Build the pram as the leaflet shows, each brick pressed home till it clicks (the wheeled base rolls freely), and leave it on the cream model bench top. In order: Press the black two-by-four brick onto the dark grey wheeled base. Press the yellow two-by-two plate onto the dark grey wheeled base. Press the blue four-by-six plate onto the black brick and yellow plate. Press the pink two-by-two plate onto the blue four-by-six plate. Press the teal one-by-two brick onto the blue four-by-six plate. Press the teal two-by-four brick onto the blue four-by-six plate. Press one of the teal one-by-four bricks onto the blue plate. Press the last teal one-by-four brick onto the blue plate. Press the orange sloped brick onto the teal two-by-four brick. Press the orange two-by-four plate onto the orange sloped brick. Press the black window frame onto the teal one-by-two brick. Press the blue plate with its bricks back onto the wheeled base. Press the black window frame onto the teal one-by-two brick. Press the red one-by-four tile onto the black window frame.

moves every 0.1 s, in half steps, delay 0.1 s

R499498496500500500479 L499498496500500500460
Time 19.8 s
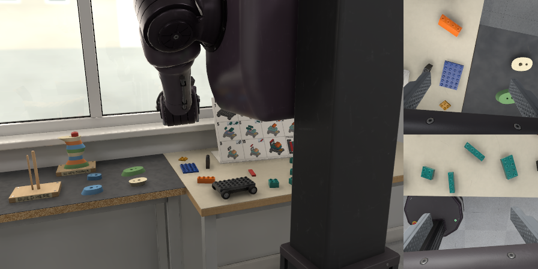C514 R593552515500600500592500538110e651462474 L481555537500600500408500462110e485526450

L499498496500500500460
R501498497 L498498497500500500460
hold
L499498498500500500460
L501498497500500500471
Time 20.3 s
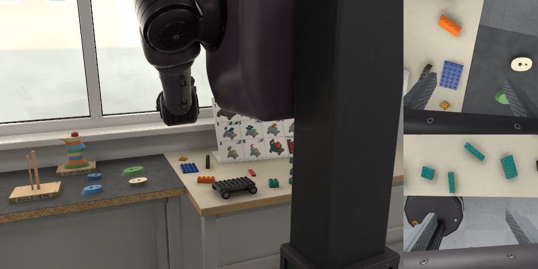C514 R594552515500600500592500538089e651462474 L481555537500600500407500462079e485526450

hold
hold
R507502493 L481502494502500499500
R499498496 L499498496500500500500
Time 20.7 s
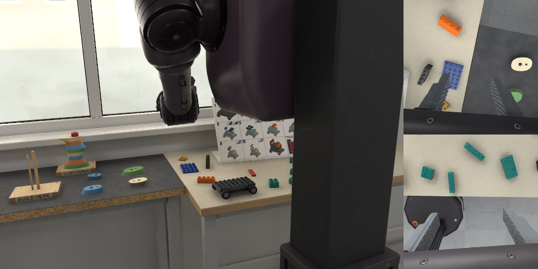C514 R594553515500600500592500538089e651463474 L480555537500600500407500462057e484526450

L510496498
hold
hold
hold
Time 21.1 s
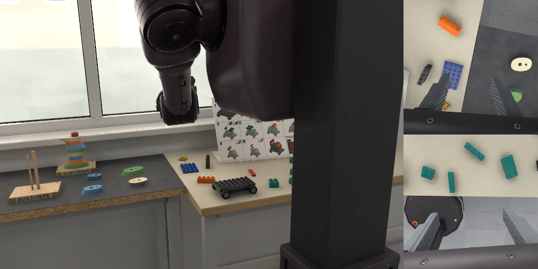C514 R594552515500600500592500538089e651462474 L481555537500600499408499462057e485526450

hold
L498500497
L497506499503500501500
L493518505
L490532510504498502500
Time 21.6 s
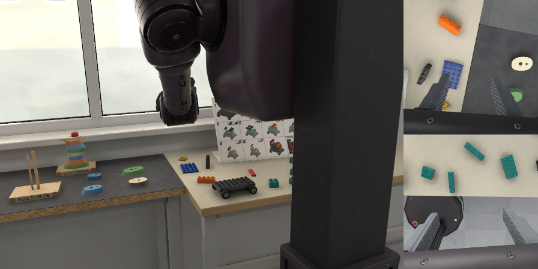C514 R594552515500600500592500538089e651462474 L480557538499600500408500462057e484526450

L486542512508500504500
L484530519512518511500
L482502530515544521500
L482484537516564533500
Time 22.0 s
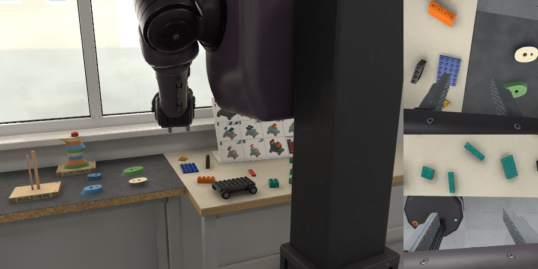C514 R593552515500600500592500538089e651462474 L477563543491599509403493477057e480527449

R501498497 L483482539513574540500
L485488537508582543500
L488492535501590548500e463484506
L489502530495596552500e461486503
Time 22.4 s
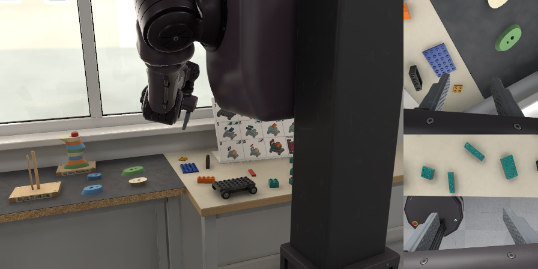C514 R594552515500600500592500538089e651462474 L474560552470591527415461536057e472524450

L489512522487600555500e458482502
L486526512479602558500e456480504
L482542498471602559500e455478502
L479544498474590550500e455474502
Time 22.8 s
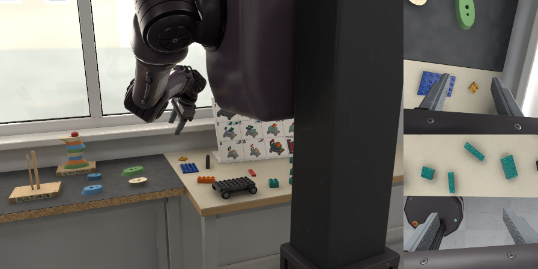C514 R594553515500600500592500538089e651462474 L471565556459582541477447582057e465522450

L490530510487568524500e457464505
L495524511494552502500e459458507
L487526495491544494500e457456505
L465534471484538494500e451454500
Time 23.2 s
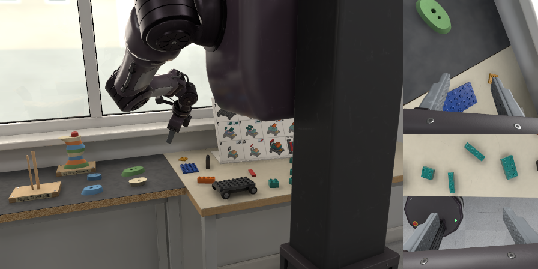C514 R594553515500600500592500538089e651462474 L468574557472581551532458585057e452512450

L447538452477530494500e453452496
L434538436472522491500e457452494
L429534423469516490500e461456493
L426526415466510490500e467460491
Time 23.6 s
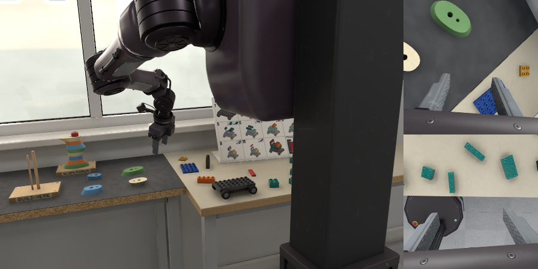C514 R593552515500600500592500538089e651462474 L456582546484590540545471584057e443505448

L430518413468504488500e473464492
L432512413470498489500e475466493
L439506416470496489500e482472491
L448500424474494491500e487474495
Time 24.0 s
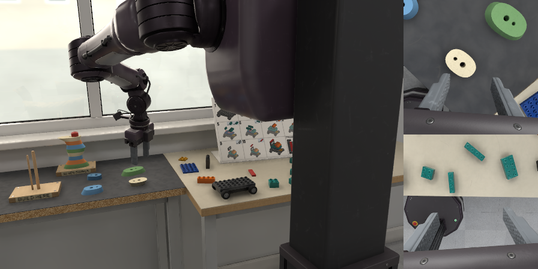C514 R593552515500600500592500538089e651462474 L440586524494599515545489589057e433495444

L457496435479492490500e489478495
L466494443483492493500e492484496
L475494457487494495500e497488499
L485496471492496496500
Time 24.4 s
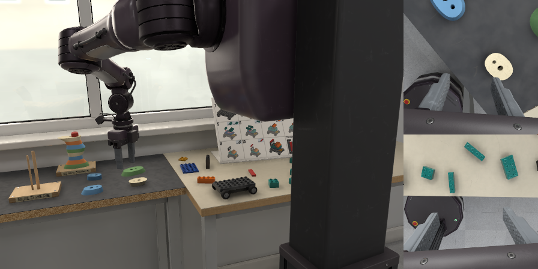C514 R593552515500600500592500538089e651462474 L432585512499600502539499592057e430490441

L493498486496498498500
hold
hold
hold
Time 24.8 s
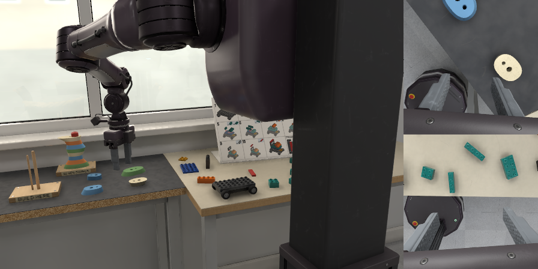C514 R593552515500600500592500538089e651462474 L431585511500600500539500592057e430490441

hold
L499498496
L500496493
hold
hold
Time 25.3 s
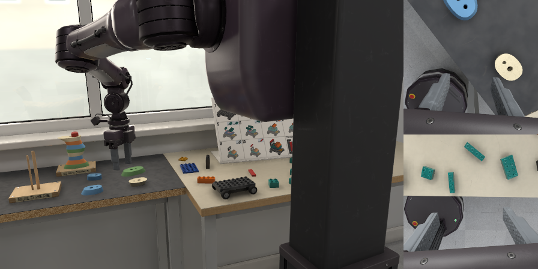C514 R593552515500600500592500538089e651462474 L431585510500600500539500592057e429490441

hold
R513506494e502498496
R526512489500498500500e510508486
R534514489502496499500e518528480
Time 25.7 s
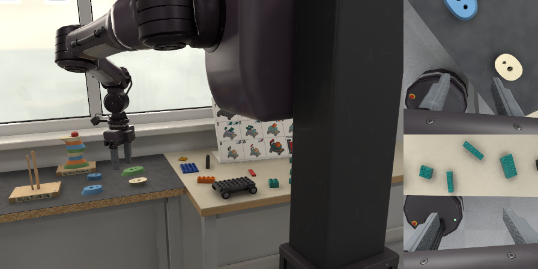C514 R596554515500600500592500539089e653464472 L431585510500600500539500592057e429490441

R536518489502496499500e518544480 L501498497
R534520489500496500500e514530481
R534518489500496500500e508490480
R540518487e500462483
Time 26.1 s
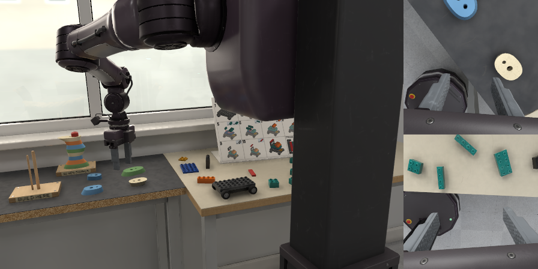C514 R603559514500600500591500542089e656468467 L431585510500600500539500592057e429490441

R556534486500496500500
R575550492500492500500
R581558505500490500500
R579560516500490500500
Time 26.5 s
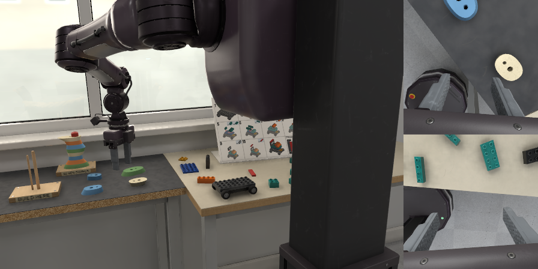C514 R618569514500600500589500546089e656459463 L431585510500600500539500592057e429490441

R574560526502492499500
R568560538502492499500
R559558549502490499500
R553556558502492499500
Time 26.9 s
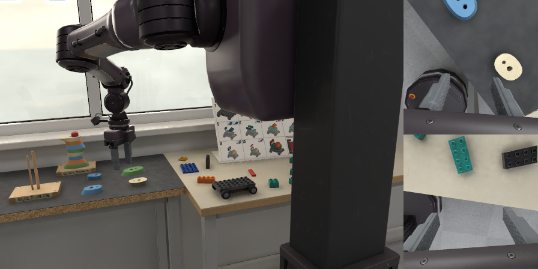C514 R632581521500600500586500552089e656465465 L431585510500600500539500592057e429490441

R547554567502492499500
R542552568502492499500
R531548569500492500500
R521542568499492498500
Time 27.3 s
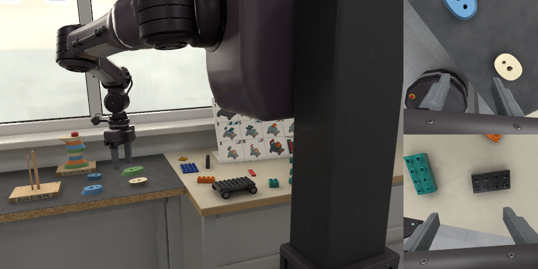C514 R643595539499600500582500558089e652498470 L432585510500600500539500592057e429490441

R509530552499494498500
R503514532502496499500
R500502514
hold
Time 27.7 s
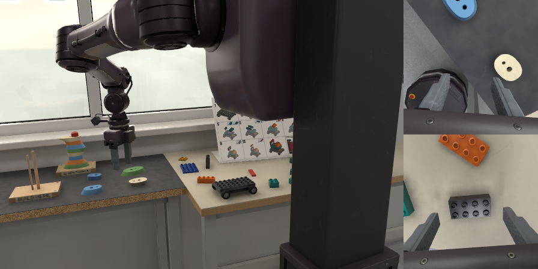C514 R645600547500600500579500561089e645506477 L431585510500600500539500592057e429490441

hold
hold
hold
hold
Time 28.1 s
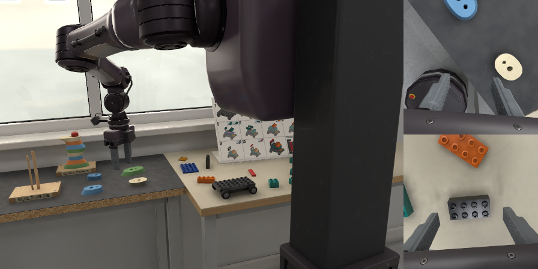C514 R645600547500600500580500561089e645506477 L431585510500600500539500592057e429490441

hold
R497494495
hold
hold
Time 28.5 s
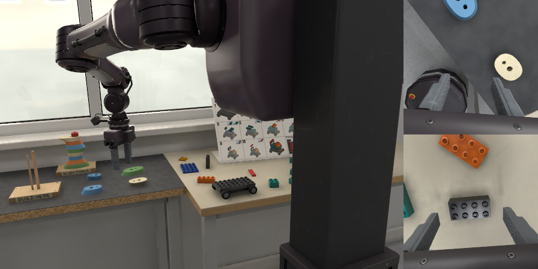C514 R644599547500600500580500560089e645506477 L431585510500600500539500592057e429490441

hold
R498512497
R496524498500500500484
R496528498
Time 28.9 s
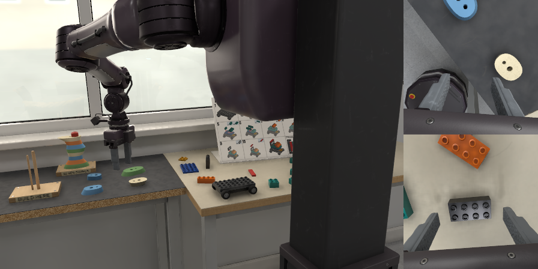C514 R644602547500600500580500560089e643508478 L431585510500600500539500592057e429490441

R498528497
R499520496
R499508496
R499500496500500500460
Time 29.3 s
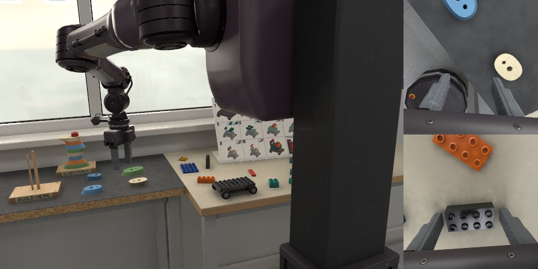C514 R644607548500600500580500560073e642510478 L431585510500600500539500592057e429490441

R499498496500500500460
R498498497500500500460
R498496497500500500490
R499488496500500500490
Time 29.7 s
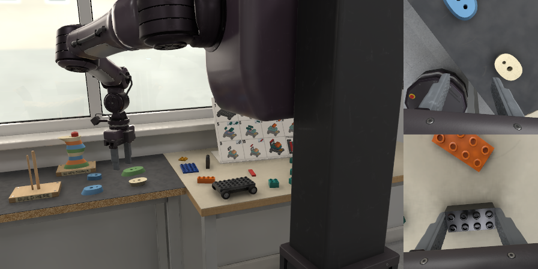C514 R644607547500600500580500561063e641510479 L431585510500600500539500592057e429490441

R497476495502500499490
R483462490
R463452485500502500500
R430464473498506501500
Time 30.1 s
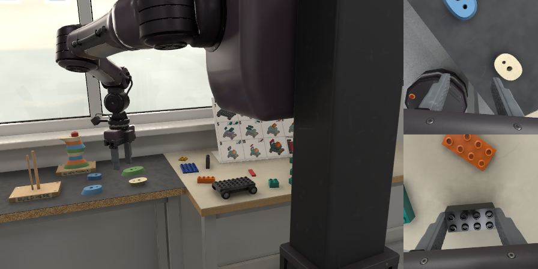C514 R640600546500600500580499560063e645507476 L431585510500600500539500592057e429490441

R401482462498506501500
R387492457500506500500
R385492458500508500500e498502501
R385492458500508500500e490502514
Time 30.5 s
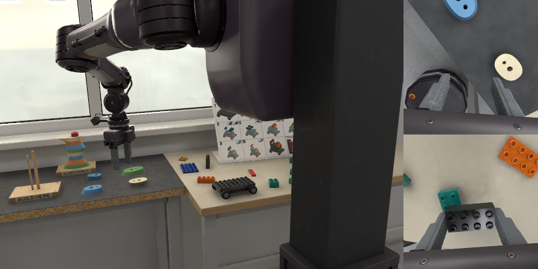C514 R617598537501600500583499556063e647506473 L431585510500600500539500592057e429490441

R388490461501506502500e484502523
R385492458499506503500e477502530
R388490458498508501500e469506536
R388490458500508500500e461508542
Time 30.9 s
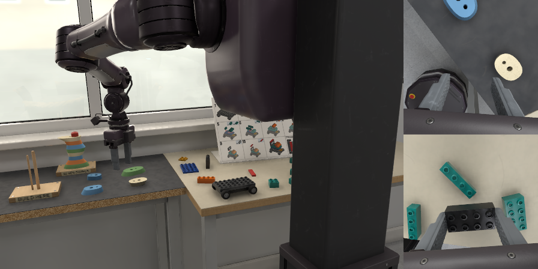C514 R592596528500600500586500551063e643506479 L431585510500600500539500592057e429490441

R385492458500506500500e454506549
R385492458500506500500e446504555
R388492458498508501500e437502556
R388492458498508501500e427492560
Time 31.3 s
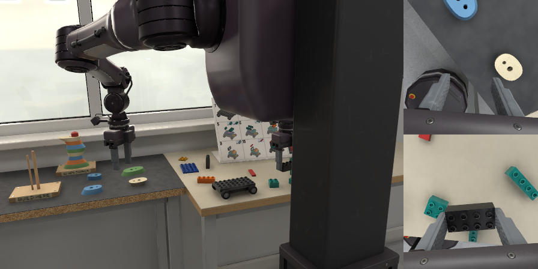C514 R567594519500600500589500546063e632507490 L431585510500600500539500592057e429490441

R387490457500506500500e417486563
R388490458500506500500e406480561
R389492460500508500500e395474556
R393492462500508500500e394470547
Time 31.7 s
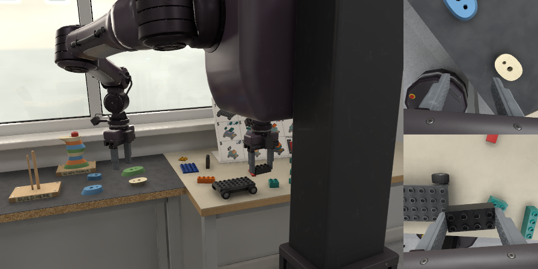C514 R542593510500600500591500541063e612502502 L431585510500600500539500592057e429490441

R404494464500506500500e402482531
R430504473e427500514
R460514481499502503500e456510504
R484518491499502503500
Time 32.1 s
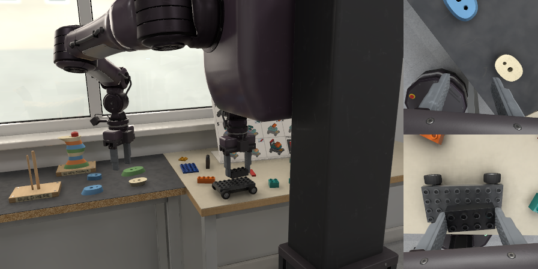C514 R526594503500600500592500538063e596501506 L431585510500600500539500592057e429490440

R498514497
hold
hold
R502500499
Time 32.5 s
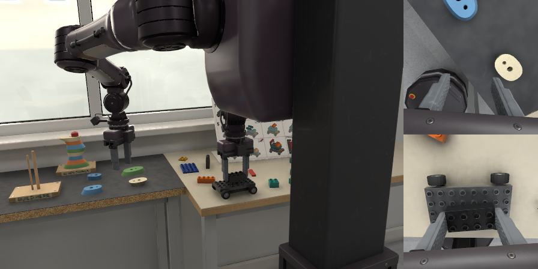C514 R526596503500600500592500538063e595502506 L431585510500600500539500592057e429490440

hold
hold
R500498500500504500500
R498498501500508500500
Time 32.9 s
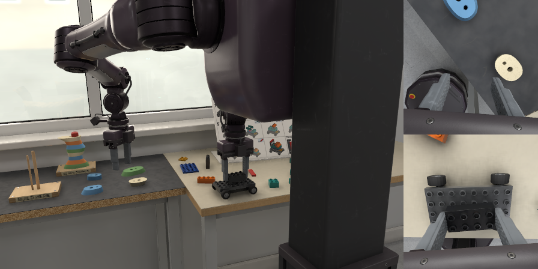C514 R525596504500600500593500537063e595502506 L431585510500600500539500592057e429490440

R497500502500508500500
R497502502500506500500
R498504501
R499506498
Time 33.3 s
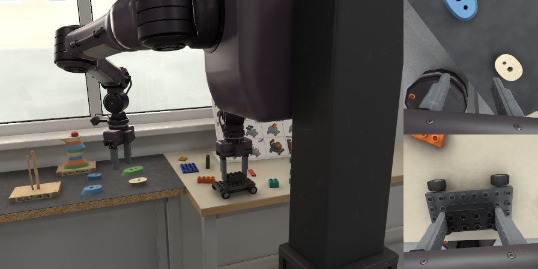C514 R525597504500600500594500533063e594502506 L431585510500600500539500592057e429490440

R501508497
R503508498
R502508499
R502512499
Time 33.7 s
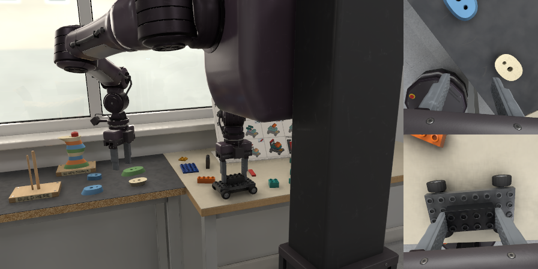C514 R524598504500600500594500533063e593503506 L431585510500600500539500592057e429490440

R502520499
R504526499
hold
hold
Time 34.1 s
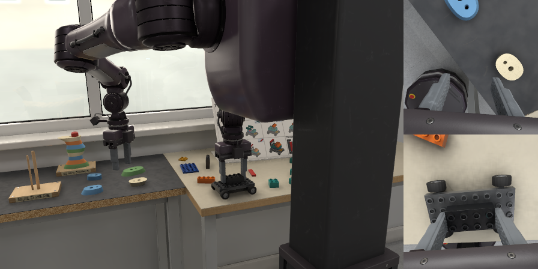C514 R524598504500600500594500533063e593503505 L431585509500600500539500592057e429490441

hold
hold
R507514500
R507502500
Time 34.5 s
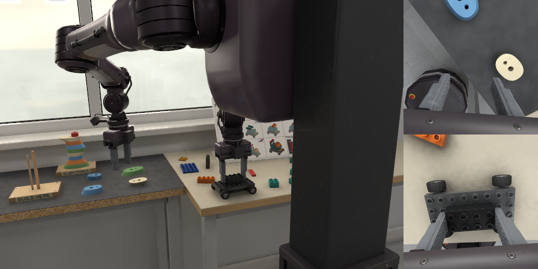C514 R524598504500600500594500533063e593504505 L431585510500600500539500592057e430491441

R504496499
R503490498
hold
R502498496
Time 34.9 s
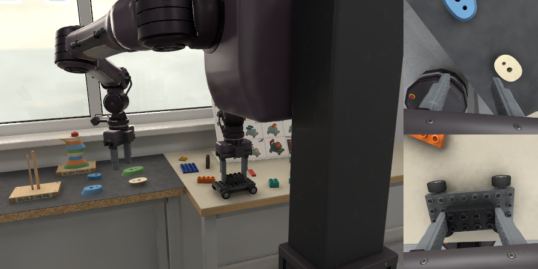C514 R524597504500600500594500533063e594503506 L431585510500600500539500592057e429490440

hold
hold
hold
hold
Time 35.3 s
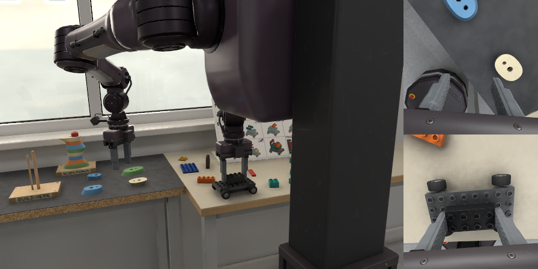C514 R524597504500600500594500533063e594503506 L431585510500600500539500592057e429490441

R502498499
hold
hold
R504500499
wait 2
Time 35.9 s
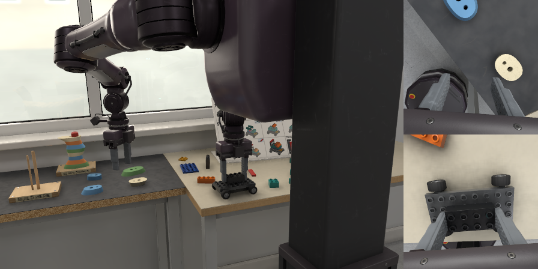C514 R525597504500600500594500533063e594503506 L431585510500600500539500592057e429490440

hold
R501498497500502500500
R501500497
R501502497
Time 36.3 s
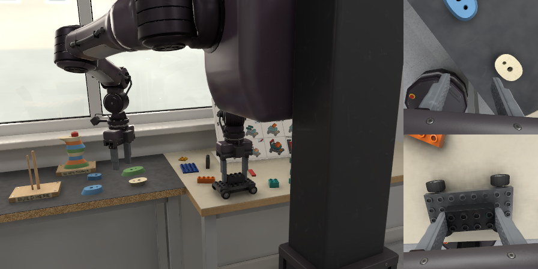C514 R525598504500600500595500532063e594503505 L431585510500600500539500592057e429490440

R501506497
R502508499
R502512499
R503520501
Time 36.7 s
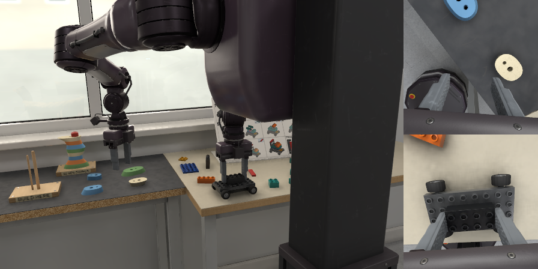C514 R524598504500600500595500532063e594504505 L431585510500600500539500592057e429490441

R504526499
hold
hold
hold
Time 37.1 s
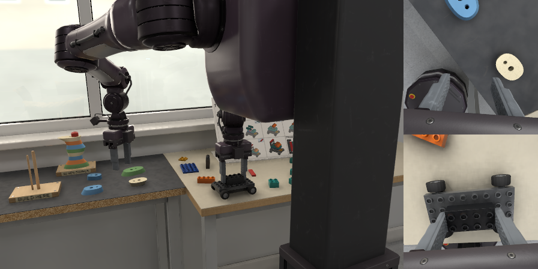C514 R524598504500600501595500532063e593504505 L431585510500600500539500592057e430490441

hold
R507514500
R507502500
R506494501
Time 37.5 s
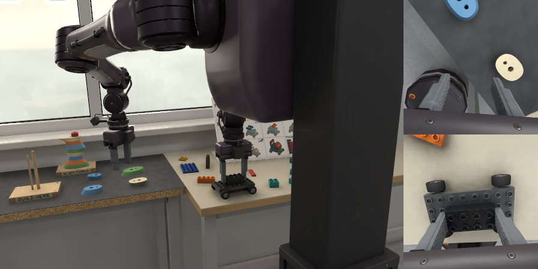C514 R524598504500600500595500532063e593504505 L431585510500600500539500592057e430491441

R504490499
hold
R501498494
R501500497
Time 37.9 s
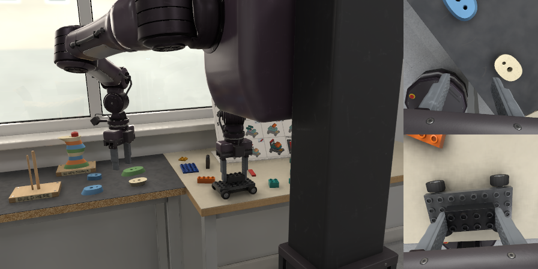C514 R525597504500600500595500532063e594504505 L431585510500600500539500592057e429490440

hold
hold
hold
R501500497
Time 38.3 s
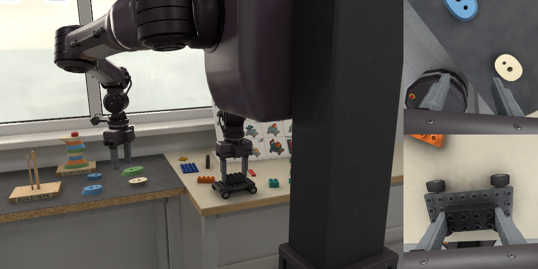C514 R525597504500600500595500532063e594504505 L431585510500600500539500592057e429490441

R501502497
R502504499502498499500
R502506499
R502508499500500500500
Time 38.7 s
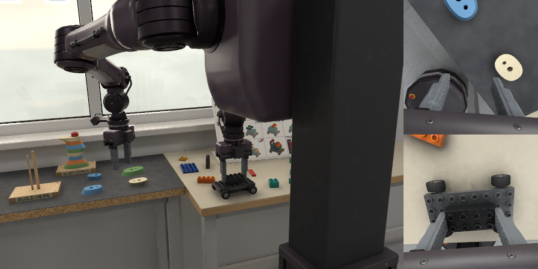C514 R524598504500600500594500533063e593504505 L431585510500600500539500592057e429490440

R502512499
R503518498e493500500
R504524499e492504498
hold
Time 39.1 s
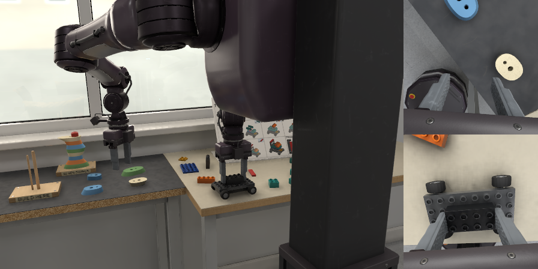C514 R524599504500600500594500533063e593504505 L431585510500600500539500592057e429490441

R507520500
hold
hold
R507510500500500500514
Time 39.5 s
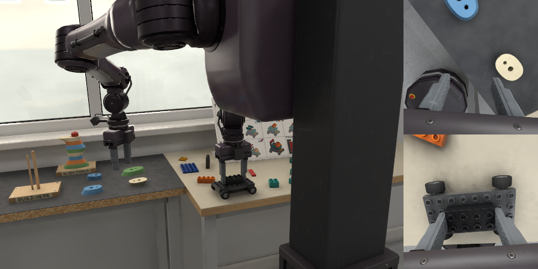C514 R524599504500600500594500533063e593504505 L431585510500600500539500592057e429490441

R506502501500500500509
R504500499
hold
hold
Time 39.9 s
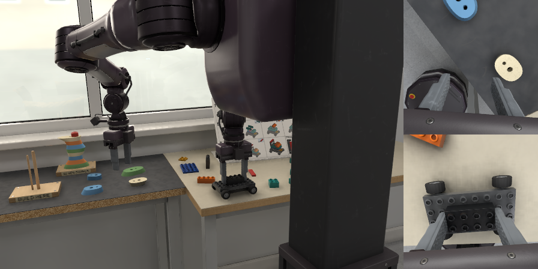C514 R524599504500600500594500533069e594504505 L431585510500600500539500592057e429490441

R501496497
R501472497
R504446499
R519430504e515444514
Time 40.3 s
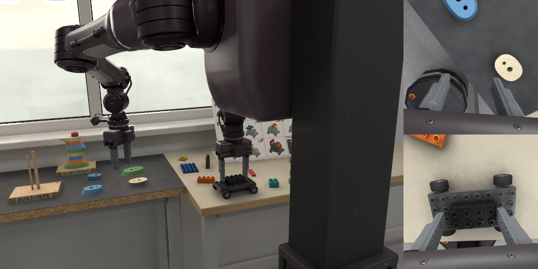C514 R525593504500600500594500533072e595501506 L431585510500600500539500592057e429490441

R539422507e529416517
R574420519e564418504
R606420526e596422487
R620420529e607420472 Le507504507
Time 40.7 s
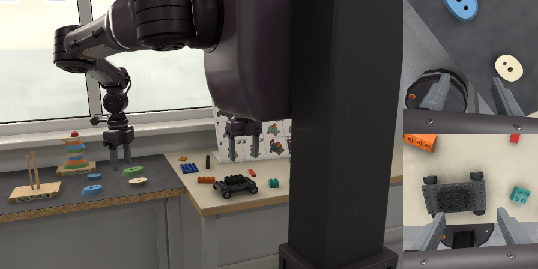C514 R539576509500600500594500533072e609483507 L431585510500600500539500592057e429490440

R621420530e600424458
R615420529e593430448
R602426524e581444444
R575464516e546466461
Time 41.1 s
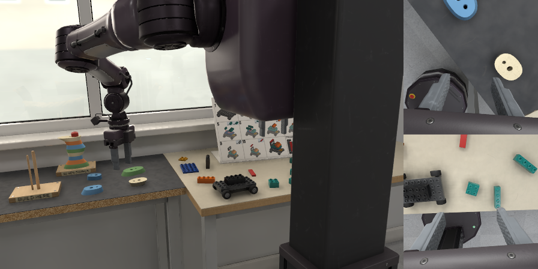C514 R564559516499600500594501533072e632468495 L431585510500600500539500592057e429490441

R546502510
R522510507
hold
hold
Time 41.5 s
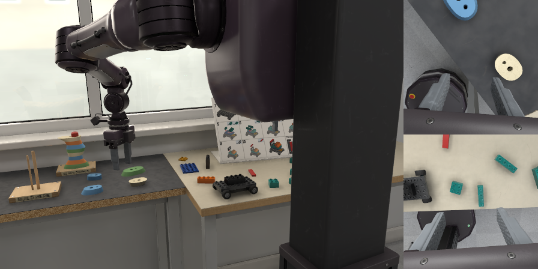C514 R570559518500600500594500533072e636467492 L431585510500600500539500592057e429491441

hold
hold
hold
hold
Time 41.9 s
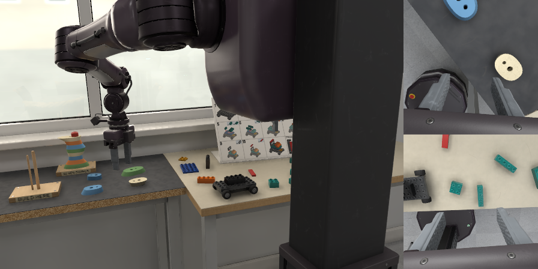C514 R570559518500600500594500533072e636467492 L431585510500600500539500592057e429490441

R498500497
hold
hold
hold
B501498500
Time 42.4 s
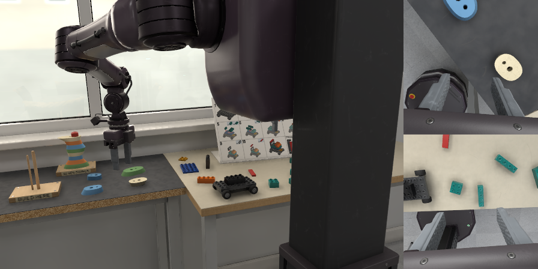C514 R570559517500600500594500533072e635467493 L431585510500600500539500592057e429491441

B506493500
B512485500
B518477500
B524470500
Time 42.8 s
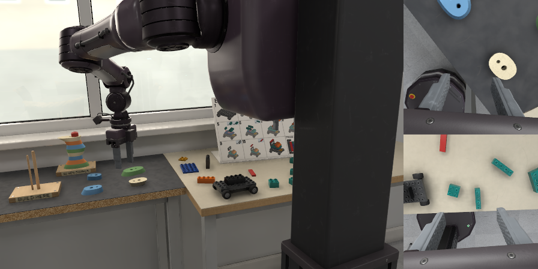C514 R573559523500600500594500533072e639467500 L434585516500600500539500592057e433491447

B530464499
B534458499
B537454500
B539451500
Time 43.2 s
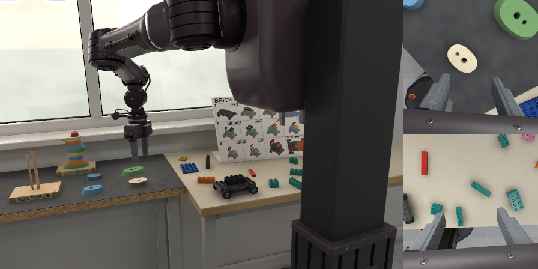C514 R585559545500600500594500533072e650467520 L446585537500600500539500592057e444491468

B540449499
B541449499
B541449500
R501498497 B540450500
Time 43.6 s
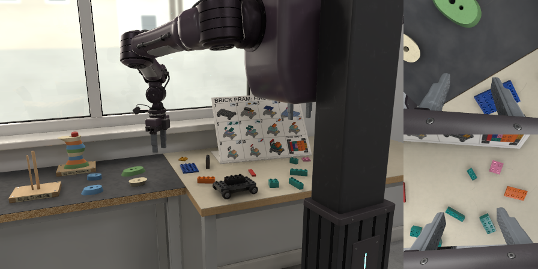C514 R599559570500600500595500533072e665467545 L461585563500600500539500592057e458491494

B538453500
B535457499
B530463499
B525468500
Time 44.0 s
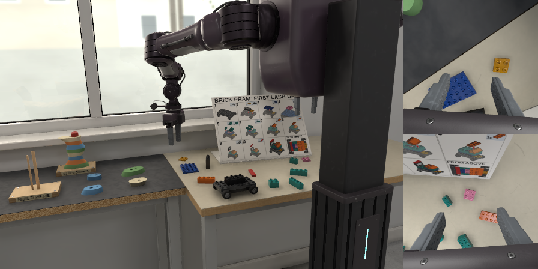C514 R612560592500600500595500532072e677467566 L473585585500600499539501592057e470490515

B520475500
B514482500
B508490500
hold
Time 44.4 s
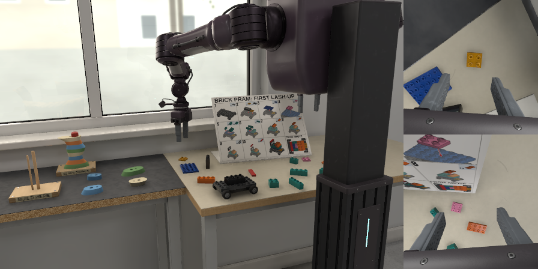C514 R617560602500600500595500533072e682467576 L478585595500600500539501592057e475490524

hold
hold
hold
hold
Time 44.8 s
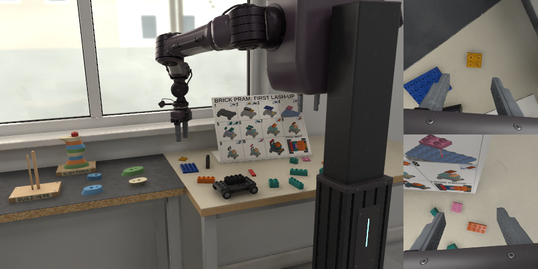C514 R616559601500600500595500533072e682467576 L478585594500600500539500592057e475490524

hold
hold
hold
hold
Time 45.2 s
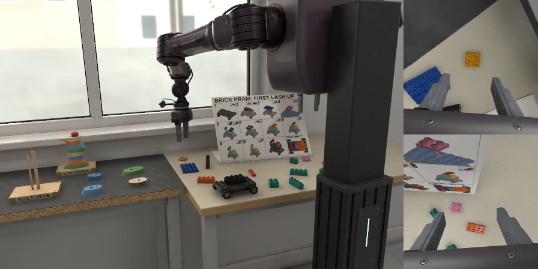C514 R617560601500600500595500533072e682467576 L478585594500600500539500592057e476491525

hold
L499514498
L500534500
L499562503500498500500
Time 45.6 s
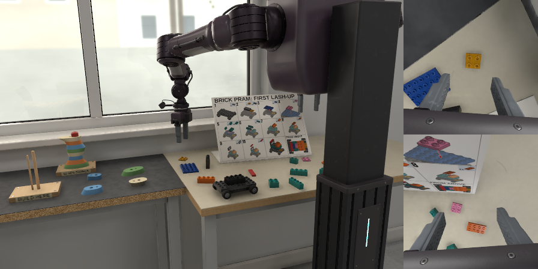C514 R617559601500600500595500533072e682467576 L478589595500600500539500592057e477492526

L498580504
L497566499
L499540498503498501484
L499526498
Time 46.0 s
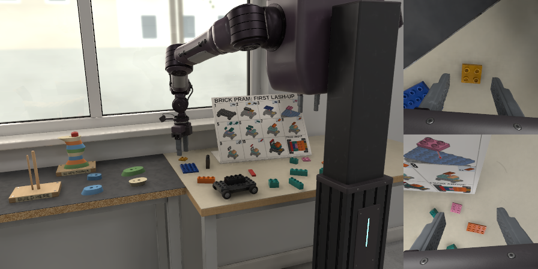C514 R617559601500600500595500533072e682467576 L477603596500600500538500593057e483500529

L501522497
L501514497
L501510497
L502504496
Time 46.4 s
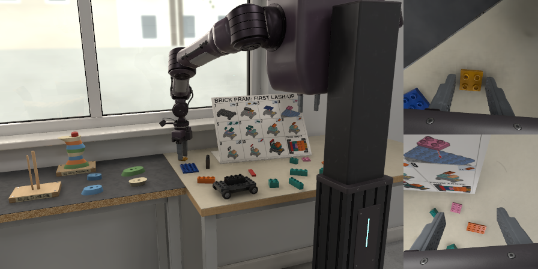C514 R617559601500600500595500533072e682467576 L477606596500600500537500593041e485502530

L501498494500500500460
hold
L499498496
hold
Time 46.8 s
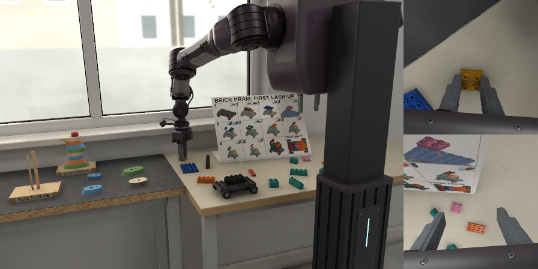C514 R617559601500600500595500533072e682467576 L477607596500600500537500593025e485502530

L501496497
L501488497
L501480494
L502478479500496500500
L503478459500492500500
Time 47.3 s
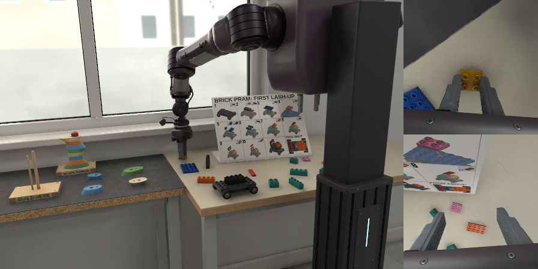C514 R617559601500600500595500533072e682467576 L478604595500600500537500593025e481500527

L504478429500484500500
L505478402499476498500
L506478389499472498500
L508478385499472498500
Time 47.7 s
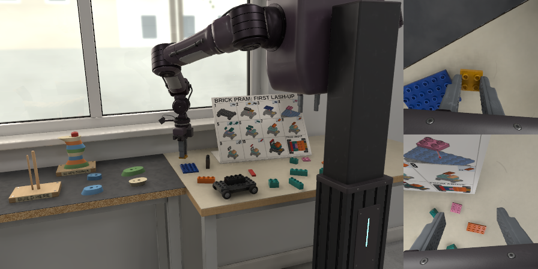C514 R617559601500600500595500533072e682467576 L479599579500600500523500597025e467498509

L511478386499472498500
L511478386499470498500
L509478387500470500500
L508480385500472500500
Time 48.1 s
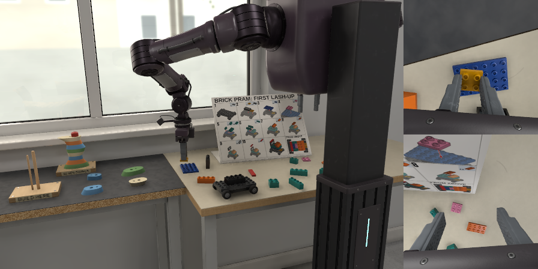C514 R617559601500600500595500533072e682467576 L481595553500600501501499600025e459495486

L509480387499472498500
L509478387499472498500
L508478392500474500500
L508480399499476498500
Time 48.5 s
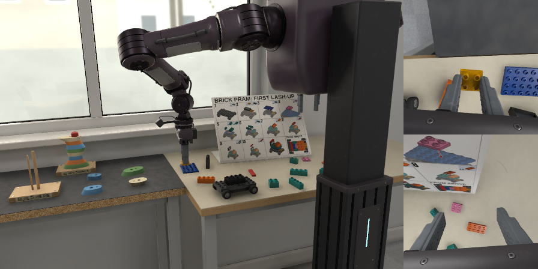C514 R617559601500600500595500533072e682467576 L483590528500600501479499598025e458488463

L506496425499482498500
L504512453500488500500
L501512480498494501500
L501506494
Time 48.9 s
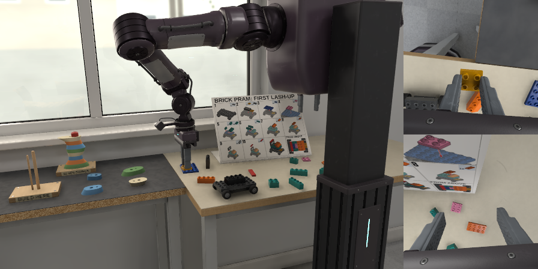C514 R617559601500600500595500533072e682467576 L485590514500600500467500594025e460484455

hold
hold
hold
hold
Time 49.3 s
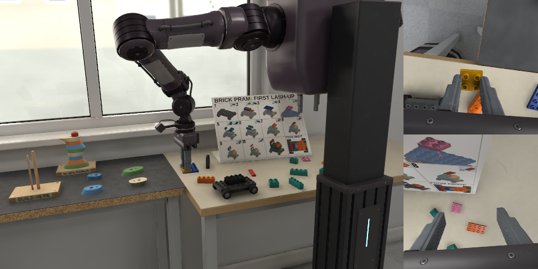C514 R617559601500600500595500533072e682467576 L485590514500600500467500594025e459484455

hold
hold
L503498501
hold
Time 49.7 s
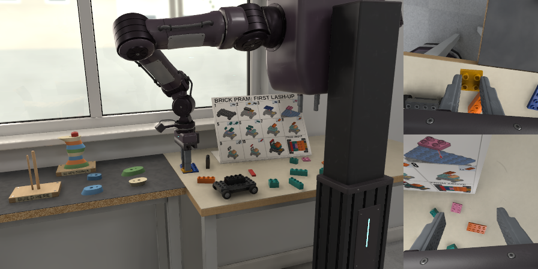C514 R617559601500600500595500533072e682467576 L485590514500600500467500594025e459484455

hold
hold
B499498500
B494489500
B487477500
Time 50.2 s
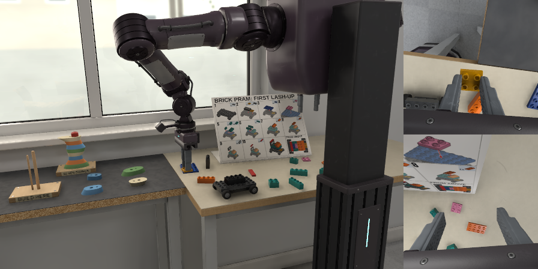C514 R617559601500600500595500533072e684467576 L485590514500600500467500594025e462484455

B481466501
L512492496501500502500 B476457500
B472451500
B471449501
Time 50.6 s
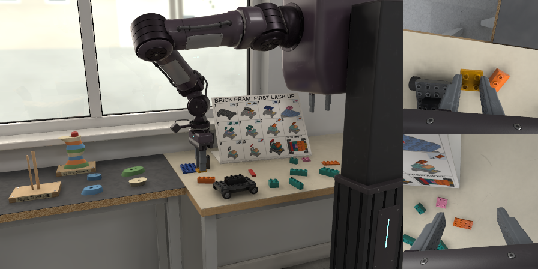C514 R632559599500600500595500533072e699468574 L501590512500600500467500594025e476484453

B472451501
B475455500
B480463500
B485473501
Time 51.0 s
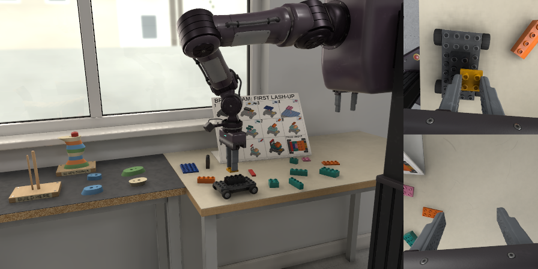C514 R660559596500600500594500533072e727467571 L529590509500600500467500594025e505484449

B491485500
hold
hold
hold
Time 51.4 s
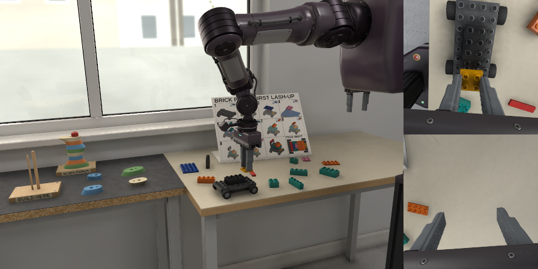C514 R667559595500600500594500533072e731467570 L535590508500600500467500594025e509484448

hold
hold
hold
hold
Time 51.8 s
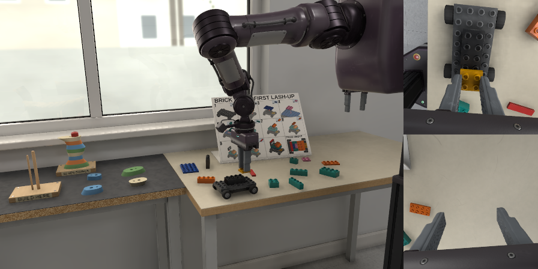C514 R666559595500600500594500533072e731467570 L534590508500600500467500594025e509484448

hold
hold
L502504499
L506508498
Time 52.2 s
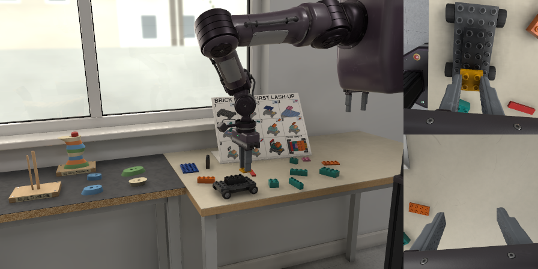C514 R666559595500600500594500533072e731467570 L534590508500600500466500594025e509484448

L505506497
hold
hold
hold
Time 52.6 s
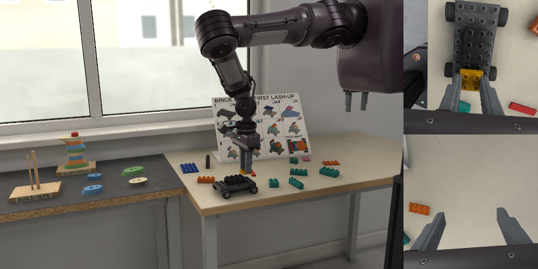C514 R666559595500600500594500533072e731467570 L535592508500600500466500594025e509484449

L508500502500502500500
L515502504
L511502502
L504504499
L502514499
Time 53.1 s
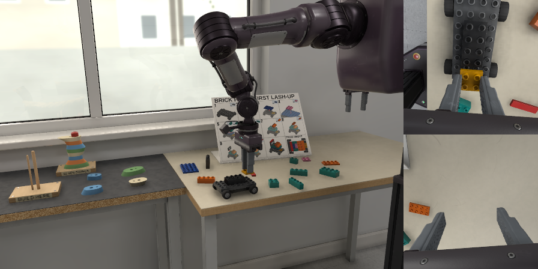C514 R666559595500600500594500533072e731467570 L537592508500600500467500594025e509486450

L501524497
L501522497
L499516498
L502510499
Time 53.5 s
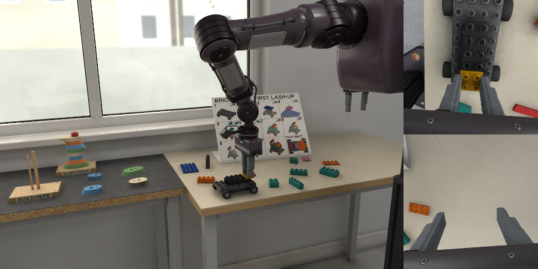C514 R666559595500600500594500533072e731467570 L537597508500600500467500595025e508487452

L502506499
L501506497
L499508498
L499512498
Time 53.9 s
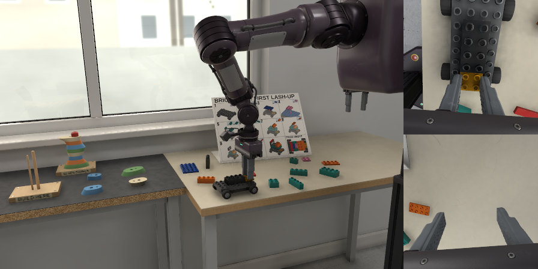C514 R666559595500600500594500533072e731467570 L537598508500600500467499595025e508488452

L499516498
hold
L498516497
hold
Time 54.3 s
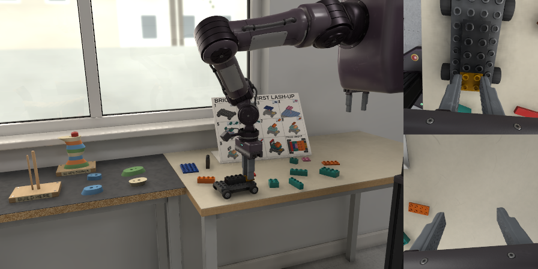C514 R666559595500600500594500533072e731467570 L537598508500600500467500595025e508488453

hold
L498508497
L498500497
L499494498
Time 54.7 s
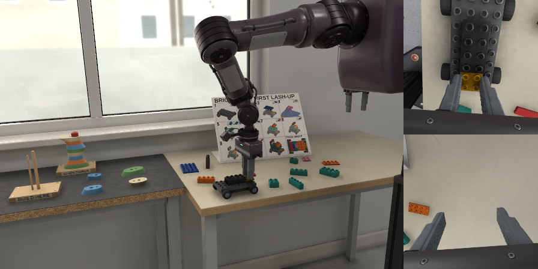C514 R666560595500600500594500533072e731467570 L537598508500600500467500595025e508488452

L501490497
hold
L502498499
hold
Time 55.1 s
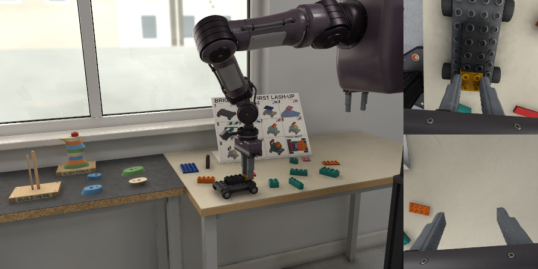C514 R666559595500600500594500533072e731467570 L537597508500600500467500595025e509487452

hold
hold
hold
L502494499
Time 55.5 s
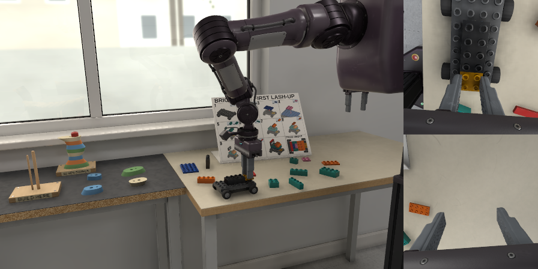C514 R666559595500600500594500533072e731467570 L536597508500600500467500595025e509487452

L503490498
L502498499
L499508498
L501512497
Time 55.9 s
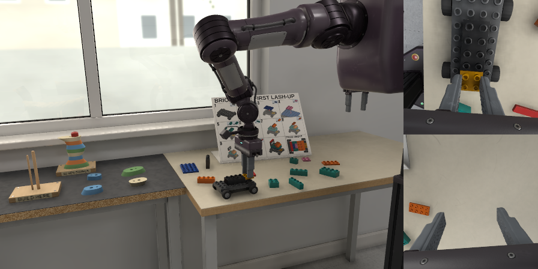C514 R666559595500600500594500533072e731467570 L536597508500600500467500595025e509487452

L502508499
L502506499
L501506497
L501510497
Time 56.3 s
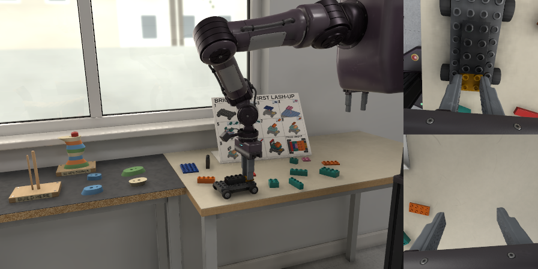C514 R666559595500600500594500533072e731467570 L537598509500600500467500595025e508488452

L501514497
hold
hold
hold
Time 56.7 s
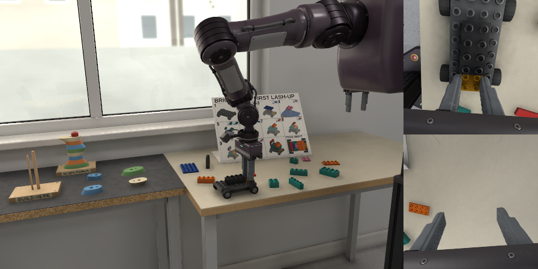C514 R666559595500600500594500533072e731467570 L537599509500600500467500595025e508488453

L498504497500500500515
L498502497
hold
L501500497
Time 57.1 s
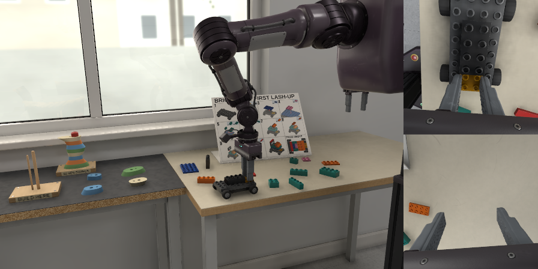C514 R666559595500600500594500533072e731467570 L536599509500600501467499595032e508488452

hold
hold
L502494499
L500486500500500500540
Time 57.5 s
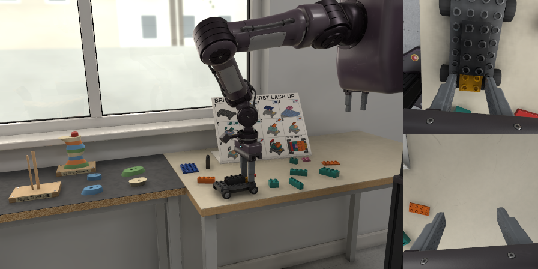C514 R666559595500600500594500533072e731467570 L536599508500600500468500595040e508488452

L489472512500500500540
L473464528500502500540
L449476557500504500540
L429492581500506500530
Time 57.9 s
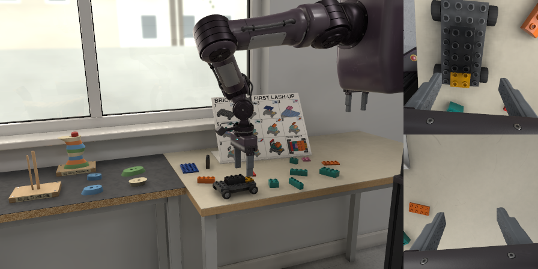C514 R666559595500600500594500533072e731467570 L532593513500600500469500595080e508487452

L419498590500506500500
L419500590500506500500e497518573
L421506589500508500500
L420512592501508502500
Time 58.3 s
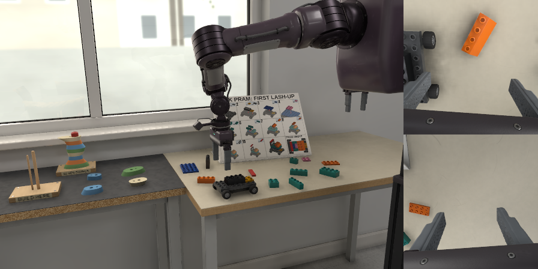C514 R666559595500600500594500533072e731467570 L511594536501600500474500597110e507492469

L421516589499506503500
L422516588501506502500
L427518585501506502500
L434520573501506502500e541510612
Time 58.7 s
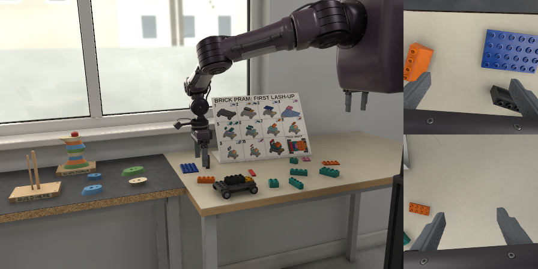C514 R666559595500600500594500533072e732467570 L493598555501600500479501598110e511497491

L451516556501504502500e545506600
L465514537
L484512516
L497504502501502502500
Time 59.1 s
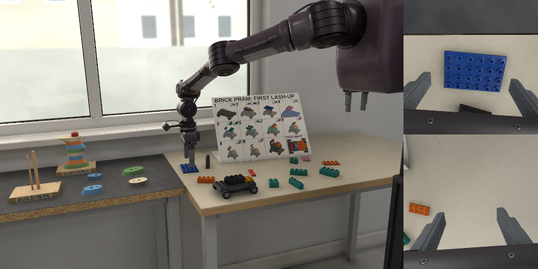C514 R666559595500600500594500533072e732467570 L485602564501600500481500598110e519499507

hold
L501498494
hold
hold
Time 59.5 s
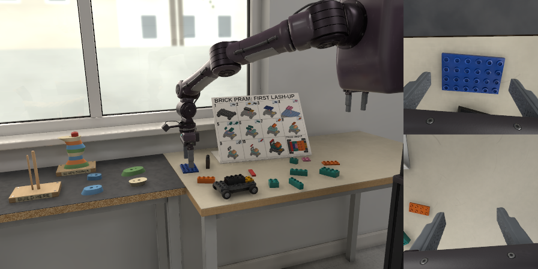C514 R666559595500600500594500533072e732467570 L485602564501600500482500598110e519499507

hold
L505498497
hold
hold
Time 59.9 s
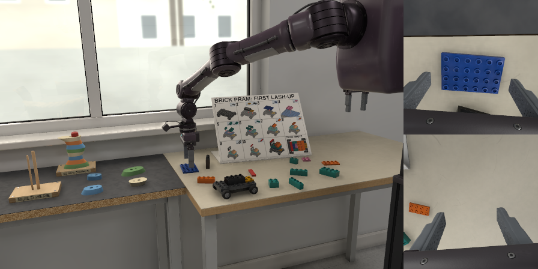C514 R666559595500600500594500533072e732467570 L485602564500600500481500598110e519499506

L501508497
L499518498500500500495
L502522499
L503522498
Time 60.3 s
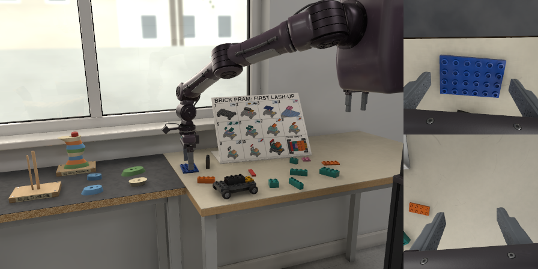C514 R666559595500600500594500533072e732467570 L485605565501600500481500598110e522502509

L503516498501500502505
L502508496501500502514
L504502495
L504498495500500500460
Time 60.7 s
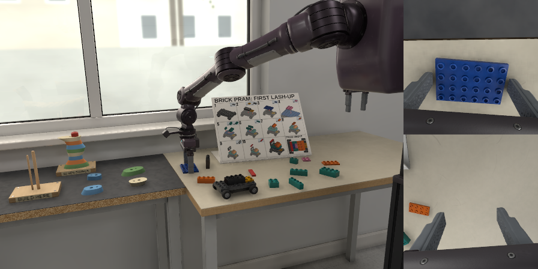C514 R666559595500600500594500533072e732467570 L485608565500600500482500598105e523503511

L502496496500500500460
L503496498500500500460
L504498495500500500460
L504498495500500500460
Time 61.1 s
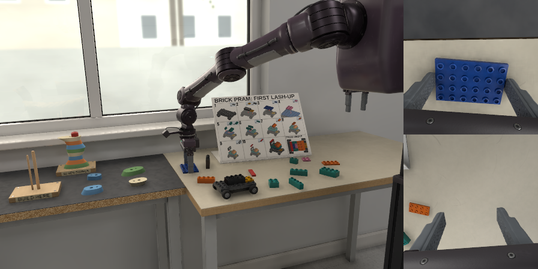C514 R666559595500600500594500533072e732467570 L485608565500600500482500598095e524503511

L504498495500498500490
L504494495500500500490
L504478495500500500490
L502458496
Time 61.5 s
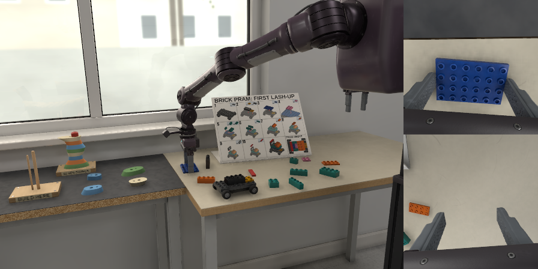C514 R666559595500600500594500533072e732467570 L485606565500600500481500598095e522502510

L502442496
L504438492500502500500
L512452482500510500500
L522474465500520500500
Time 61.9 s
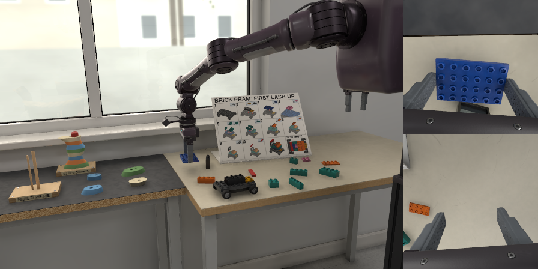C514 R666559595500600500594500533072e732467570 L486595563500600500484500599095e515495502

L539486441500538500500
L552488417500554500500
L560488405499562498500
L565490401499566498500
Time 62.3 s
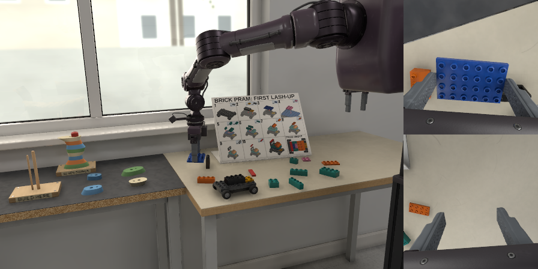C514 R666559595500600500594500533072e732467570 L496592547499600500522500598095e508491481

L567492400499568498500
L567492400499568498500
L565490401499566498500
L564490399500566500500
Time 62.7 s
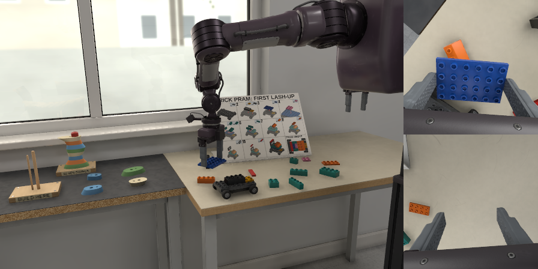C514 R666559595500600500594500533072e732467570 L511590526500600500567500574095e507486460

L564490402502564499500
L559490410501560497500
L544500433499546498500
L529514458500528500500
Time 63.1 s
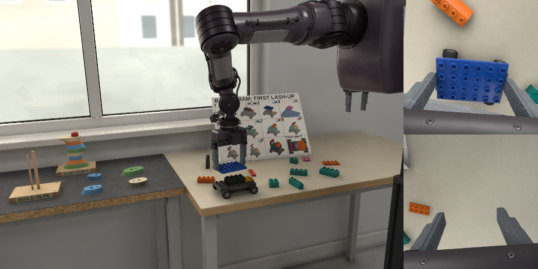C514 R666559594500600500594500533072e731467570 L524589507500600500592500538095e510481444

L515520480500514500500
L505518494
L501510497
hold
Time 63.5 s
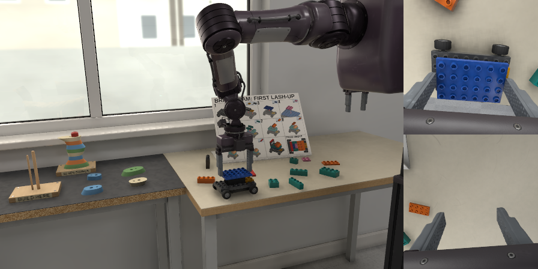C514 R666559595500600500594500533072e731467570 L525593505500600500595500532095e510482444

hold
hold
hold
hold
L500500500
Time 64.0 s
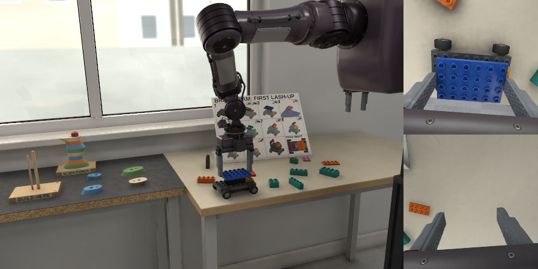C514 R666559595500600500594500533072e731467570 L525593504500600500595500532095e510482444

L498500501
hold
hold
L502498499497500499500
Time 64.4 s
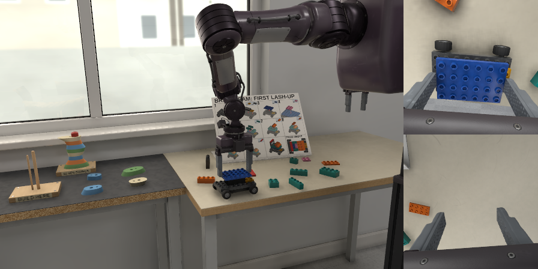C514 R666559595500600500594500533072e731467570 L525593505500600500595500532095e510482444

L502500499494500499500
L502502499
L502504499
L501508497
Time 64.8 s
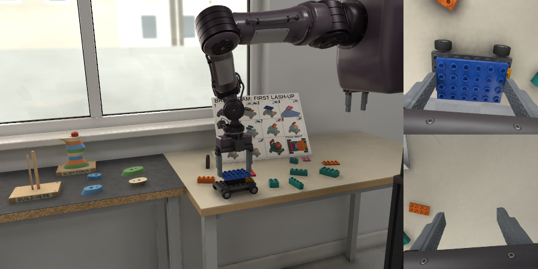C514 R666559595500600500594500533072e731467570 L525593505501600498595500532095e510483446

L501510497
L501516497
L499522496497500499500
hold
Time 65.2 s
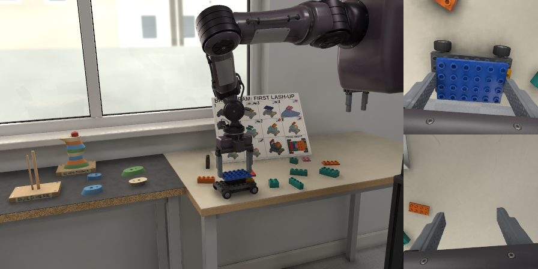C514 R666559595500600500594500533072e731467570 L526594505501600499595499532095e510483447

L497522495
hold
hold
L499510496
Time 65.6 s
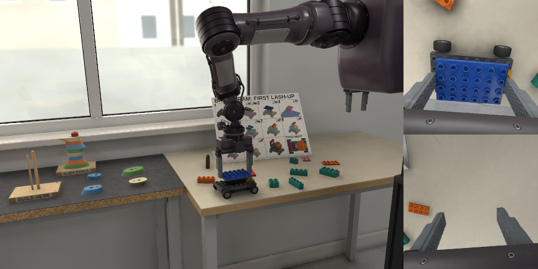C514 R666560595500600500594500533072e731467570 L525594505501600497595500532095e509483447

L499500496
L498494497
L499488496
L502490496
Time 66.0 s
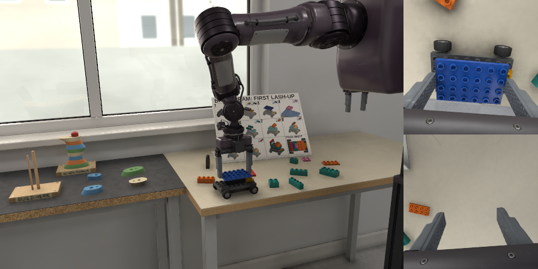C514 R666559595500600500594500533072e731467570 L525594505501600497595500532095e510483446

L503498498
hold
hold
L500500500
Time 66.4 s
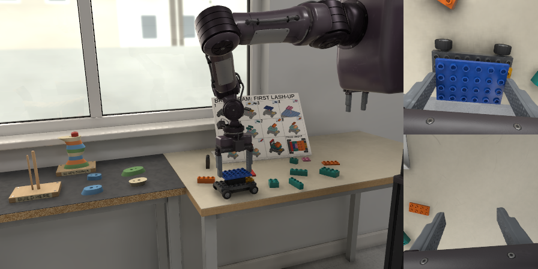C514 R666559595500600500594500533072e731467570 L525593505501600497595500532095e510483446

hold
hold
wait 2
L502498496
hold
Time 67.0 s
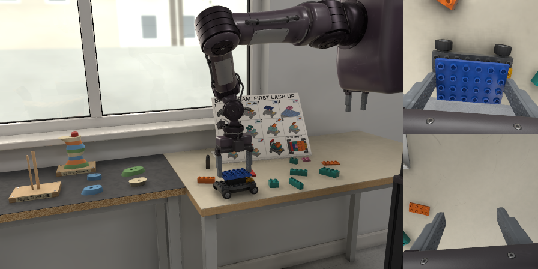C514 R666559595500600500594500533072e731467570 L525593505501600497595500532095e510483446

hold
hold
L502500499
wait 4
L503500501
hold
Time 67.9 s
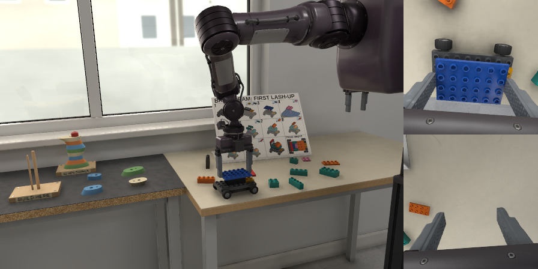C514 R666559595500600500594500533072e731467570 L525594505501600497595500532095e510483446

L502502499
L502506499
L502508499
L501510497
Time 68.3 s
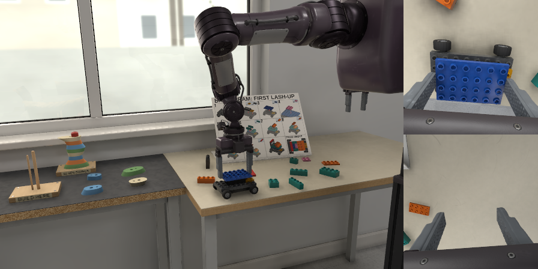C514 R666559595500600500594500533072e731467570 L525594505501600497595500532095e509483447

L501514497
L501520497
hold
L498518497
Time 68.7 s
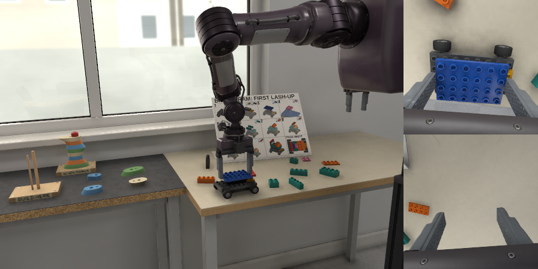C514 R666559595500600500594500533072e731467570 L526595505501600497595500532095e509484448

hold
hold
L498508497500500500514
L498502497500500500508
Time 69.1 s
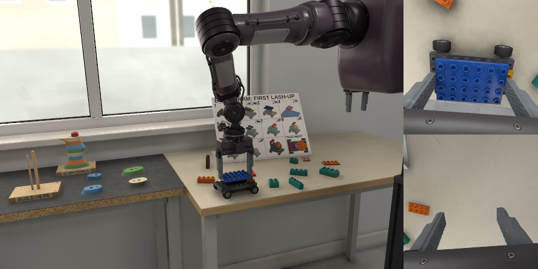C514 R666560595500600500594500533072e731467570 L526595505501600497595500532095e509484448

L501500497
L501500497
hold
L502494496
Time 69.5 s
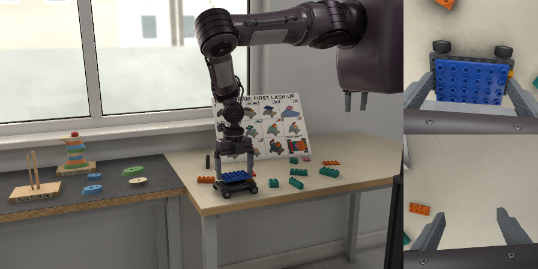C514 R666559595500600500594500533072e731467570 L525596505501600497595500532103e509483447

L502482499504502502500
L502470503507502503460
L514470510504502502460
L530480523500502500468
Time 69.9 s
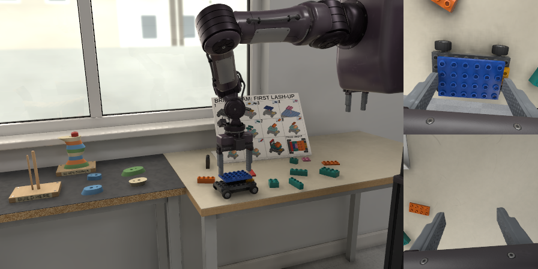C514 R666559595500600500594500533072e731467570 L526591506500600500595500531075e510482445

L557492548500506500500
L580504569500510500500
L592508577500510500500e488540620
L594508576500510500500
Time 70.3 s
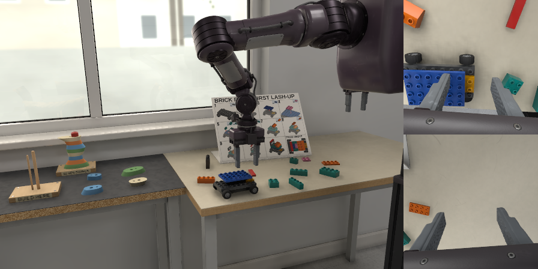C514 R666559595500600500594500533072e731467570 L539591518500600500597500526057e507487456

L592508573500510500500
L592508573500510500500
L591508575500512500500
L591510575502512499500
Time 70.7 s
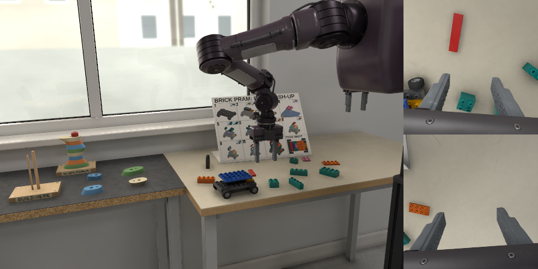C514 R666559595500600500594500533072e732467570 L562593537500600500599500517057e512498491

L593510574502510499500e559522613
L593508574500510500500e569502617
L591508575500512500500e578498609
L591508575503512501500
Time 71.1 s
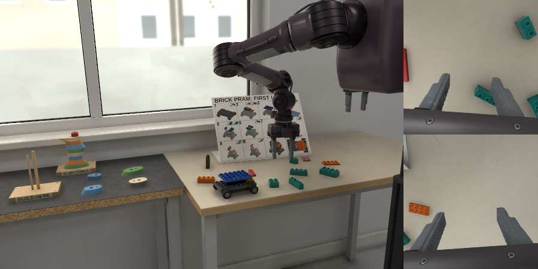C514 R666559595500600500594500533072e732467570 L582595555500600499600500509057e526500516

L590508574503510501500
L589508572500510500500
L585508570500510500500
L578510563502510499500
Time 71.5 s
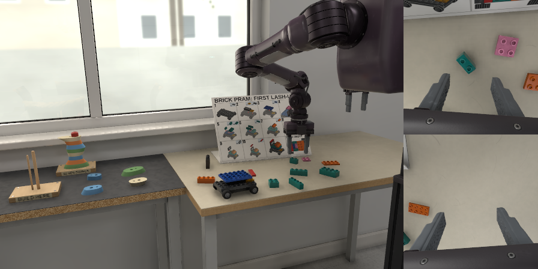C514 R666559595500600500594500533072e732467570 L601597572500600499600501501057e546503532

L556514546
L533516526502504499500
L512514511
L501508502
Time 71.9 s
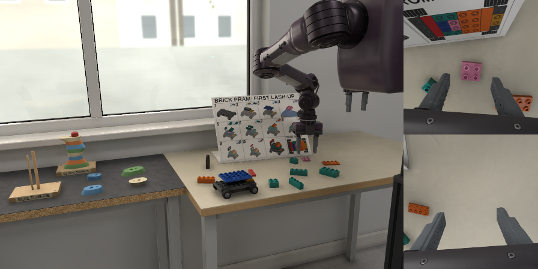C514 R666559595500600500594500533072e731467570 L610601580500600500600500497057e558504536

L498502497
hold
hold
hold
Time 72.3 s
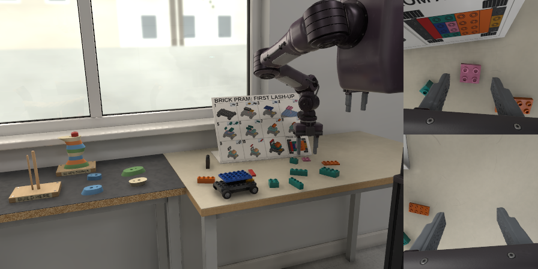C514 R666559595500600500594500533072e731467570 L610601580500600500600500497057e558504536

hold
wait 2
L495498496
hold
hold
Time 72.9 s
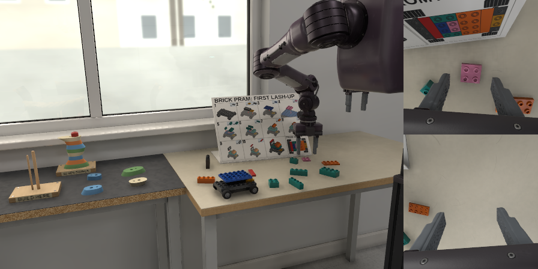C514 R666559595500600500594500533072e731467570 L610601580500600500600500497057e557504536

hold
L502508499
L501516502500502500484
L500520500
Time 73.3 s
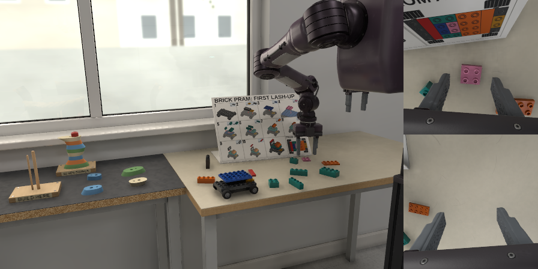C514 R666559595500600500594500533072e731467570 L610603580500600500600500497057e558505536

L501518497
L501512497
L498506497
L498502497
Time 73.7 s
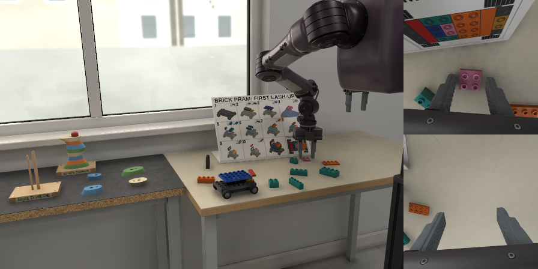C514 R666559595500600500594500533072e731467570 L610606580500600500600500496041e559507536

L498500497500500500460
hold
hold
hold
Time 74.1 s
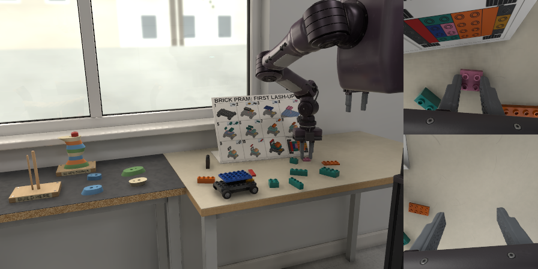C514 R666559595500600500594500533072e731467570 L610607580500600500600500496025e559507536

hold
L499490498
L498478497
L485464486500498500500
L471456472500496500500
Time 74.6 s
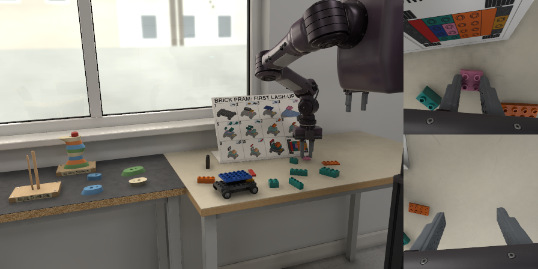C514 R666559595500600500594500533072e731467570 L610604580500600500600500496025e556505535

L443466449500492500500
L419478429500490500500
L406484421500490500500
L407484419500490500500
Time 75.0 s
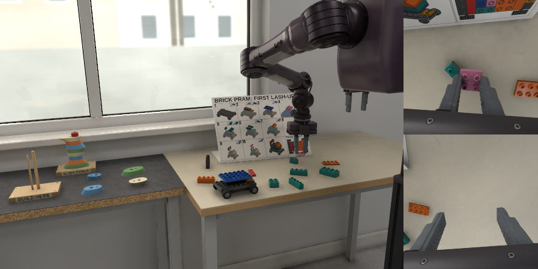C514 R666559595500600500594500533072e731467570 L596597568500600500600500503025e537502525

L410486419500488500500
L410486419498488501500e418474421
L410486419497490499500
L409484422499490498500
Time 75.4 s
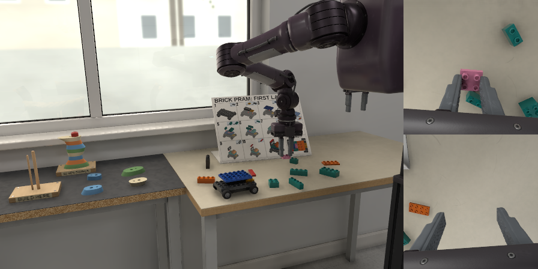C514 R666559595500600500594500533072e732467570 L576594550500600501599500511025e518497506

L408484420500488500500
L408484420500488500500
L408486420498490501500
L408486420498490501500
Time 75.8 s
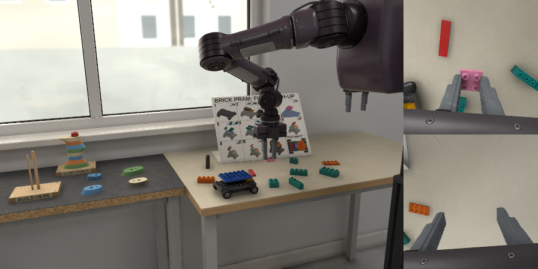C514 R666559595500600500594500533072e732467570 L556590532500600501598500520025e508491479

L409486422500488500500
L412484422500488500500
L416484424500490500500
L423488432500492500500
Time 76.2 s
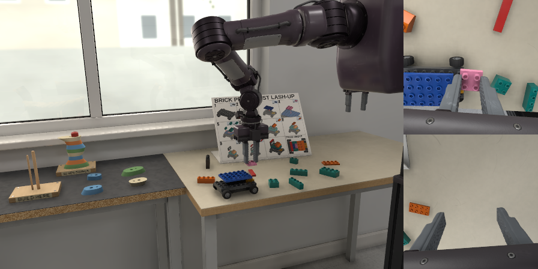C514 R666559595500600500594500533072e731467570 L536587514500600500596500528025e508483451

L443500449498494501500
L466514468498496501500
L485520486
L498516497
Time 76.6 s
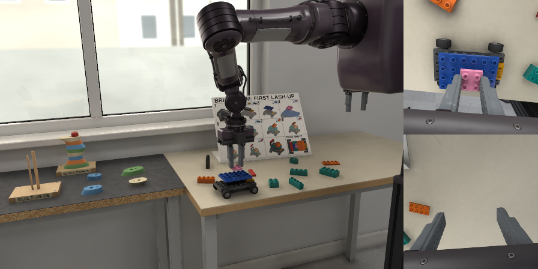C514 R666559595500600500594500533072e731467570 L525588504500600500595500532025e511481443

hold
hold
L501498497
hold
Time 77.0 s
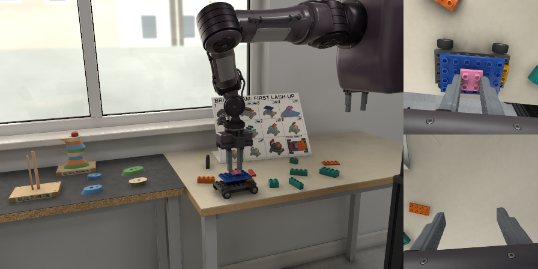C514 R666559595500600500594500533072e731467570 L525590505500600500595500532025e511481443

hold
hold
L503500501
L506500501
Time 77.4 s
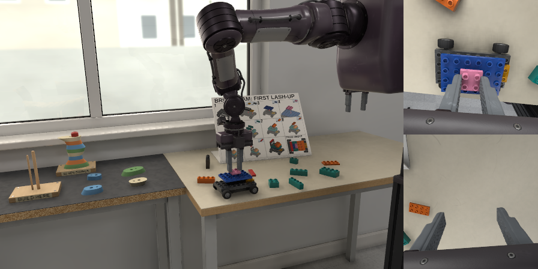C514 R666559595500600500594500533072e731467570 L525590505500600500595500532025e511481443

hold
L502498499
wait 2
L501502497500498500500
L501504497
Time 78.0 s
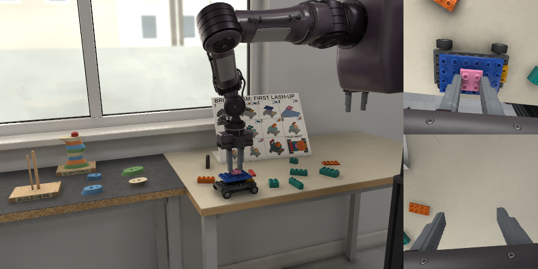C514 R666559595500600500594500533072e731467570 L525590505500600500595500532025e510481444

L501506497
L502506499
L502506499
L502508499
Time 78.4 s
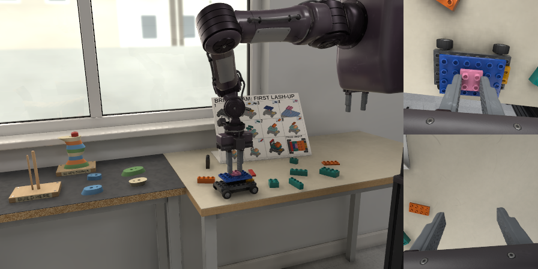C514 R666559595500600500594500533072e731467570 L525591505500600500595500533025e510482444

L502510499
L501514497
hold
hold
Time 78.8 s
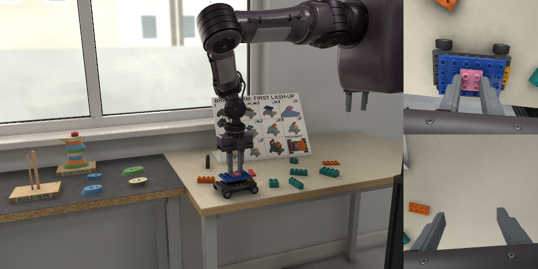C514 R666559595500600500594500533072e731467570 L526592505500600500595500533025e510482445

hold
hold
L501504497500500500515
L501500497
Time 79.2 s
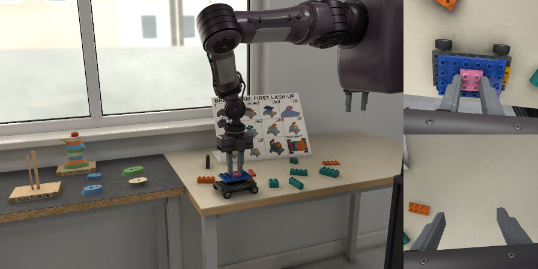C514 R666559595500600500594500533072e731467570 L526592505500600500595500533025e510482445

hold
hold
hold
L502496499
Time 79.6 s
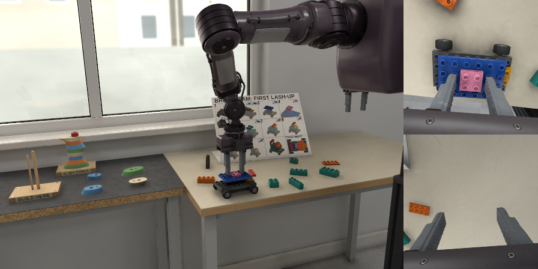C514 R666559595500600500594500533072e731467570 L525593505500600500595500533040e510482444

L502488499
L503478501
L514476510500498500500
L529482524500494500500
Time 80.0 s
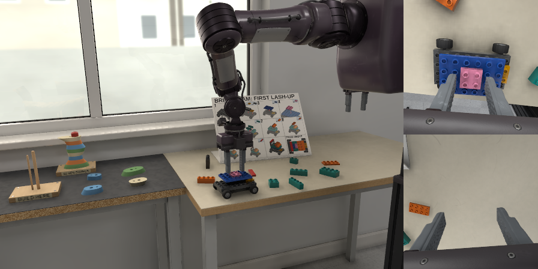C514 R666559595500600500594500533072e731467570 L526590505500600500594500533040e510481444

L553494548500490500500
L575506570500488500500e479530600
L584512578500486500500e486530624
L584512578501484502500
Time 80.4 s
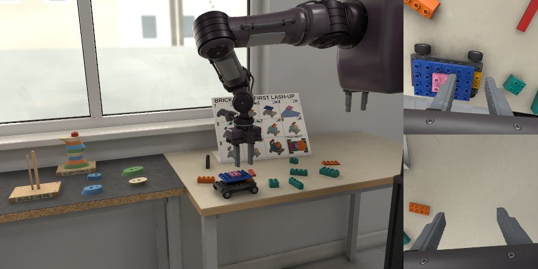C514 R666559595500600500594500533072e731467570 L538589518501600500592500540040e507487463

L586510574501484502500
L587510573500484500500
L587510576500484500500
L585510577500484500500
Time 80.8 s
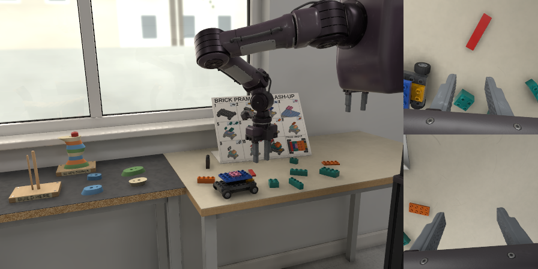C514 R666559595500600500594500533072e732467570 L557592535500600500586500551040e511495490

L584512576502484499500e554526606
L584512576502484499500
L584510576500484500500
L584510576500486500500
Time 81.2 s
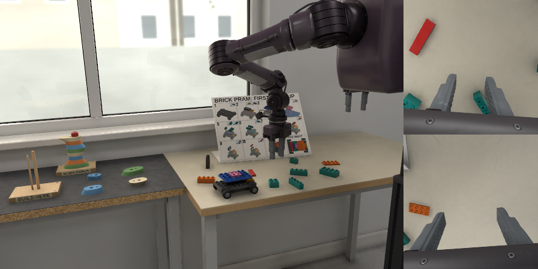C514 R666559595500600500594500533072e732467570 L575595553500600500579500561040e524501513

L581510571502486499500e579506579
L572510565502486499500e578496570
L550514548503490501500e563502549
L531518527
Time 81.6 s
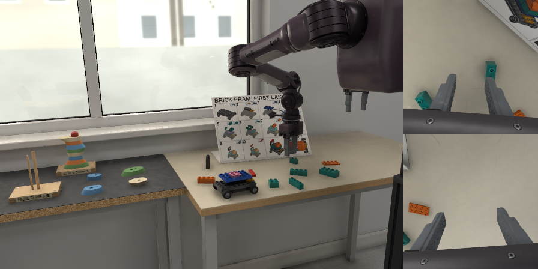C514 R666559595500600500594500533072e732467570 L590597568500600499573500569040e537501525

L511512509502498499500
hold
L498498497
hold
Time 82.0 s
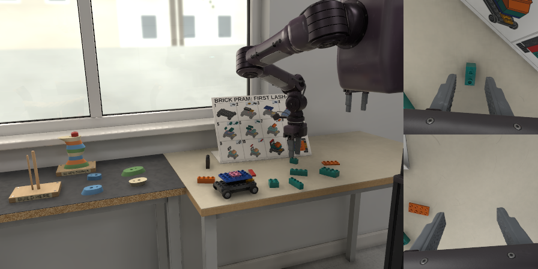C514 R666559595500600500594500533072e731467570 L595600572500600500571500571040e541503529

hold
hold
hold
hold
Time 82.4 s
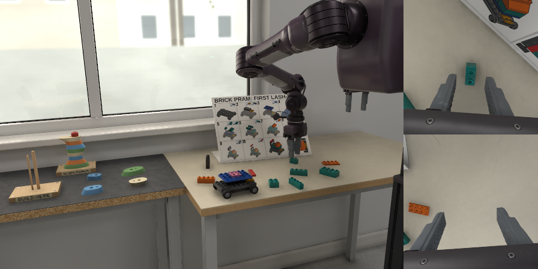C514 R666559595500600500594500533072e732467570 L595600572500600500571500571040e541503529

hold
L498510497
L496522498500498500486
L499528498
L499526498
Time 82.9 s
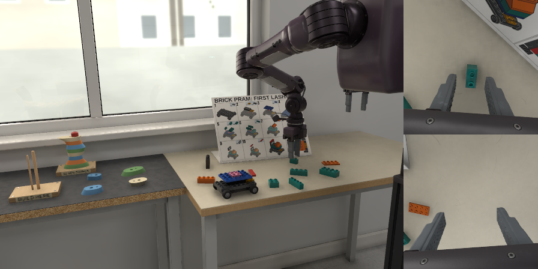C514 R666559595500600500594500533072e732467570 L594603572500600500570500571040e542505528

L499520496
L499510498500500500462
L499502498
hold
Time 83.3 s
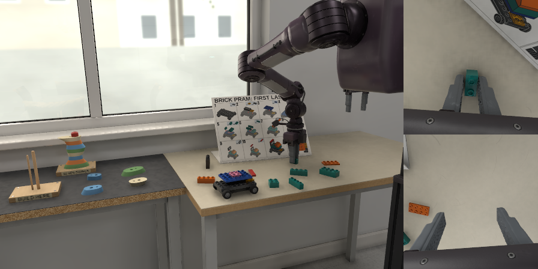C514 R666559595500600500594500533072e732467570 L594607572500600500570500571015e543506528

hold
L498498497
L498490497
L497480495
L488476486500502500500
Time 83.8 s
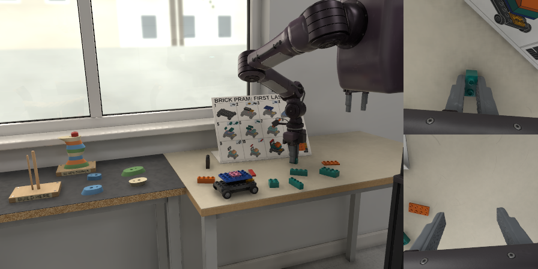C514 R666559595500600500594500533072e732467570 L594606572500600500570500571015e543506528

L473476475500504500500
L448476453500508500500
L424476433500512500500
L414476426500514500500
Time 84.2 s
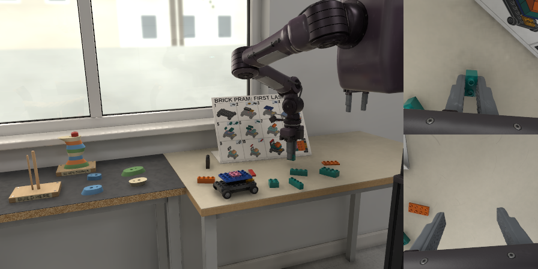C514 R666560595500600500594500533072e732467570 L586600564500600500574500568015e530501520

L414478426500514500500
R501498497 L416478424500514500500e434468422
L415478427500514500500e439462416
L415478427499514498500
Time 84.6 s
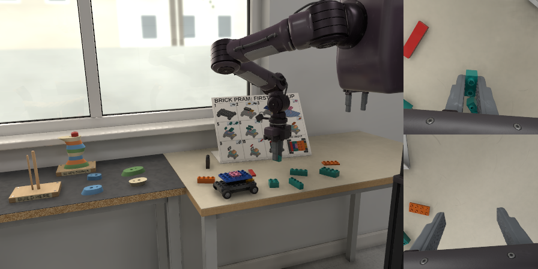C514 R666559595500600500594500533072e732467570 L567595548500600501581500559015e515494501

L416478424497514499500
L416478424498514501500
L415478427500514500500
L417480426500514500500
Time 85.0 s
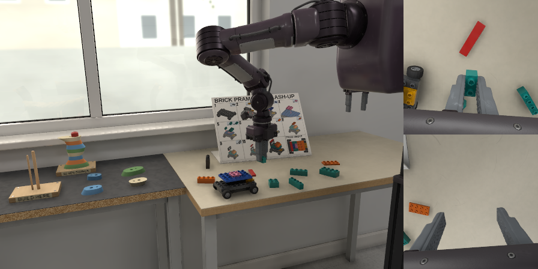C514 R666559595500600500594500533072e732467570 L551591533500600500586500551015e508489483

L417484426500514500500
L417488426500514500500
L417488426500514500500
L420488431498512501500
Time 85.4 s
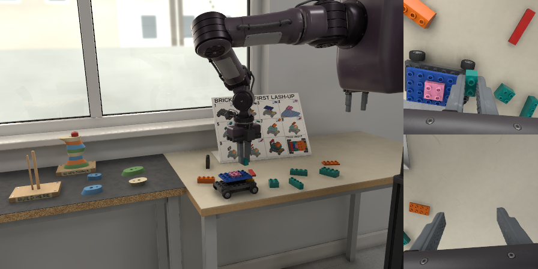C514 R666559595500600500594500533072e732467570 L530587515501600501591499540015e509482450

L428490435498512501500
L448502453500510500500
L468516471
L486520487499502503500
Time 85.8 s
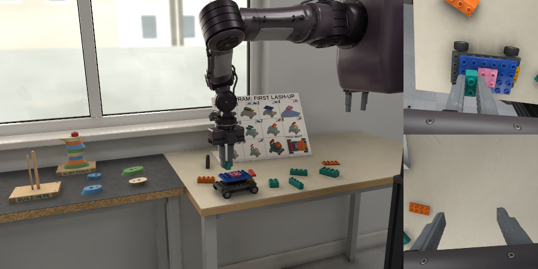C514 R666559595500600500594500533072e731467570 L517587502501600500594499533015e513480438

L498518497
hold
hold
hold
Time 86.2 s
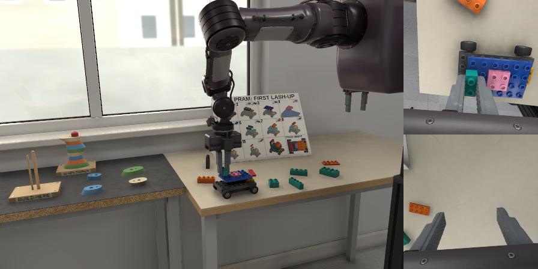C514 R666559595500600500594500533072e731467570 L516590502500600500595500533015e512480439

hold
L502500499
L502502499
L503504498
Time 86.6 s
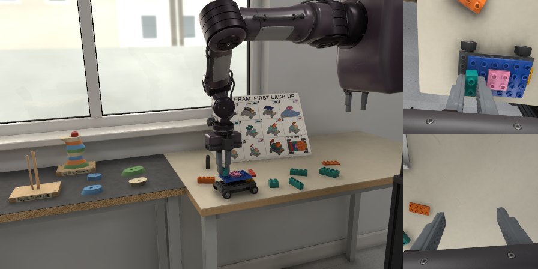C514 R666559595500600500594500533072e731467570 L516590502500600500595500533015e512480439

L503504498
L503506498
L502506499
L502506499
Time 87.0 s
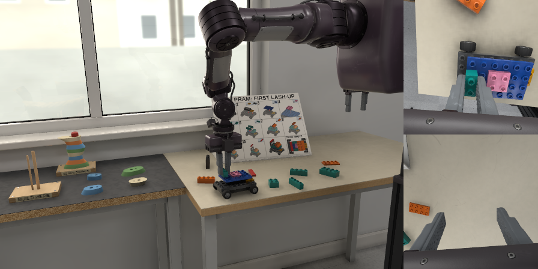C514 R666559595500600500594500533072e731467570 L516592501500600500595500533015e512480440

L502506499502500499500
L502510499
hold
hold
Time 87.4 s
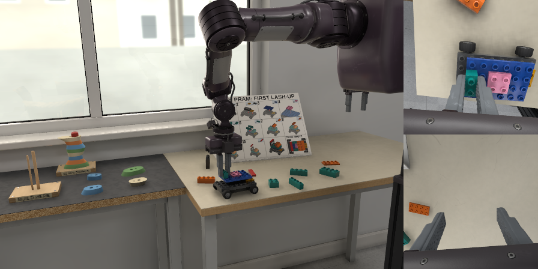C514 R666559595500600500594500533072e731467570 L516593502500600500594500533015e512481440

L499506498
hold
hold
hold
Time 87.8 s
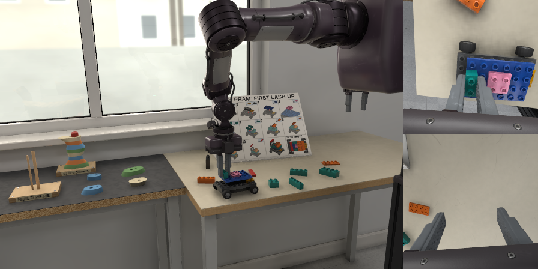C514 R666559595500600500594500533072e731467570 L516593501500600500594500533015e512481440

hold
L502504499500500500514
L502502499500500500509
hold
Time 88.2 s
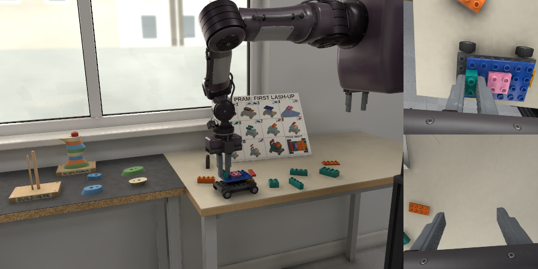C514 R666559595500600500594500533072e731467570 L516593502500600500594500533015e512481440

L499500498
hold
L504494499500500500534
L516468499
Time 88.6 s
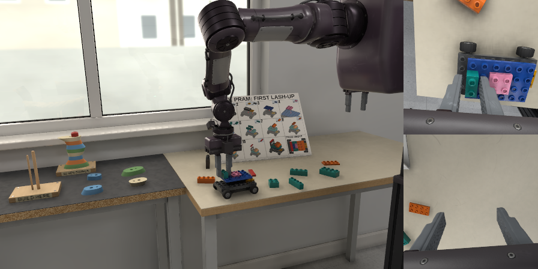C514 R666559595500600500594500533072e731467570 L516593501500600500594500533024e512481440

L533444499500496500500
L562460498500492500500
L589488502500492500500
L600510511500490500500
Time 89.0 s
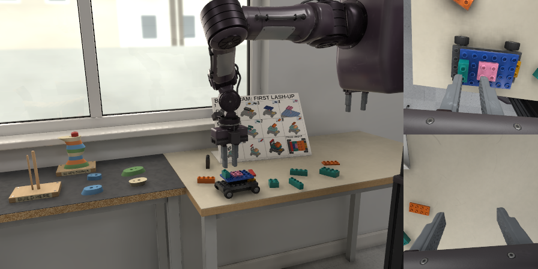C514 R666559595500600500594500533072e731467570 L526585502500600501593500536024e512480439

L601522515500490500500
L600522521500490500500e476526592
L601522523500490500500e480528611
L599544526500490500500e489540632
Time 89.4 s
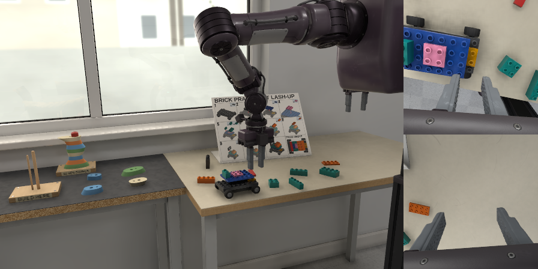C514 R666559595500600500594500533072e731467570 L548589507500600500590500543044e507485458

L599566526499488498500e506556642
L598546529500488500500
L599514534500490500500
L599498534502490499500
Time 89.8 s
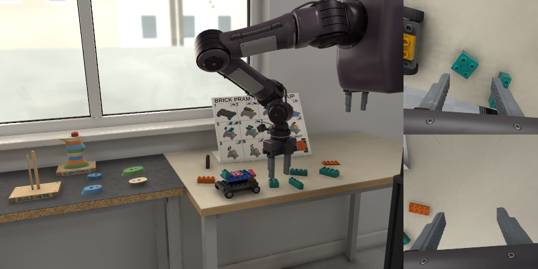C514 R666559595500600500594500533072e731467570 L567599513500600500587500550057e509495481

L597498535502490499500
L596498536500490500500e567536607
L593498540500490500500
L595498542500490500500e582518594
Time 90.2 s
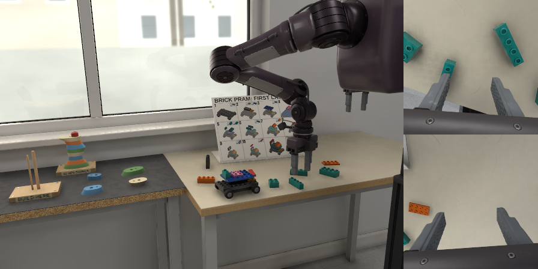C514 R666559595500600500594500533072e732467570 L588599521500600500583500556057e520504506

L593498540500490500500e590502591
L587498537500490500500e590484584
L579498533502490499500e579488562
L556502524502494499500
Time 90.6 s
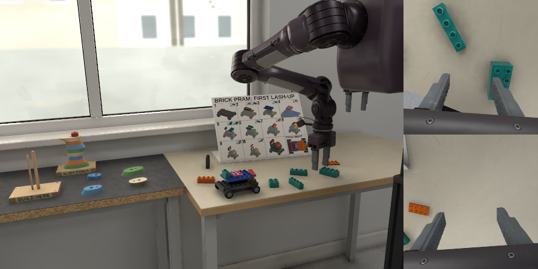C514 R666559595500600500594500533072e732467570 L611599532500600500577500563057e544505529

L534504513500496500500
L515502504
hold
hold
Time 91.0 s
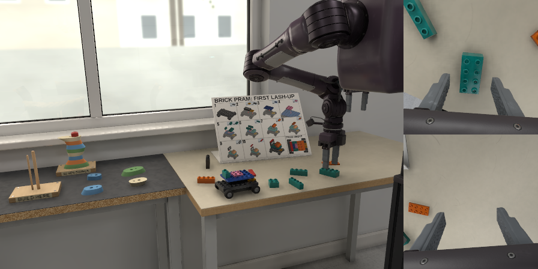C514 R666559595500600500594500533072e731467570 L618600535500600500575501566057e549506531

hold
L497508499
L496518501502502499484
L497522499
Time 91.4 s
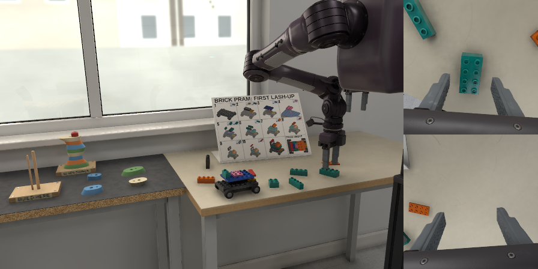C514 R666559595500600500594500533072e731467570 L617601536500600500576500565057e548507531

L498520497
L501514497
L501508497500500500460
L499504498500500500460
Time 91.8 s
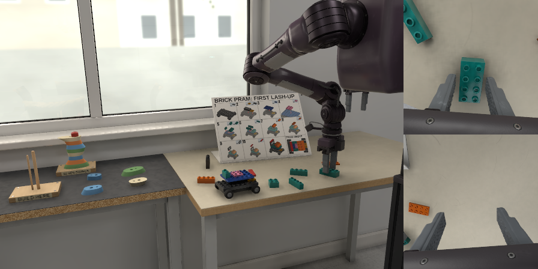C514 R666559595500600500594500533072e731467570 L617605536500600500576500565041e549508530

L499500498500500500469
hold
hold
L499492498
L495480496
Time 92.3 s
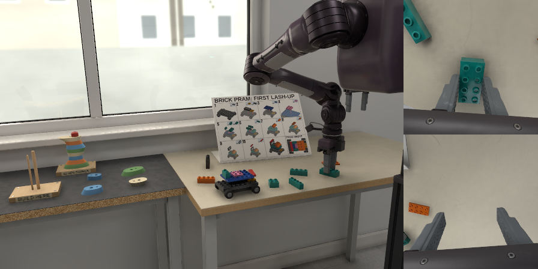C514 R666559595500600500594500533072e731467570 L617605536500600500576500565031e549508530

L482464491500502500500
L464456486500504500500e464454501
L427462475500508500500e436438486
L396472465500514500500e409442456
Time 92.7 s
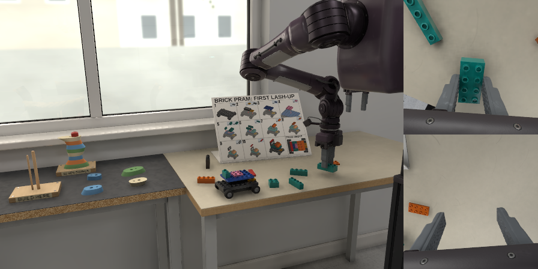C514 R666559595500600500594500533072e731467570 L611597534500600501578500563031e540500529

L383478462499514498500e392460422
L381478461499514498500e397464401
L382478460500516500500
L383478462501516502500
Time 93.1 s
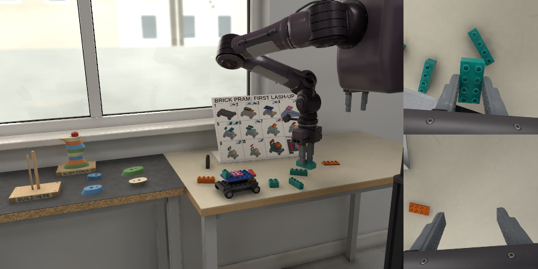C514 R666559595500600500594500533072e732467570 L585592525501600500584499554031e517490507

L383478462499514503500
L385478461498514501500
L383478462500514500500
L383478462500514500500
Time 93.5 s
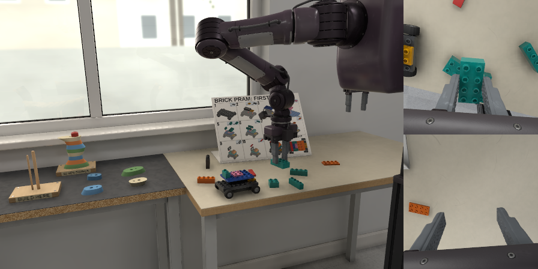C514 R666559595500600500594500533072e732467570 L560587517500600500590500544031e506482473

L388478461498514501500
L398480466498514501500
L427496475500510500500
L456514486501506502500
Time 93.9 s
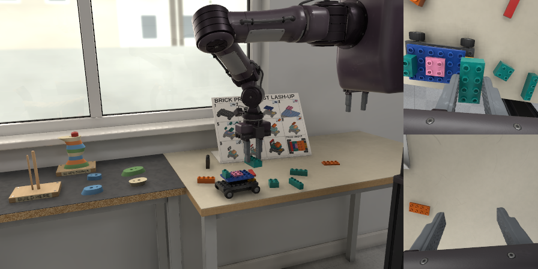C514 R666559595500600500594500533072e731467570 L537583509501600500594499535031e509481447

L481518494
L496514498
L502508499
hold
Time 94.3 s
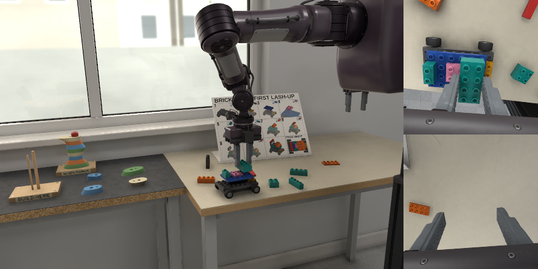C514 R666559595500600500594500533072e731467570 L533587507500600500594500533031e510481447

hold
hold
hold
hold
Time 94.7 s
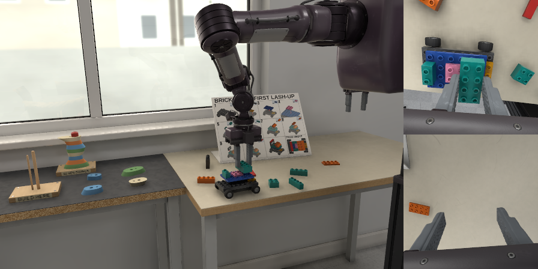C514 R666559595500600500594500533072e731467570 L533587507500600500594500533031e510481447

hold
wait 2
L510500500
L516502501
L511502502
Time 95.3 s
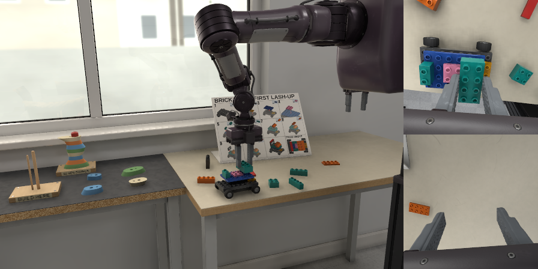C514 R666559595500600500594500533072e731467570 L534587508500600500594500533031e509481448

L504504499
L501508497
L501510497
L502510499
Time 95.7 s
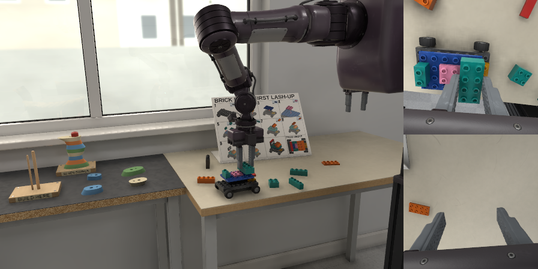C514 R666559595500600500594500533072e731467570 L535589508500600500594500533031e509482449

L502508499
L502506499
L501512497
L499518498
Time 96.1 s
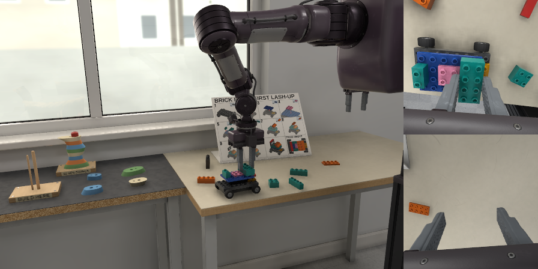C514 R666559595500600500594500533072e731467570 L535590508500600500594500533031e508482450

L498522497
L496524498
L495522496
hold
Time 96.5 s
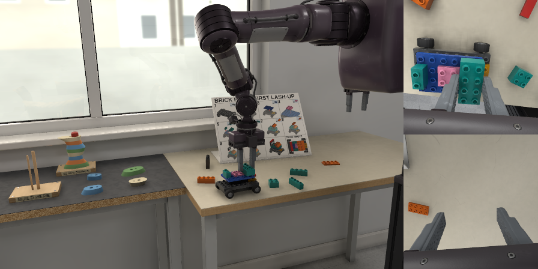C514 R667559595500600500594500533072e731467570 L535591508500600501594500533031e508482451

hold
hold
L498510497500500500514
L498502497500500500507
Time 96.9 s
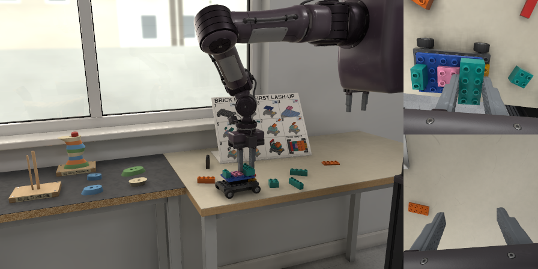C514 R666560595500600500594500533072e731467570 L535591508500600501594500533031e508482451

L498500497
hold
hold
hold
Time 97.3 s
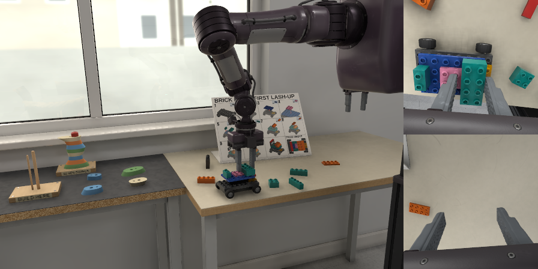C514 R666559595500600500594500533072e731467570 L535591508500600500594500533038e508482450

L501496497
L502494499
L502496499
hold
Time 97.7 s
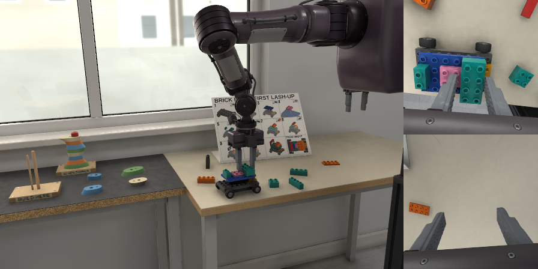C514 R666559595500600500594500533072e731467570 L535590508500600500594500533038e509482450

L501500497500500500462
hold
hold
hold
hold
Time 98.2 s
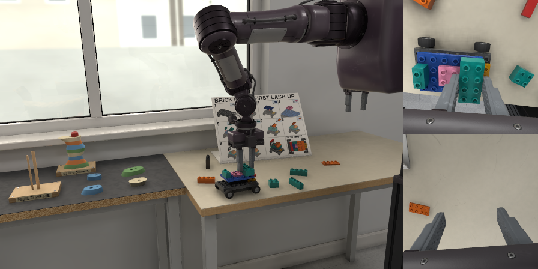C514 R666559595500600500594500533072e731467570 L535590508500600500594500533031e509482450

hold
L502498499
hold
L502494499
L502492499
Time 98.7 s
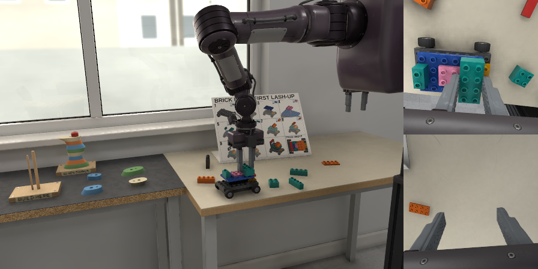C514 R666559595500600500594500533072e731467570 L535590508500600500594500533031e509482450

L502492499
hold
L499500498
hold
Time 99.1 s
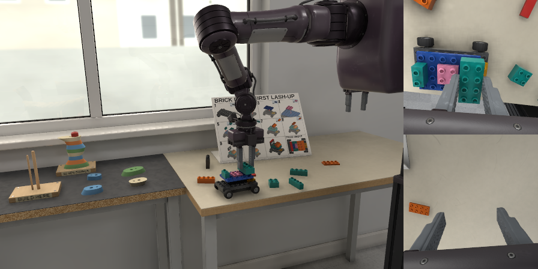C514 R666559595500600500594500533072e731467570 L535589508500600500594500533031e509482449

L502500499
hold
hold
L499500496
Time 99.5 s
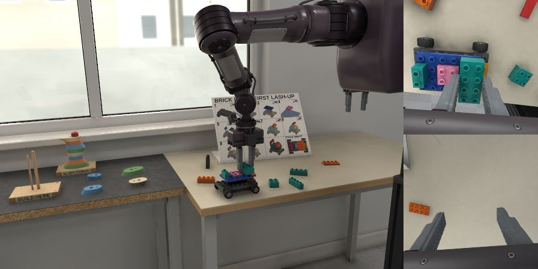C514 R666559595500600500594500533072e731467570 L535589508500600500594500533031e509482449

L497502495
L498504497
L501506497
L502508499
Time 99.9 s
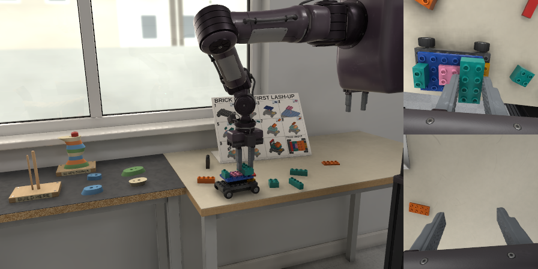C514 R666559595500600500594500533072e731467570 L534590508500600500594500533031e509482449

L502510499
L501516497
L499520498
L498520497
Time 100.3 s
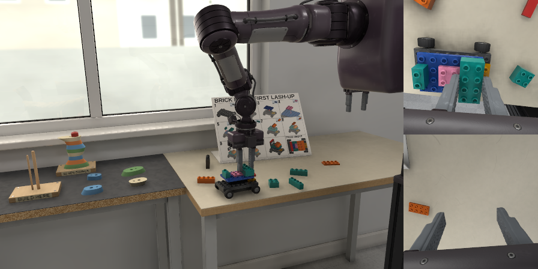C514 R666559595500600500594500533072e731467570 L535591508500600501594500533031e508482450

hold
hold
L498508497499498498514
L498502497499498498509
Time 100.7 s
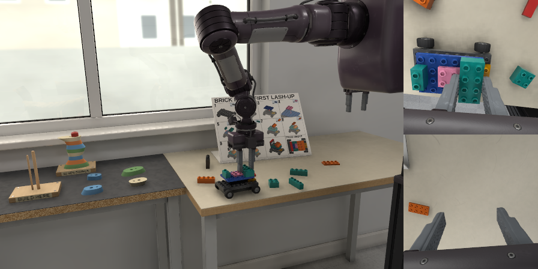C514 R666559595500600500594500533072e731467570 L535591508500600500594500533031e508482450

L498502497500500500500
hold
hold
L502496499
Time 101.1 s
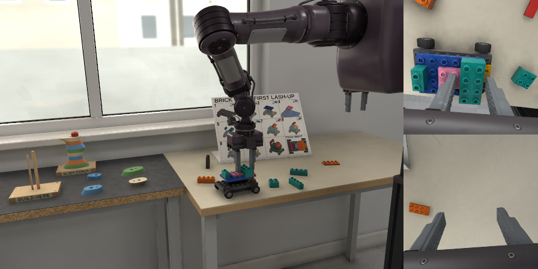C514 R666559595500600500594500533072e731467570 L534592508500600500594500533040e509482450

L502480499
L503464498
L518466497
L539478500
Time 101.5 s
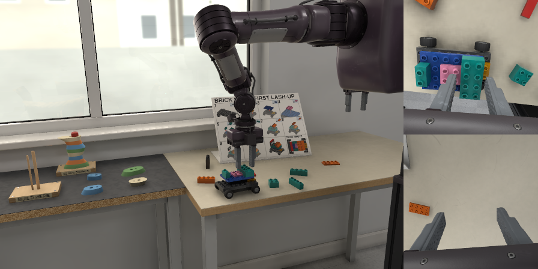C514 R666559595500600500594500533072e731467570 L534588508500600500594500533040e509482448

L572496506
L602512507
L614526506
L615536505
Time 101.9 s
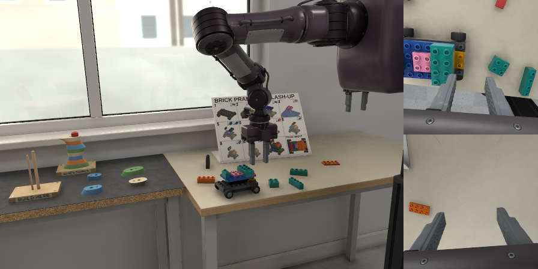C514 R666559595500600500594500533072e731467570 L552587509500600500594500533040e506484466

L611538506
L601538505
L574538502
L545536498
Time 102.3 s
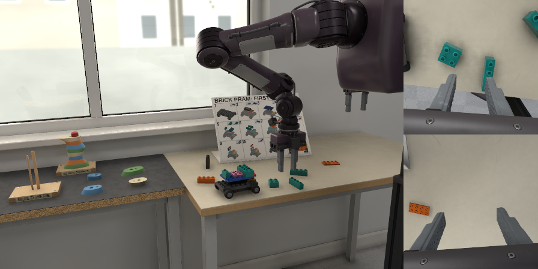C514 R666559595500600500594500533072e731467570 L575596511500600500594500533040e512495492

L520522498
hold
hold
hold
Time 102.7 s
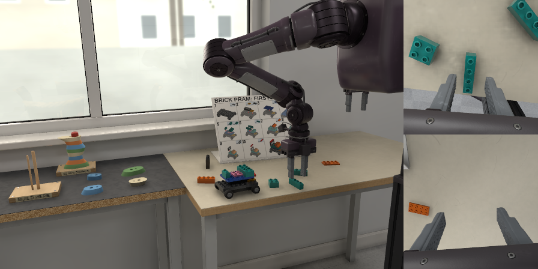C514 R666559595500600500594500533072e732467570 L579600511500600500594500533040e513498495

L499500498
hold
L499506498
L497514499500502500500
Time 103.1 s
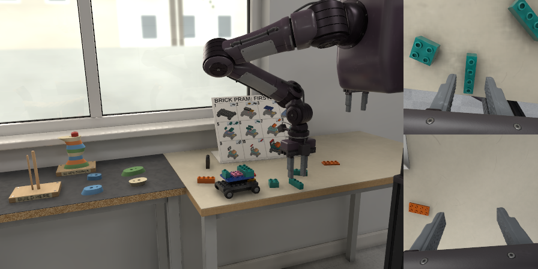C514 R666559595500600500594500533072e731467570 L579600512500600500594500533040e513498495

L497520499500502500486
L499522498
L499518498
L499510498
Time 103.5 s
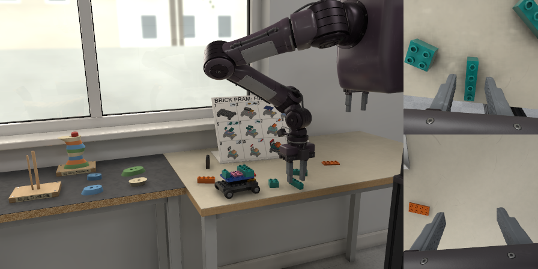C514 R666559595500600500594500533072e731467570 L579605512500600500595500532029e514500495

L501506497500500500471
hold
L502500499
hold
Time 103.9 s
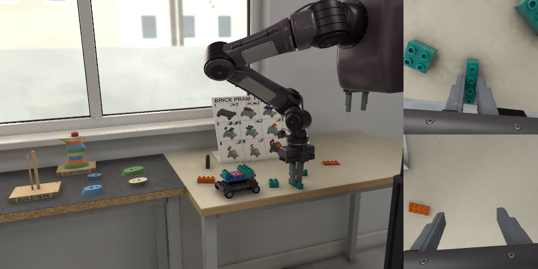C514 R666559595500600500594500533072e731467570 L579606512500600500595500532015e514501495

L501494497
L501486497
L492470498500494500500
L479452498500484500500
L456442499500466500500
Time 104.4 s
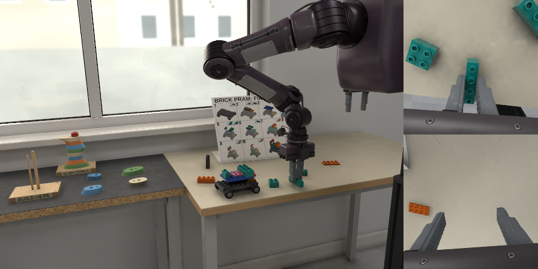C514 R666559595500600500594500533072e731467570 L578601512500600500593500536015e512497492

L427442497500444500500
L410442497500430500500
L406440497500426500500
L404452496500426500500
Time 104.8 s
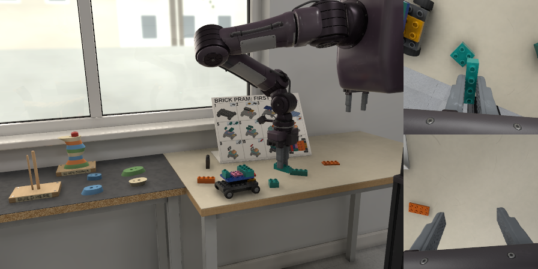C514 R666559595500600500594500533072e732467570 L561588511500600500569500572015e506486468

L407472496498426501500
L408486498498426501500
L407490499500428500500
L410490499500430500500
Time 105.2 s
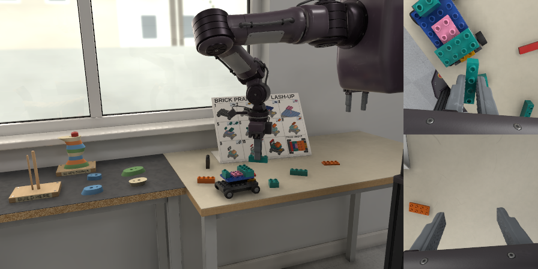C514 R666559595500600500594500533072e731467570 L540582511501600500518500598015e509482449

L414488496499432503500
L430496497499444503500
L454510498500464500500
L477516499500480500500
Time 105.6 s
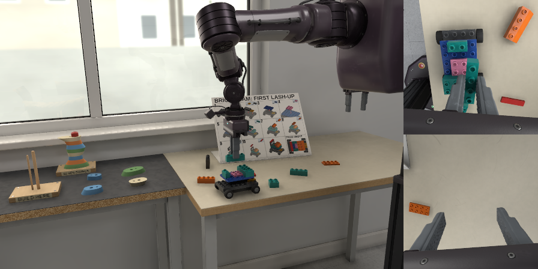C514 R666559595500600500594500533072e731467570 L524580510500600500475500597015e510481444

L492516498
L501512497
hold
hold
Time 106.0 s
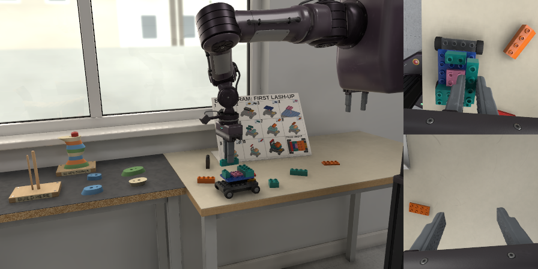C514 R666559595500600500594500533072e731467570 L521584510500600500467500594015e510481445

L502498499
hold
L500500500
L498504497
L498512497
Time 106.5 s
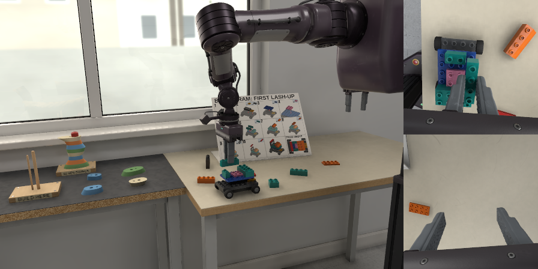C514 R666559595500600500594500533072e731467570 L521584510500600500467500594015e510481445

L501520497
L503522498
L502518496
L502512499
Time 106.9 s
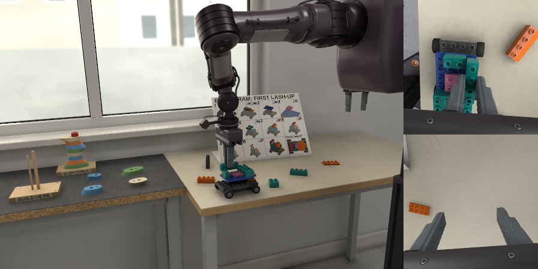C514 R666559595500600500594500533072e731467570 L521589510500600500467500594015e509482447

L503508498
L503506498
L502506499
L502510499
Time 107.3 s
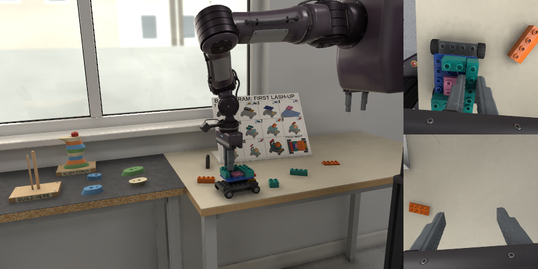C514 R666559595500600500594500533072e731467570 L521590510500600500467500594015e509482447

L501514497
L499516498
hold
hold
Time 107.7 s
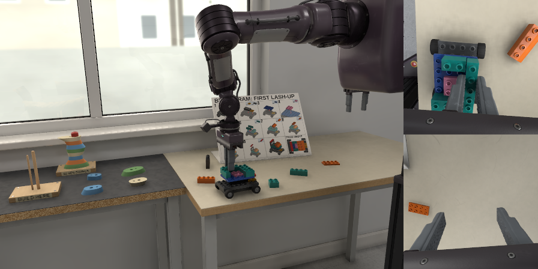C514 R666559595500600500594500533072e731467570 L521591510500600500467500594015e509482448

L499508498
hold
hold
hold
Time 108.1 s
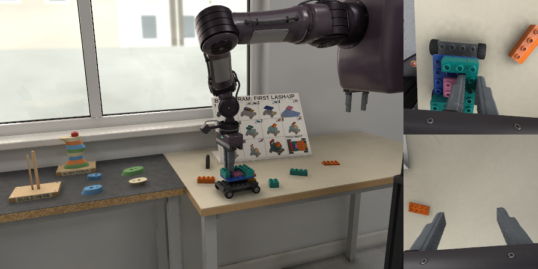C514 R666559595500600500594500533072e731467570 L521591510500600500467500594015e509482448

hold
L499504498500500500514
L499502498500500500509
hold
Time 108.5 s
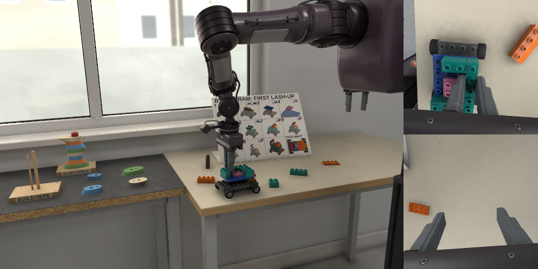C514 R666559595500600500594500533072e731467570 L521591510500600500467500594015e509482448

hold
L502500496
L502496496
L502480496
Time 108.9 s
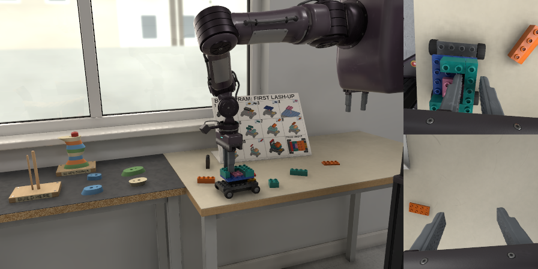C514 R666559595500600500594500533072e731467570 L521592510500600500467500594023e509482448

L503462501503500501518
L516464506503504501500
L537478511500510500500
L571492526498520501500
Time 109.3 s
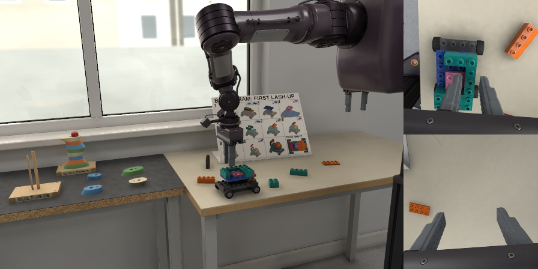C514 R666559595500600500594500533072e731467570 L523585510500600501469499595024e510482447

L601504540500528500500e482508593
L613508543500530500500e484510611
L611508545500530500500e495518623
L617518538499532498500e510524637
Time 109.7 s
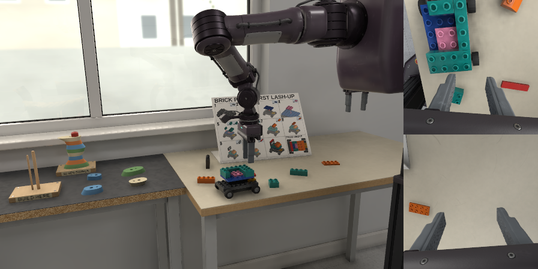C514 R666559595500600500594500533072e731467570 L545586520500600500489500599042e506484469

L615524539500532500500
L612528542500532500500
L613530543502532499500
L609528541502530499500
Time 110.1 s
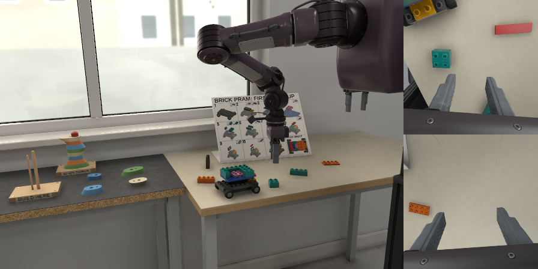C514 R666559595500600500594500533072e731467570 L566591528500600499511501599042e511490493

L600528535502528499500e570532600
L570528524502520499500
L542528512500512500500
L518516505
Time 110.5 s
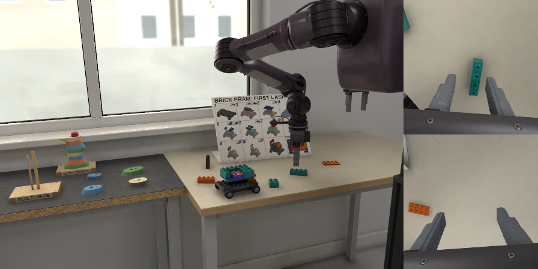C514 R666559595500600500594500533072e732467570 L588599537500600500532500595042e526499516

L503504501
hold
hold
hold
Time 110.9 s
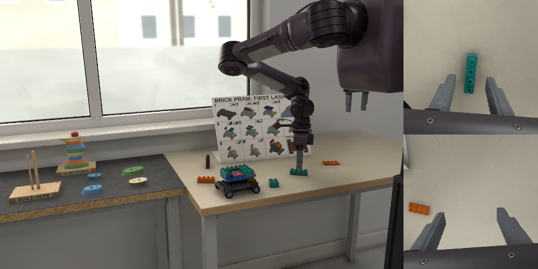C514 R666559595500600500594500533072e732467570 L590600538500600500533500594042e526499516

hold
hold
L497500495
hold
hold
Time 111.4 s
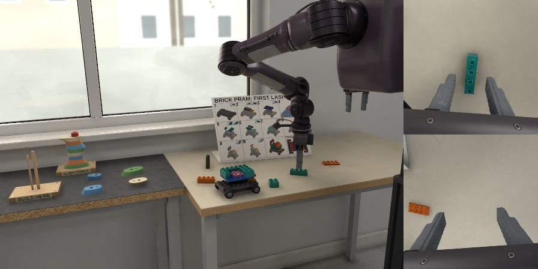C514 R666559595500600500594500533072e732467570 L589600538500600500533500594042e526499516

hold
L499508498
L497516499500502500484
L499520498
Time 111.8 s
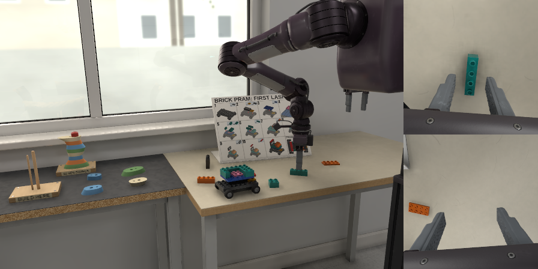C514 R666559595500600500594500533072e732467570 L589602538500600500533500594042e526500516

L499520498
L499514498
L501508497
L501504497502500499470
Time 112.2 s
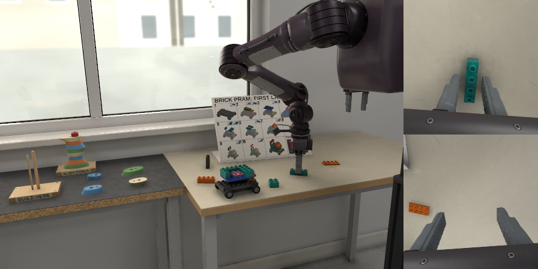C514 R666559595500600500594500533072e732467570 L589605538500600500534500594025e527502516

L499500498
hold
L499496498
L499490498
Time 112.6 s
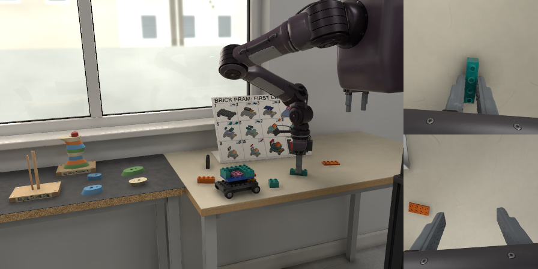C514 R666559595500600500594500533072e732467570 L589605538500600500534500594015e527502516

L498480497500498500500
L485468489500494500500
L465458478500490500500
L433456459500482500500
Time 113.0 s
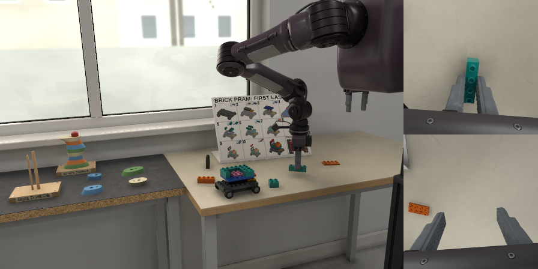C514 R666559595500600500594500533072e732467570 L586599536500600500530500596015e522498512

L406456441500472500500e427452402
L394456435500468500500
L394456435498470501500
L394456435498470501500
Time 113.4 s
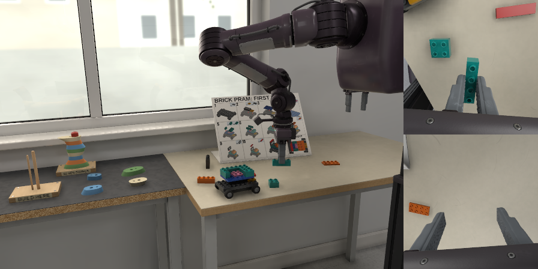C514 R666559595500600500594500533072e732467570 L564589522500600500508500600015e508488485

L394458435500468500500
L394468435500468500500
L395478436498468501500
L400484440498470501500
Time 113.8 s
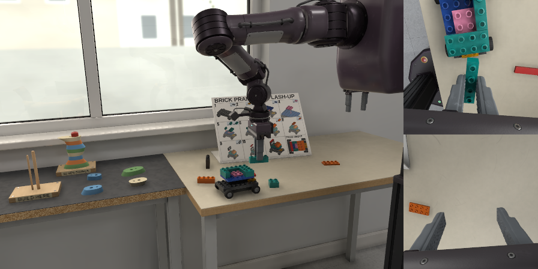C514 R666559595500600500594500533072e732467570 L543582510501600500486500599015e507483456

L408488445500472500500
L433500459500480500500
L460514474498488501500
L483518490
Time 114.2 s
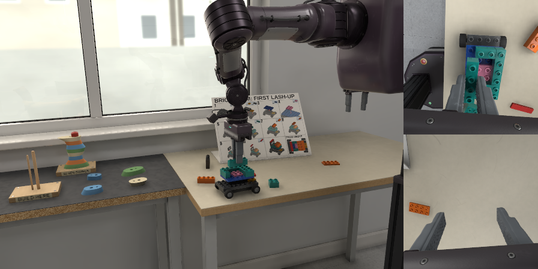C514 R666559595500600500594500533072e731467570 L525582498501600500468500595015e515480433

L496514498
L502508499
hold
hold
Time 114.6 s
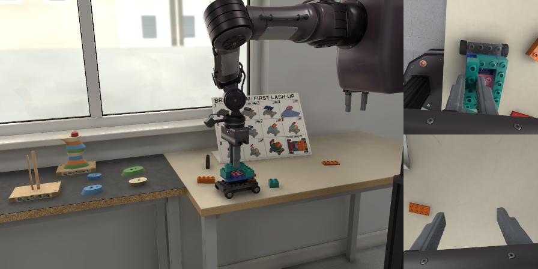C514 R666559595500600500594500533072e731467570 L525584498500600500468500595015e515480434

hold
hold
hold
L503498501
hold
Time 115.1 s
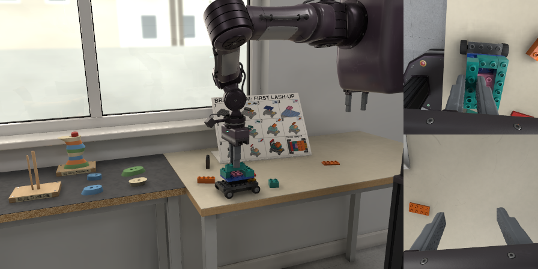C514 R666559595500600500594500533072e731467570 L525584498500600500468500595015e515480434

hold
hold
L503502498500498500500
L505508497
L502516496
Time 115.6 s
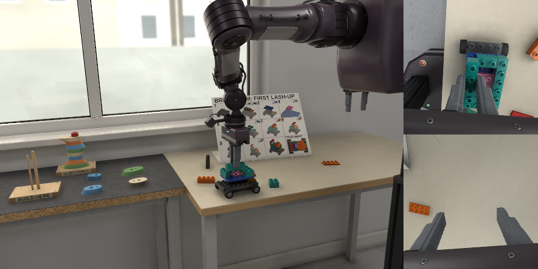C514 R666559595500600500594500533072e731467570 L525585498500600500467500594015e515480434

L502522496
L502522499
L502516499
L502510499
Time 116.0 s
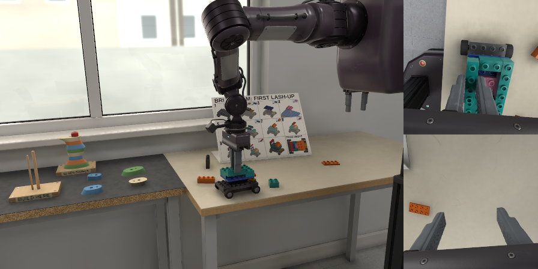C514 R666559595500600500594500533072e731467570 L525589498500600500467501594015e513480437

L502506499
L502506499
L502508499
L502510499
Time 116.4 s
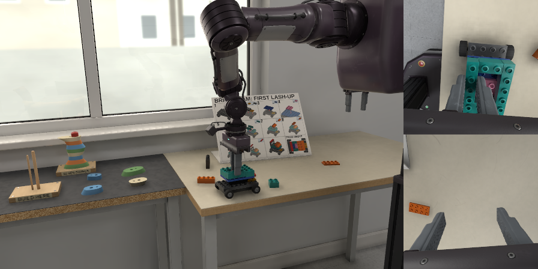C514 R666559595500600500594500533072e731467570 L526591498500600500467500594015e513480438

L499514498
hold
hold
hold
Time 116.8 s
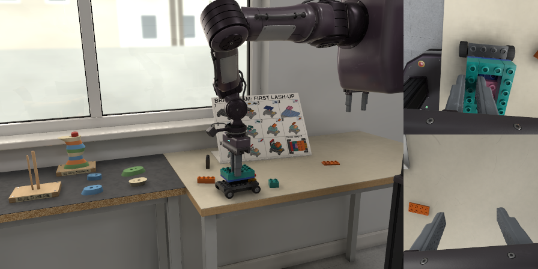C514 R666559595500600500594500533072e731467570 L526591498500600500467500594015e513480438

hold
L500504500502498499514
L500502500502498499509
L502500499
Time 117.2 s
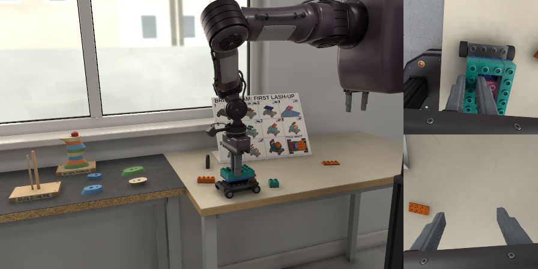C514 R666559595500600500594500533072e731467570 L526591498500600500466500594015e513481438

hold
hold
L502496496500502500540
L498474501501510502540
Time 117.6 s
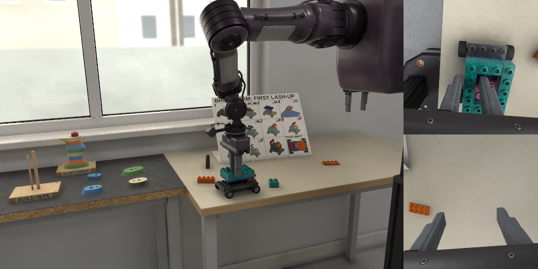C514 R666559595500600500594500533072e731467570 L525591498501600500466500594024e513480437

L494454509500522500540
L486466519500542500540
L482490527500558500540
L478500532500566500540
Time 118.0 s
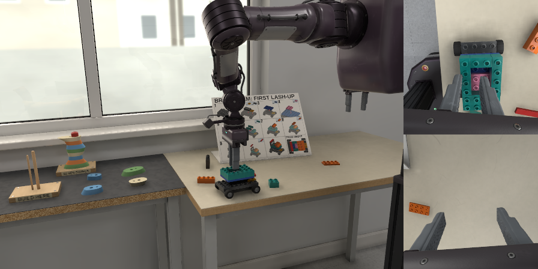C514 R666559595500600500594500533072e731467570 L523585501500600500490500599037e513480438

L476500532500568500540
L474498533501568502531
L477498533501568502500
L475498534500566500500
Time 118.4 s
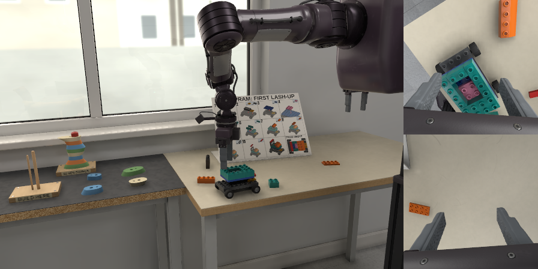C514 R666559595500600500594500533072e731467570 L517585509500600500541500591090e510481444

L473506535500566500500
L473542535501568502500e485506559
L472574537501568502500e485510576
L470554538501568502500
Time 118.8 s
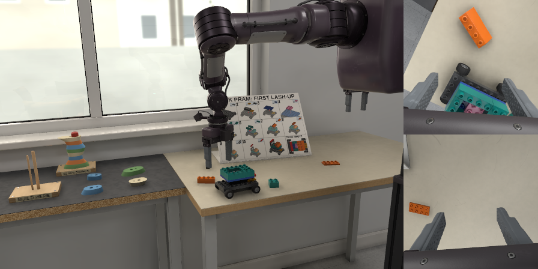C514 R666559595500600500594500533072e731467570 L511592517500600500581500559090e507483457

L472518534500566500500
L476510532500564500500
L476518529501558502500
L485516520501542502500
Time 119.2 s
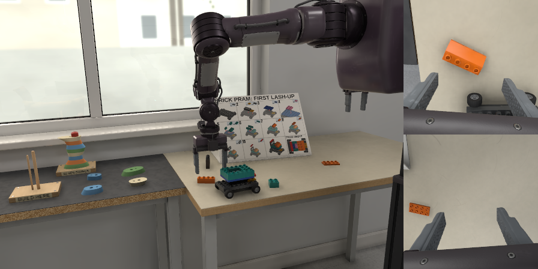C514 R666559595500600500594500533072e732467570 L505598525500600500599500513090e506484466

L491508511500526500500
L496502505502512499500
L500500500
hold
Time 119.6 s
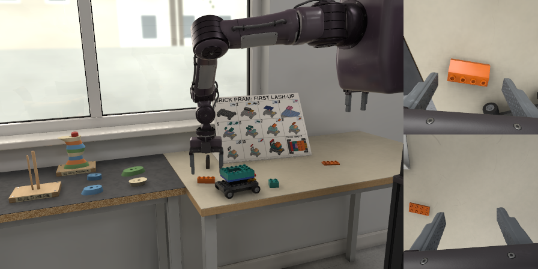C514 R666559595500600500594500533072e732467570 L502600528501600500600499495090e506485468

hold
L499510503500508500500
L496522505500516500484
L498526504
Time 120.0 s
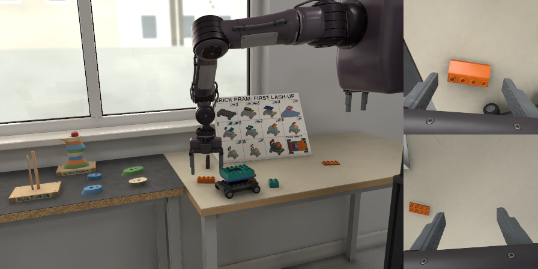C514 R666559595500600500594500533072e732467570 L502602528501600500600499491090e506486470

L500526500501504502500
L501518497
L503508498500500500460
L502502499500500500460
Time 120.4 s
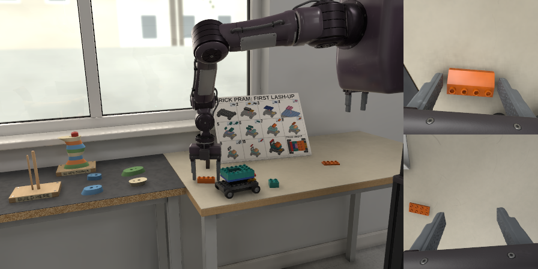C514 R666559595500600500594500533072e732467570 L502607528500600500599500488067e507487472

L502498499500500500460
L502498499500500500490
L500496500500500500490
L502484499500500500490
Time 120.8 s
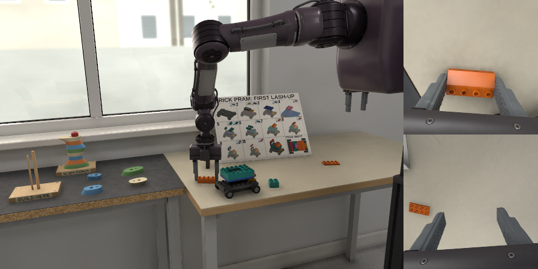C514 R666559595500600500594500533072e732467570 L502607528500600500599500488063e507487473

L502466496
L510442490500508500500
L521424485500520500500
L542418473500540500500
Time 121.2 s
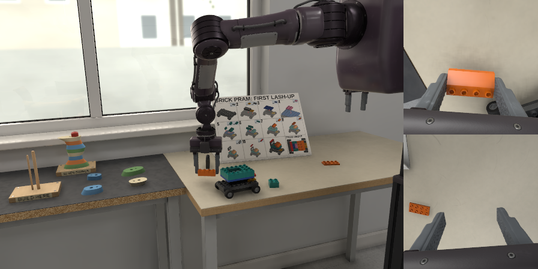C514 R666559595500600500594500533072e732467570 L504595527500600500598500480063e506483465

L559424462500556500500
L565448457498564501500
L567476456498564501500
L568488458499564498500
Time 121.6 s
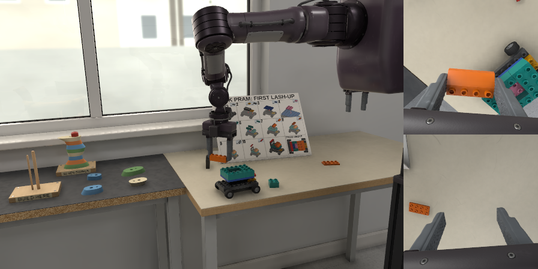C514 R666559595500600500594500533072e732467570 L518584519499600500579501439063e508481453

L566490459499564498500
L562488459500560500500
L558490460500554500500
L543502470499540498500
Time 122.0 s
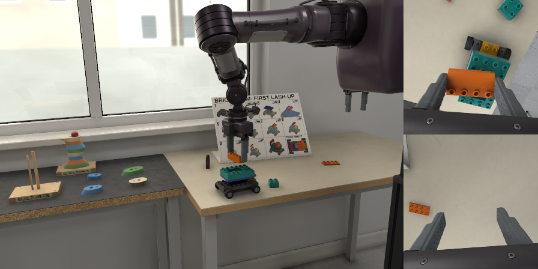C514 R666559595500600500594500533072e731467570 L531582510500600500544501410063e510481446

L526516482499524498500
L512520492500512500500
L503516498
hold
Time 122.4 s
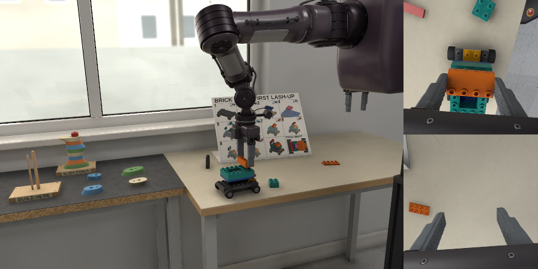C514 R666559595500600500594500533072e731467570 L535585508500600500533500405063e509482447

L502500499
hold
hold
L502502499
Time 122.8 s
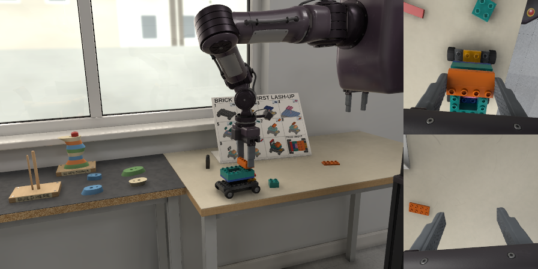C514 R666559595500600500594500533072e731467570 L535585508500600500533500406063e509482447

L502506499500498500500
L501506497
L501506497
L501508497
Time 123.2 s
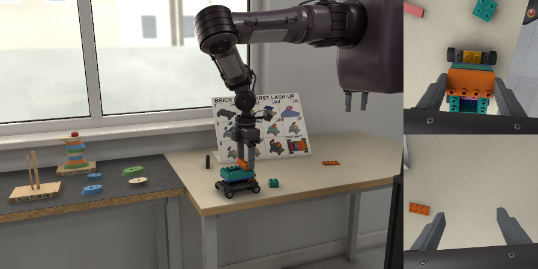C514 R666559595500600500594500533072e731467570 L535587508500600500534500406063e509482448

L502510499
L502516499
L499520498
L498520497
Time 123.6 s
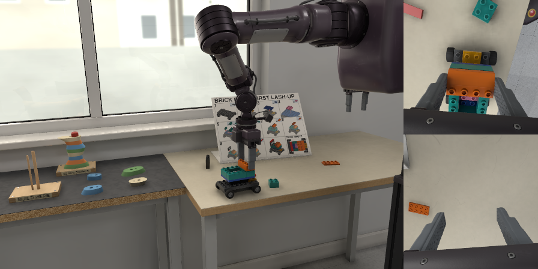C514 R666559595500600500594500533072e731467570 L535588508500600500534500406063e509482449

hold
hold
hold
L498508497500500500514
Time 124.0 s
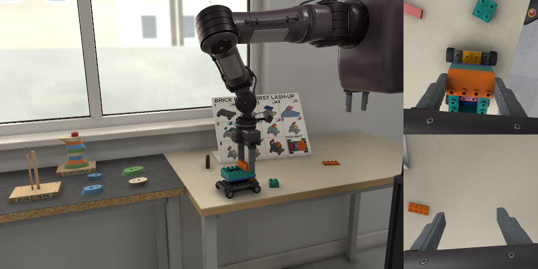C514 R666559595500600500594500533072e731467570 L535588508500600500534500406063e509482449

L498502497500500500509
hold
hold
hold
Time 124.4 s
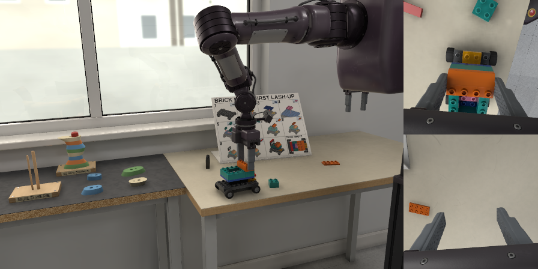C514 R666559595500600500594500533072e731467570 L535588508500600500534500406072e509482449

L504496499500500500518
L516490506500494500500
L536486517500488500500e488496542
L566496535500476500500e483496587
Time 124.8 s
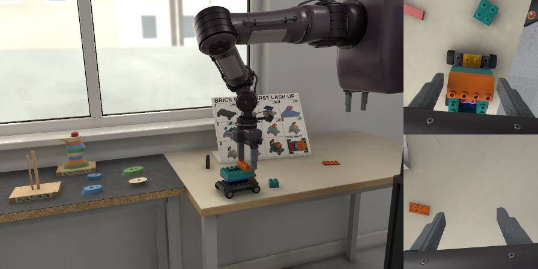C514 R666559595500600500594500533072e731467570 L539587510500600500538500407089e508482452

L589506550500466500500e490506629
L604514555500462500500e500512651
L605514556500462500500e517520651
L604512555500462500500e533528643
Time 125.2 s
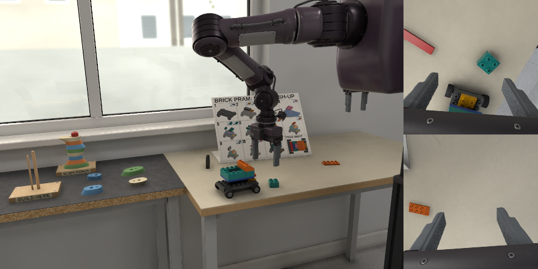C514 R666559595500600500594500533072e731467570 L559589523500600500562500421090e507484483

L605512554502460499500e547532631
L604514555502460499500
L604514555502460499500
L604512555500462500500
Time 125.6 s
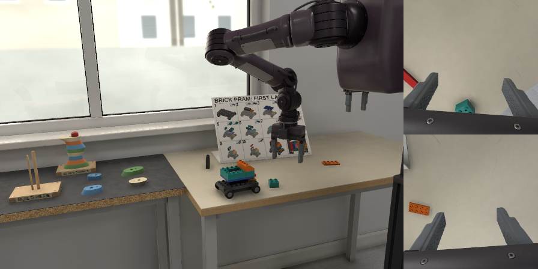C514 R666559595500600500594500533072e732467570 L579592534500600500580500440090e516490505

L602512556500462500500
L604514555502462499500
L603514553502462499500
L600512553500460500500e602510563
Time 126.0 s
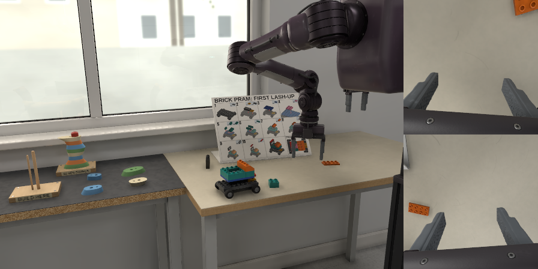C514 R666559595500600500594500533072e732467570 L605596549500600500595500470090e539501528

L600512553500462500500e608502557
L595512553503464501500e601510540
L588512546502466499500
L562514533502476499500
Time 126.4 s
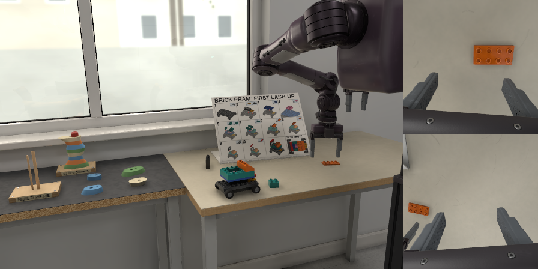C514 R667559595500600500594500533072e731467570 L626599561500600499600500498090e562503538

L537518518502486499500
L515512507
hold
hold
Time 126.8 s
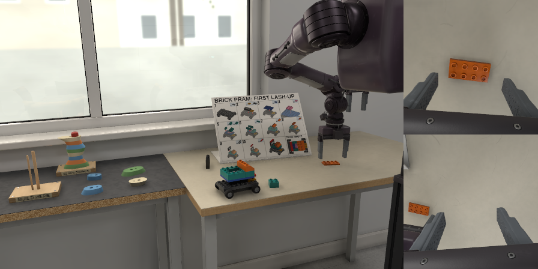C514 R666559595500600500594500533072e731467570 L631602564500600500600500504090e568505538

L499498498
L499500498
L498508497500504500500
L494518495500508500484
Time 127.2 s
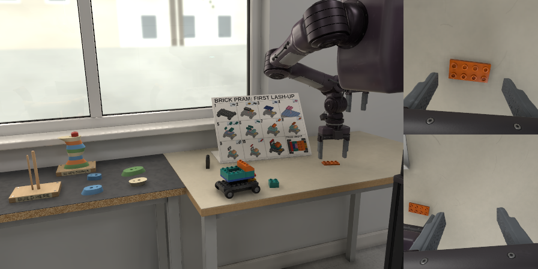C514 R666559595500600500594500533072e731467570 L631603564500600500600500503090e568505538

L494524495500506500500
L496524498
L499516498
L501508497
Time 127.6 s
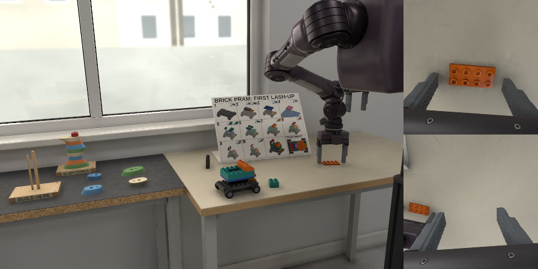C514 R666559595500600500594500533072e731467570 L630607564500600500600500500075e569507538

L501504497
L499500498500500500460
L498498497500500500460
L498498497502500499460
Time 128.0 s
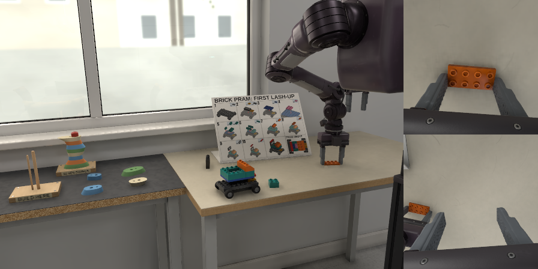C514 R666559595500600500594500533072e731467570 L631608564500600500600500500063e569508538

L499498498502500499490
L499496498500500500490
L499488498500500500490
L497480495
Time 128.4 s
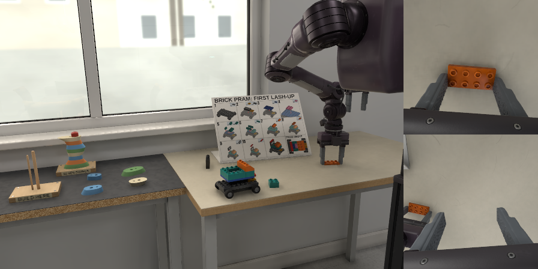C514 R666559595500600500594500533072e731467570 L630608564500600500600500500063e568508538

L485474489500492500500
L466470480500482500500
L433468464500464500500
L406468449500448500500e404474477
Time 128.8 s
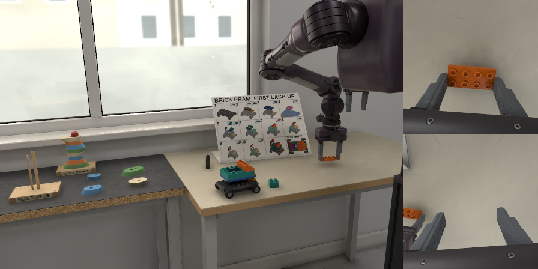C514 R666559595500600500594500533072e731467570 L623601559500600500599500515063e558506535

L396468441500442500500e397466467
L395468439498442501500e400472455
L395470439498442501500e403462448
L396470441498442501500e407464436
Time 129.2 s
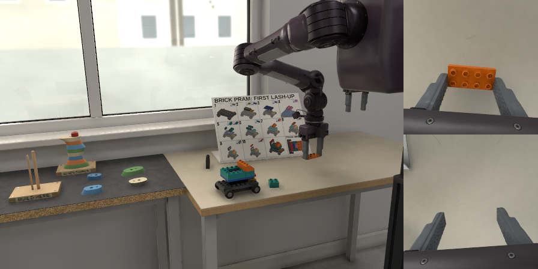C514 R666559595500600500594500533072e732467570 L600594546500600501582499557063e534498525

L397468443498442501500e407472419
L396468441500442500500e413472402
L395470439500442500500e422470391
L396470441498444501500
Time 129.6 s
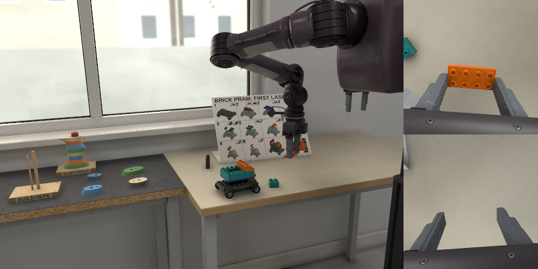C514 R666559595500600500594500533072e732467570 L577587533500600501549499587063e515491503

L396468441497444499500
L397468443500442500500
L398476441500442500500
L398482441498442501500
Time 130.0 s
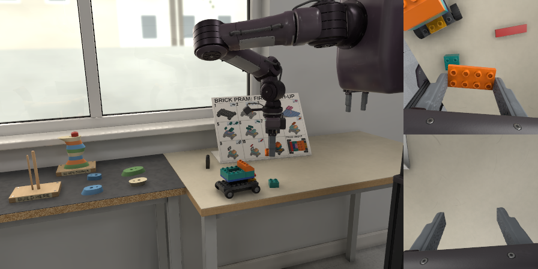C514 R666559595500600500594500533072e732467570 L554581520500600500507500600063e506485470

L402482444498444501500
L410486451500450500500
L433500464500464500500
L461514476498478501500
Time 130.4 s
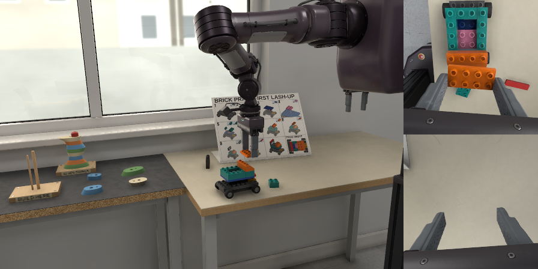C514 R666559595500600500594500533072e731467570 L536578509501600500470500595063e510481446

L483518490499490503500
L496516498
L502508499
hold
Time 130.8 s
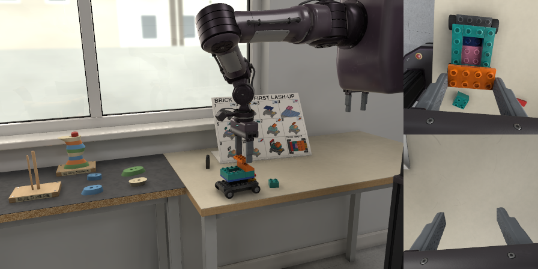C514 R666559595500600500594500533072e731467570 L533582508500600500466500594063e510481445

hold
hold
hold
hold
L498500497
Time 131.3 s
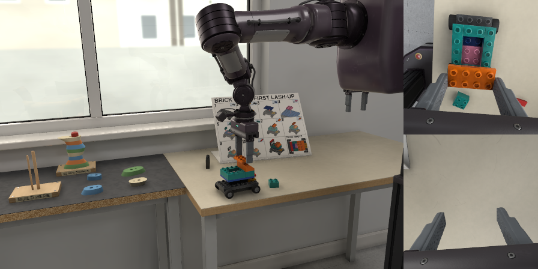C514 R666559595500600500594500533072e731467570 L533582508500600500466500594063e510481445

L497500495
L499502496
L501504497
L501506497
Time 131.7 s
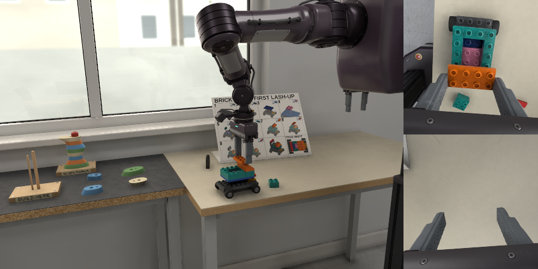C514 R666559595500600500594500533072e731467570 L533582507500600500466500594063e510481444

L502506499
L502506499
L502508499
L502512499
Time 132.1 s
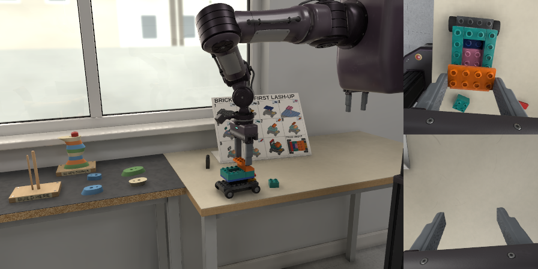C514 R666559595500600500594500533072e731467570 L533584507500600500466500594063e510481445

L501514497
hold
hold
L498506497500498500514
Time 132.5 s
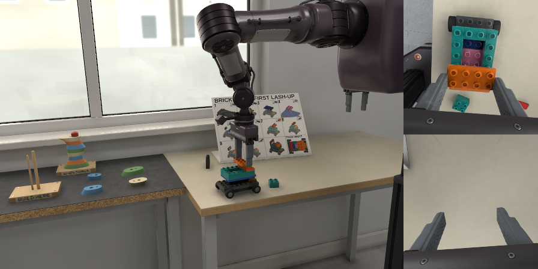C514 R666559595500600500594500533072e731467570 L533584507500600500466500594063e510482445

L498502497500498500508
L499500498500500500500
hold
hold
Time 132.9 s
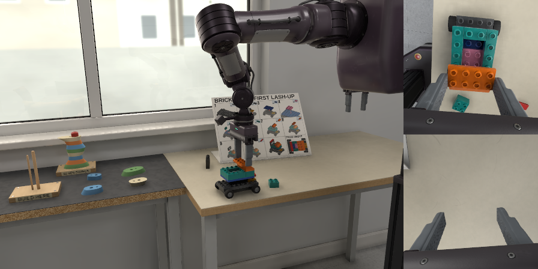C514 R666559595500600500594500533072e731467570 L533584507500600500466500594074e510482445

L501498497
L502482496
L501468502500500500518
L496470515500502500500
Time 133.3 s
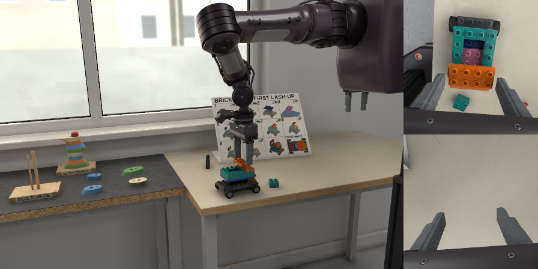C514 R666559595500600500594500533072e731467570 L533581508500600500466500594071e510481444

L486480532500506500500
L473494563500512500500
L462504592500518500500
L458508605500520500500e485508601
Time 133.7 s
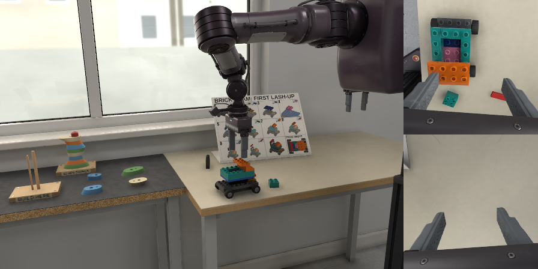C514 R666559595500600500594500533072e731467570 L526579521500600500474500597089e507482455

L458508605500518500500e492502601
L459516602501518502500
L460528601501520502500
L459532602500520500500
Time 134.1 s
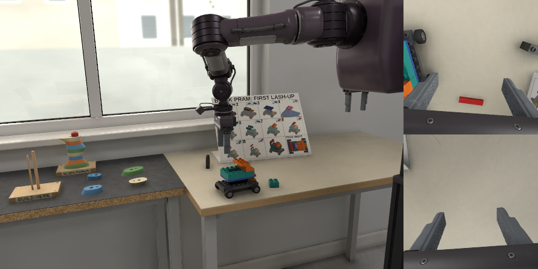C514 R666559595500600500594500533072e732467570 L516584544500600500489500599089e507484478

L459532602500518500500
L460532596501518502500
L464532588503518501500e541516598
L473532563503512501500
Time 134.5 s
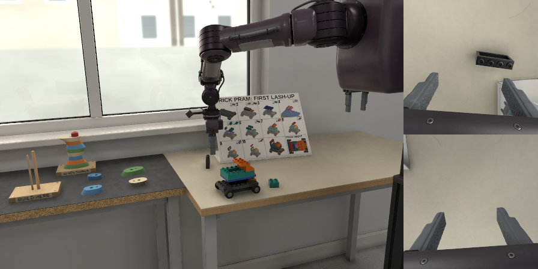C514 R666559595500600500594500533072e732467570 L507591566501600499503501600089e513488500

L482528537502506503500
L494518512501504502500
L498506501
hold
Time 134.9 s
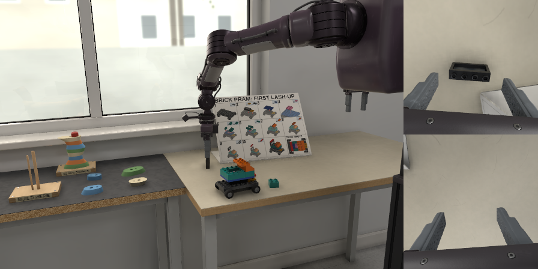C514 R666559595500600500594500533072e732467570 L505595572500600500507500600089e517491506

hold
L501498497
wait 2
L499498496
hold
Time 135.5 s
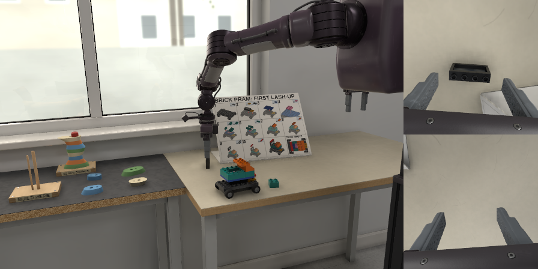C514 R666559595500600500594500533072e732467570 L504595571500600500507500600089e517491506

hold
hold
L502512496500498500500
L502524496500498500484
L502530496
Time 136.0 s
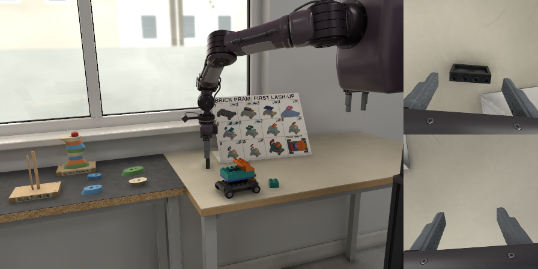C514 R666559595500600500594500533072e732467570 L504597571500600500506500600089e517492507

L502530499
L503522498
L501510497500500500460
L501502497500500500460
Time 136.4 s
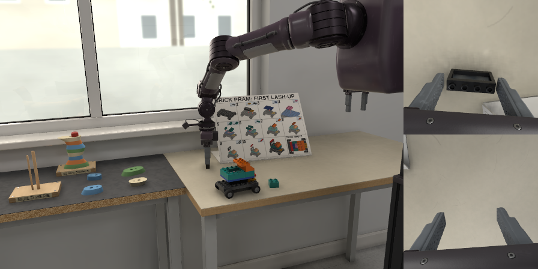C514 R666559595500600500594500533072e732467570 L504603571500600500506500600067e519495508

L502500496500500500460
L502500496500500500490
L501498497500500500490
L501490497500500500490
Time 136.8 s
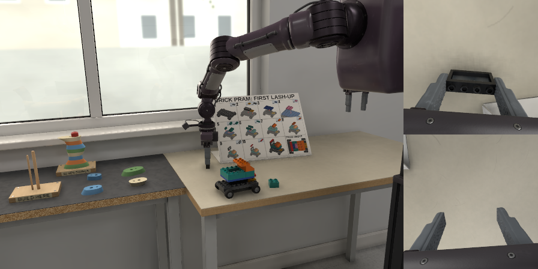C514 R666559595500600500594500533072e732467570 L505603571500600500506500600063e519495508

L501478494
L505466482501496502500
L507456461500492500500
L513454428500488500500
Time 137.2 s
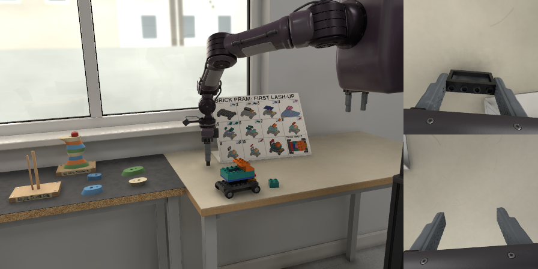C514 R666559595500600500594500533072e732467570 L505597567500600500503500600063e515491502

L517454398500484500500
L519456384499482498500
L519456384499482498500
L521456386499482498500
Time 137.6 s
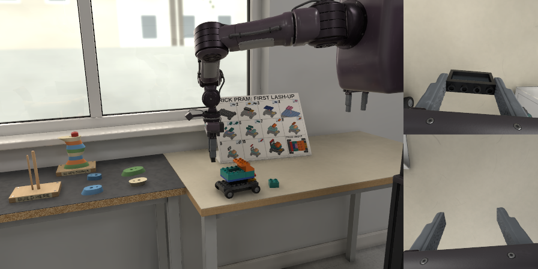C514 R666559595500600500594500533072e732467570 L510587544500600500490500599063e507486477

L522458388499482498500
L522468388499482498500
L521478386499482498500
L520482391500482500500
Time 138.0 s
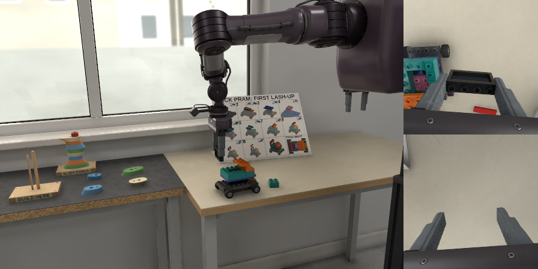C514 R666559595500600500594500533072e732467570 L515580519500600500476500597063e508482451

L518486403500484500500
L513500428499488498500
L509514457499492498500
L506518481
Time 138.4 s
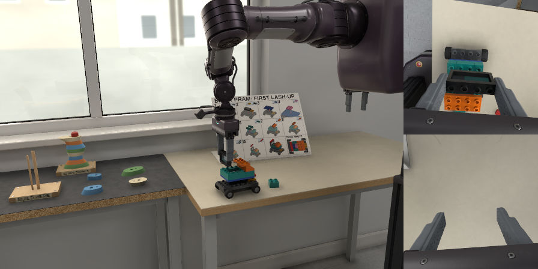C514 R666559594500600500594500533072e731467570 L518579503501600500467500594063e514479436

L501516494
L501508497
hold
hold
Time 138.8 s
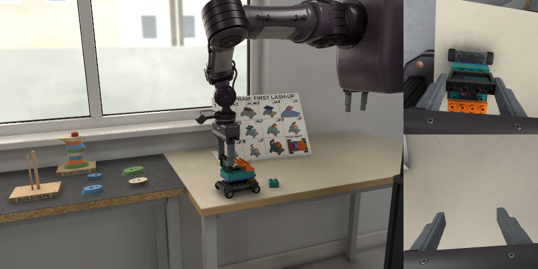C514 R666559595500600500594500533072e731467570 L518582502501600500467500594063e514479436

hold
L499502498
L499504498
L501506497
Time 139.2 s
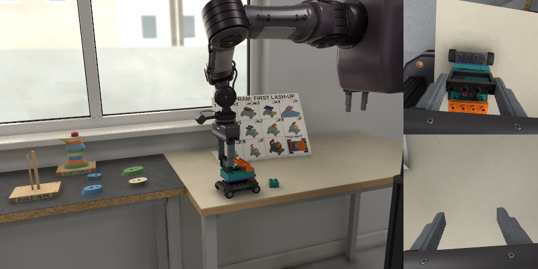C514 R666559595500600500594500533072e731467570 L518582502501600500466500594063e514479436

L501506497
L502506499
L502508499
L502512499
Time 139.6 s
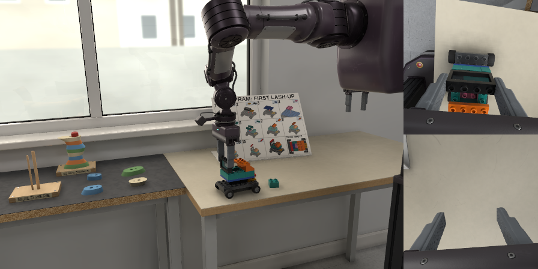C514 R666559595500600500594500533072e731467570 L518583502501600500467500594063e513479437

L501516497
L499516498
hold
hold
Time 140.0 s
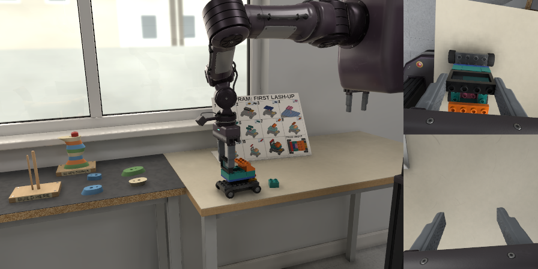C514 R667559595500600500594500533072e731467570 L518583502501600500467500594063e513479437

L498508497
L498500497e501506497
L499494498e502504496
L501488497e501502497
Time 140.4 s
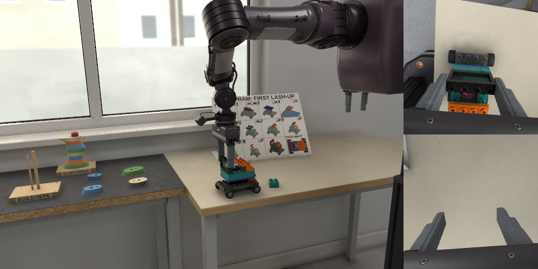C514 R666559595500600500594500533072e731468570 L517583502501600500467500594063e514480436

hold
L502498499
hold
hold
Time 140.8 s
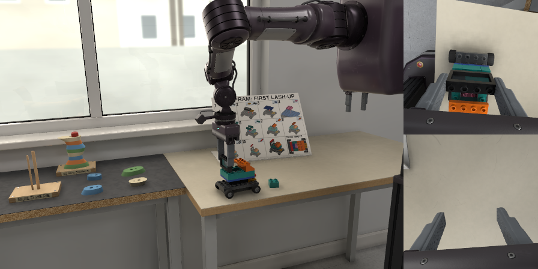C514 R666559595500600500594500533072e732468570 L518582502501600500467500594063e514480436

L502500499
hold
hold
hold
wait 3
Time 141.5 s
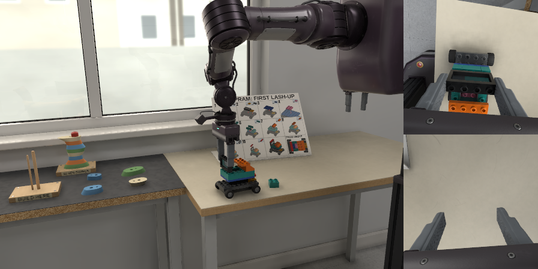C514 R666559595500600500594500533072e732468570 L518582502501600500467500594063e514480436

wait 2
L502500499
L503502501
L503504501
L502504499
L501506497
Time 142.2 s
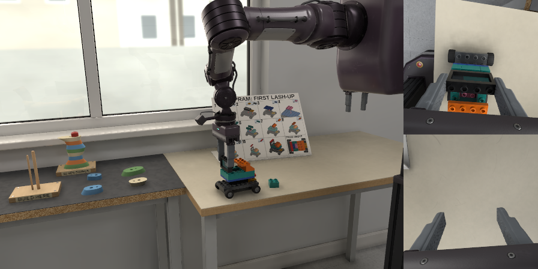C514 R666559595500600500594500533072e732468570 L518583502501600500467500594063e514480436

L502508496
L503510498
L502514499
hold
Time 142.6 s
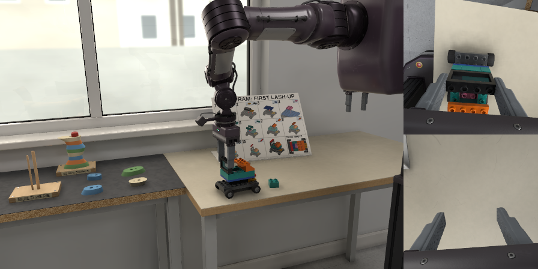C514 R666559595500600500594500533072e731468570 L518584502500600500467500594063e513480437

hold
hold
hold
hold
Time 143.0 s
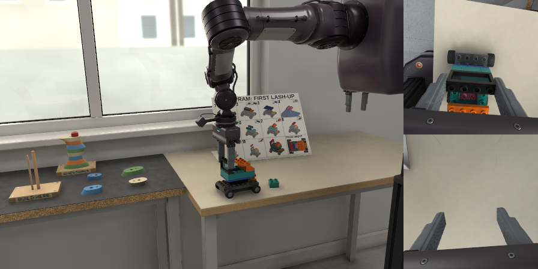C514 R666559595500600500594500533072e731468570 L518584502500600500467500594063e513480437

L501504497500500500514
L501502497500500500508
L501500497
hold
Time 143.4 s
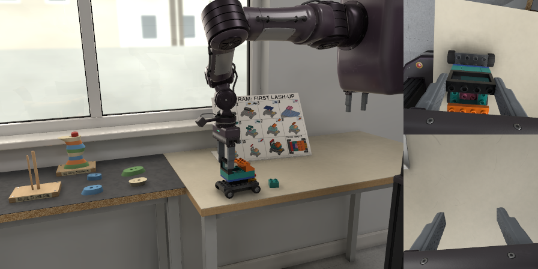C514 R666559595500600500594500533072e731468570 L518584502500600500467500594065e513480437

hold
L503492501500498500469
L499464513500490500500
L499440530501476502500
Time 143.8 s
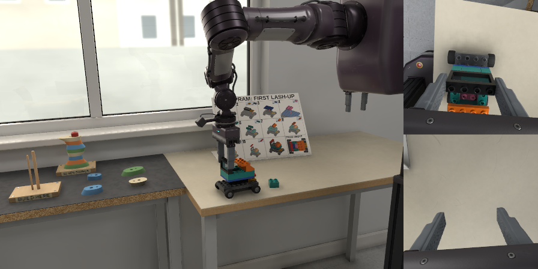C514 R666559595500600500594500533072e732468570 L518583502501600500465501594063e513480437

L517454556500454500500
L539484580500434500500e468510588
L556508591500426500500e468510612
L565532586500424500500e478514622
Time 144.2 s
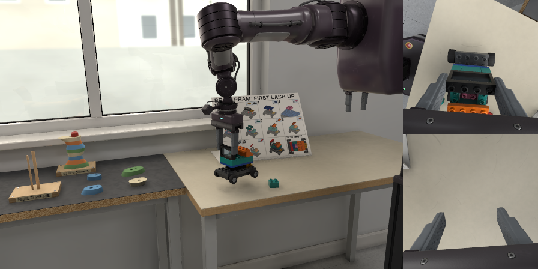C514 R666559595500600500594500533072e731467570 L522576517500600500432500573063e508481453

L570588580500424500500e490536633
L572630576502426499500e508558641
L574606568502428499500e519556623
L569582547494434492500
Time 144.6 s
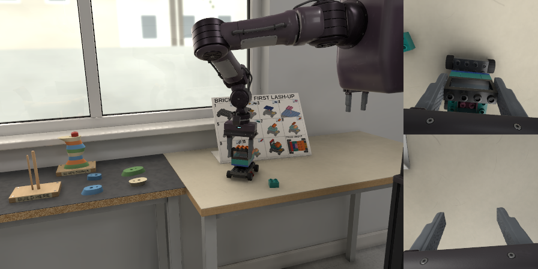C514 R666559595500600500594500533072e731467570 L535590536497600503405496531064e507487475

L546532546499452498500
L530510526500470500500
L516502509502486499500
hold
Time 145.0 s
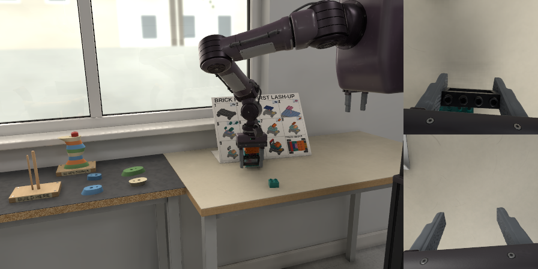C514 R666560595500600500594500533072e732467570 L546602545500600499400500493063e511496490

hold
hold
hold
hold
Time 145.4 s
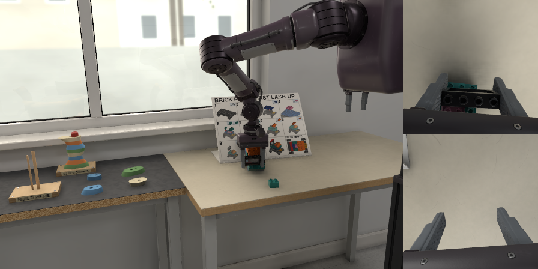C514 R666559595500600500594500533072e732467570 L547602545500600500400500492063e511496491

L500498500
hold
hold
L499500498
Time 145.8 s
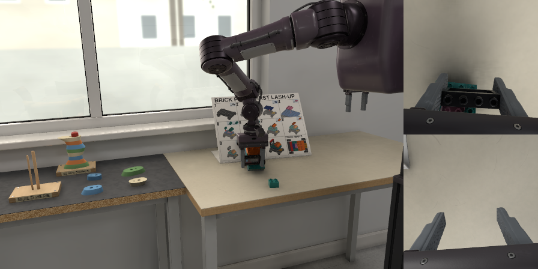C514 R666559595500600500594500533072e732467570 L546602545500600500400500492063e511496491

hold
hold
hold
L502496492
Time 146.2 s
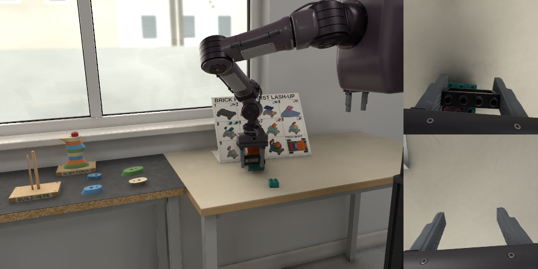C514 R666559595500600500594500533072e732467570 L546602545500600500400500492063e511496491

L501490484
L500476478
L501460477
L502444482
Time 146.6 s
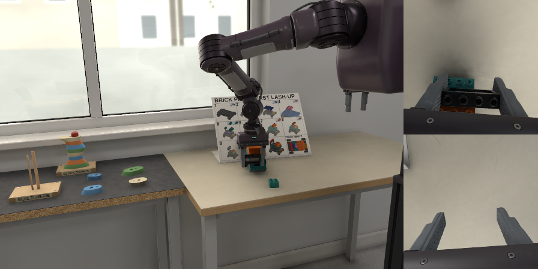C514 R666559595500600500594500533072e732467570 L546598542500600500400500492063e509494486

L500432490498504501500
L499424503498526501500
L500424514498554501500
L500434534500578500500e502460528
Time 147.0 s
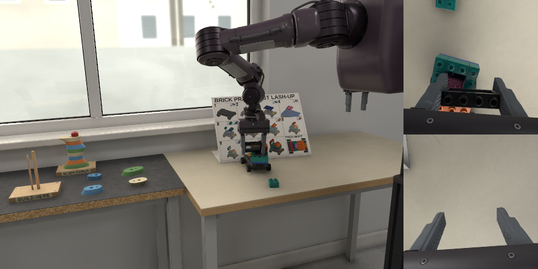C514 R666559595500600500594500533072e732467570 L546583541500600500400500506063e508488484

L497448548500592500500e509450548
L496462554500596500500e518446553
L496470554500598500500e518462551
L497480548500596500500e516472545
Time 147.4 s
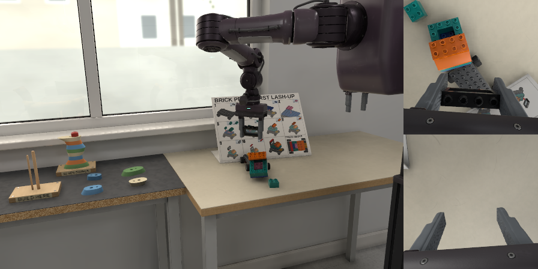C514 R666559595500600500594500533072e732467570 L545572552500600500428500569063e510477494

Re495500503 L499488537500588500500
L502494523501568502500
L500498510501544502500
L501496504502522499500
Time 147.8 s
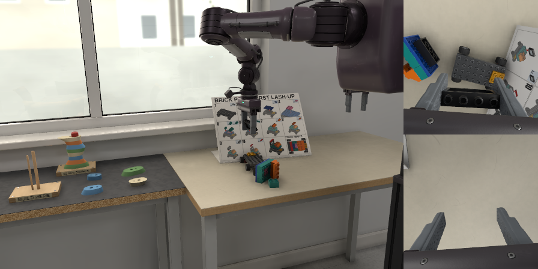C514 R666560595500600500594500533072e732467570 L545570560500600499475500597063e512475499

hold
L501500497500500500500
hold
hold
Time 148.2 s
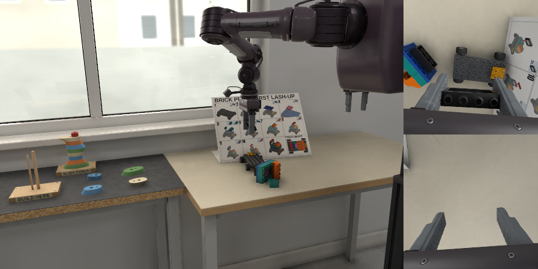C514 R666559595500600500594500533072e732467570 L545570560500600500485500599063e512475500

L511500495501506502500
L526502492503516505500
L546510490505528511500e517494532
L564516487506540515500
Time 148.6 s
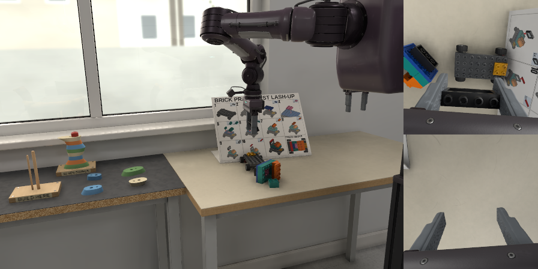C514 R666559595500600500594500533072e732468570 L551571559496600502497498600063e514475503

L571522487509544516500
L570528485509544516500
L564532487509546516500
L560536488509546516500
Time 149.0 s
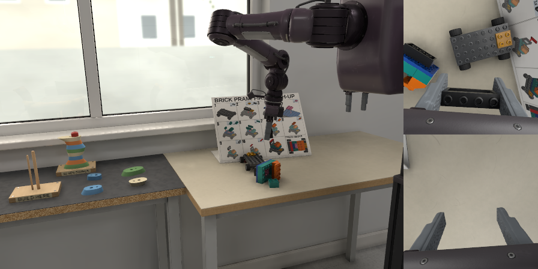C514 R666559595500600500594500533072e732468570 L566578557485598511532494595063e521477514

L556540490509544516500
L555544488509544516500
L554550490509544516500
L549556490509544516500e561534545
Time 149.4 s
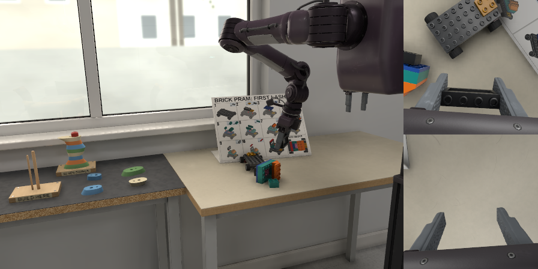C514 R666559595500600500594500533072e732468570 L579588556479595523563495578063e532483526

L542562490507544514500e557536536
L536562492506540513500e549542525
L524548493506528508500e535532515
L514530495503516505500e522522507
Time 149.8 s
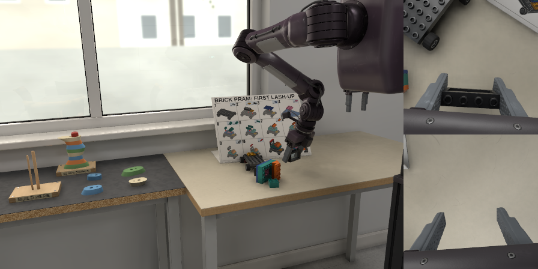C514 R666559595500600500594500533072e732467570 L587601555477591534582499557063e543491533

L507528495502508503500e505530497
L501530497e494536487
L498522497
L499514498
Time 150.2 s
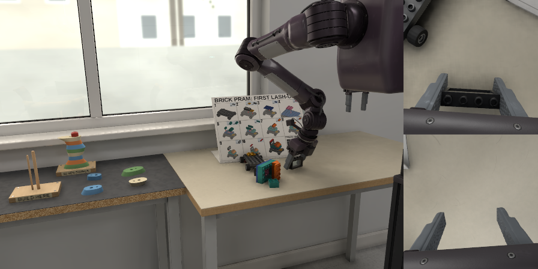C514 R666559595500600500594500533072e731467570 L588607555477591536584500554063e543497531

L501508497
hold
hold
L499502498499500498521
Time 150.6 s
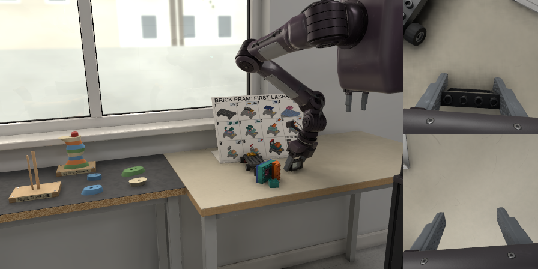C514 R666559595500600500594500533072e732467570 L588607555477590536584500554063e543498531

hold
hold
hold
hold
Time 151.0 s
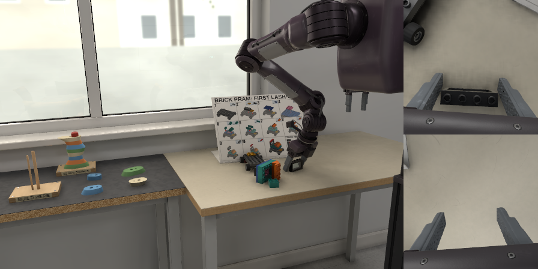C514 R667559595500600500594500533072e732467570 L588607555478591536585500553083e543498531

hold
hold
hold
hold
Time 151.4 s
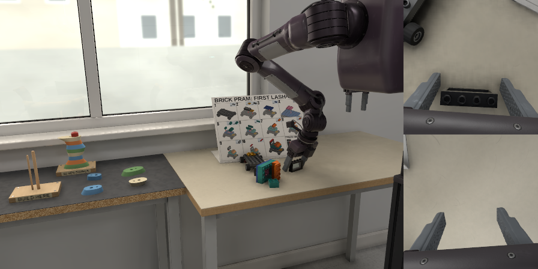C514 R666559595500600500594500533072e731467570 L588607555478591536585500553083e543497531

hold
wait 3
L495492493
L497478492
L499458496
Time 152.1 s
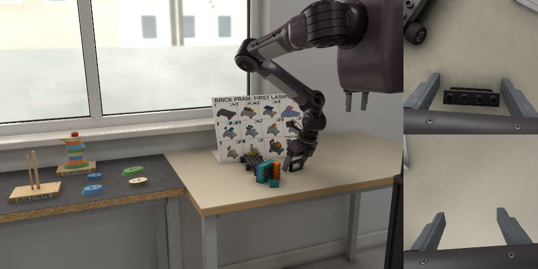C514 R666559595500600500594500533072e731467570 L588606554478591535584500554084e543497531

L499446496
L495452496500496500500
L487462492497488499526
L471458479495480496500
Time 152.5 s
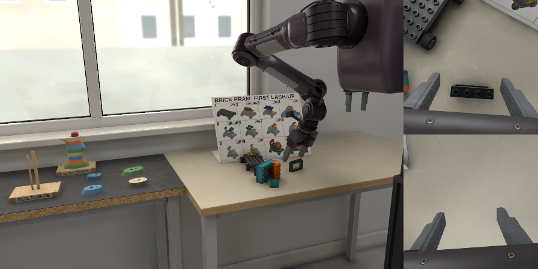C514 R666559595500600500594500533072e732467570 L587595553477591534582500557084e539492530

L452450470494474495500
L439456457494476495500
L431468446495482496500
L426480442496488498500e434468436
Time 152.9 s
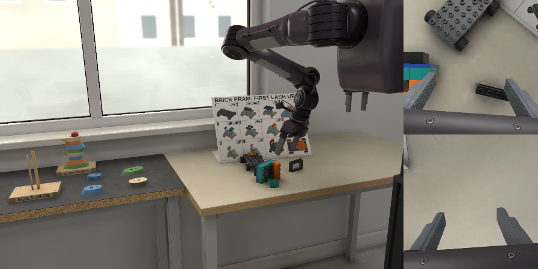C514 R666559595500600500594500533072e732467570 L574586544476594526571499570110e527485521

L425488448497492499500e437472427
L426498454
L432506462e442500402
L450508474e459510416
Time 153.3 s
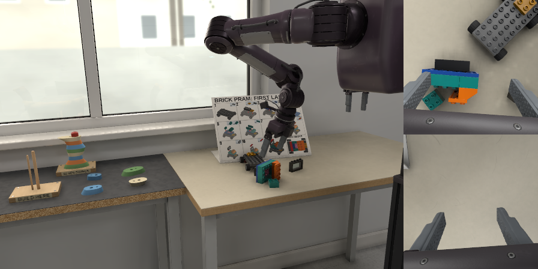C514 R666559595500600500594500533072e732467570 L560585535475594524569500573110e516481507

L469508483e477508446
L484504491e489504474
Le500502493
hold
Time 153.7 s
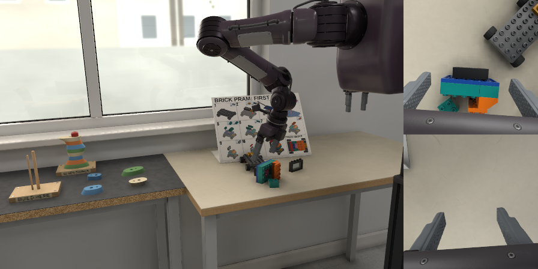C514 R666559595500600500594500533072e732468570 L554587532475594524569500572110e510483493

hold
L501506497502500503500e501512504
L501514497507500507500e503526505
L501526497514500513500e513540515
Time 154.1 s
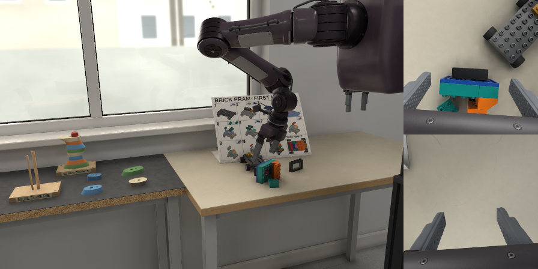C514 R666559595500600500594500533072e732467570 L554587532473593525569500572110e510484494

L501536497518500519500e520552532
L502538496520500522500
L502534496521500520500
L503524498515500514500
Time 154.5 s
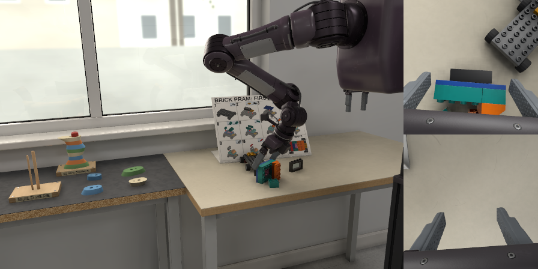C514 R666559595500600500594500533072e731467570 L554596532459583538569500573110e516498501

L502514496508500509500
L501508497
L501506497502500499495
hold
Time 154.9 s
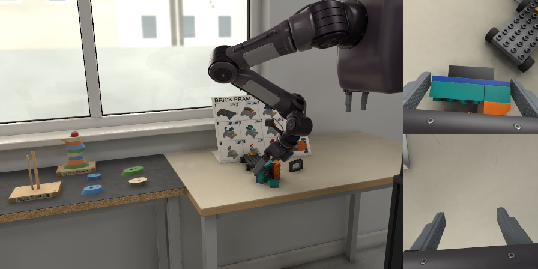C514 R666559595500600500594500533072e732467570 L554599532456580541569500573110e518502503

L502498499500500500500
L501498497498500501505
L501500497500500500505
L501498497500500500505
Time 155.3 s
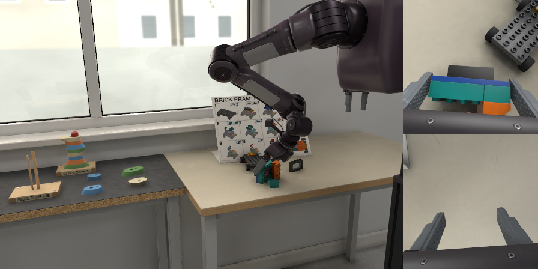C514 R666559595500600500594500533072e732467570 L555599532456580541569500573100e518502503

L501498497500500500505
L499498498500500500505
L502500499500500500505
L502500499
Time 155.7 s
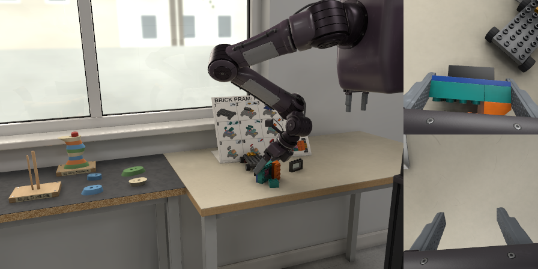C514 R666559595500600500594500533072e732467570 L555599532456580541569500573095e518502502

hold
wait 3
L501498497
L501494497
L501486497e491506480
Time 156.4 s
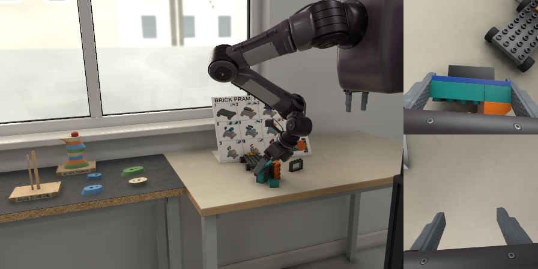C514 R666559595500600500594500533072e731467570 L555599532456580541569500573095e518503502

L501478497e486514459
L498472497e483516448
L494470495501498497500e479494459
L488472494499496491500e477456474
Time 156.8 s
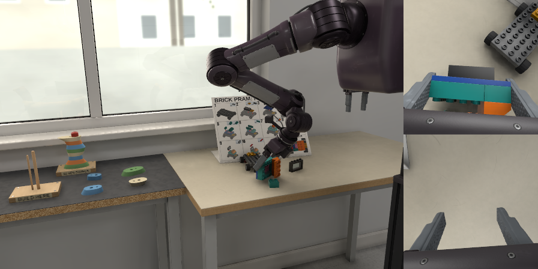C514 R666559595500600500594500533072e732467570 L554595532456580541569500573095e515505494

L483478493495490482500e468422476
L482486491491486472500e464418447
L482488491488482462500e466434409
L480490489488480455500e479458386
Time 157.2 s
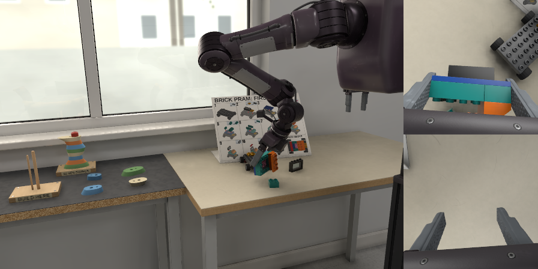C514 R666560595500600500594500533072e731467570 L550590530467588533561494579095e507489479

L476492490487476450500
L475494488486474449500
L476494490485474447500
L477496492485474447500
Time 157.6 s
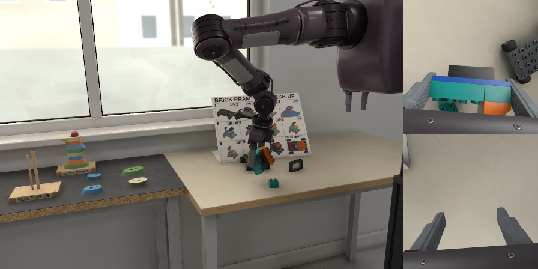C514 R666559595500600500594500533072e732467570 L546589528494597522544483588095e507485462

L480498492485476450500
L482500491486476451500
L482504491487478453500
L482510491486480456500
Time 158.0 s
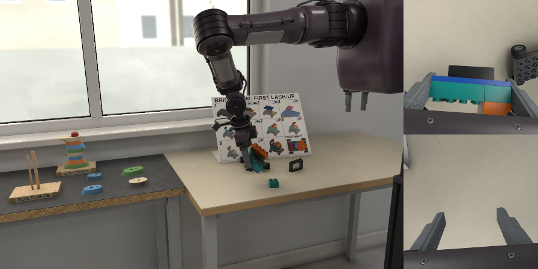C514 R666559595500600500594500533072e731467570 L540589526533594514515480597095e508483454

L481516494487480460500
L480520492488480462500
L478522493488482462500
L479526495489482464500
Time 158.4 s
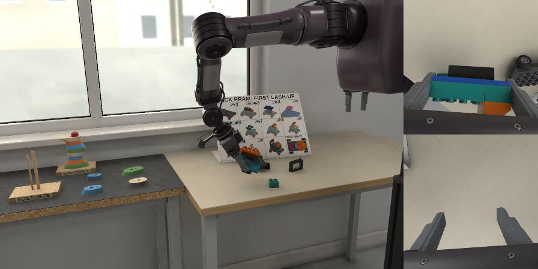C514 R666559595500600500594500533072e731467570 L535593525558580513495488599095e507486460

L481528496490482465500
L481526494492484467500
L487520495493488476500
L493512497495492486500
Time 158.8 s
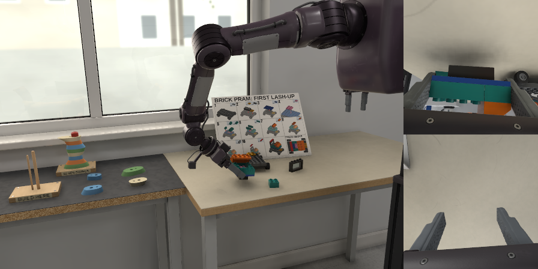C514 R666559595500600500594500533072e732467570 L530599524575564516480498598095e507493469

hold
L502498499
L502498499502500499500
hold
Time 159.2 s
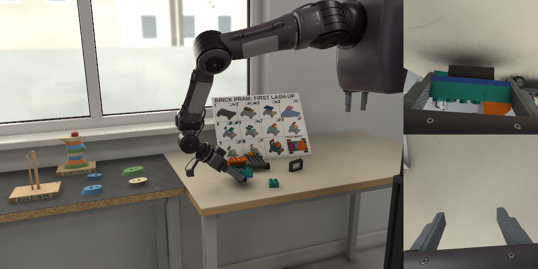C514 R666559595500600500594500533072e732467570 L530600524577561517478500598095e508494470

hold
hold
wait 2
L503496498
hold
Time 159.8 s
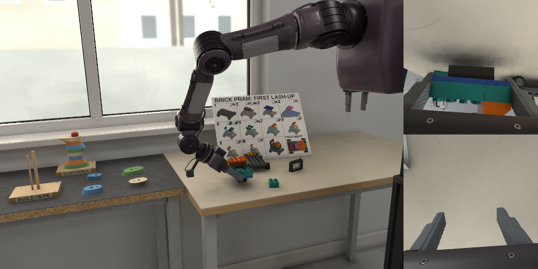C514 R666559595500600500594500533072e732467570 L530600524578560518478500598095e508494470

L502498499
hold
hold
L502506499500500500490
L502514499
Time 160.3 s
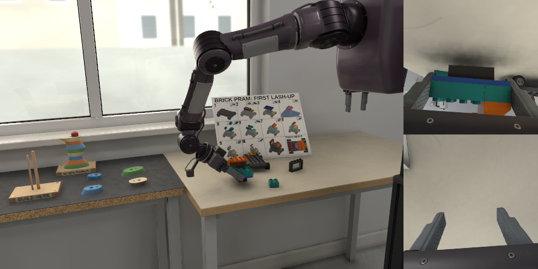C514 R666559595500600500594500533072e732467570 L530601524578560518478500598095e508495471

L502514499
L502508499
L502504499
L503502498
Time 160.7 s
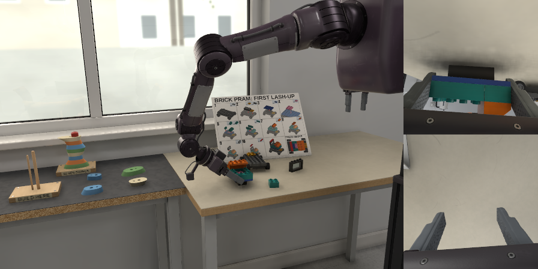C514 R666559595500600500594500533072e732467570 L530603524578560518478500598095e508496472

hold
L503502498498500501515
hold
hold
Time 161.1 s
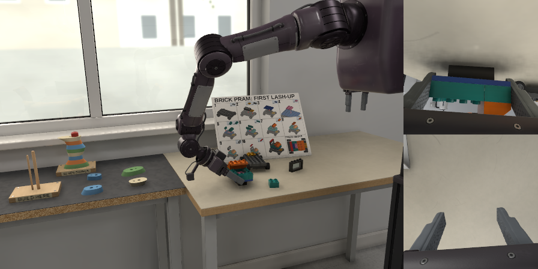C514 R666559595500600500594500533072e731467570 L530603524578560518478500598096e508496472

hold
L502498499
hold
hold
hold
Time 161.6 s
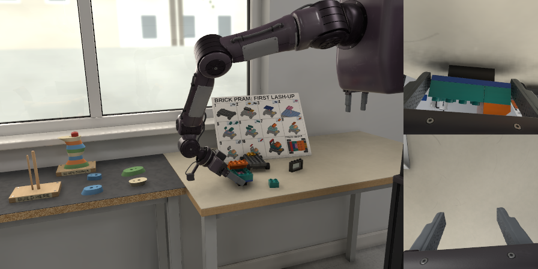C514 R666559595500600500594500533072e732467570 L530604524578561517478500598110e508497472

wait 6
L502496499
L499490498
L495482496
L489472495
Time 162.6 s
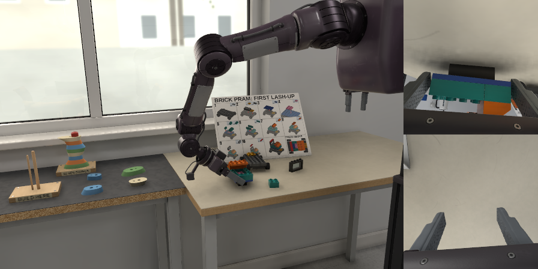C514 R666559595500600500594500533072e732467570 L530603524578561517478500598110e508496472

L488466496
L492470496498500508500
L499472496495502521500
L502462496491502540500
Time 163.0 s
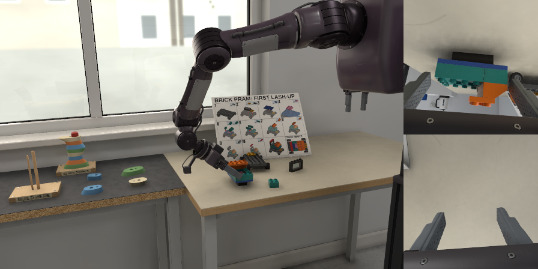C514 R666559595500600500594500533072e732467570 L527596523575564517478500598110e507490466

L503452498490502556500
L503458498488496560500
L503472501486484554500
L505482504485468542500
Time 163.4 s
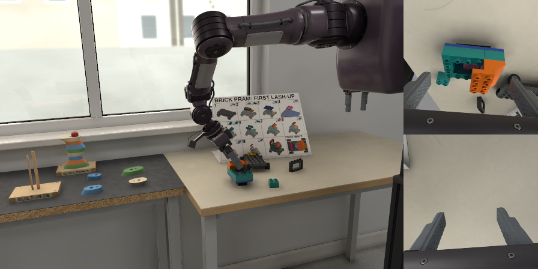C514 R666559595500600500594500533072e732467570 L528588523543590511475500597110e508483453

L508488504487454534500
L509490503488442525500
L511492505491432518500
L509494503492430513500
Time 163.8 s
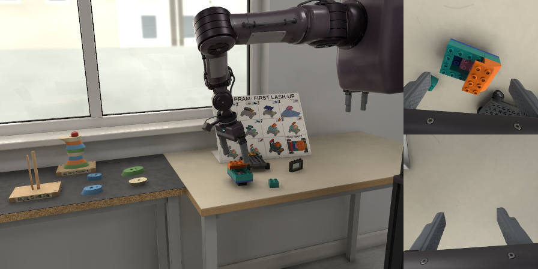C514 R666559595500600500594500533072e731467570 L529585524517598512440501580110e508482451

L510498500491430508500e493498522
L509500499489430505500e492496530
L507500500491434504480
L506502498490436502500
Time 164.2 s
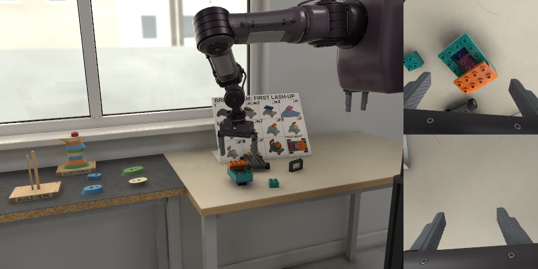C514 R666559595500600500594500533072e731467570 L531585524504599510408500538110e507482455

L505502497488438501500
L505504497488442501500
L505504497491448501500
L502504496494462502500
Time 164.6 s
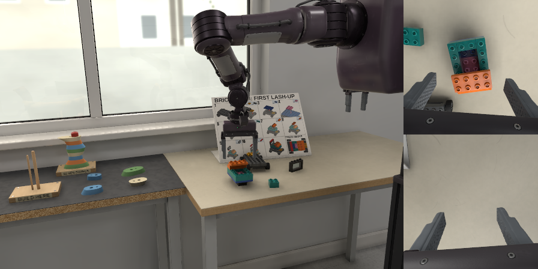C514 R666559595500600500594500533072e731467570 L532586524500600503400501493090e506483462

L502502496496476501500
hold
L502500499500498500500
hold
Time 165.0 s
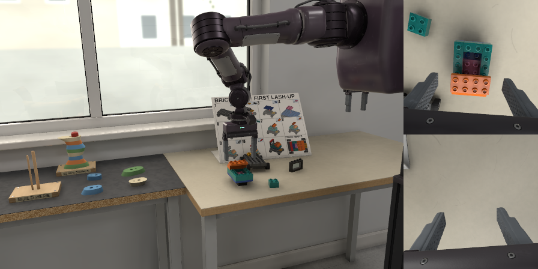C514 R666559595500600500594500533072e731467570 L532586524500600500402500478090e506484463

hold
L501510494503500501500
L501526494506500501500
L501544494
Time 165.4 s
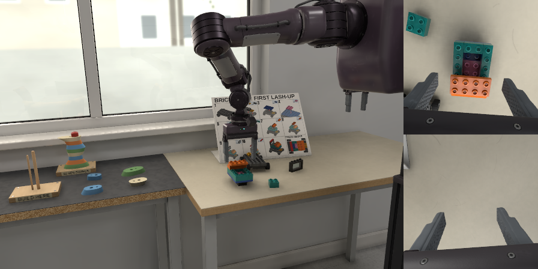C514 R666559595500600500594500533072e731467570 L532589524499600502402500478090e506484462

L501556497503500501486e501512526
L500554500
L500546500
L502534499500500500500
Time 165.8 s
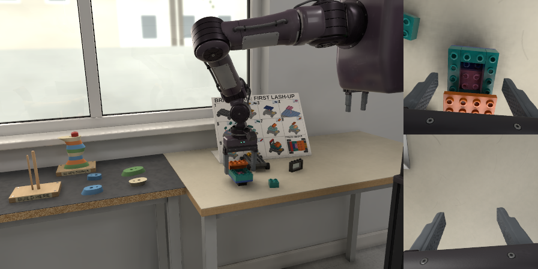C514 R666559595500600500594500533072e731467570 L532601524499600503402500478090e506487467

L502518499
L501508497
L502502499
hold
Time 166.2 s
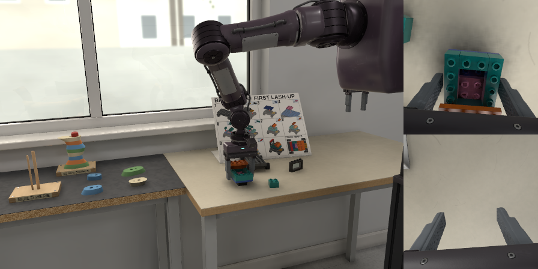C514 R666559595500600500594500533072e731467570 L532604524499600503402500478076e507488469

hold
L500498500500500500460
L502498499500500500460
L501500497500500500460
L501500497
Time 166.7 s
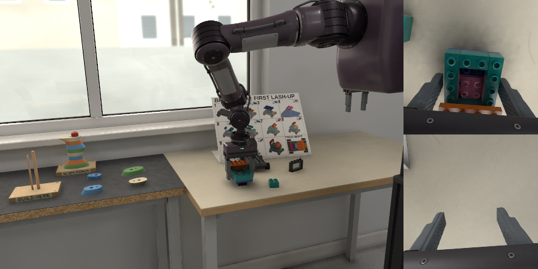C514 R666559595500600500594500533072e731467570 L532604524499600503402500478076e507488469

hold
L502498499500500500460
L502498499500500500490
L502498499500500500490
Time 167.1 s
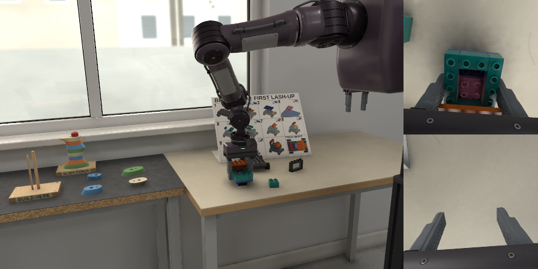C514 R666559595500600500594500533072e731467570 L532604524499600502402500478063e507488469

L502498499500500500490
L502500499497500499500
L500504500494500499500
L499508498
L501510497
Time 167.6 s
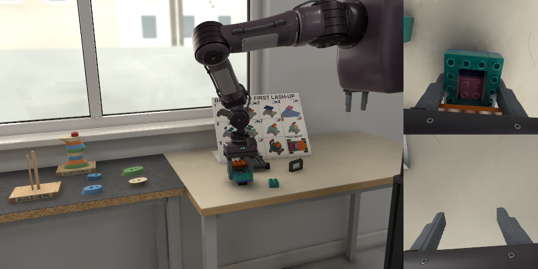C514 R666559595500600500594500533072e731467570 L532604524500600501402500478063e507489470

L501512497
L501514497
hold
hold
L501504497
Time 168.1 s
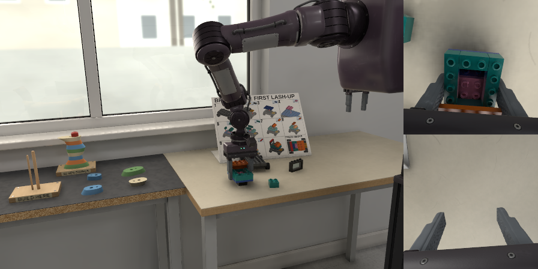C514 R666559595500600500594500533072e731467570 L532604524500600500402500478063e507489471

L503494498
L503482498
L503470501
L507456507
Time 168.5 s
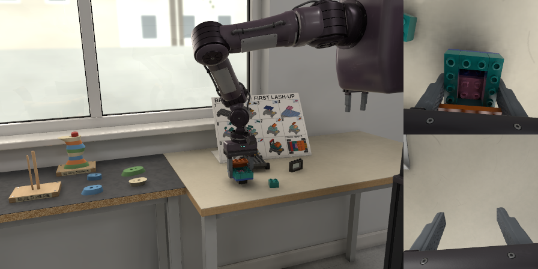C514 R666559595500600500594500533072e731467570 L532601524500600500402500478063e506488469

L515444521500502500500
L524446544500506500500e501488540
L532456560500508500500e505488567
L536474565498508501500
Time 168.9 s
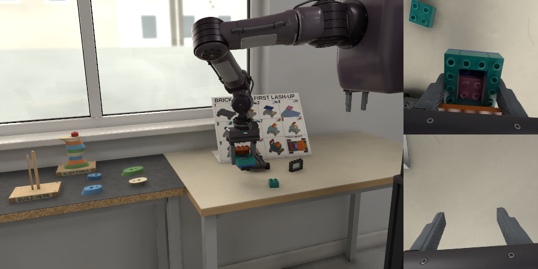C514 R666559595500600500594500533072e732467570 L536591531500600500402500481063e506486472

L537490564500508500500
L540496565500508500500
L541498562500506500500
L540502565503506501500
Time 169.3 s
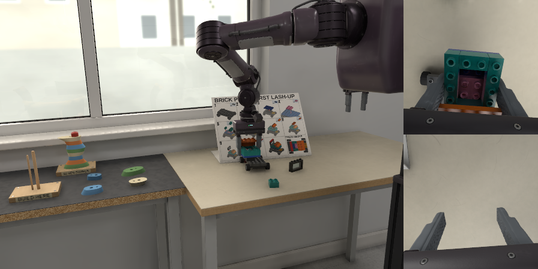C514 R666559595500600500594500533072e732467570 L545589548500600499401500487063e510486493

L537504564
L531510562500502500500
L522514553
L513514537
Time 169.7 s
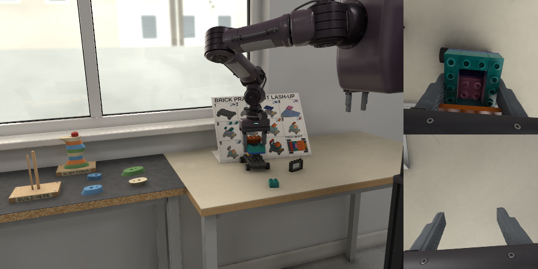C514 R666559595500600500594500533072e732467570 L551591561500600499401500489063e515488504

L505512521
L501508509e509500513
hold
hold
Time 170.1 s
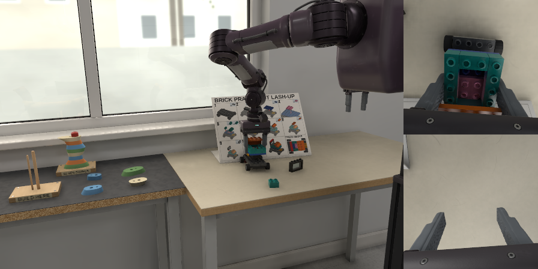C514 R666559595500600500594500533072e732467570 L552593566500600500401500489063e519490509

L501498497
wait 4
L498498497
L497498495
hold
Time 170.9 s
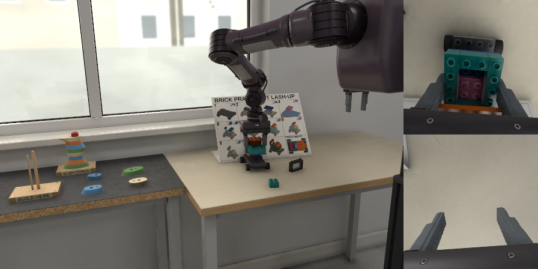C514 R666559595500600500594500533072e732467570 L552593565500600500401500489063e518490509

hold
hold
L501502502
L501504504
L501504504
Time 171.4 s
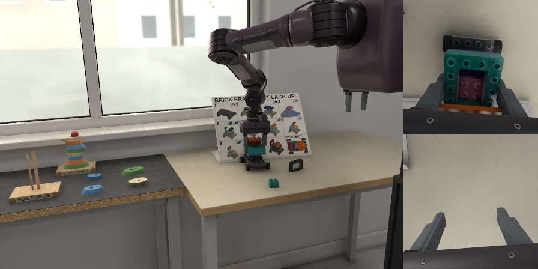C514 R666559595500600500594500533072e732467570 L552594566500600500401500489063e519490510

L501504502
hold
hold
hold
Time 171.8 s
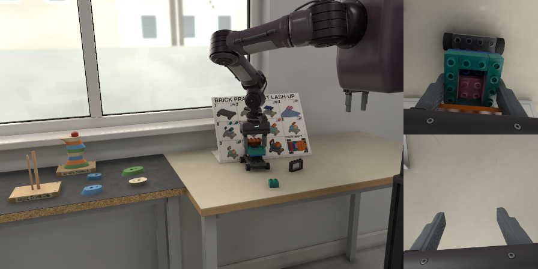C514 R666559595500600500594500533072e732467570 L552595566500600500401500489063e519491510

L499498498
L499500498500502500500
L499502498
L499502498
L499502498
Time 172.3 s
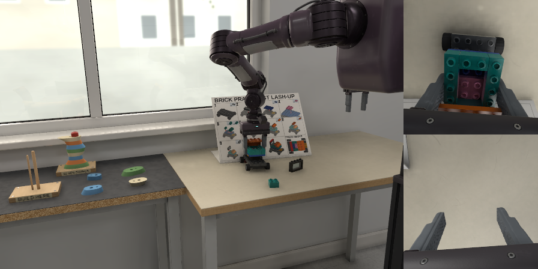C514 R666559595500600500594500533072e732467570 L552595567500600499401500490063e519491510

L501502497
L501506497
L501512497
L501518497
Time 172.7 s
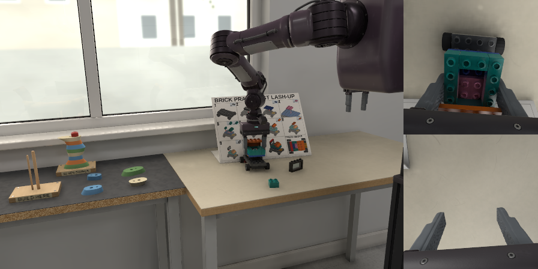C514 R666559595500600500594500533072e732467570 L552596567499600500401499490063e520491511

L501524497
hold
hold
hold
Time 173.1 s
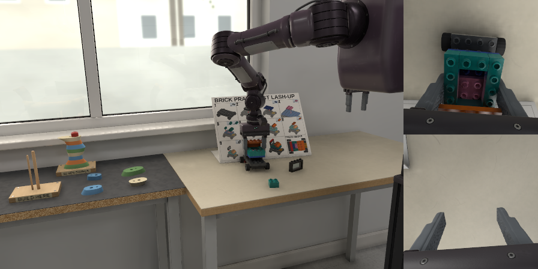C514 R666559595500600500594500533072e731467570 L552596567499600500401499490063e520492511

L499510496
L499502496
L499496496
L501488494
L500478493
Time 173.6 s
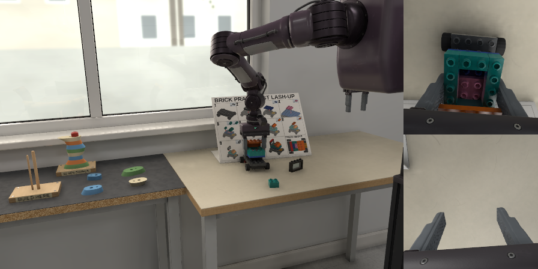C514 R666560595500600500594500533072e732467570 L552596567500600499401500490063e519491510

L498470487
L491470472
L480474460
L467480445e470484450
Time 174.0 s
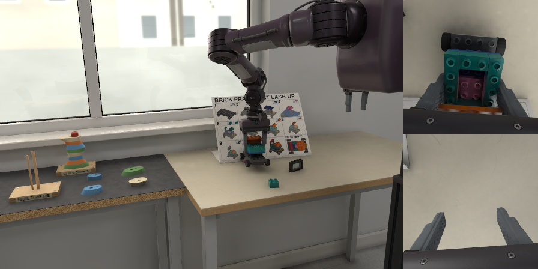C514 R666559595500600500594500533072e732467570 L551590563500600500401500490063e515488505

L458486436e468484440
L453492433e470484436
L454496430
L457498430
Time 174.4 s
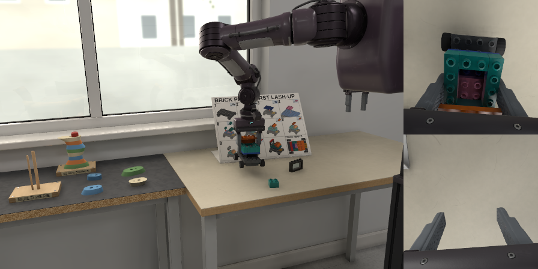C514 R666559595500600500594500533072e732468570 L541588549500600500401500490063e509485489

L457502430
L458508432
L460514433
L467518442
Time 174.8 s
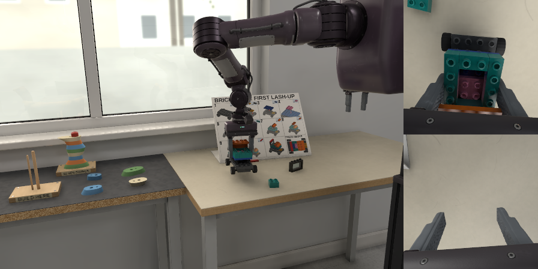C514 R666559595500600500594500533072e732468570 L532589534500600500401500490063e506485472

L475520457
L486520473
L493518486
L498514497
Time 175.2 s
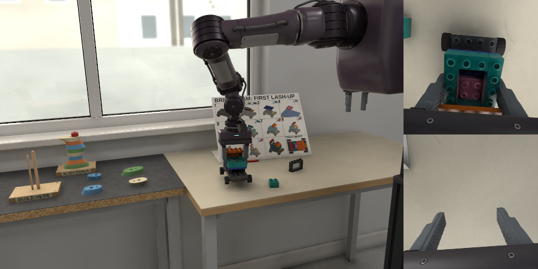C514 R666559595500600500594500533072e732467570 L528594525500600499400500490063e506485467

L501508497
L502504499
L502502499
hold
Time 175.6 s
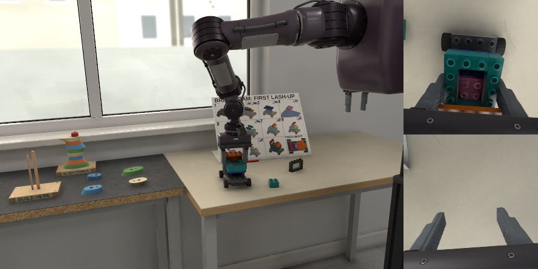C514 R666559595500600500594500533072e732467570 L527596525500600500401500490063e506486467

hold
hold
hold
L502500499500500500519
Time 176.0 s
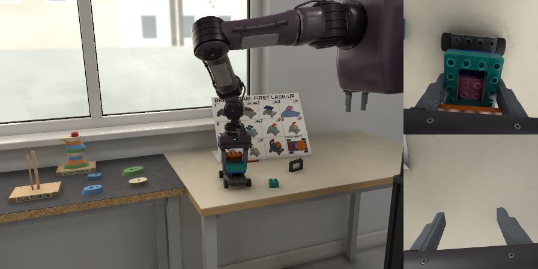C514 R666559595500600500594500533072e732467570 L527596525499600500401499490063e506486467

hold
hold
hold
hold
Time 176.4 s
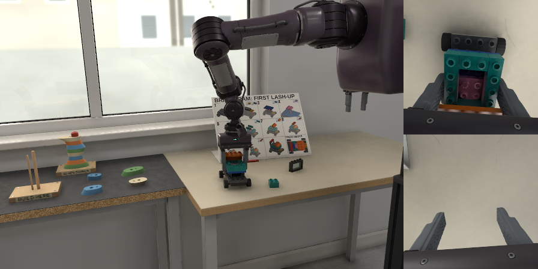C514 R666559595500600500594500533072e732468570 L527597525500600500401499490081e506486467

hold
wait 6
L501496497
L501488494
L502476492
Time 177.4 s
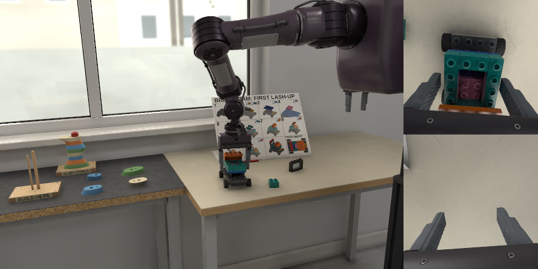C514 R666559595500600500594500533072e732467570 L527596525500600500401500490082e506486466

L501462487
L503456483
L503462483
L501472487
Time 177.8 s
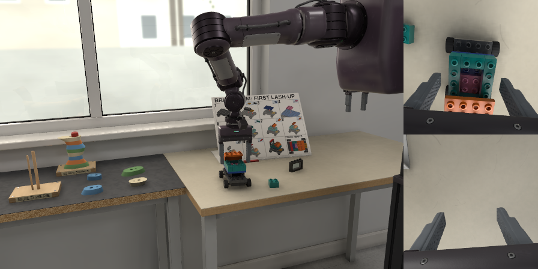C514 R666559595500600500594500533072e732467570 L528587522499600500401499490082e507483460

L500486493
hold
L502498499
L502498499500500500460
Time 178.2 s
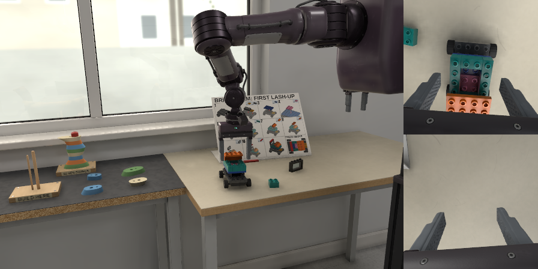C514 R666559595500600500594500533072e731467570 L528586521500600500401500490082e507483459

L502498499500500500460
L501500497500500500460
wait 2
L502498499500500500462
hold
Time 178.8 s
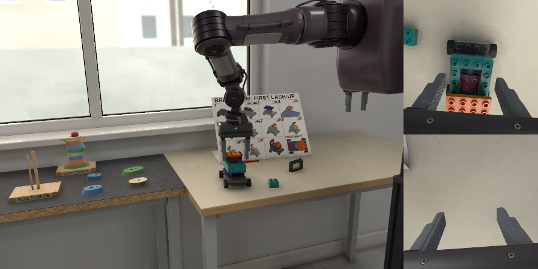C514 R666559595500600500594500533072e732467570 L528586521500600500401500490054e507483459

hold
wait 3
L502500499
L502506499e497494509
L500512500
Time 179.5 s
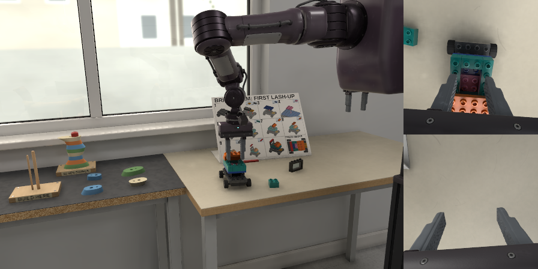C514 R666559595500600500594500533072e732467570 L528586521500600500401500490038e507482459

L500510500
L502508499
L502508499
L501510497
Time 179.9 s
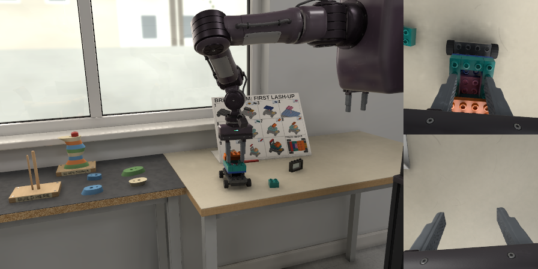C514 R666559595500600500594500533072e731467570 L528588522500600500401500490038e507483461

L499514496
L501518494
L501520494
L501518494
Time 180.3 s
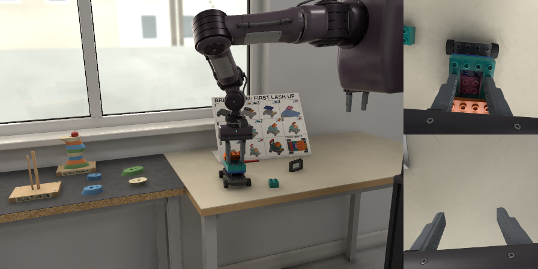C514 R666559595500600500594500533072e731467570 L528588522499600500401499490038e506483461

L500514493
L502508492
L502502492
L501494494
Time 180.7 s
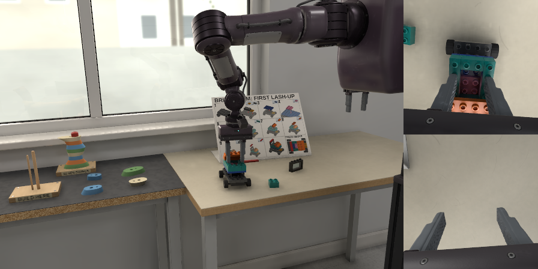C514 R666560595500600500594500533072e731467570 L528588522499600500401499490038e507483461

L501478497
L502460499
L502456506
L500464517
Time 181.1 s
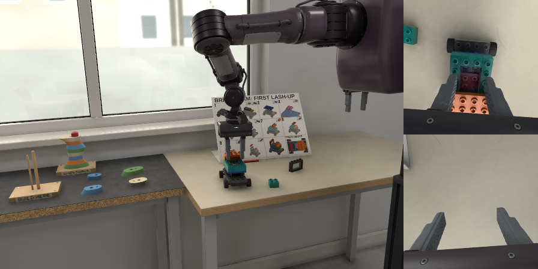C514 R666559595500600500594500533072e732467570 L527583522500600500401500490038e507482459

L497478538
L497494551
L498506543500500500500
L500510522
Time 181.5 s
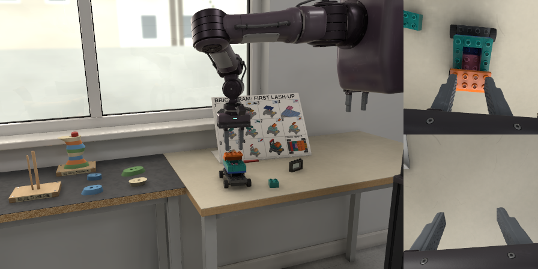C514 R666559595500600500594500533072e731467570 L527579531500600500401500490038e506481467

L502508506
L500506500
L501506497
L502506499
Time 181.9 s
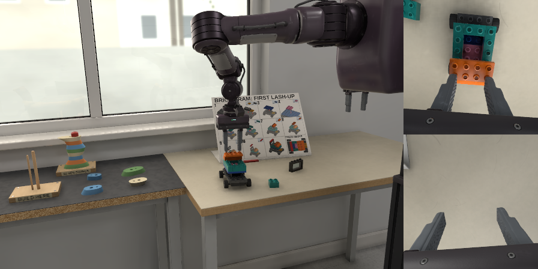C514 R666559595500600500594500533072e732467570 L526581533500600500401500490038e506482469

L502506499
L501508497
L501514497
L501518494
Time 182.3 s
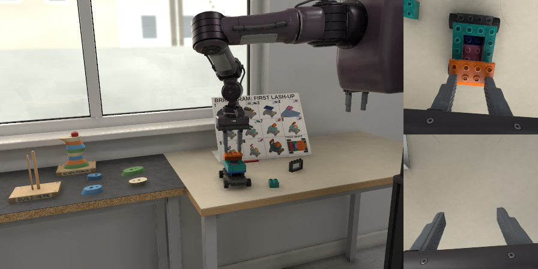C514 R666559595500600500594500533072e731467570 L526582533499600500401499490038e506482469

L501520494
hold
hold
hold
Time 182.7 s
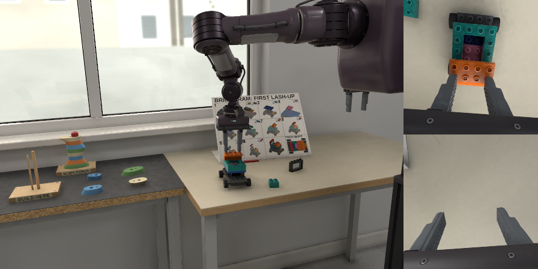C514 R666559595500600500594500533072e731467570 L526582534499600500401499490038e506482470

hold
L500520490
L500518490
L502508492
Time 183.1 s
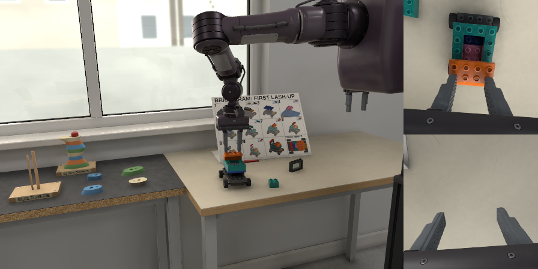C514 R666559595500600500594500533072e731467570 L526582534499600500401499490038e506482469

L502498492
L501490494
L503484498500502500540
L512480499500510500540e498486508
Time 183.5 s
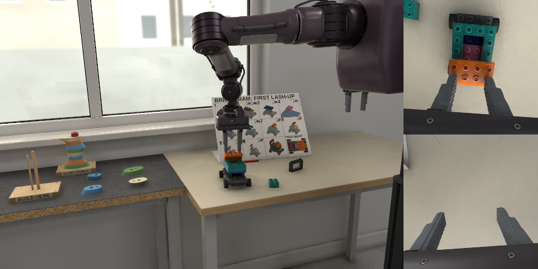C514 R666559595500600500594500533072e731467570 L526581533500600500401500490038e506482469

L521482502500522500540e500490514
L537492508500544500540e500498524
L554504511500564500540e502500542
L560508517500572500538
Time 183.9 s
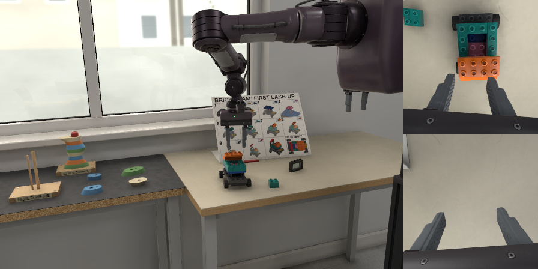C514 R666559595500600500594500533072e732467570 L531578534500600500400500509052e506481471

L562508515500572500500
L562510513500572500500
L561512514500572500500
L561516514500572500500e512502560
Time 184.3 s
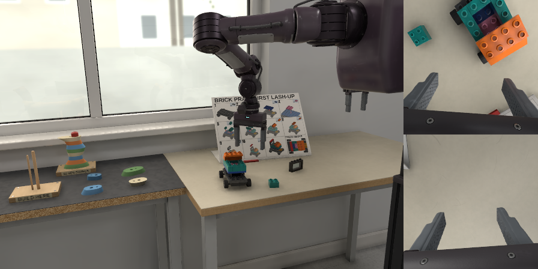C514 R666559595500600500594500533072e732467570 L546581538499600500425500566090e508482485

L561516514502572499500e518498561
L561514514500572500500
L561516514500572500500
L560516512500572500500
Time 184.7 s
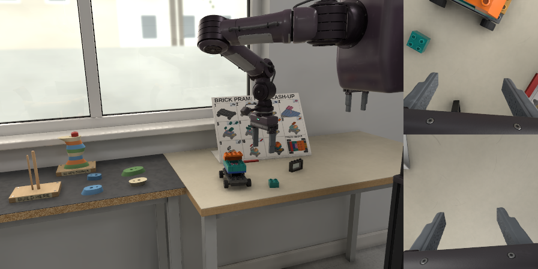C514 R666559595500600500594500533072e731467570 L560584542499600500472500596090e512483499

L560516512500570500500
L561516514500570500500e535506561
L561516514502572499500e542502561
L559514515502572499500
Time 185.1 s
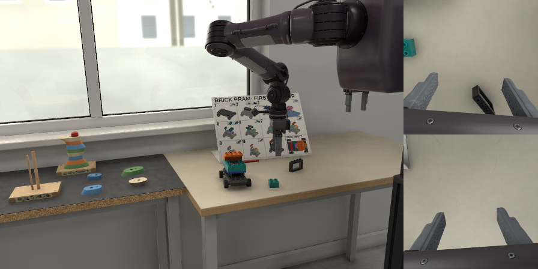C514 R666559595500600500594500533072e732467570 L573588546499600500526500596090e520484513

L558514513500572500500
L557516512500568500500
L551516511499562498500
L536518507499544498500
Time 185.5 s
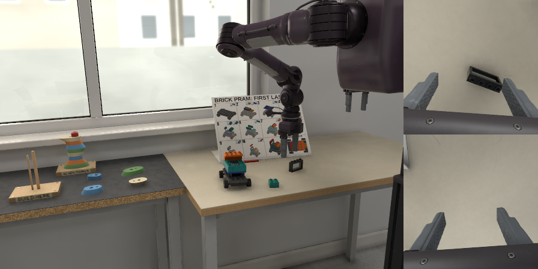C514 R666559595500600500594500533072e732467570 L586592550499600500572501569090e530485524

L521518502502526499500
L509512499502512499500
L502502499500504500500
hold
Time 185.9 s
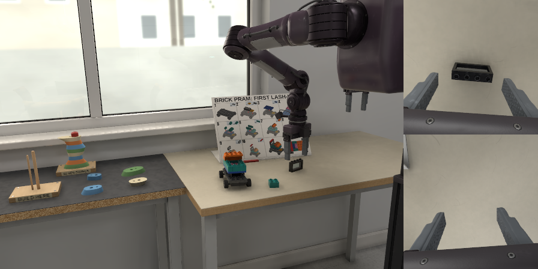C514 R666559595500600500594500533072e732467570 L590595551500600500584500555090e533487526

hold
L502512499
L503526501502498499484e509510506
L500532500
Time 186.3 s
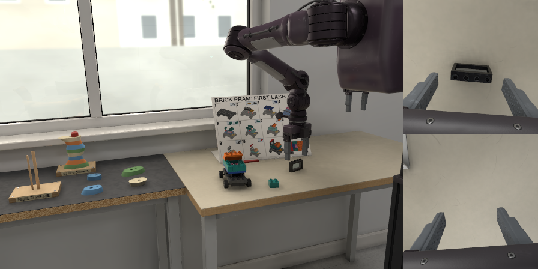C514 R666559595500600500594500533072e732467570 L591597551500600500583500555090e534488527

L497532499
L498522497
L499510496500500500460
L501502497500500500460
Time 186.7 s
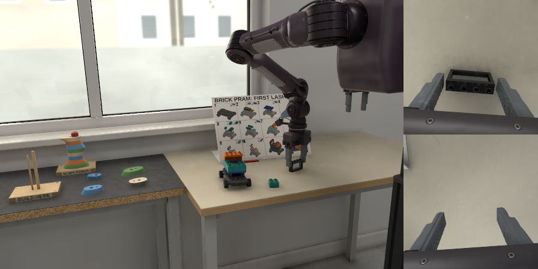C514 R666559595500600500594500533072e732467570 L590603551500600500583500556074e535491527

L501500497500500500460
L499500498500500500490
L498498497500500500490
L498490497500500500490
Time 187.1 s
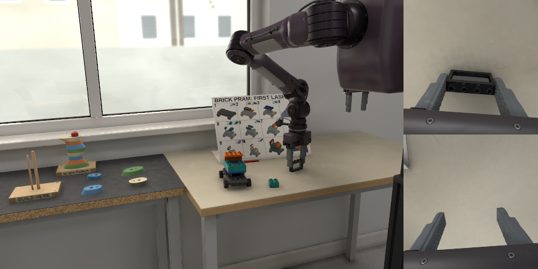C514 R666559595500600500594500533072e732467570 L591603551500600500583500555063e535491527

L496478498
L486462490500504500500
L466448480500508500500
L434440465500514500500
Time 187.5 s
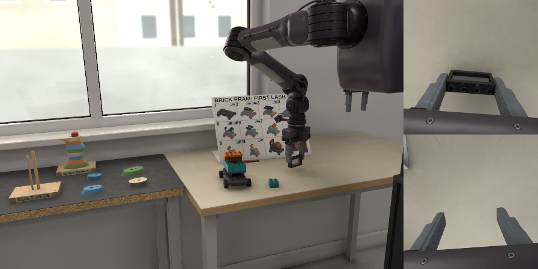C514 R666559595500600500594500533072e732467570 L587595549500600500585500553063e530485524

L409440449500520500500
L397442443500522500500
L397442443500522500500e427464380
L397440443498522501500e436474366
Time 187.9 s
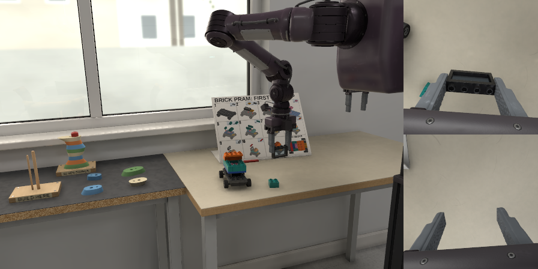C514 R666559595500600500594500533072e732468570 L566582538500600501592500539063e513475501

L397444443498522501500e453478362
L398466444498522501500e469500364
L400492443498524501500e483526366
L402510446498522501500e496526381
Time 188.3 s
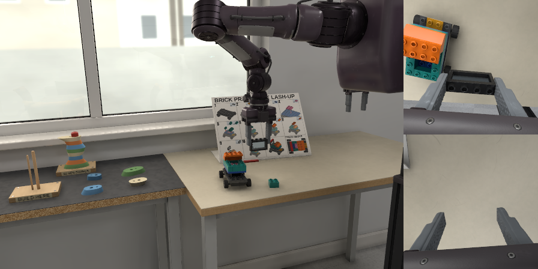C514 R666559595500600500594500533072e732467570 L544575525500600500598500522063e506475469

L411518452500520500500e504522404
L434522465500514500500e506518435
L461522476499508503500e506512469
L483518490499504503500
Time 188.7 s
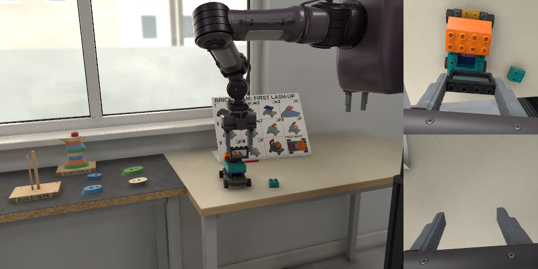C514 R666559595500600500594500533072e731467570 L529579516500600500599500511063e508480453

L496514498
L502508499
hold
hold
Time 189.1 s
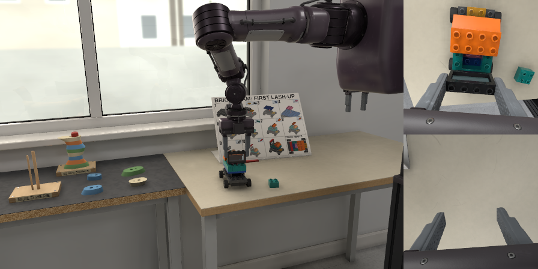C514 R666559595500600500594500533072e731467570 L528582516500600500599500510063e508480453

hold
hold
hold
L503498501
hold
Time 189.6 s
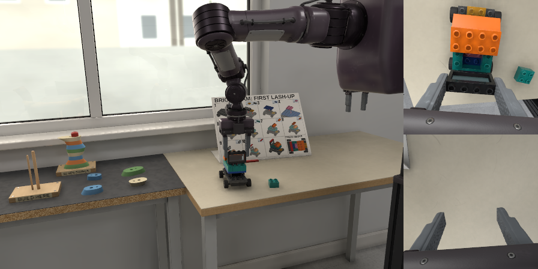C514 R666559595500600500594500533072e731467570 L528581516500600500599500510063e508480453

hold
L502500499
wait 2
L501502497
L502506496
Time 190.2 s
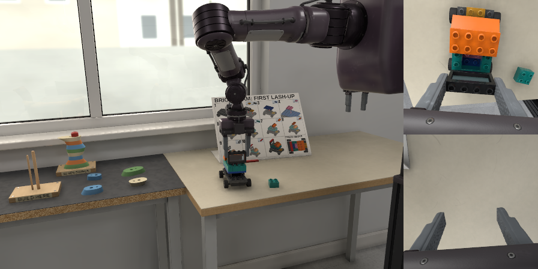C514 R666559595500600500594500533072e731467570 L528582517500600500599500510063e508480454

L502506496
L501506497
L502506499
L502508499
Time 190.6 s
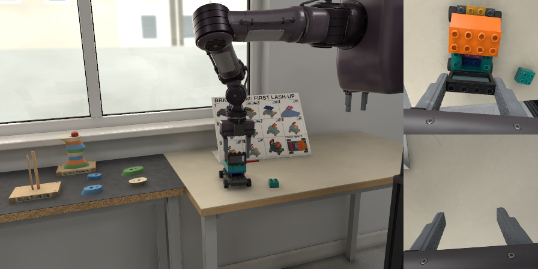C514 R666559595500600500594500533072e731467570 L528583516499600500599501510063e507480454

L501512497
L502514496
L502512496
hold
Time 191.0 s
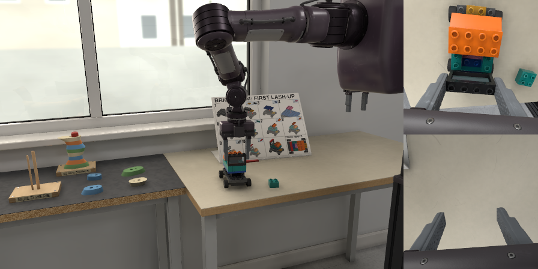C514 R666559595500600500594500533072e731467570 L528584517499600500599501510063e507480455

hold
L501506494499502498527
L501502494
L502500496500500500500
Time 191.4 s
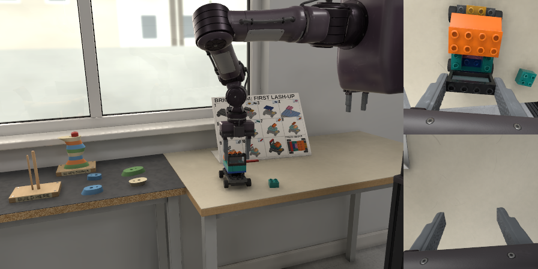C514 R666559595500600500594500533072e731467570 L528584517499600500600501510063e507480455

hold
hold
hold
hold
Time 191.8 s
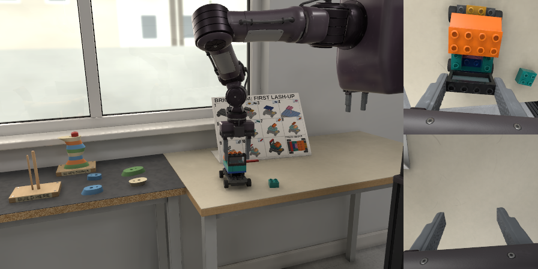C514 R666559595500600500594500533072e731467570 L528584516499600500600501510063e507480454

L502498499
L502486499
L502472499
L501458497
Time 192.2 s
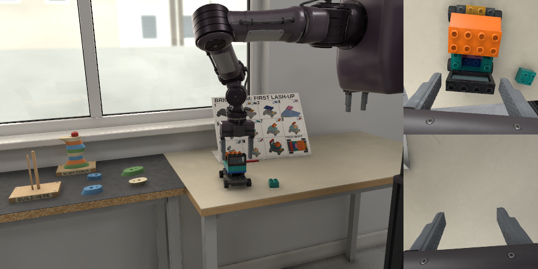C514 R666559595500600500594500533072e731467570 L528583516500600500600501510088e508480454

L501452497500498500500
L503466501500490500500
L506486505500476500500
L509492513500454500500
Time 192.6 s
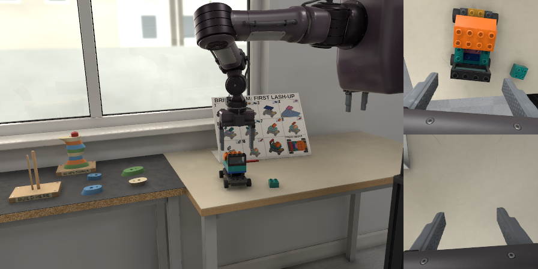C514 R666559595500600500594500533072e731467570 L529574517499600500599500516090e508479451

L512490521500434500500
L515490526500424500500
L518492529500422500500
L521496534500424500500
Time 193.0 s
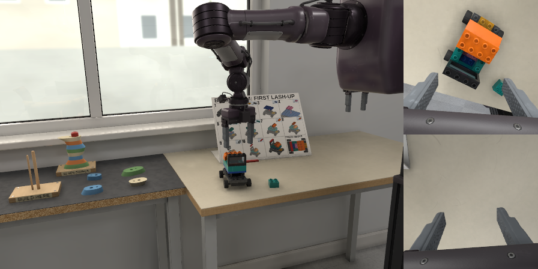C514 R666559595500600500594500533072e731467570 L531572522500600500578500562090e507478459

L525500539500424500500
L526502548500424500500
L530504554501424502500
L534506559501424502500
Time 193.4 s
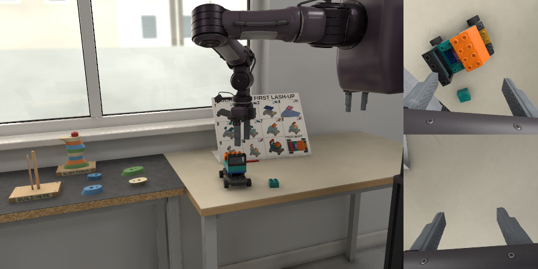C514 R666559595500600500594500533072e731467570 L536573532500600499531501595090e506478473

L535508561502424499500
L533510562502422499500
L531510562500422500500
L529512560500424500500
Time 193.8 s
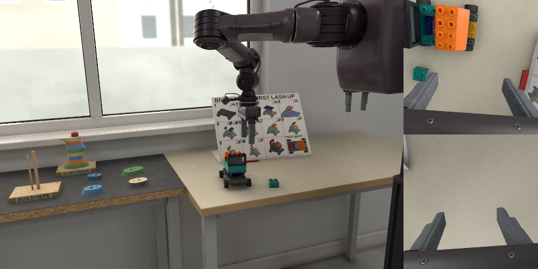C514 R666559595500600500594500533072e732467570 L542575544500600500480500598090e508479485

L527516557501424502500e525512568
L525524558501424502500
L524530559502424499500
L522538556502424499500
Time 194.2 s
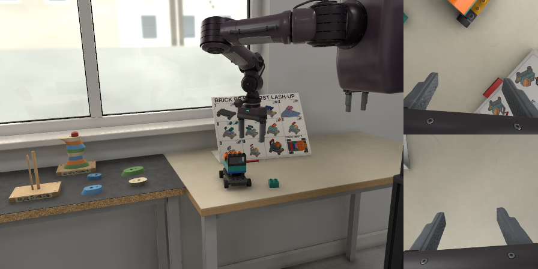C514 R666559595500600500594500533072e732467570 L549580560500600499424500565090e514484503

L517540552501424502500
L511540544501424502500
L505536535503426501500e528526534
L501532529502434499500e523526523
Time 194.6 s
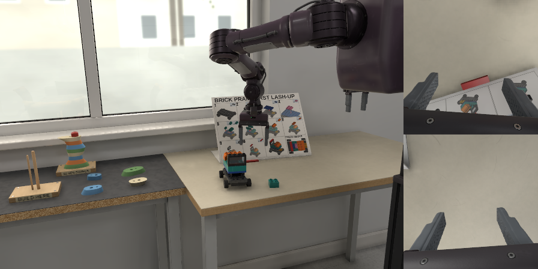C514 R666559595500600500594500533072e732467570 L552589571500600499401500512090e521492512

L497530524502448499500e521524520
L495528518500470500500e521518520
L497522514e519516516
L498516508
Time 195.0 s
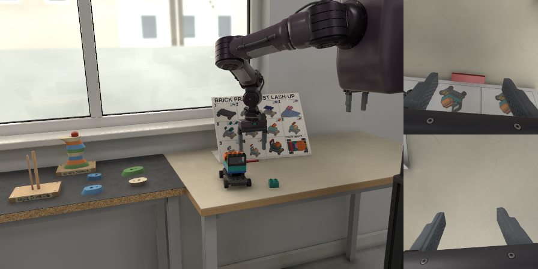C514 R666559595500600500594500533072e732467570 L551596577500600499402500479090e525496516

L497512502
L499510498
L501512497
L499508498
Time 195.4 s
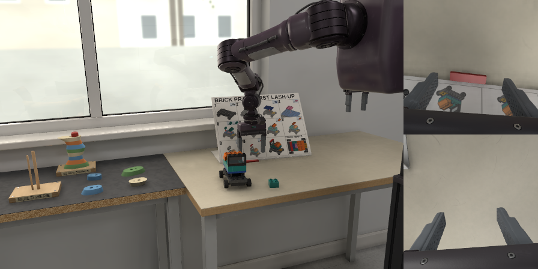C514 R666559595500600500594500533072e732467570 L551599578500600499402500480090e526498517

L499502498
hold
hold
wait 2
L499498496
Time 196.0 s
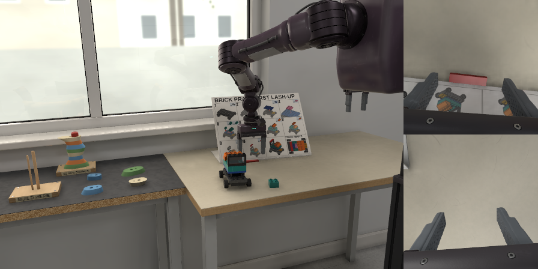C514 R666559595500600500594500533072e732467570 L551600578500600499402500480090e526498517

hold
hold
hold
L501516504501504502500
L501530512501506502486
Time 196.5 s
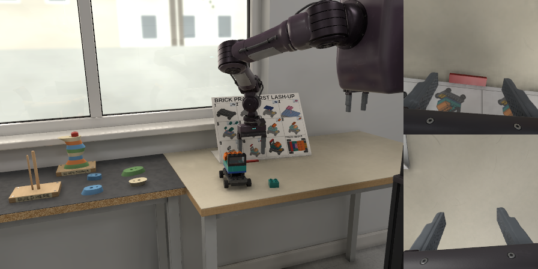C514 R666559595500600500594500533072e732467570 L551600578500600500402500480090e526499517

L501534509500504500500
L501528504
L500518500
L501510497
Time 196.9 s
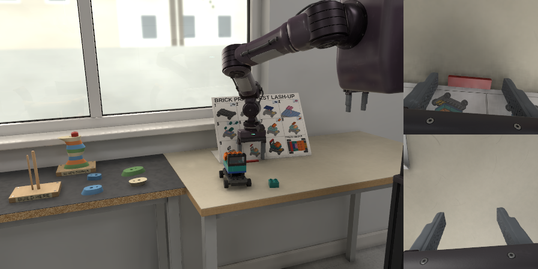C514 R666559595500600500594500533072e732467570 L551607580499600499402499483084e529501519

hold
hold
L499498498502500499460
L499498498500500500460
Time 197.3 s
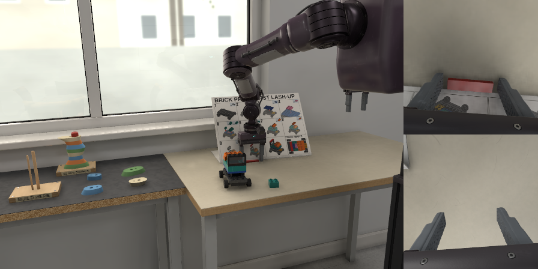C514 R666559595500600500594500533072e732467570 L551608580500600500402499483070e530502519

L499498496500500500460
L501498497500500500490
L499498498500500500490
L499490496500500500490
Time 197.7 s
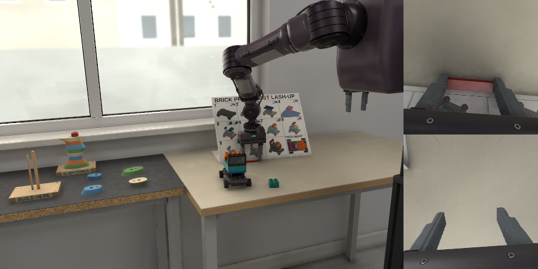C514 R666559595500600500594500533072e732467570 L551608580500600500402500483063e530502519

L500476490
L502454482
L503440473e473468482
L499446474
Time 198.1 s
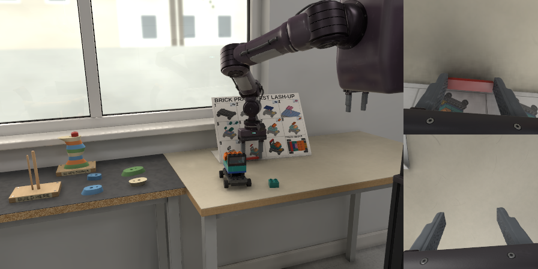C514 R666559595500600500594500533072e732467570 L552601578499600500402499482063e525498516

L496458476
L488448469
L481432455
L477432446e461462451
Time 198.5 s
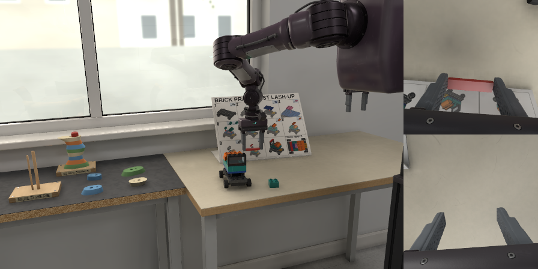C514 R666559595500600500594500533072e732467570 L550589571499600500402499482063e518492508

L476442437e465452453
L474452431499502498500e466458443
L471460427500504500500e469464438
L467468421498506501500e472466432
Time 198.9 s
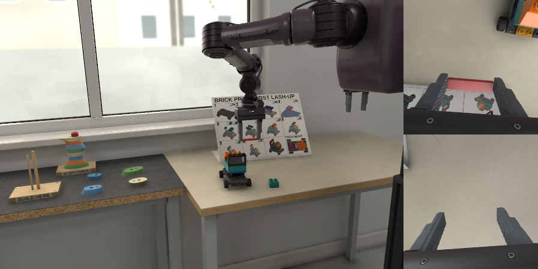C514 R666559595500600500594500533072e732467570 L546578559500600500401500483063e512484498

L466472416499508498500e475478418
L467478414499506498500e478490413
L466484412500504500500
L467494414498504501500
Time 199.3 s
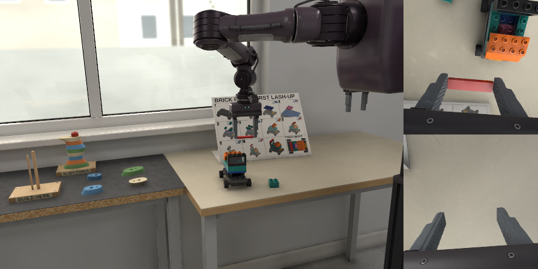C514 R666559595500600500594500533072e732467570 L538571539500600500401500488063e506479473

L467504418
L470514421
L471520427500500500500
L481516448
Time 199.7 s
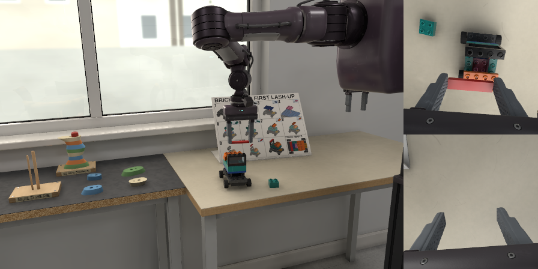C514 R666559595500600500594500533072e731467570 L531573521500600499401500490063e508480454

L487510468
L495510486
L499512496
hold
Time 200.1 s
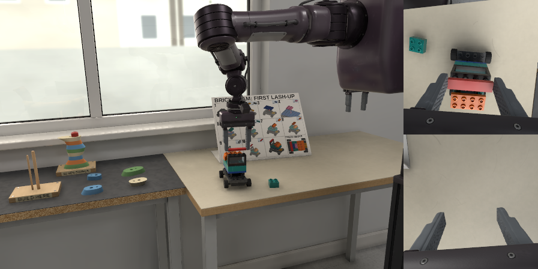C514 R666559595500600500594500533072e731467570 L528576515500600500401500490063e509481449

hold
hold
hold
hold
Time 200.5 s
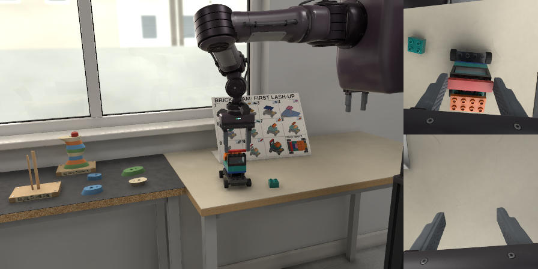C514 R666559595500600500594500533072e731467570 L528577515500600500401500490063e509481449

L503500501
hold
hold
L502498499
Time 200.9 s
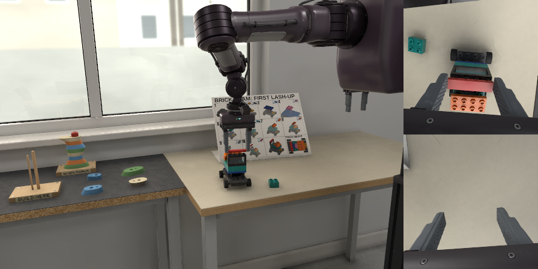C514 R666559595500600500594500533072e731467570 L529577515500600500401500490063e509481450

hold
hold
L501502497
L501506497
L502508496
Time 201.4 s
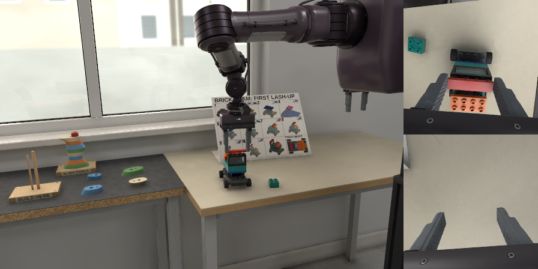C514 R666559595500600500594500533072e731467570 L529577515500600500401500490063e509481450

L501508497
L501506497
L501508497
L501512497
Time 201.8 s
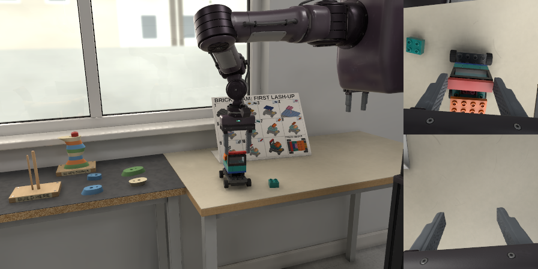C514 R666559595500600500594500533072e731467570 L529578515499600500401499490063e508481450

L501516497
L501518494
hold
hold
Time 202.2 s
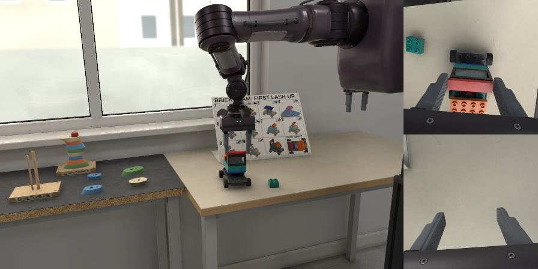C514 R666559595500600500594500533072e731467570 L529579515499600501401499490063e508481450

L501514494
hold
L501506494
L501500494
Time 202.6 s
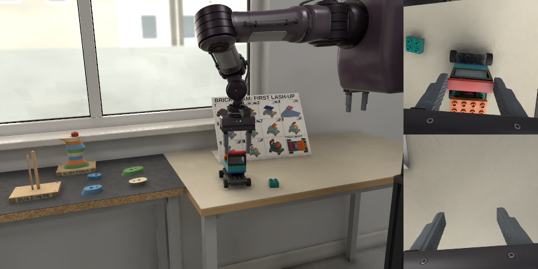C514 R666559595500600500594500533072e731467570 L529579515500600500401500490063e508481450

L501494497
L501490497
hold
L503498498
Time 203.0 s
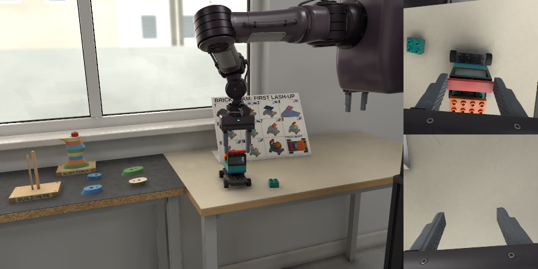C514 R666559595500600500594500533072e731467570 L528578515500600500401500490063e509481450

hold
hold
hold
L500502500
L500504500
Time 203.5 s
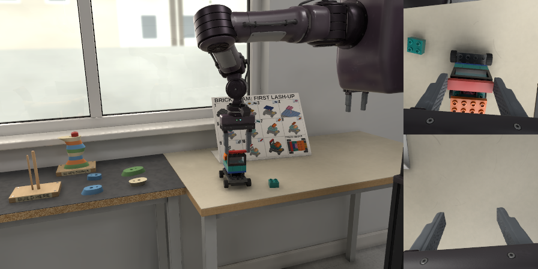C514 R666559595500600500594500533072e731467570 L529578515500600500401500490063e508481450

L499504498
L501504497
L501506497
L502508499
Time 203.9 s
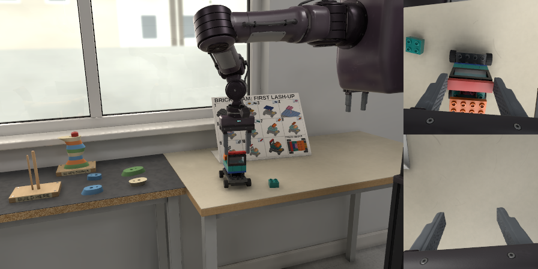C514 R666559595500600500594500533072e731467570 L528579515500600500401500490063e508481450

L501512497
L502516496
hold
hold
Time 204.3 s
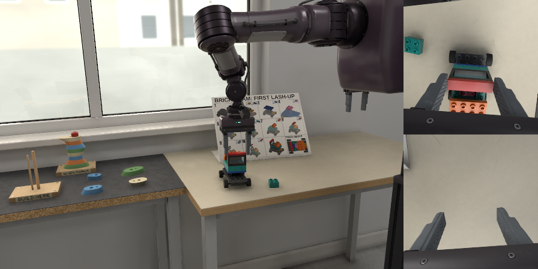C514 R666559595500600500594500533072e731467570 L528580515500600500401500490063e508481451

L502506496500500500521
L502502496
L501500497
hold
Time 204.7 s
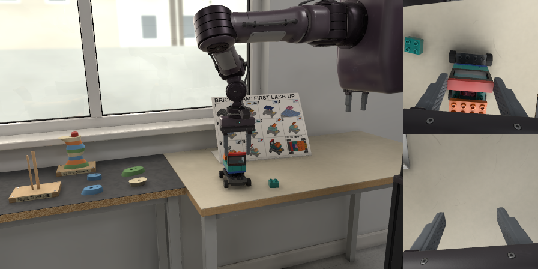C514 R666559595500600500594500533072e731467570 L528580515500600500401500490072e508481451

hold
hold
hold
L502496499
L502480499
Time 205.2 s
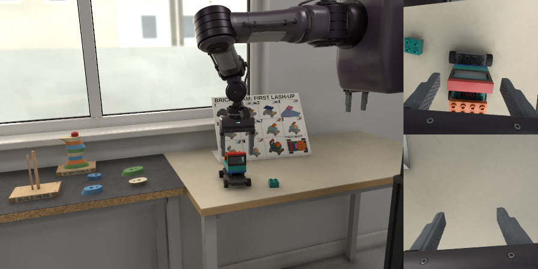C514 R666559595500600500594500533072e731467570 L528580515500600500401500490084e508481451

L501462497
L499450491
L493444483
L482450464
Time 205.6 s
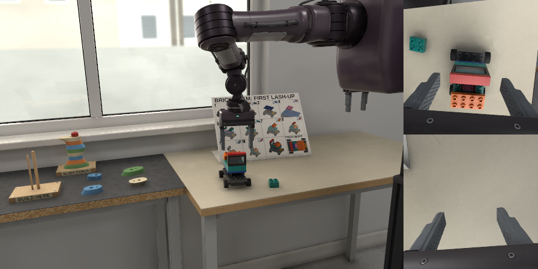C514 R666559595500600500594500533072e731467570 L528571514500600500401500490084e510480445

L471462445
L467474435
L469482441
L482492464
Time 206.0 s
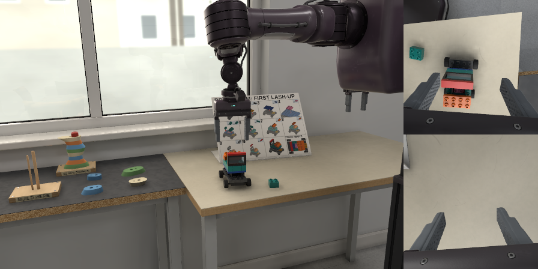C514 R666559595500600500594500533072e731467570 L522563502500600500401500490084e517480429

L494498487
hold
hold
hold
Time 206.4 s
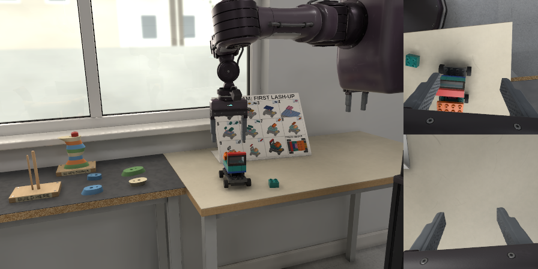C514 R666559595500600500594500533072e731467570 L520563500500600500401500490084e518480428

hold
hold
hold
hold
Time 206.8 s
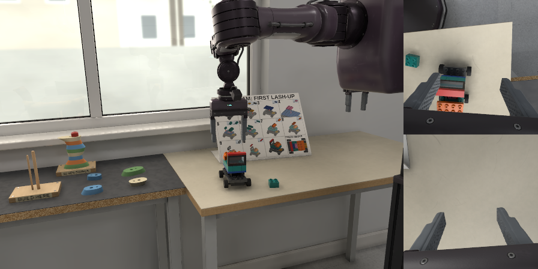C514 R666559595500600500594500533072e731467570 L520563499500600500401500490084e518480428

hold
hold
hold
hold
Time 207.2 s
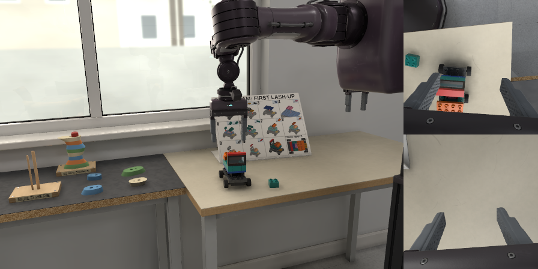C514 R666559595500600500594500533072e731467570 L520563500500600500401500490084e518480428

hold
hold
hold
hold
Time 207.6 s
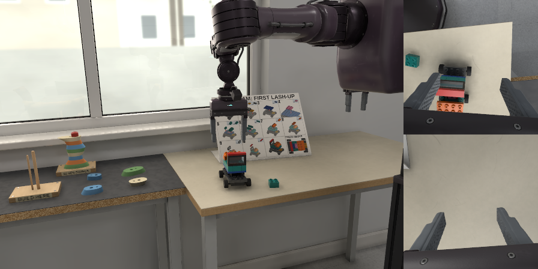C514 R666559595500600500594500533072e731467570 L520563499500600500401500490084e518480428

hold
hold
hold
hold
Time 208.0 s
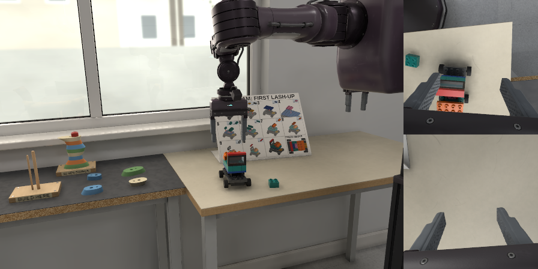C514 R666559595500600500594500533072e731467570 L520563500500600500401500490084e518480428

done
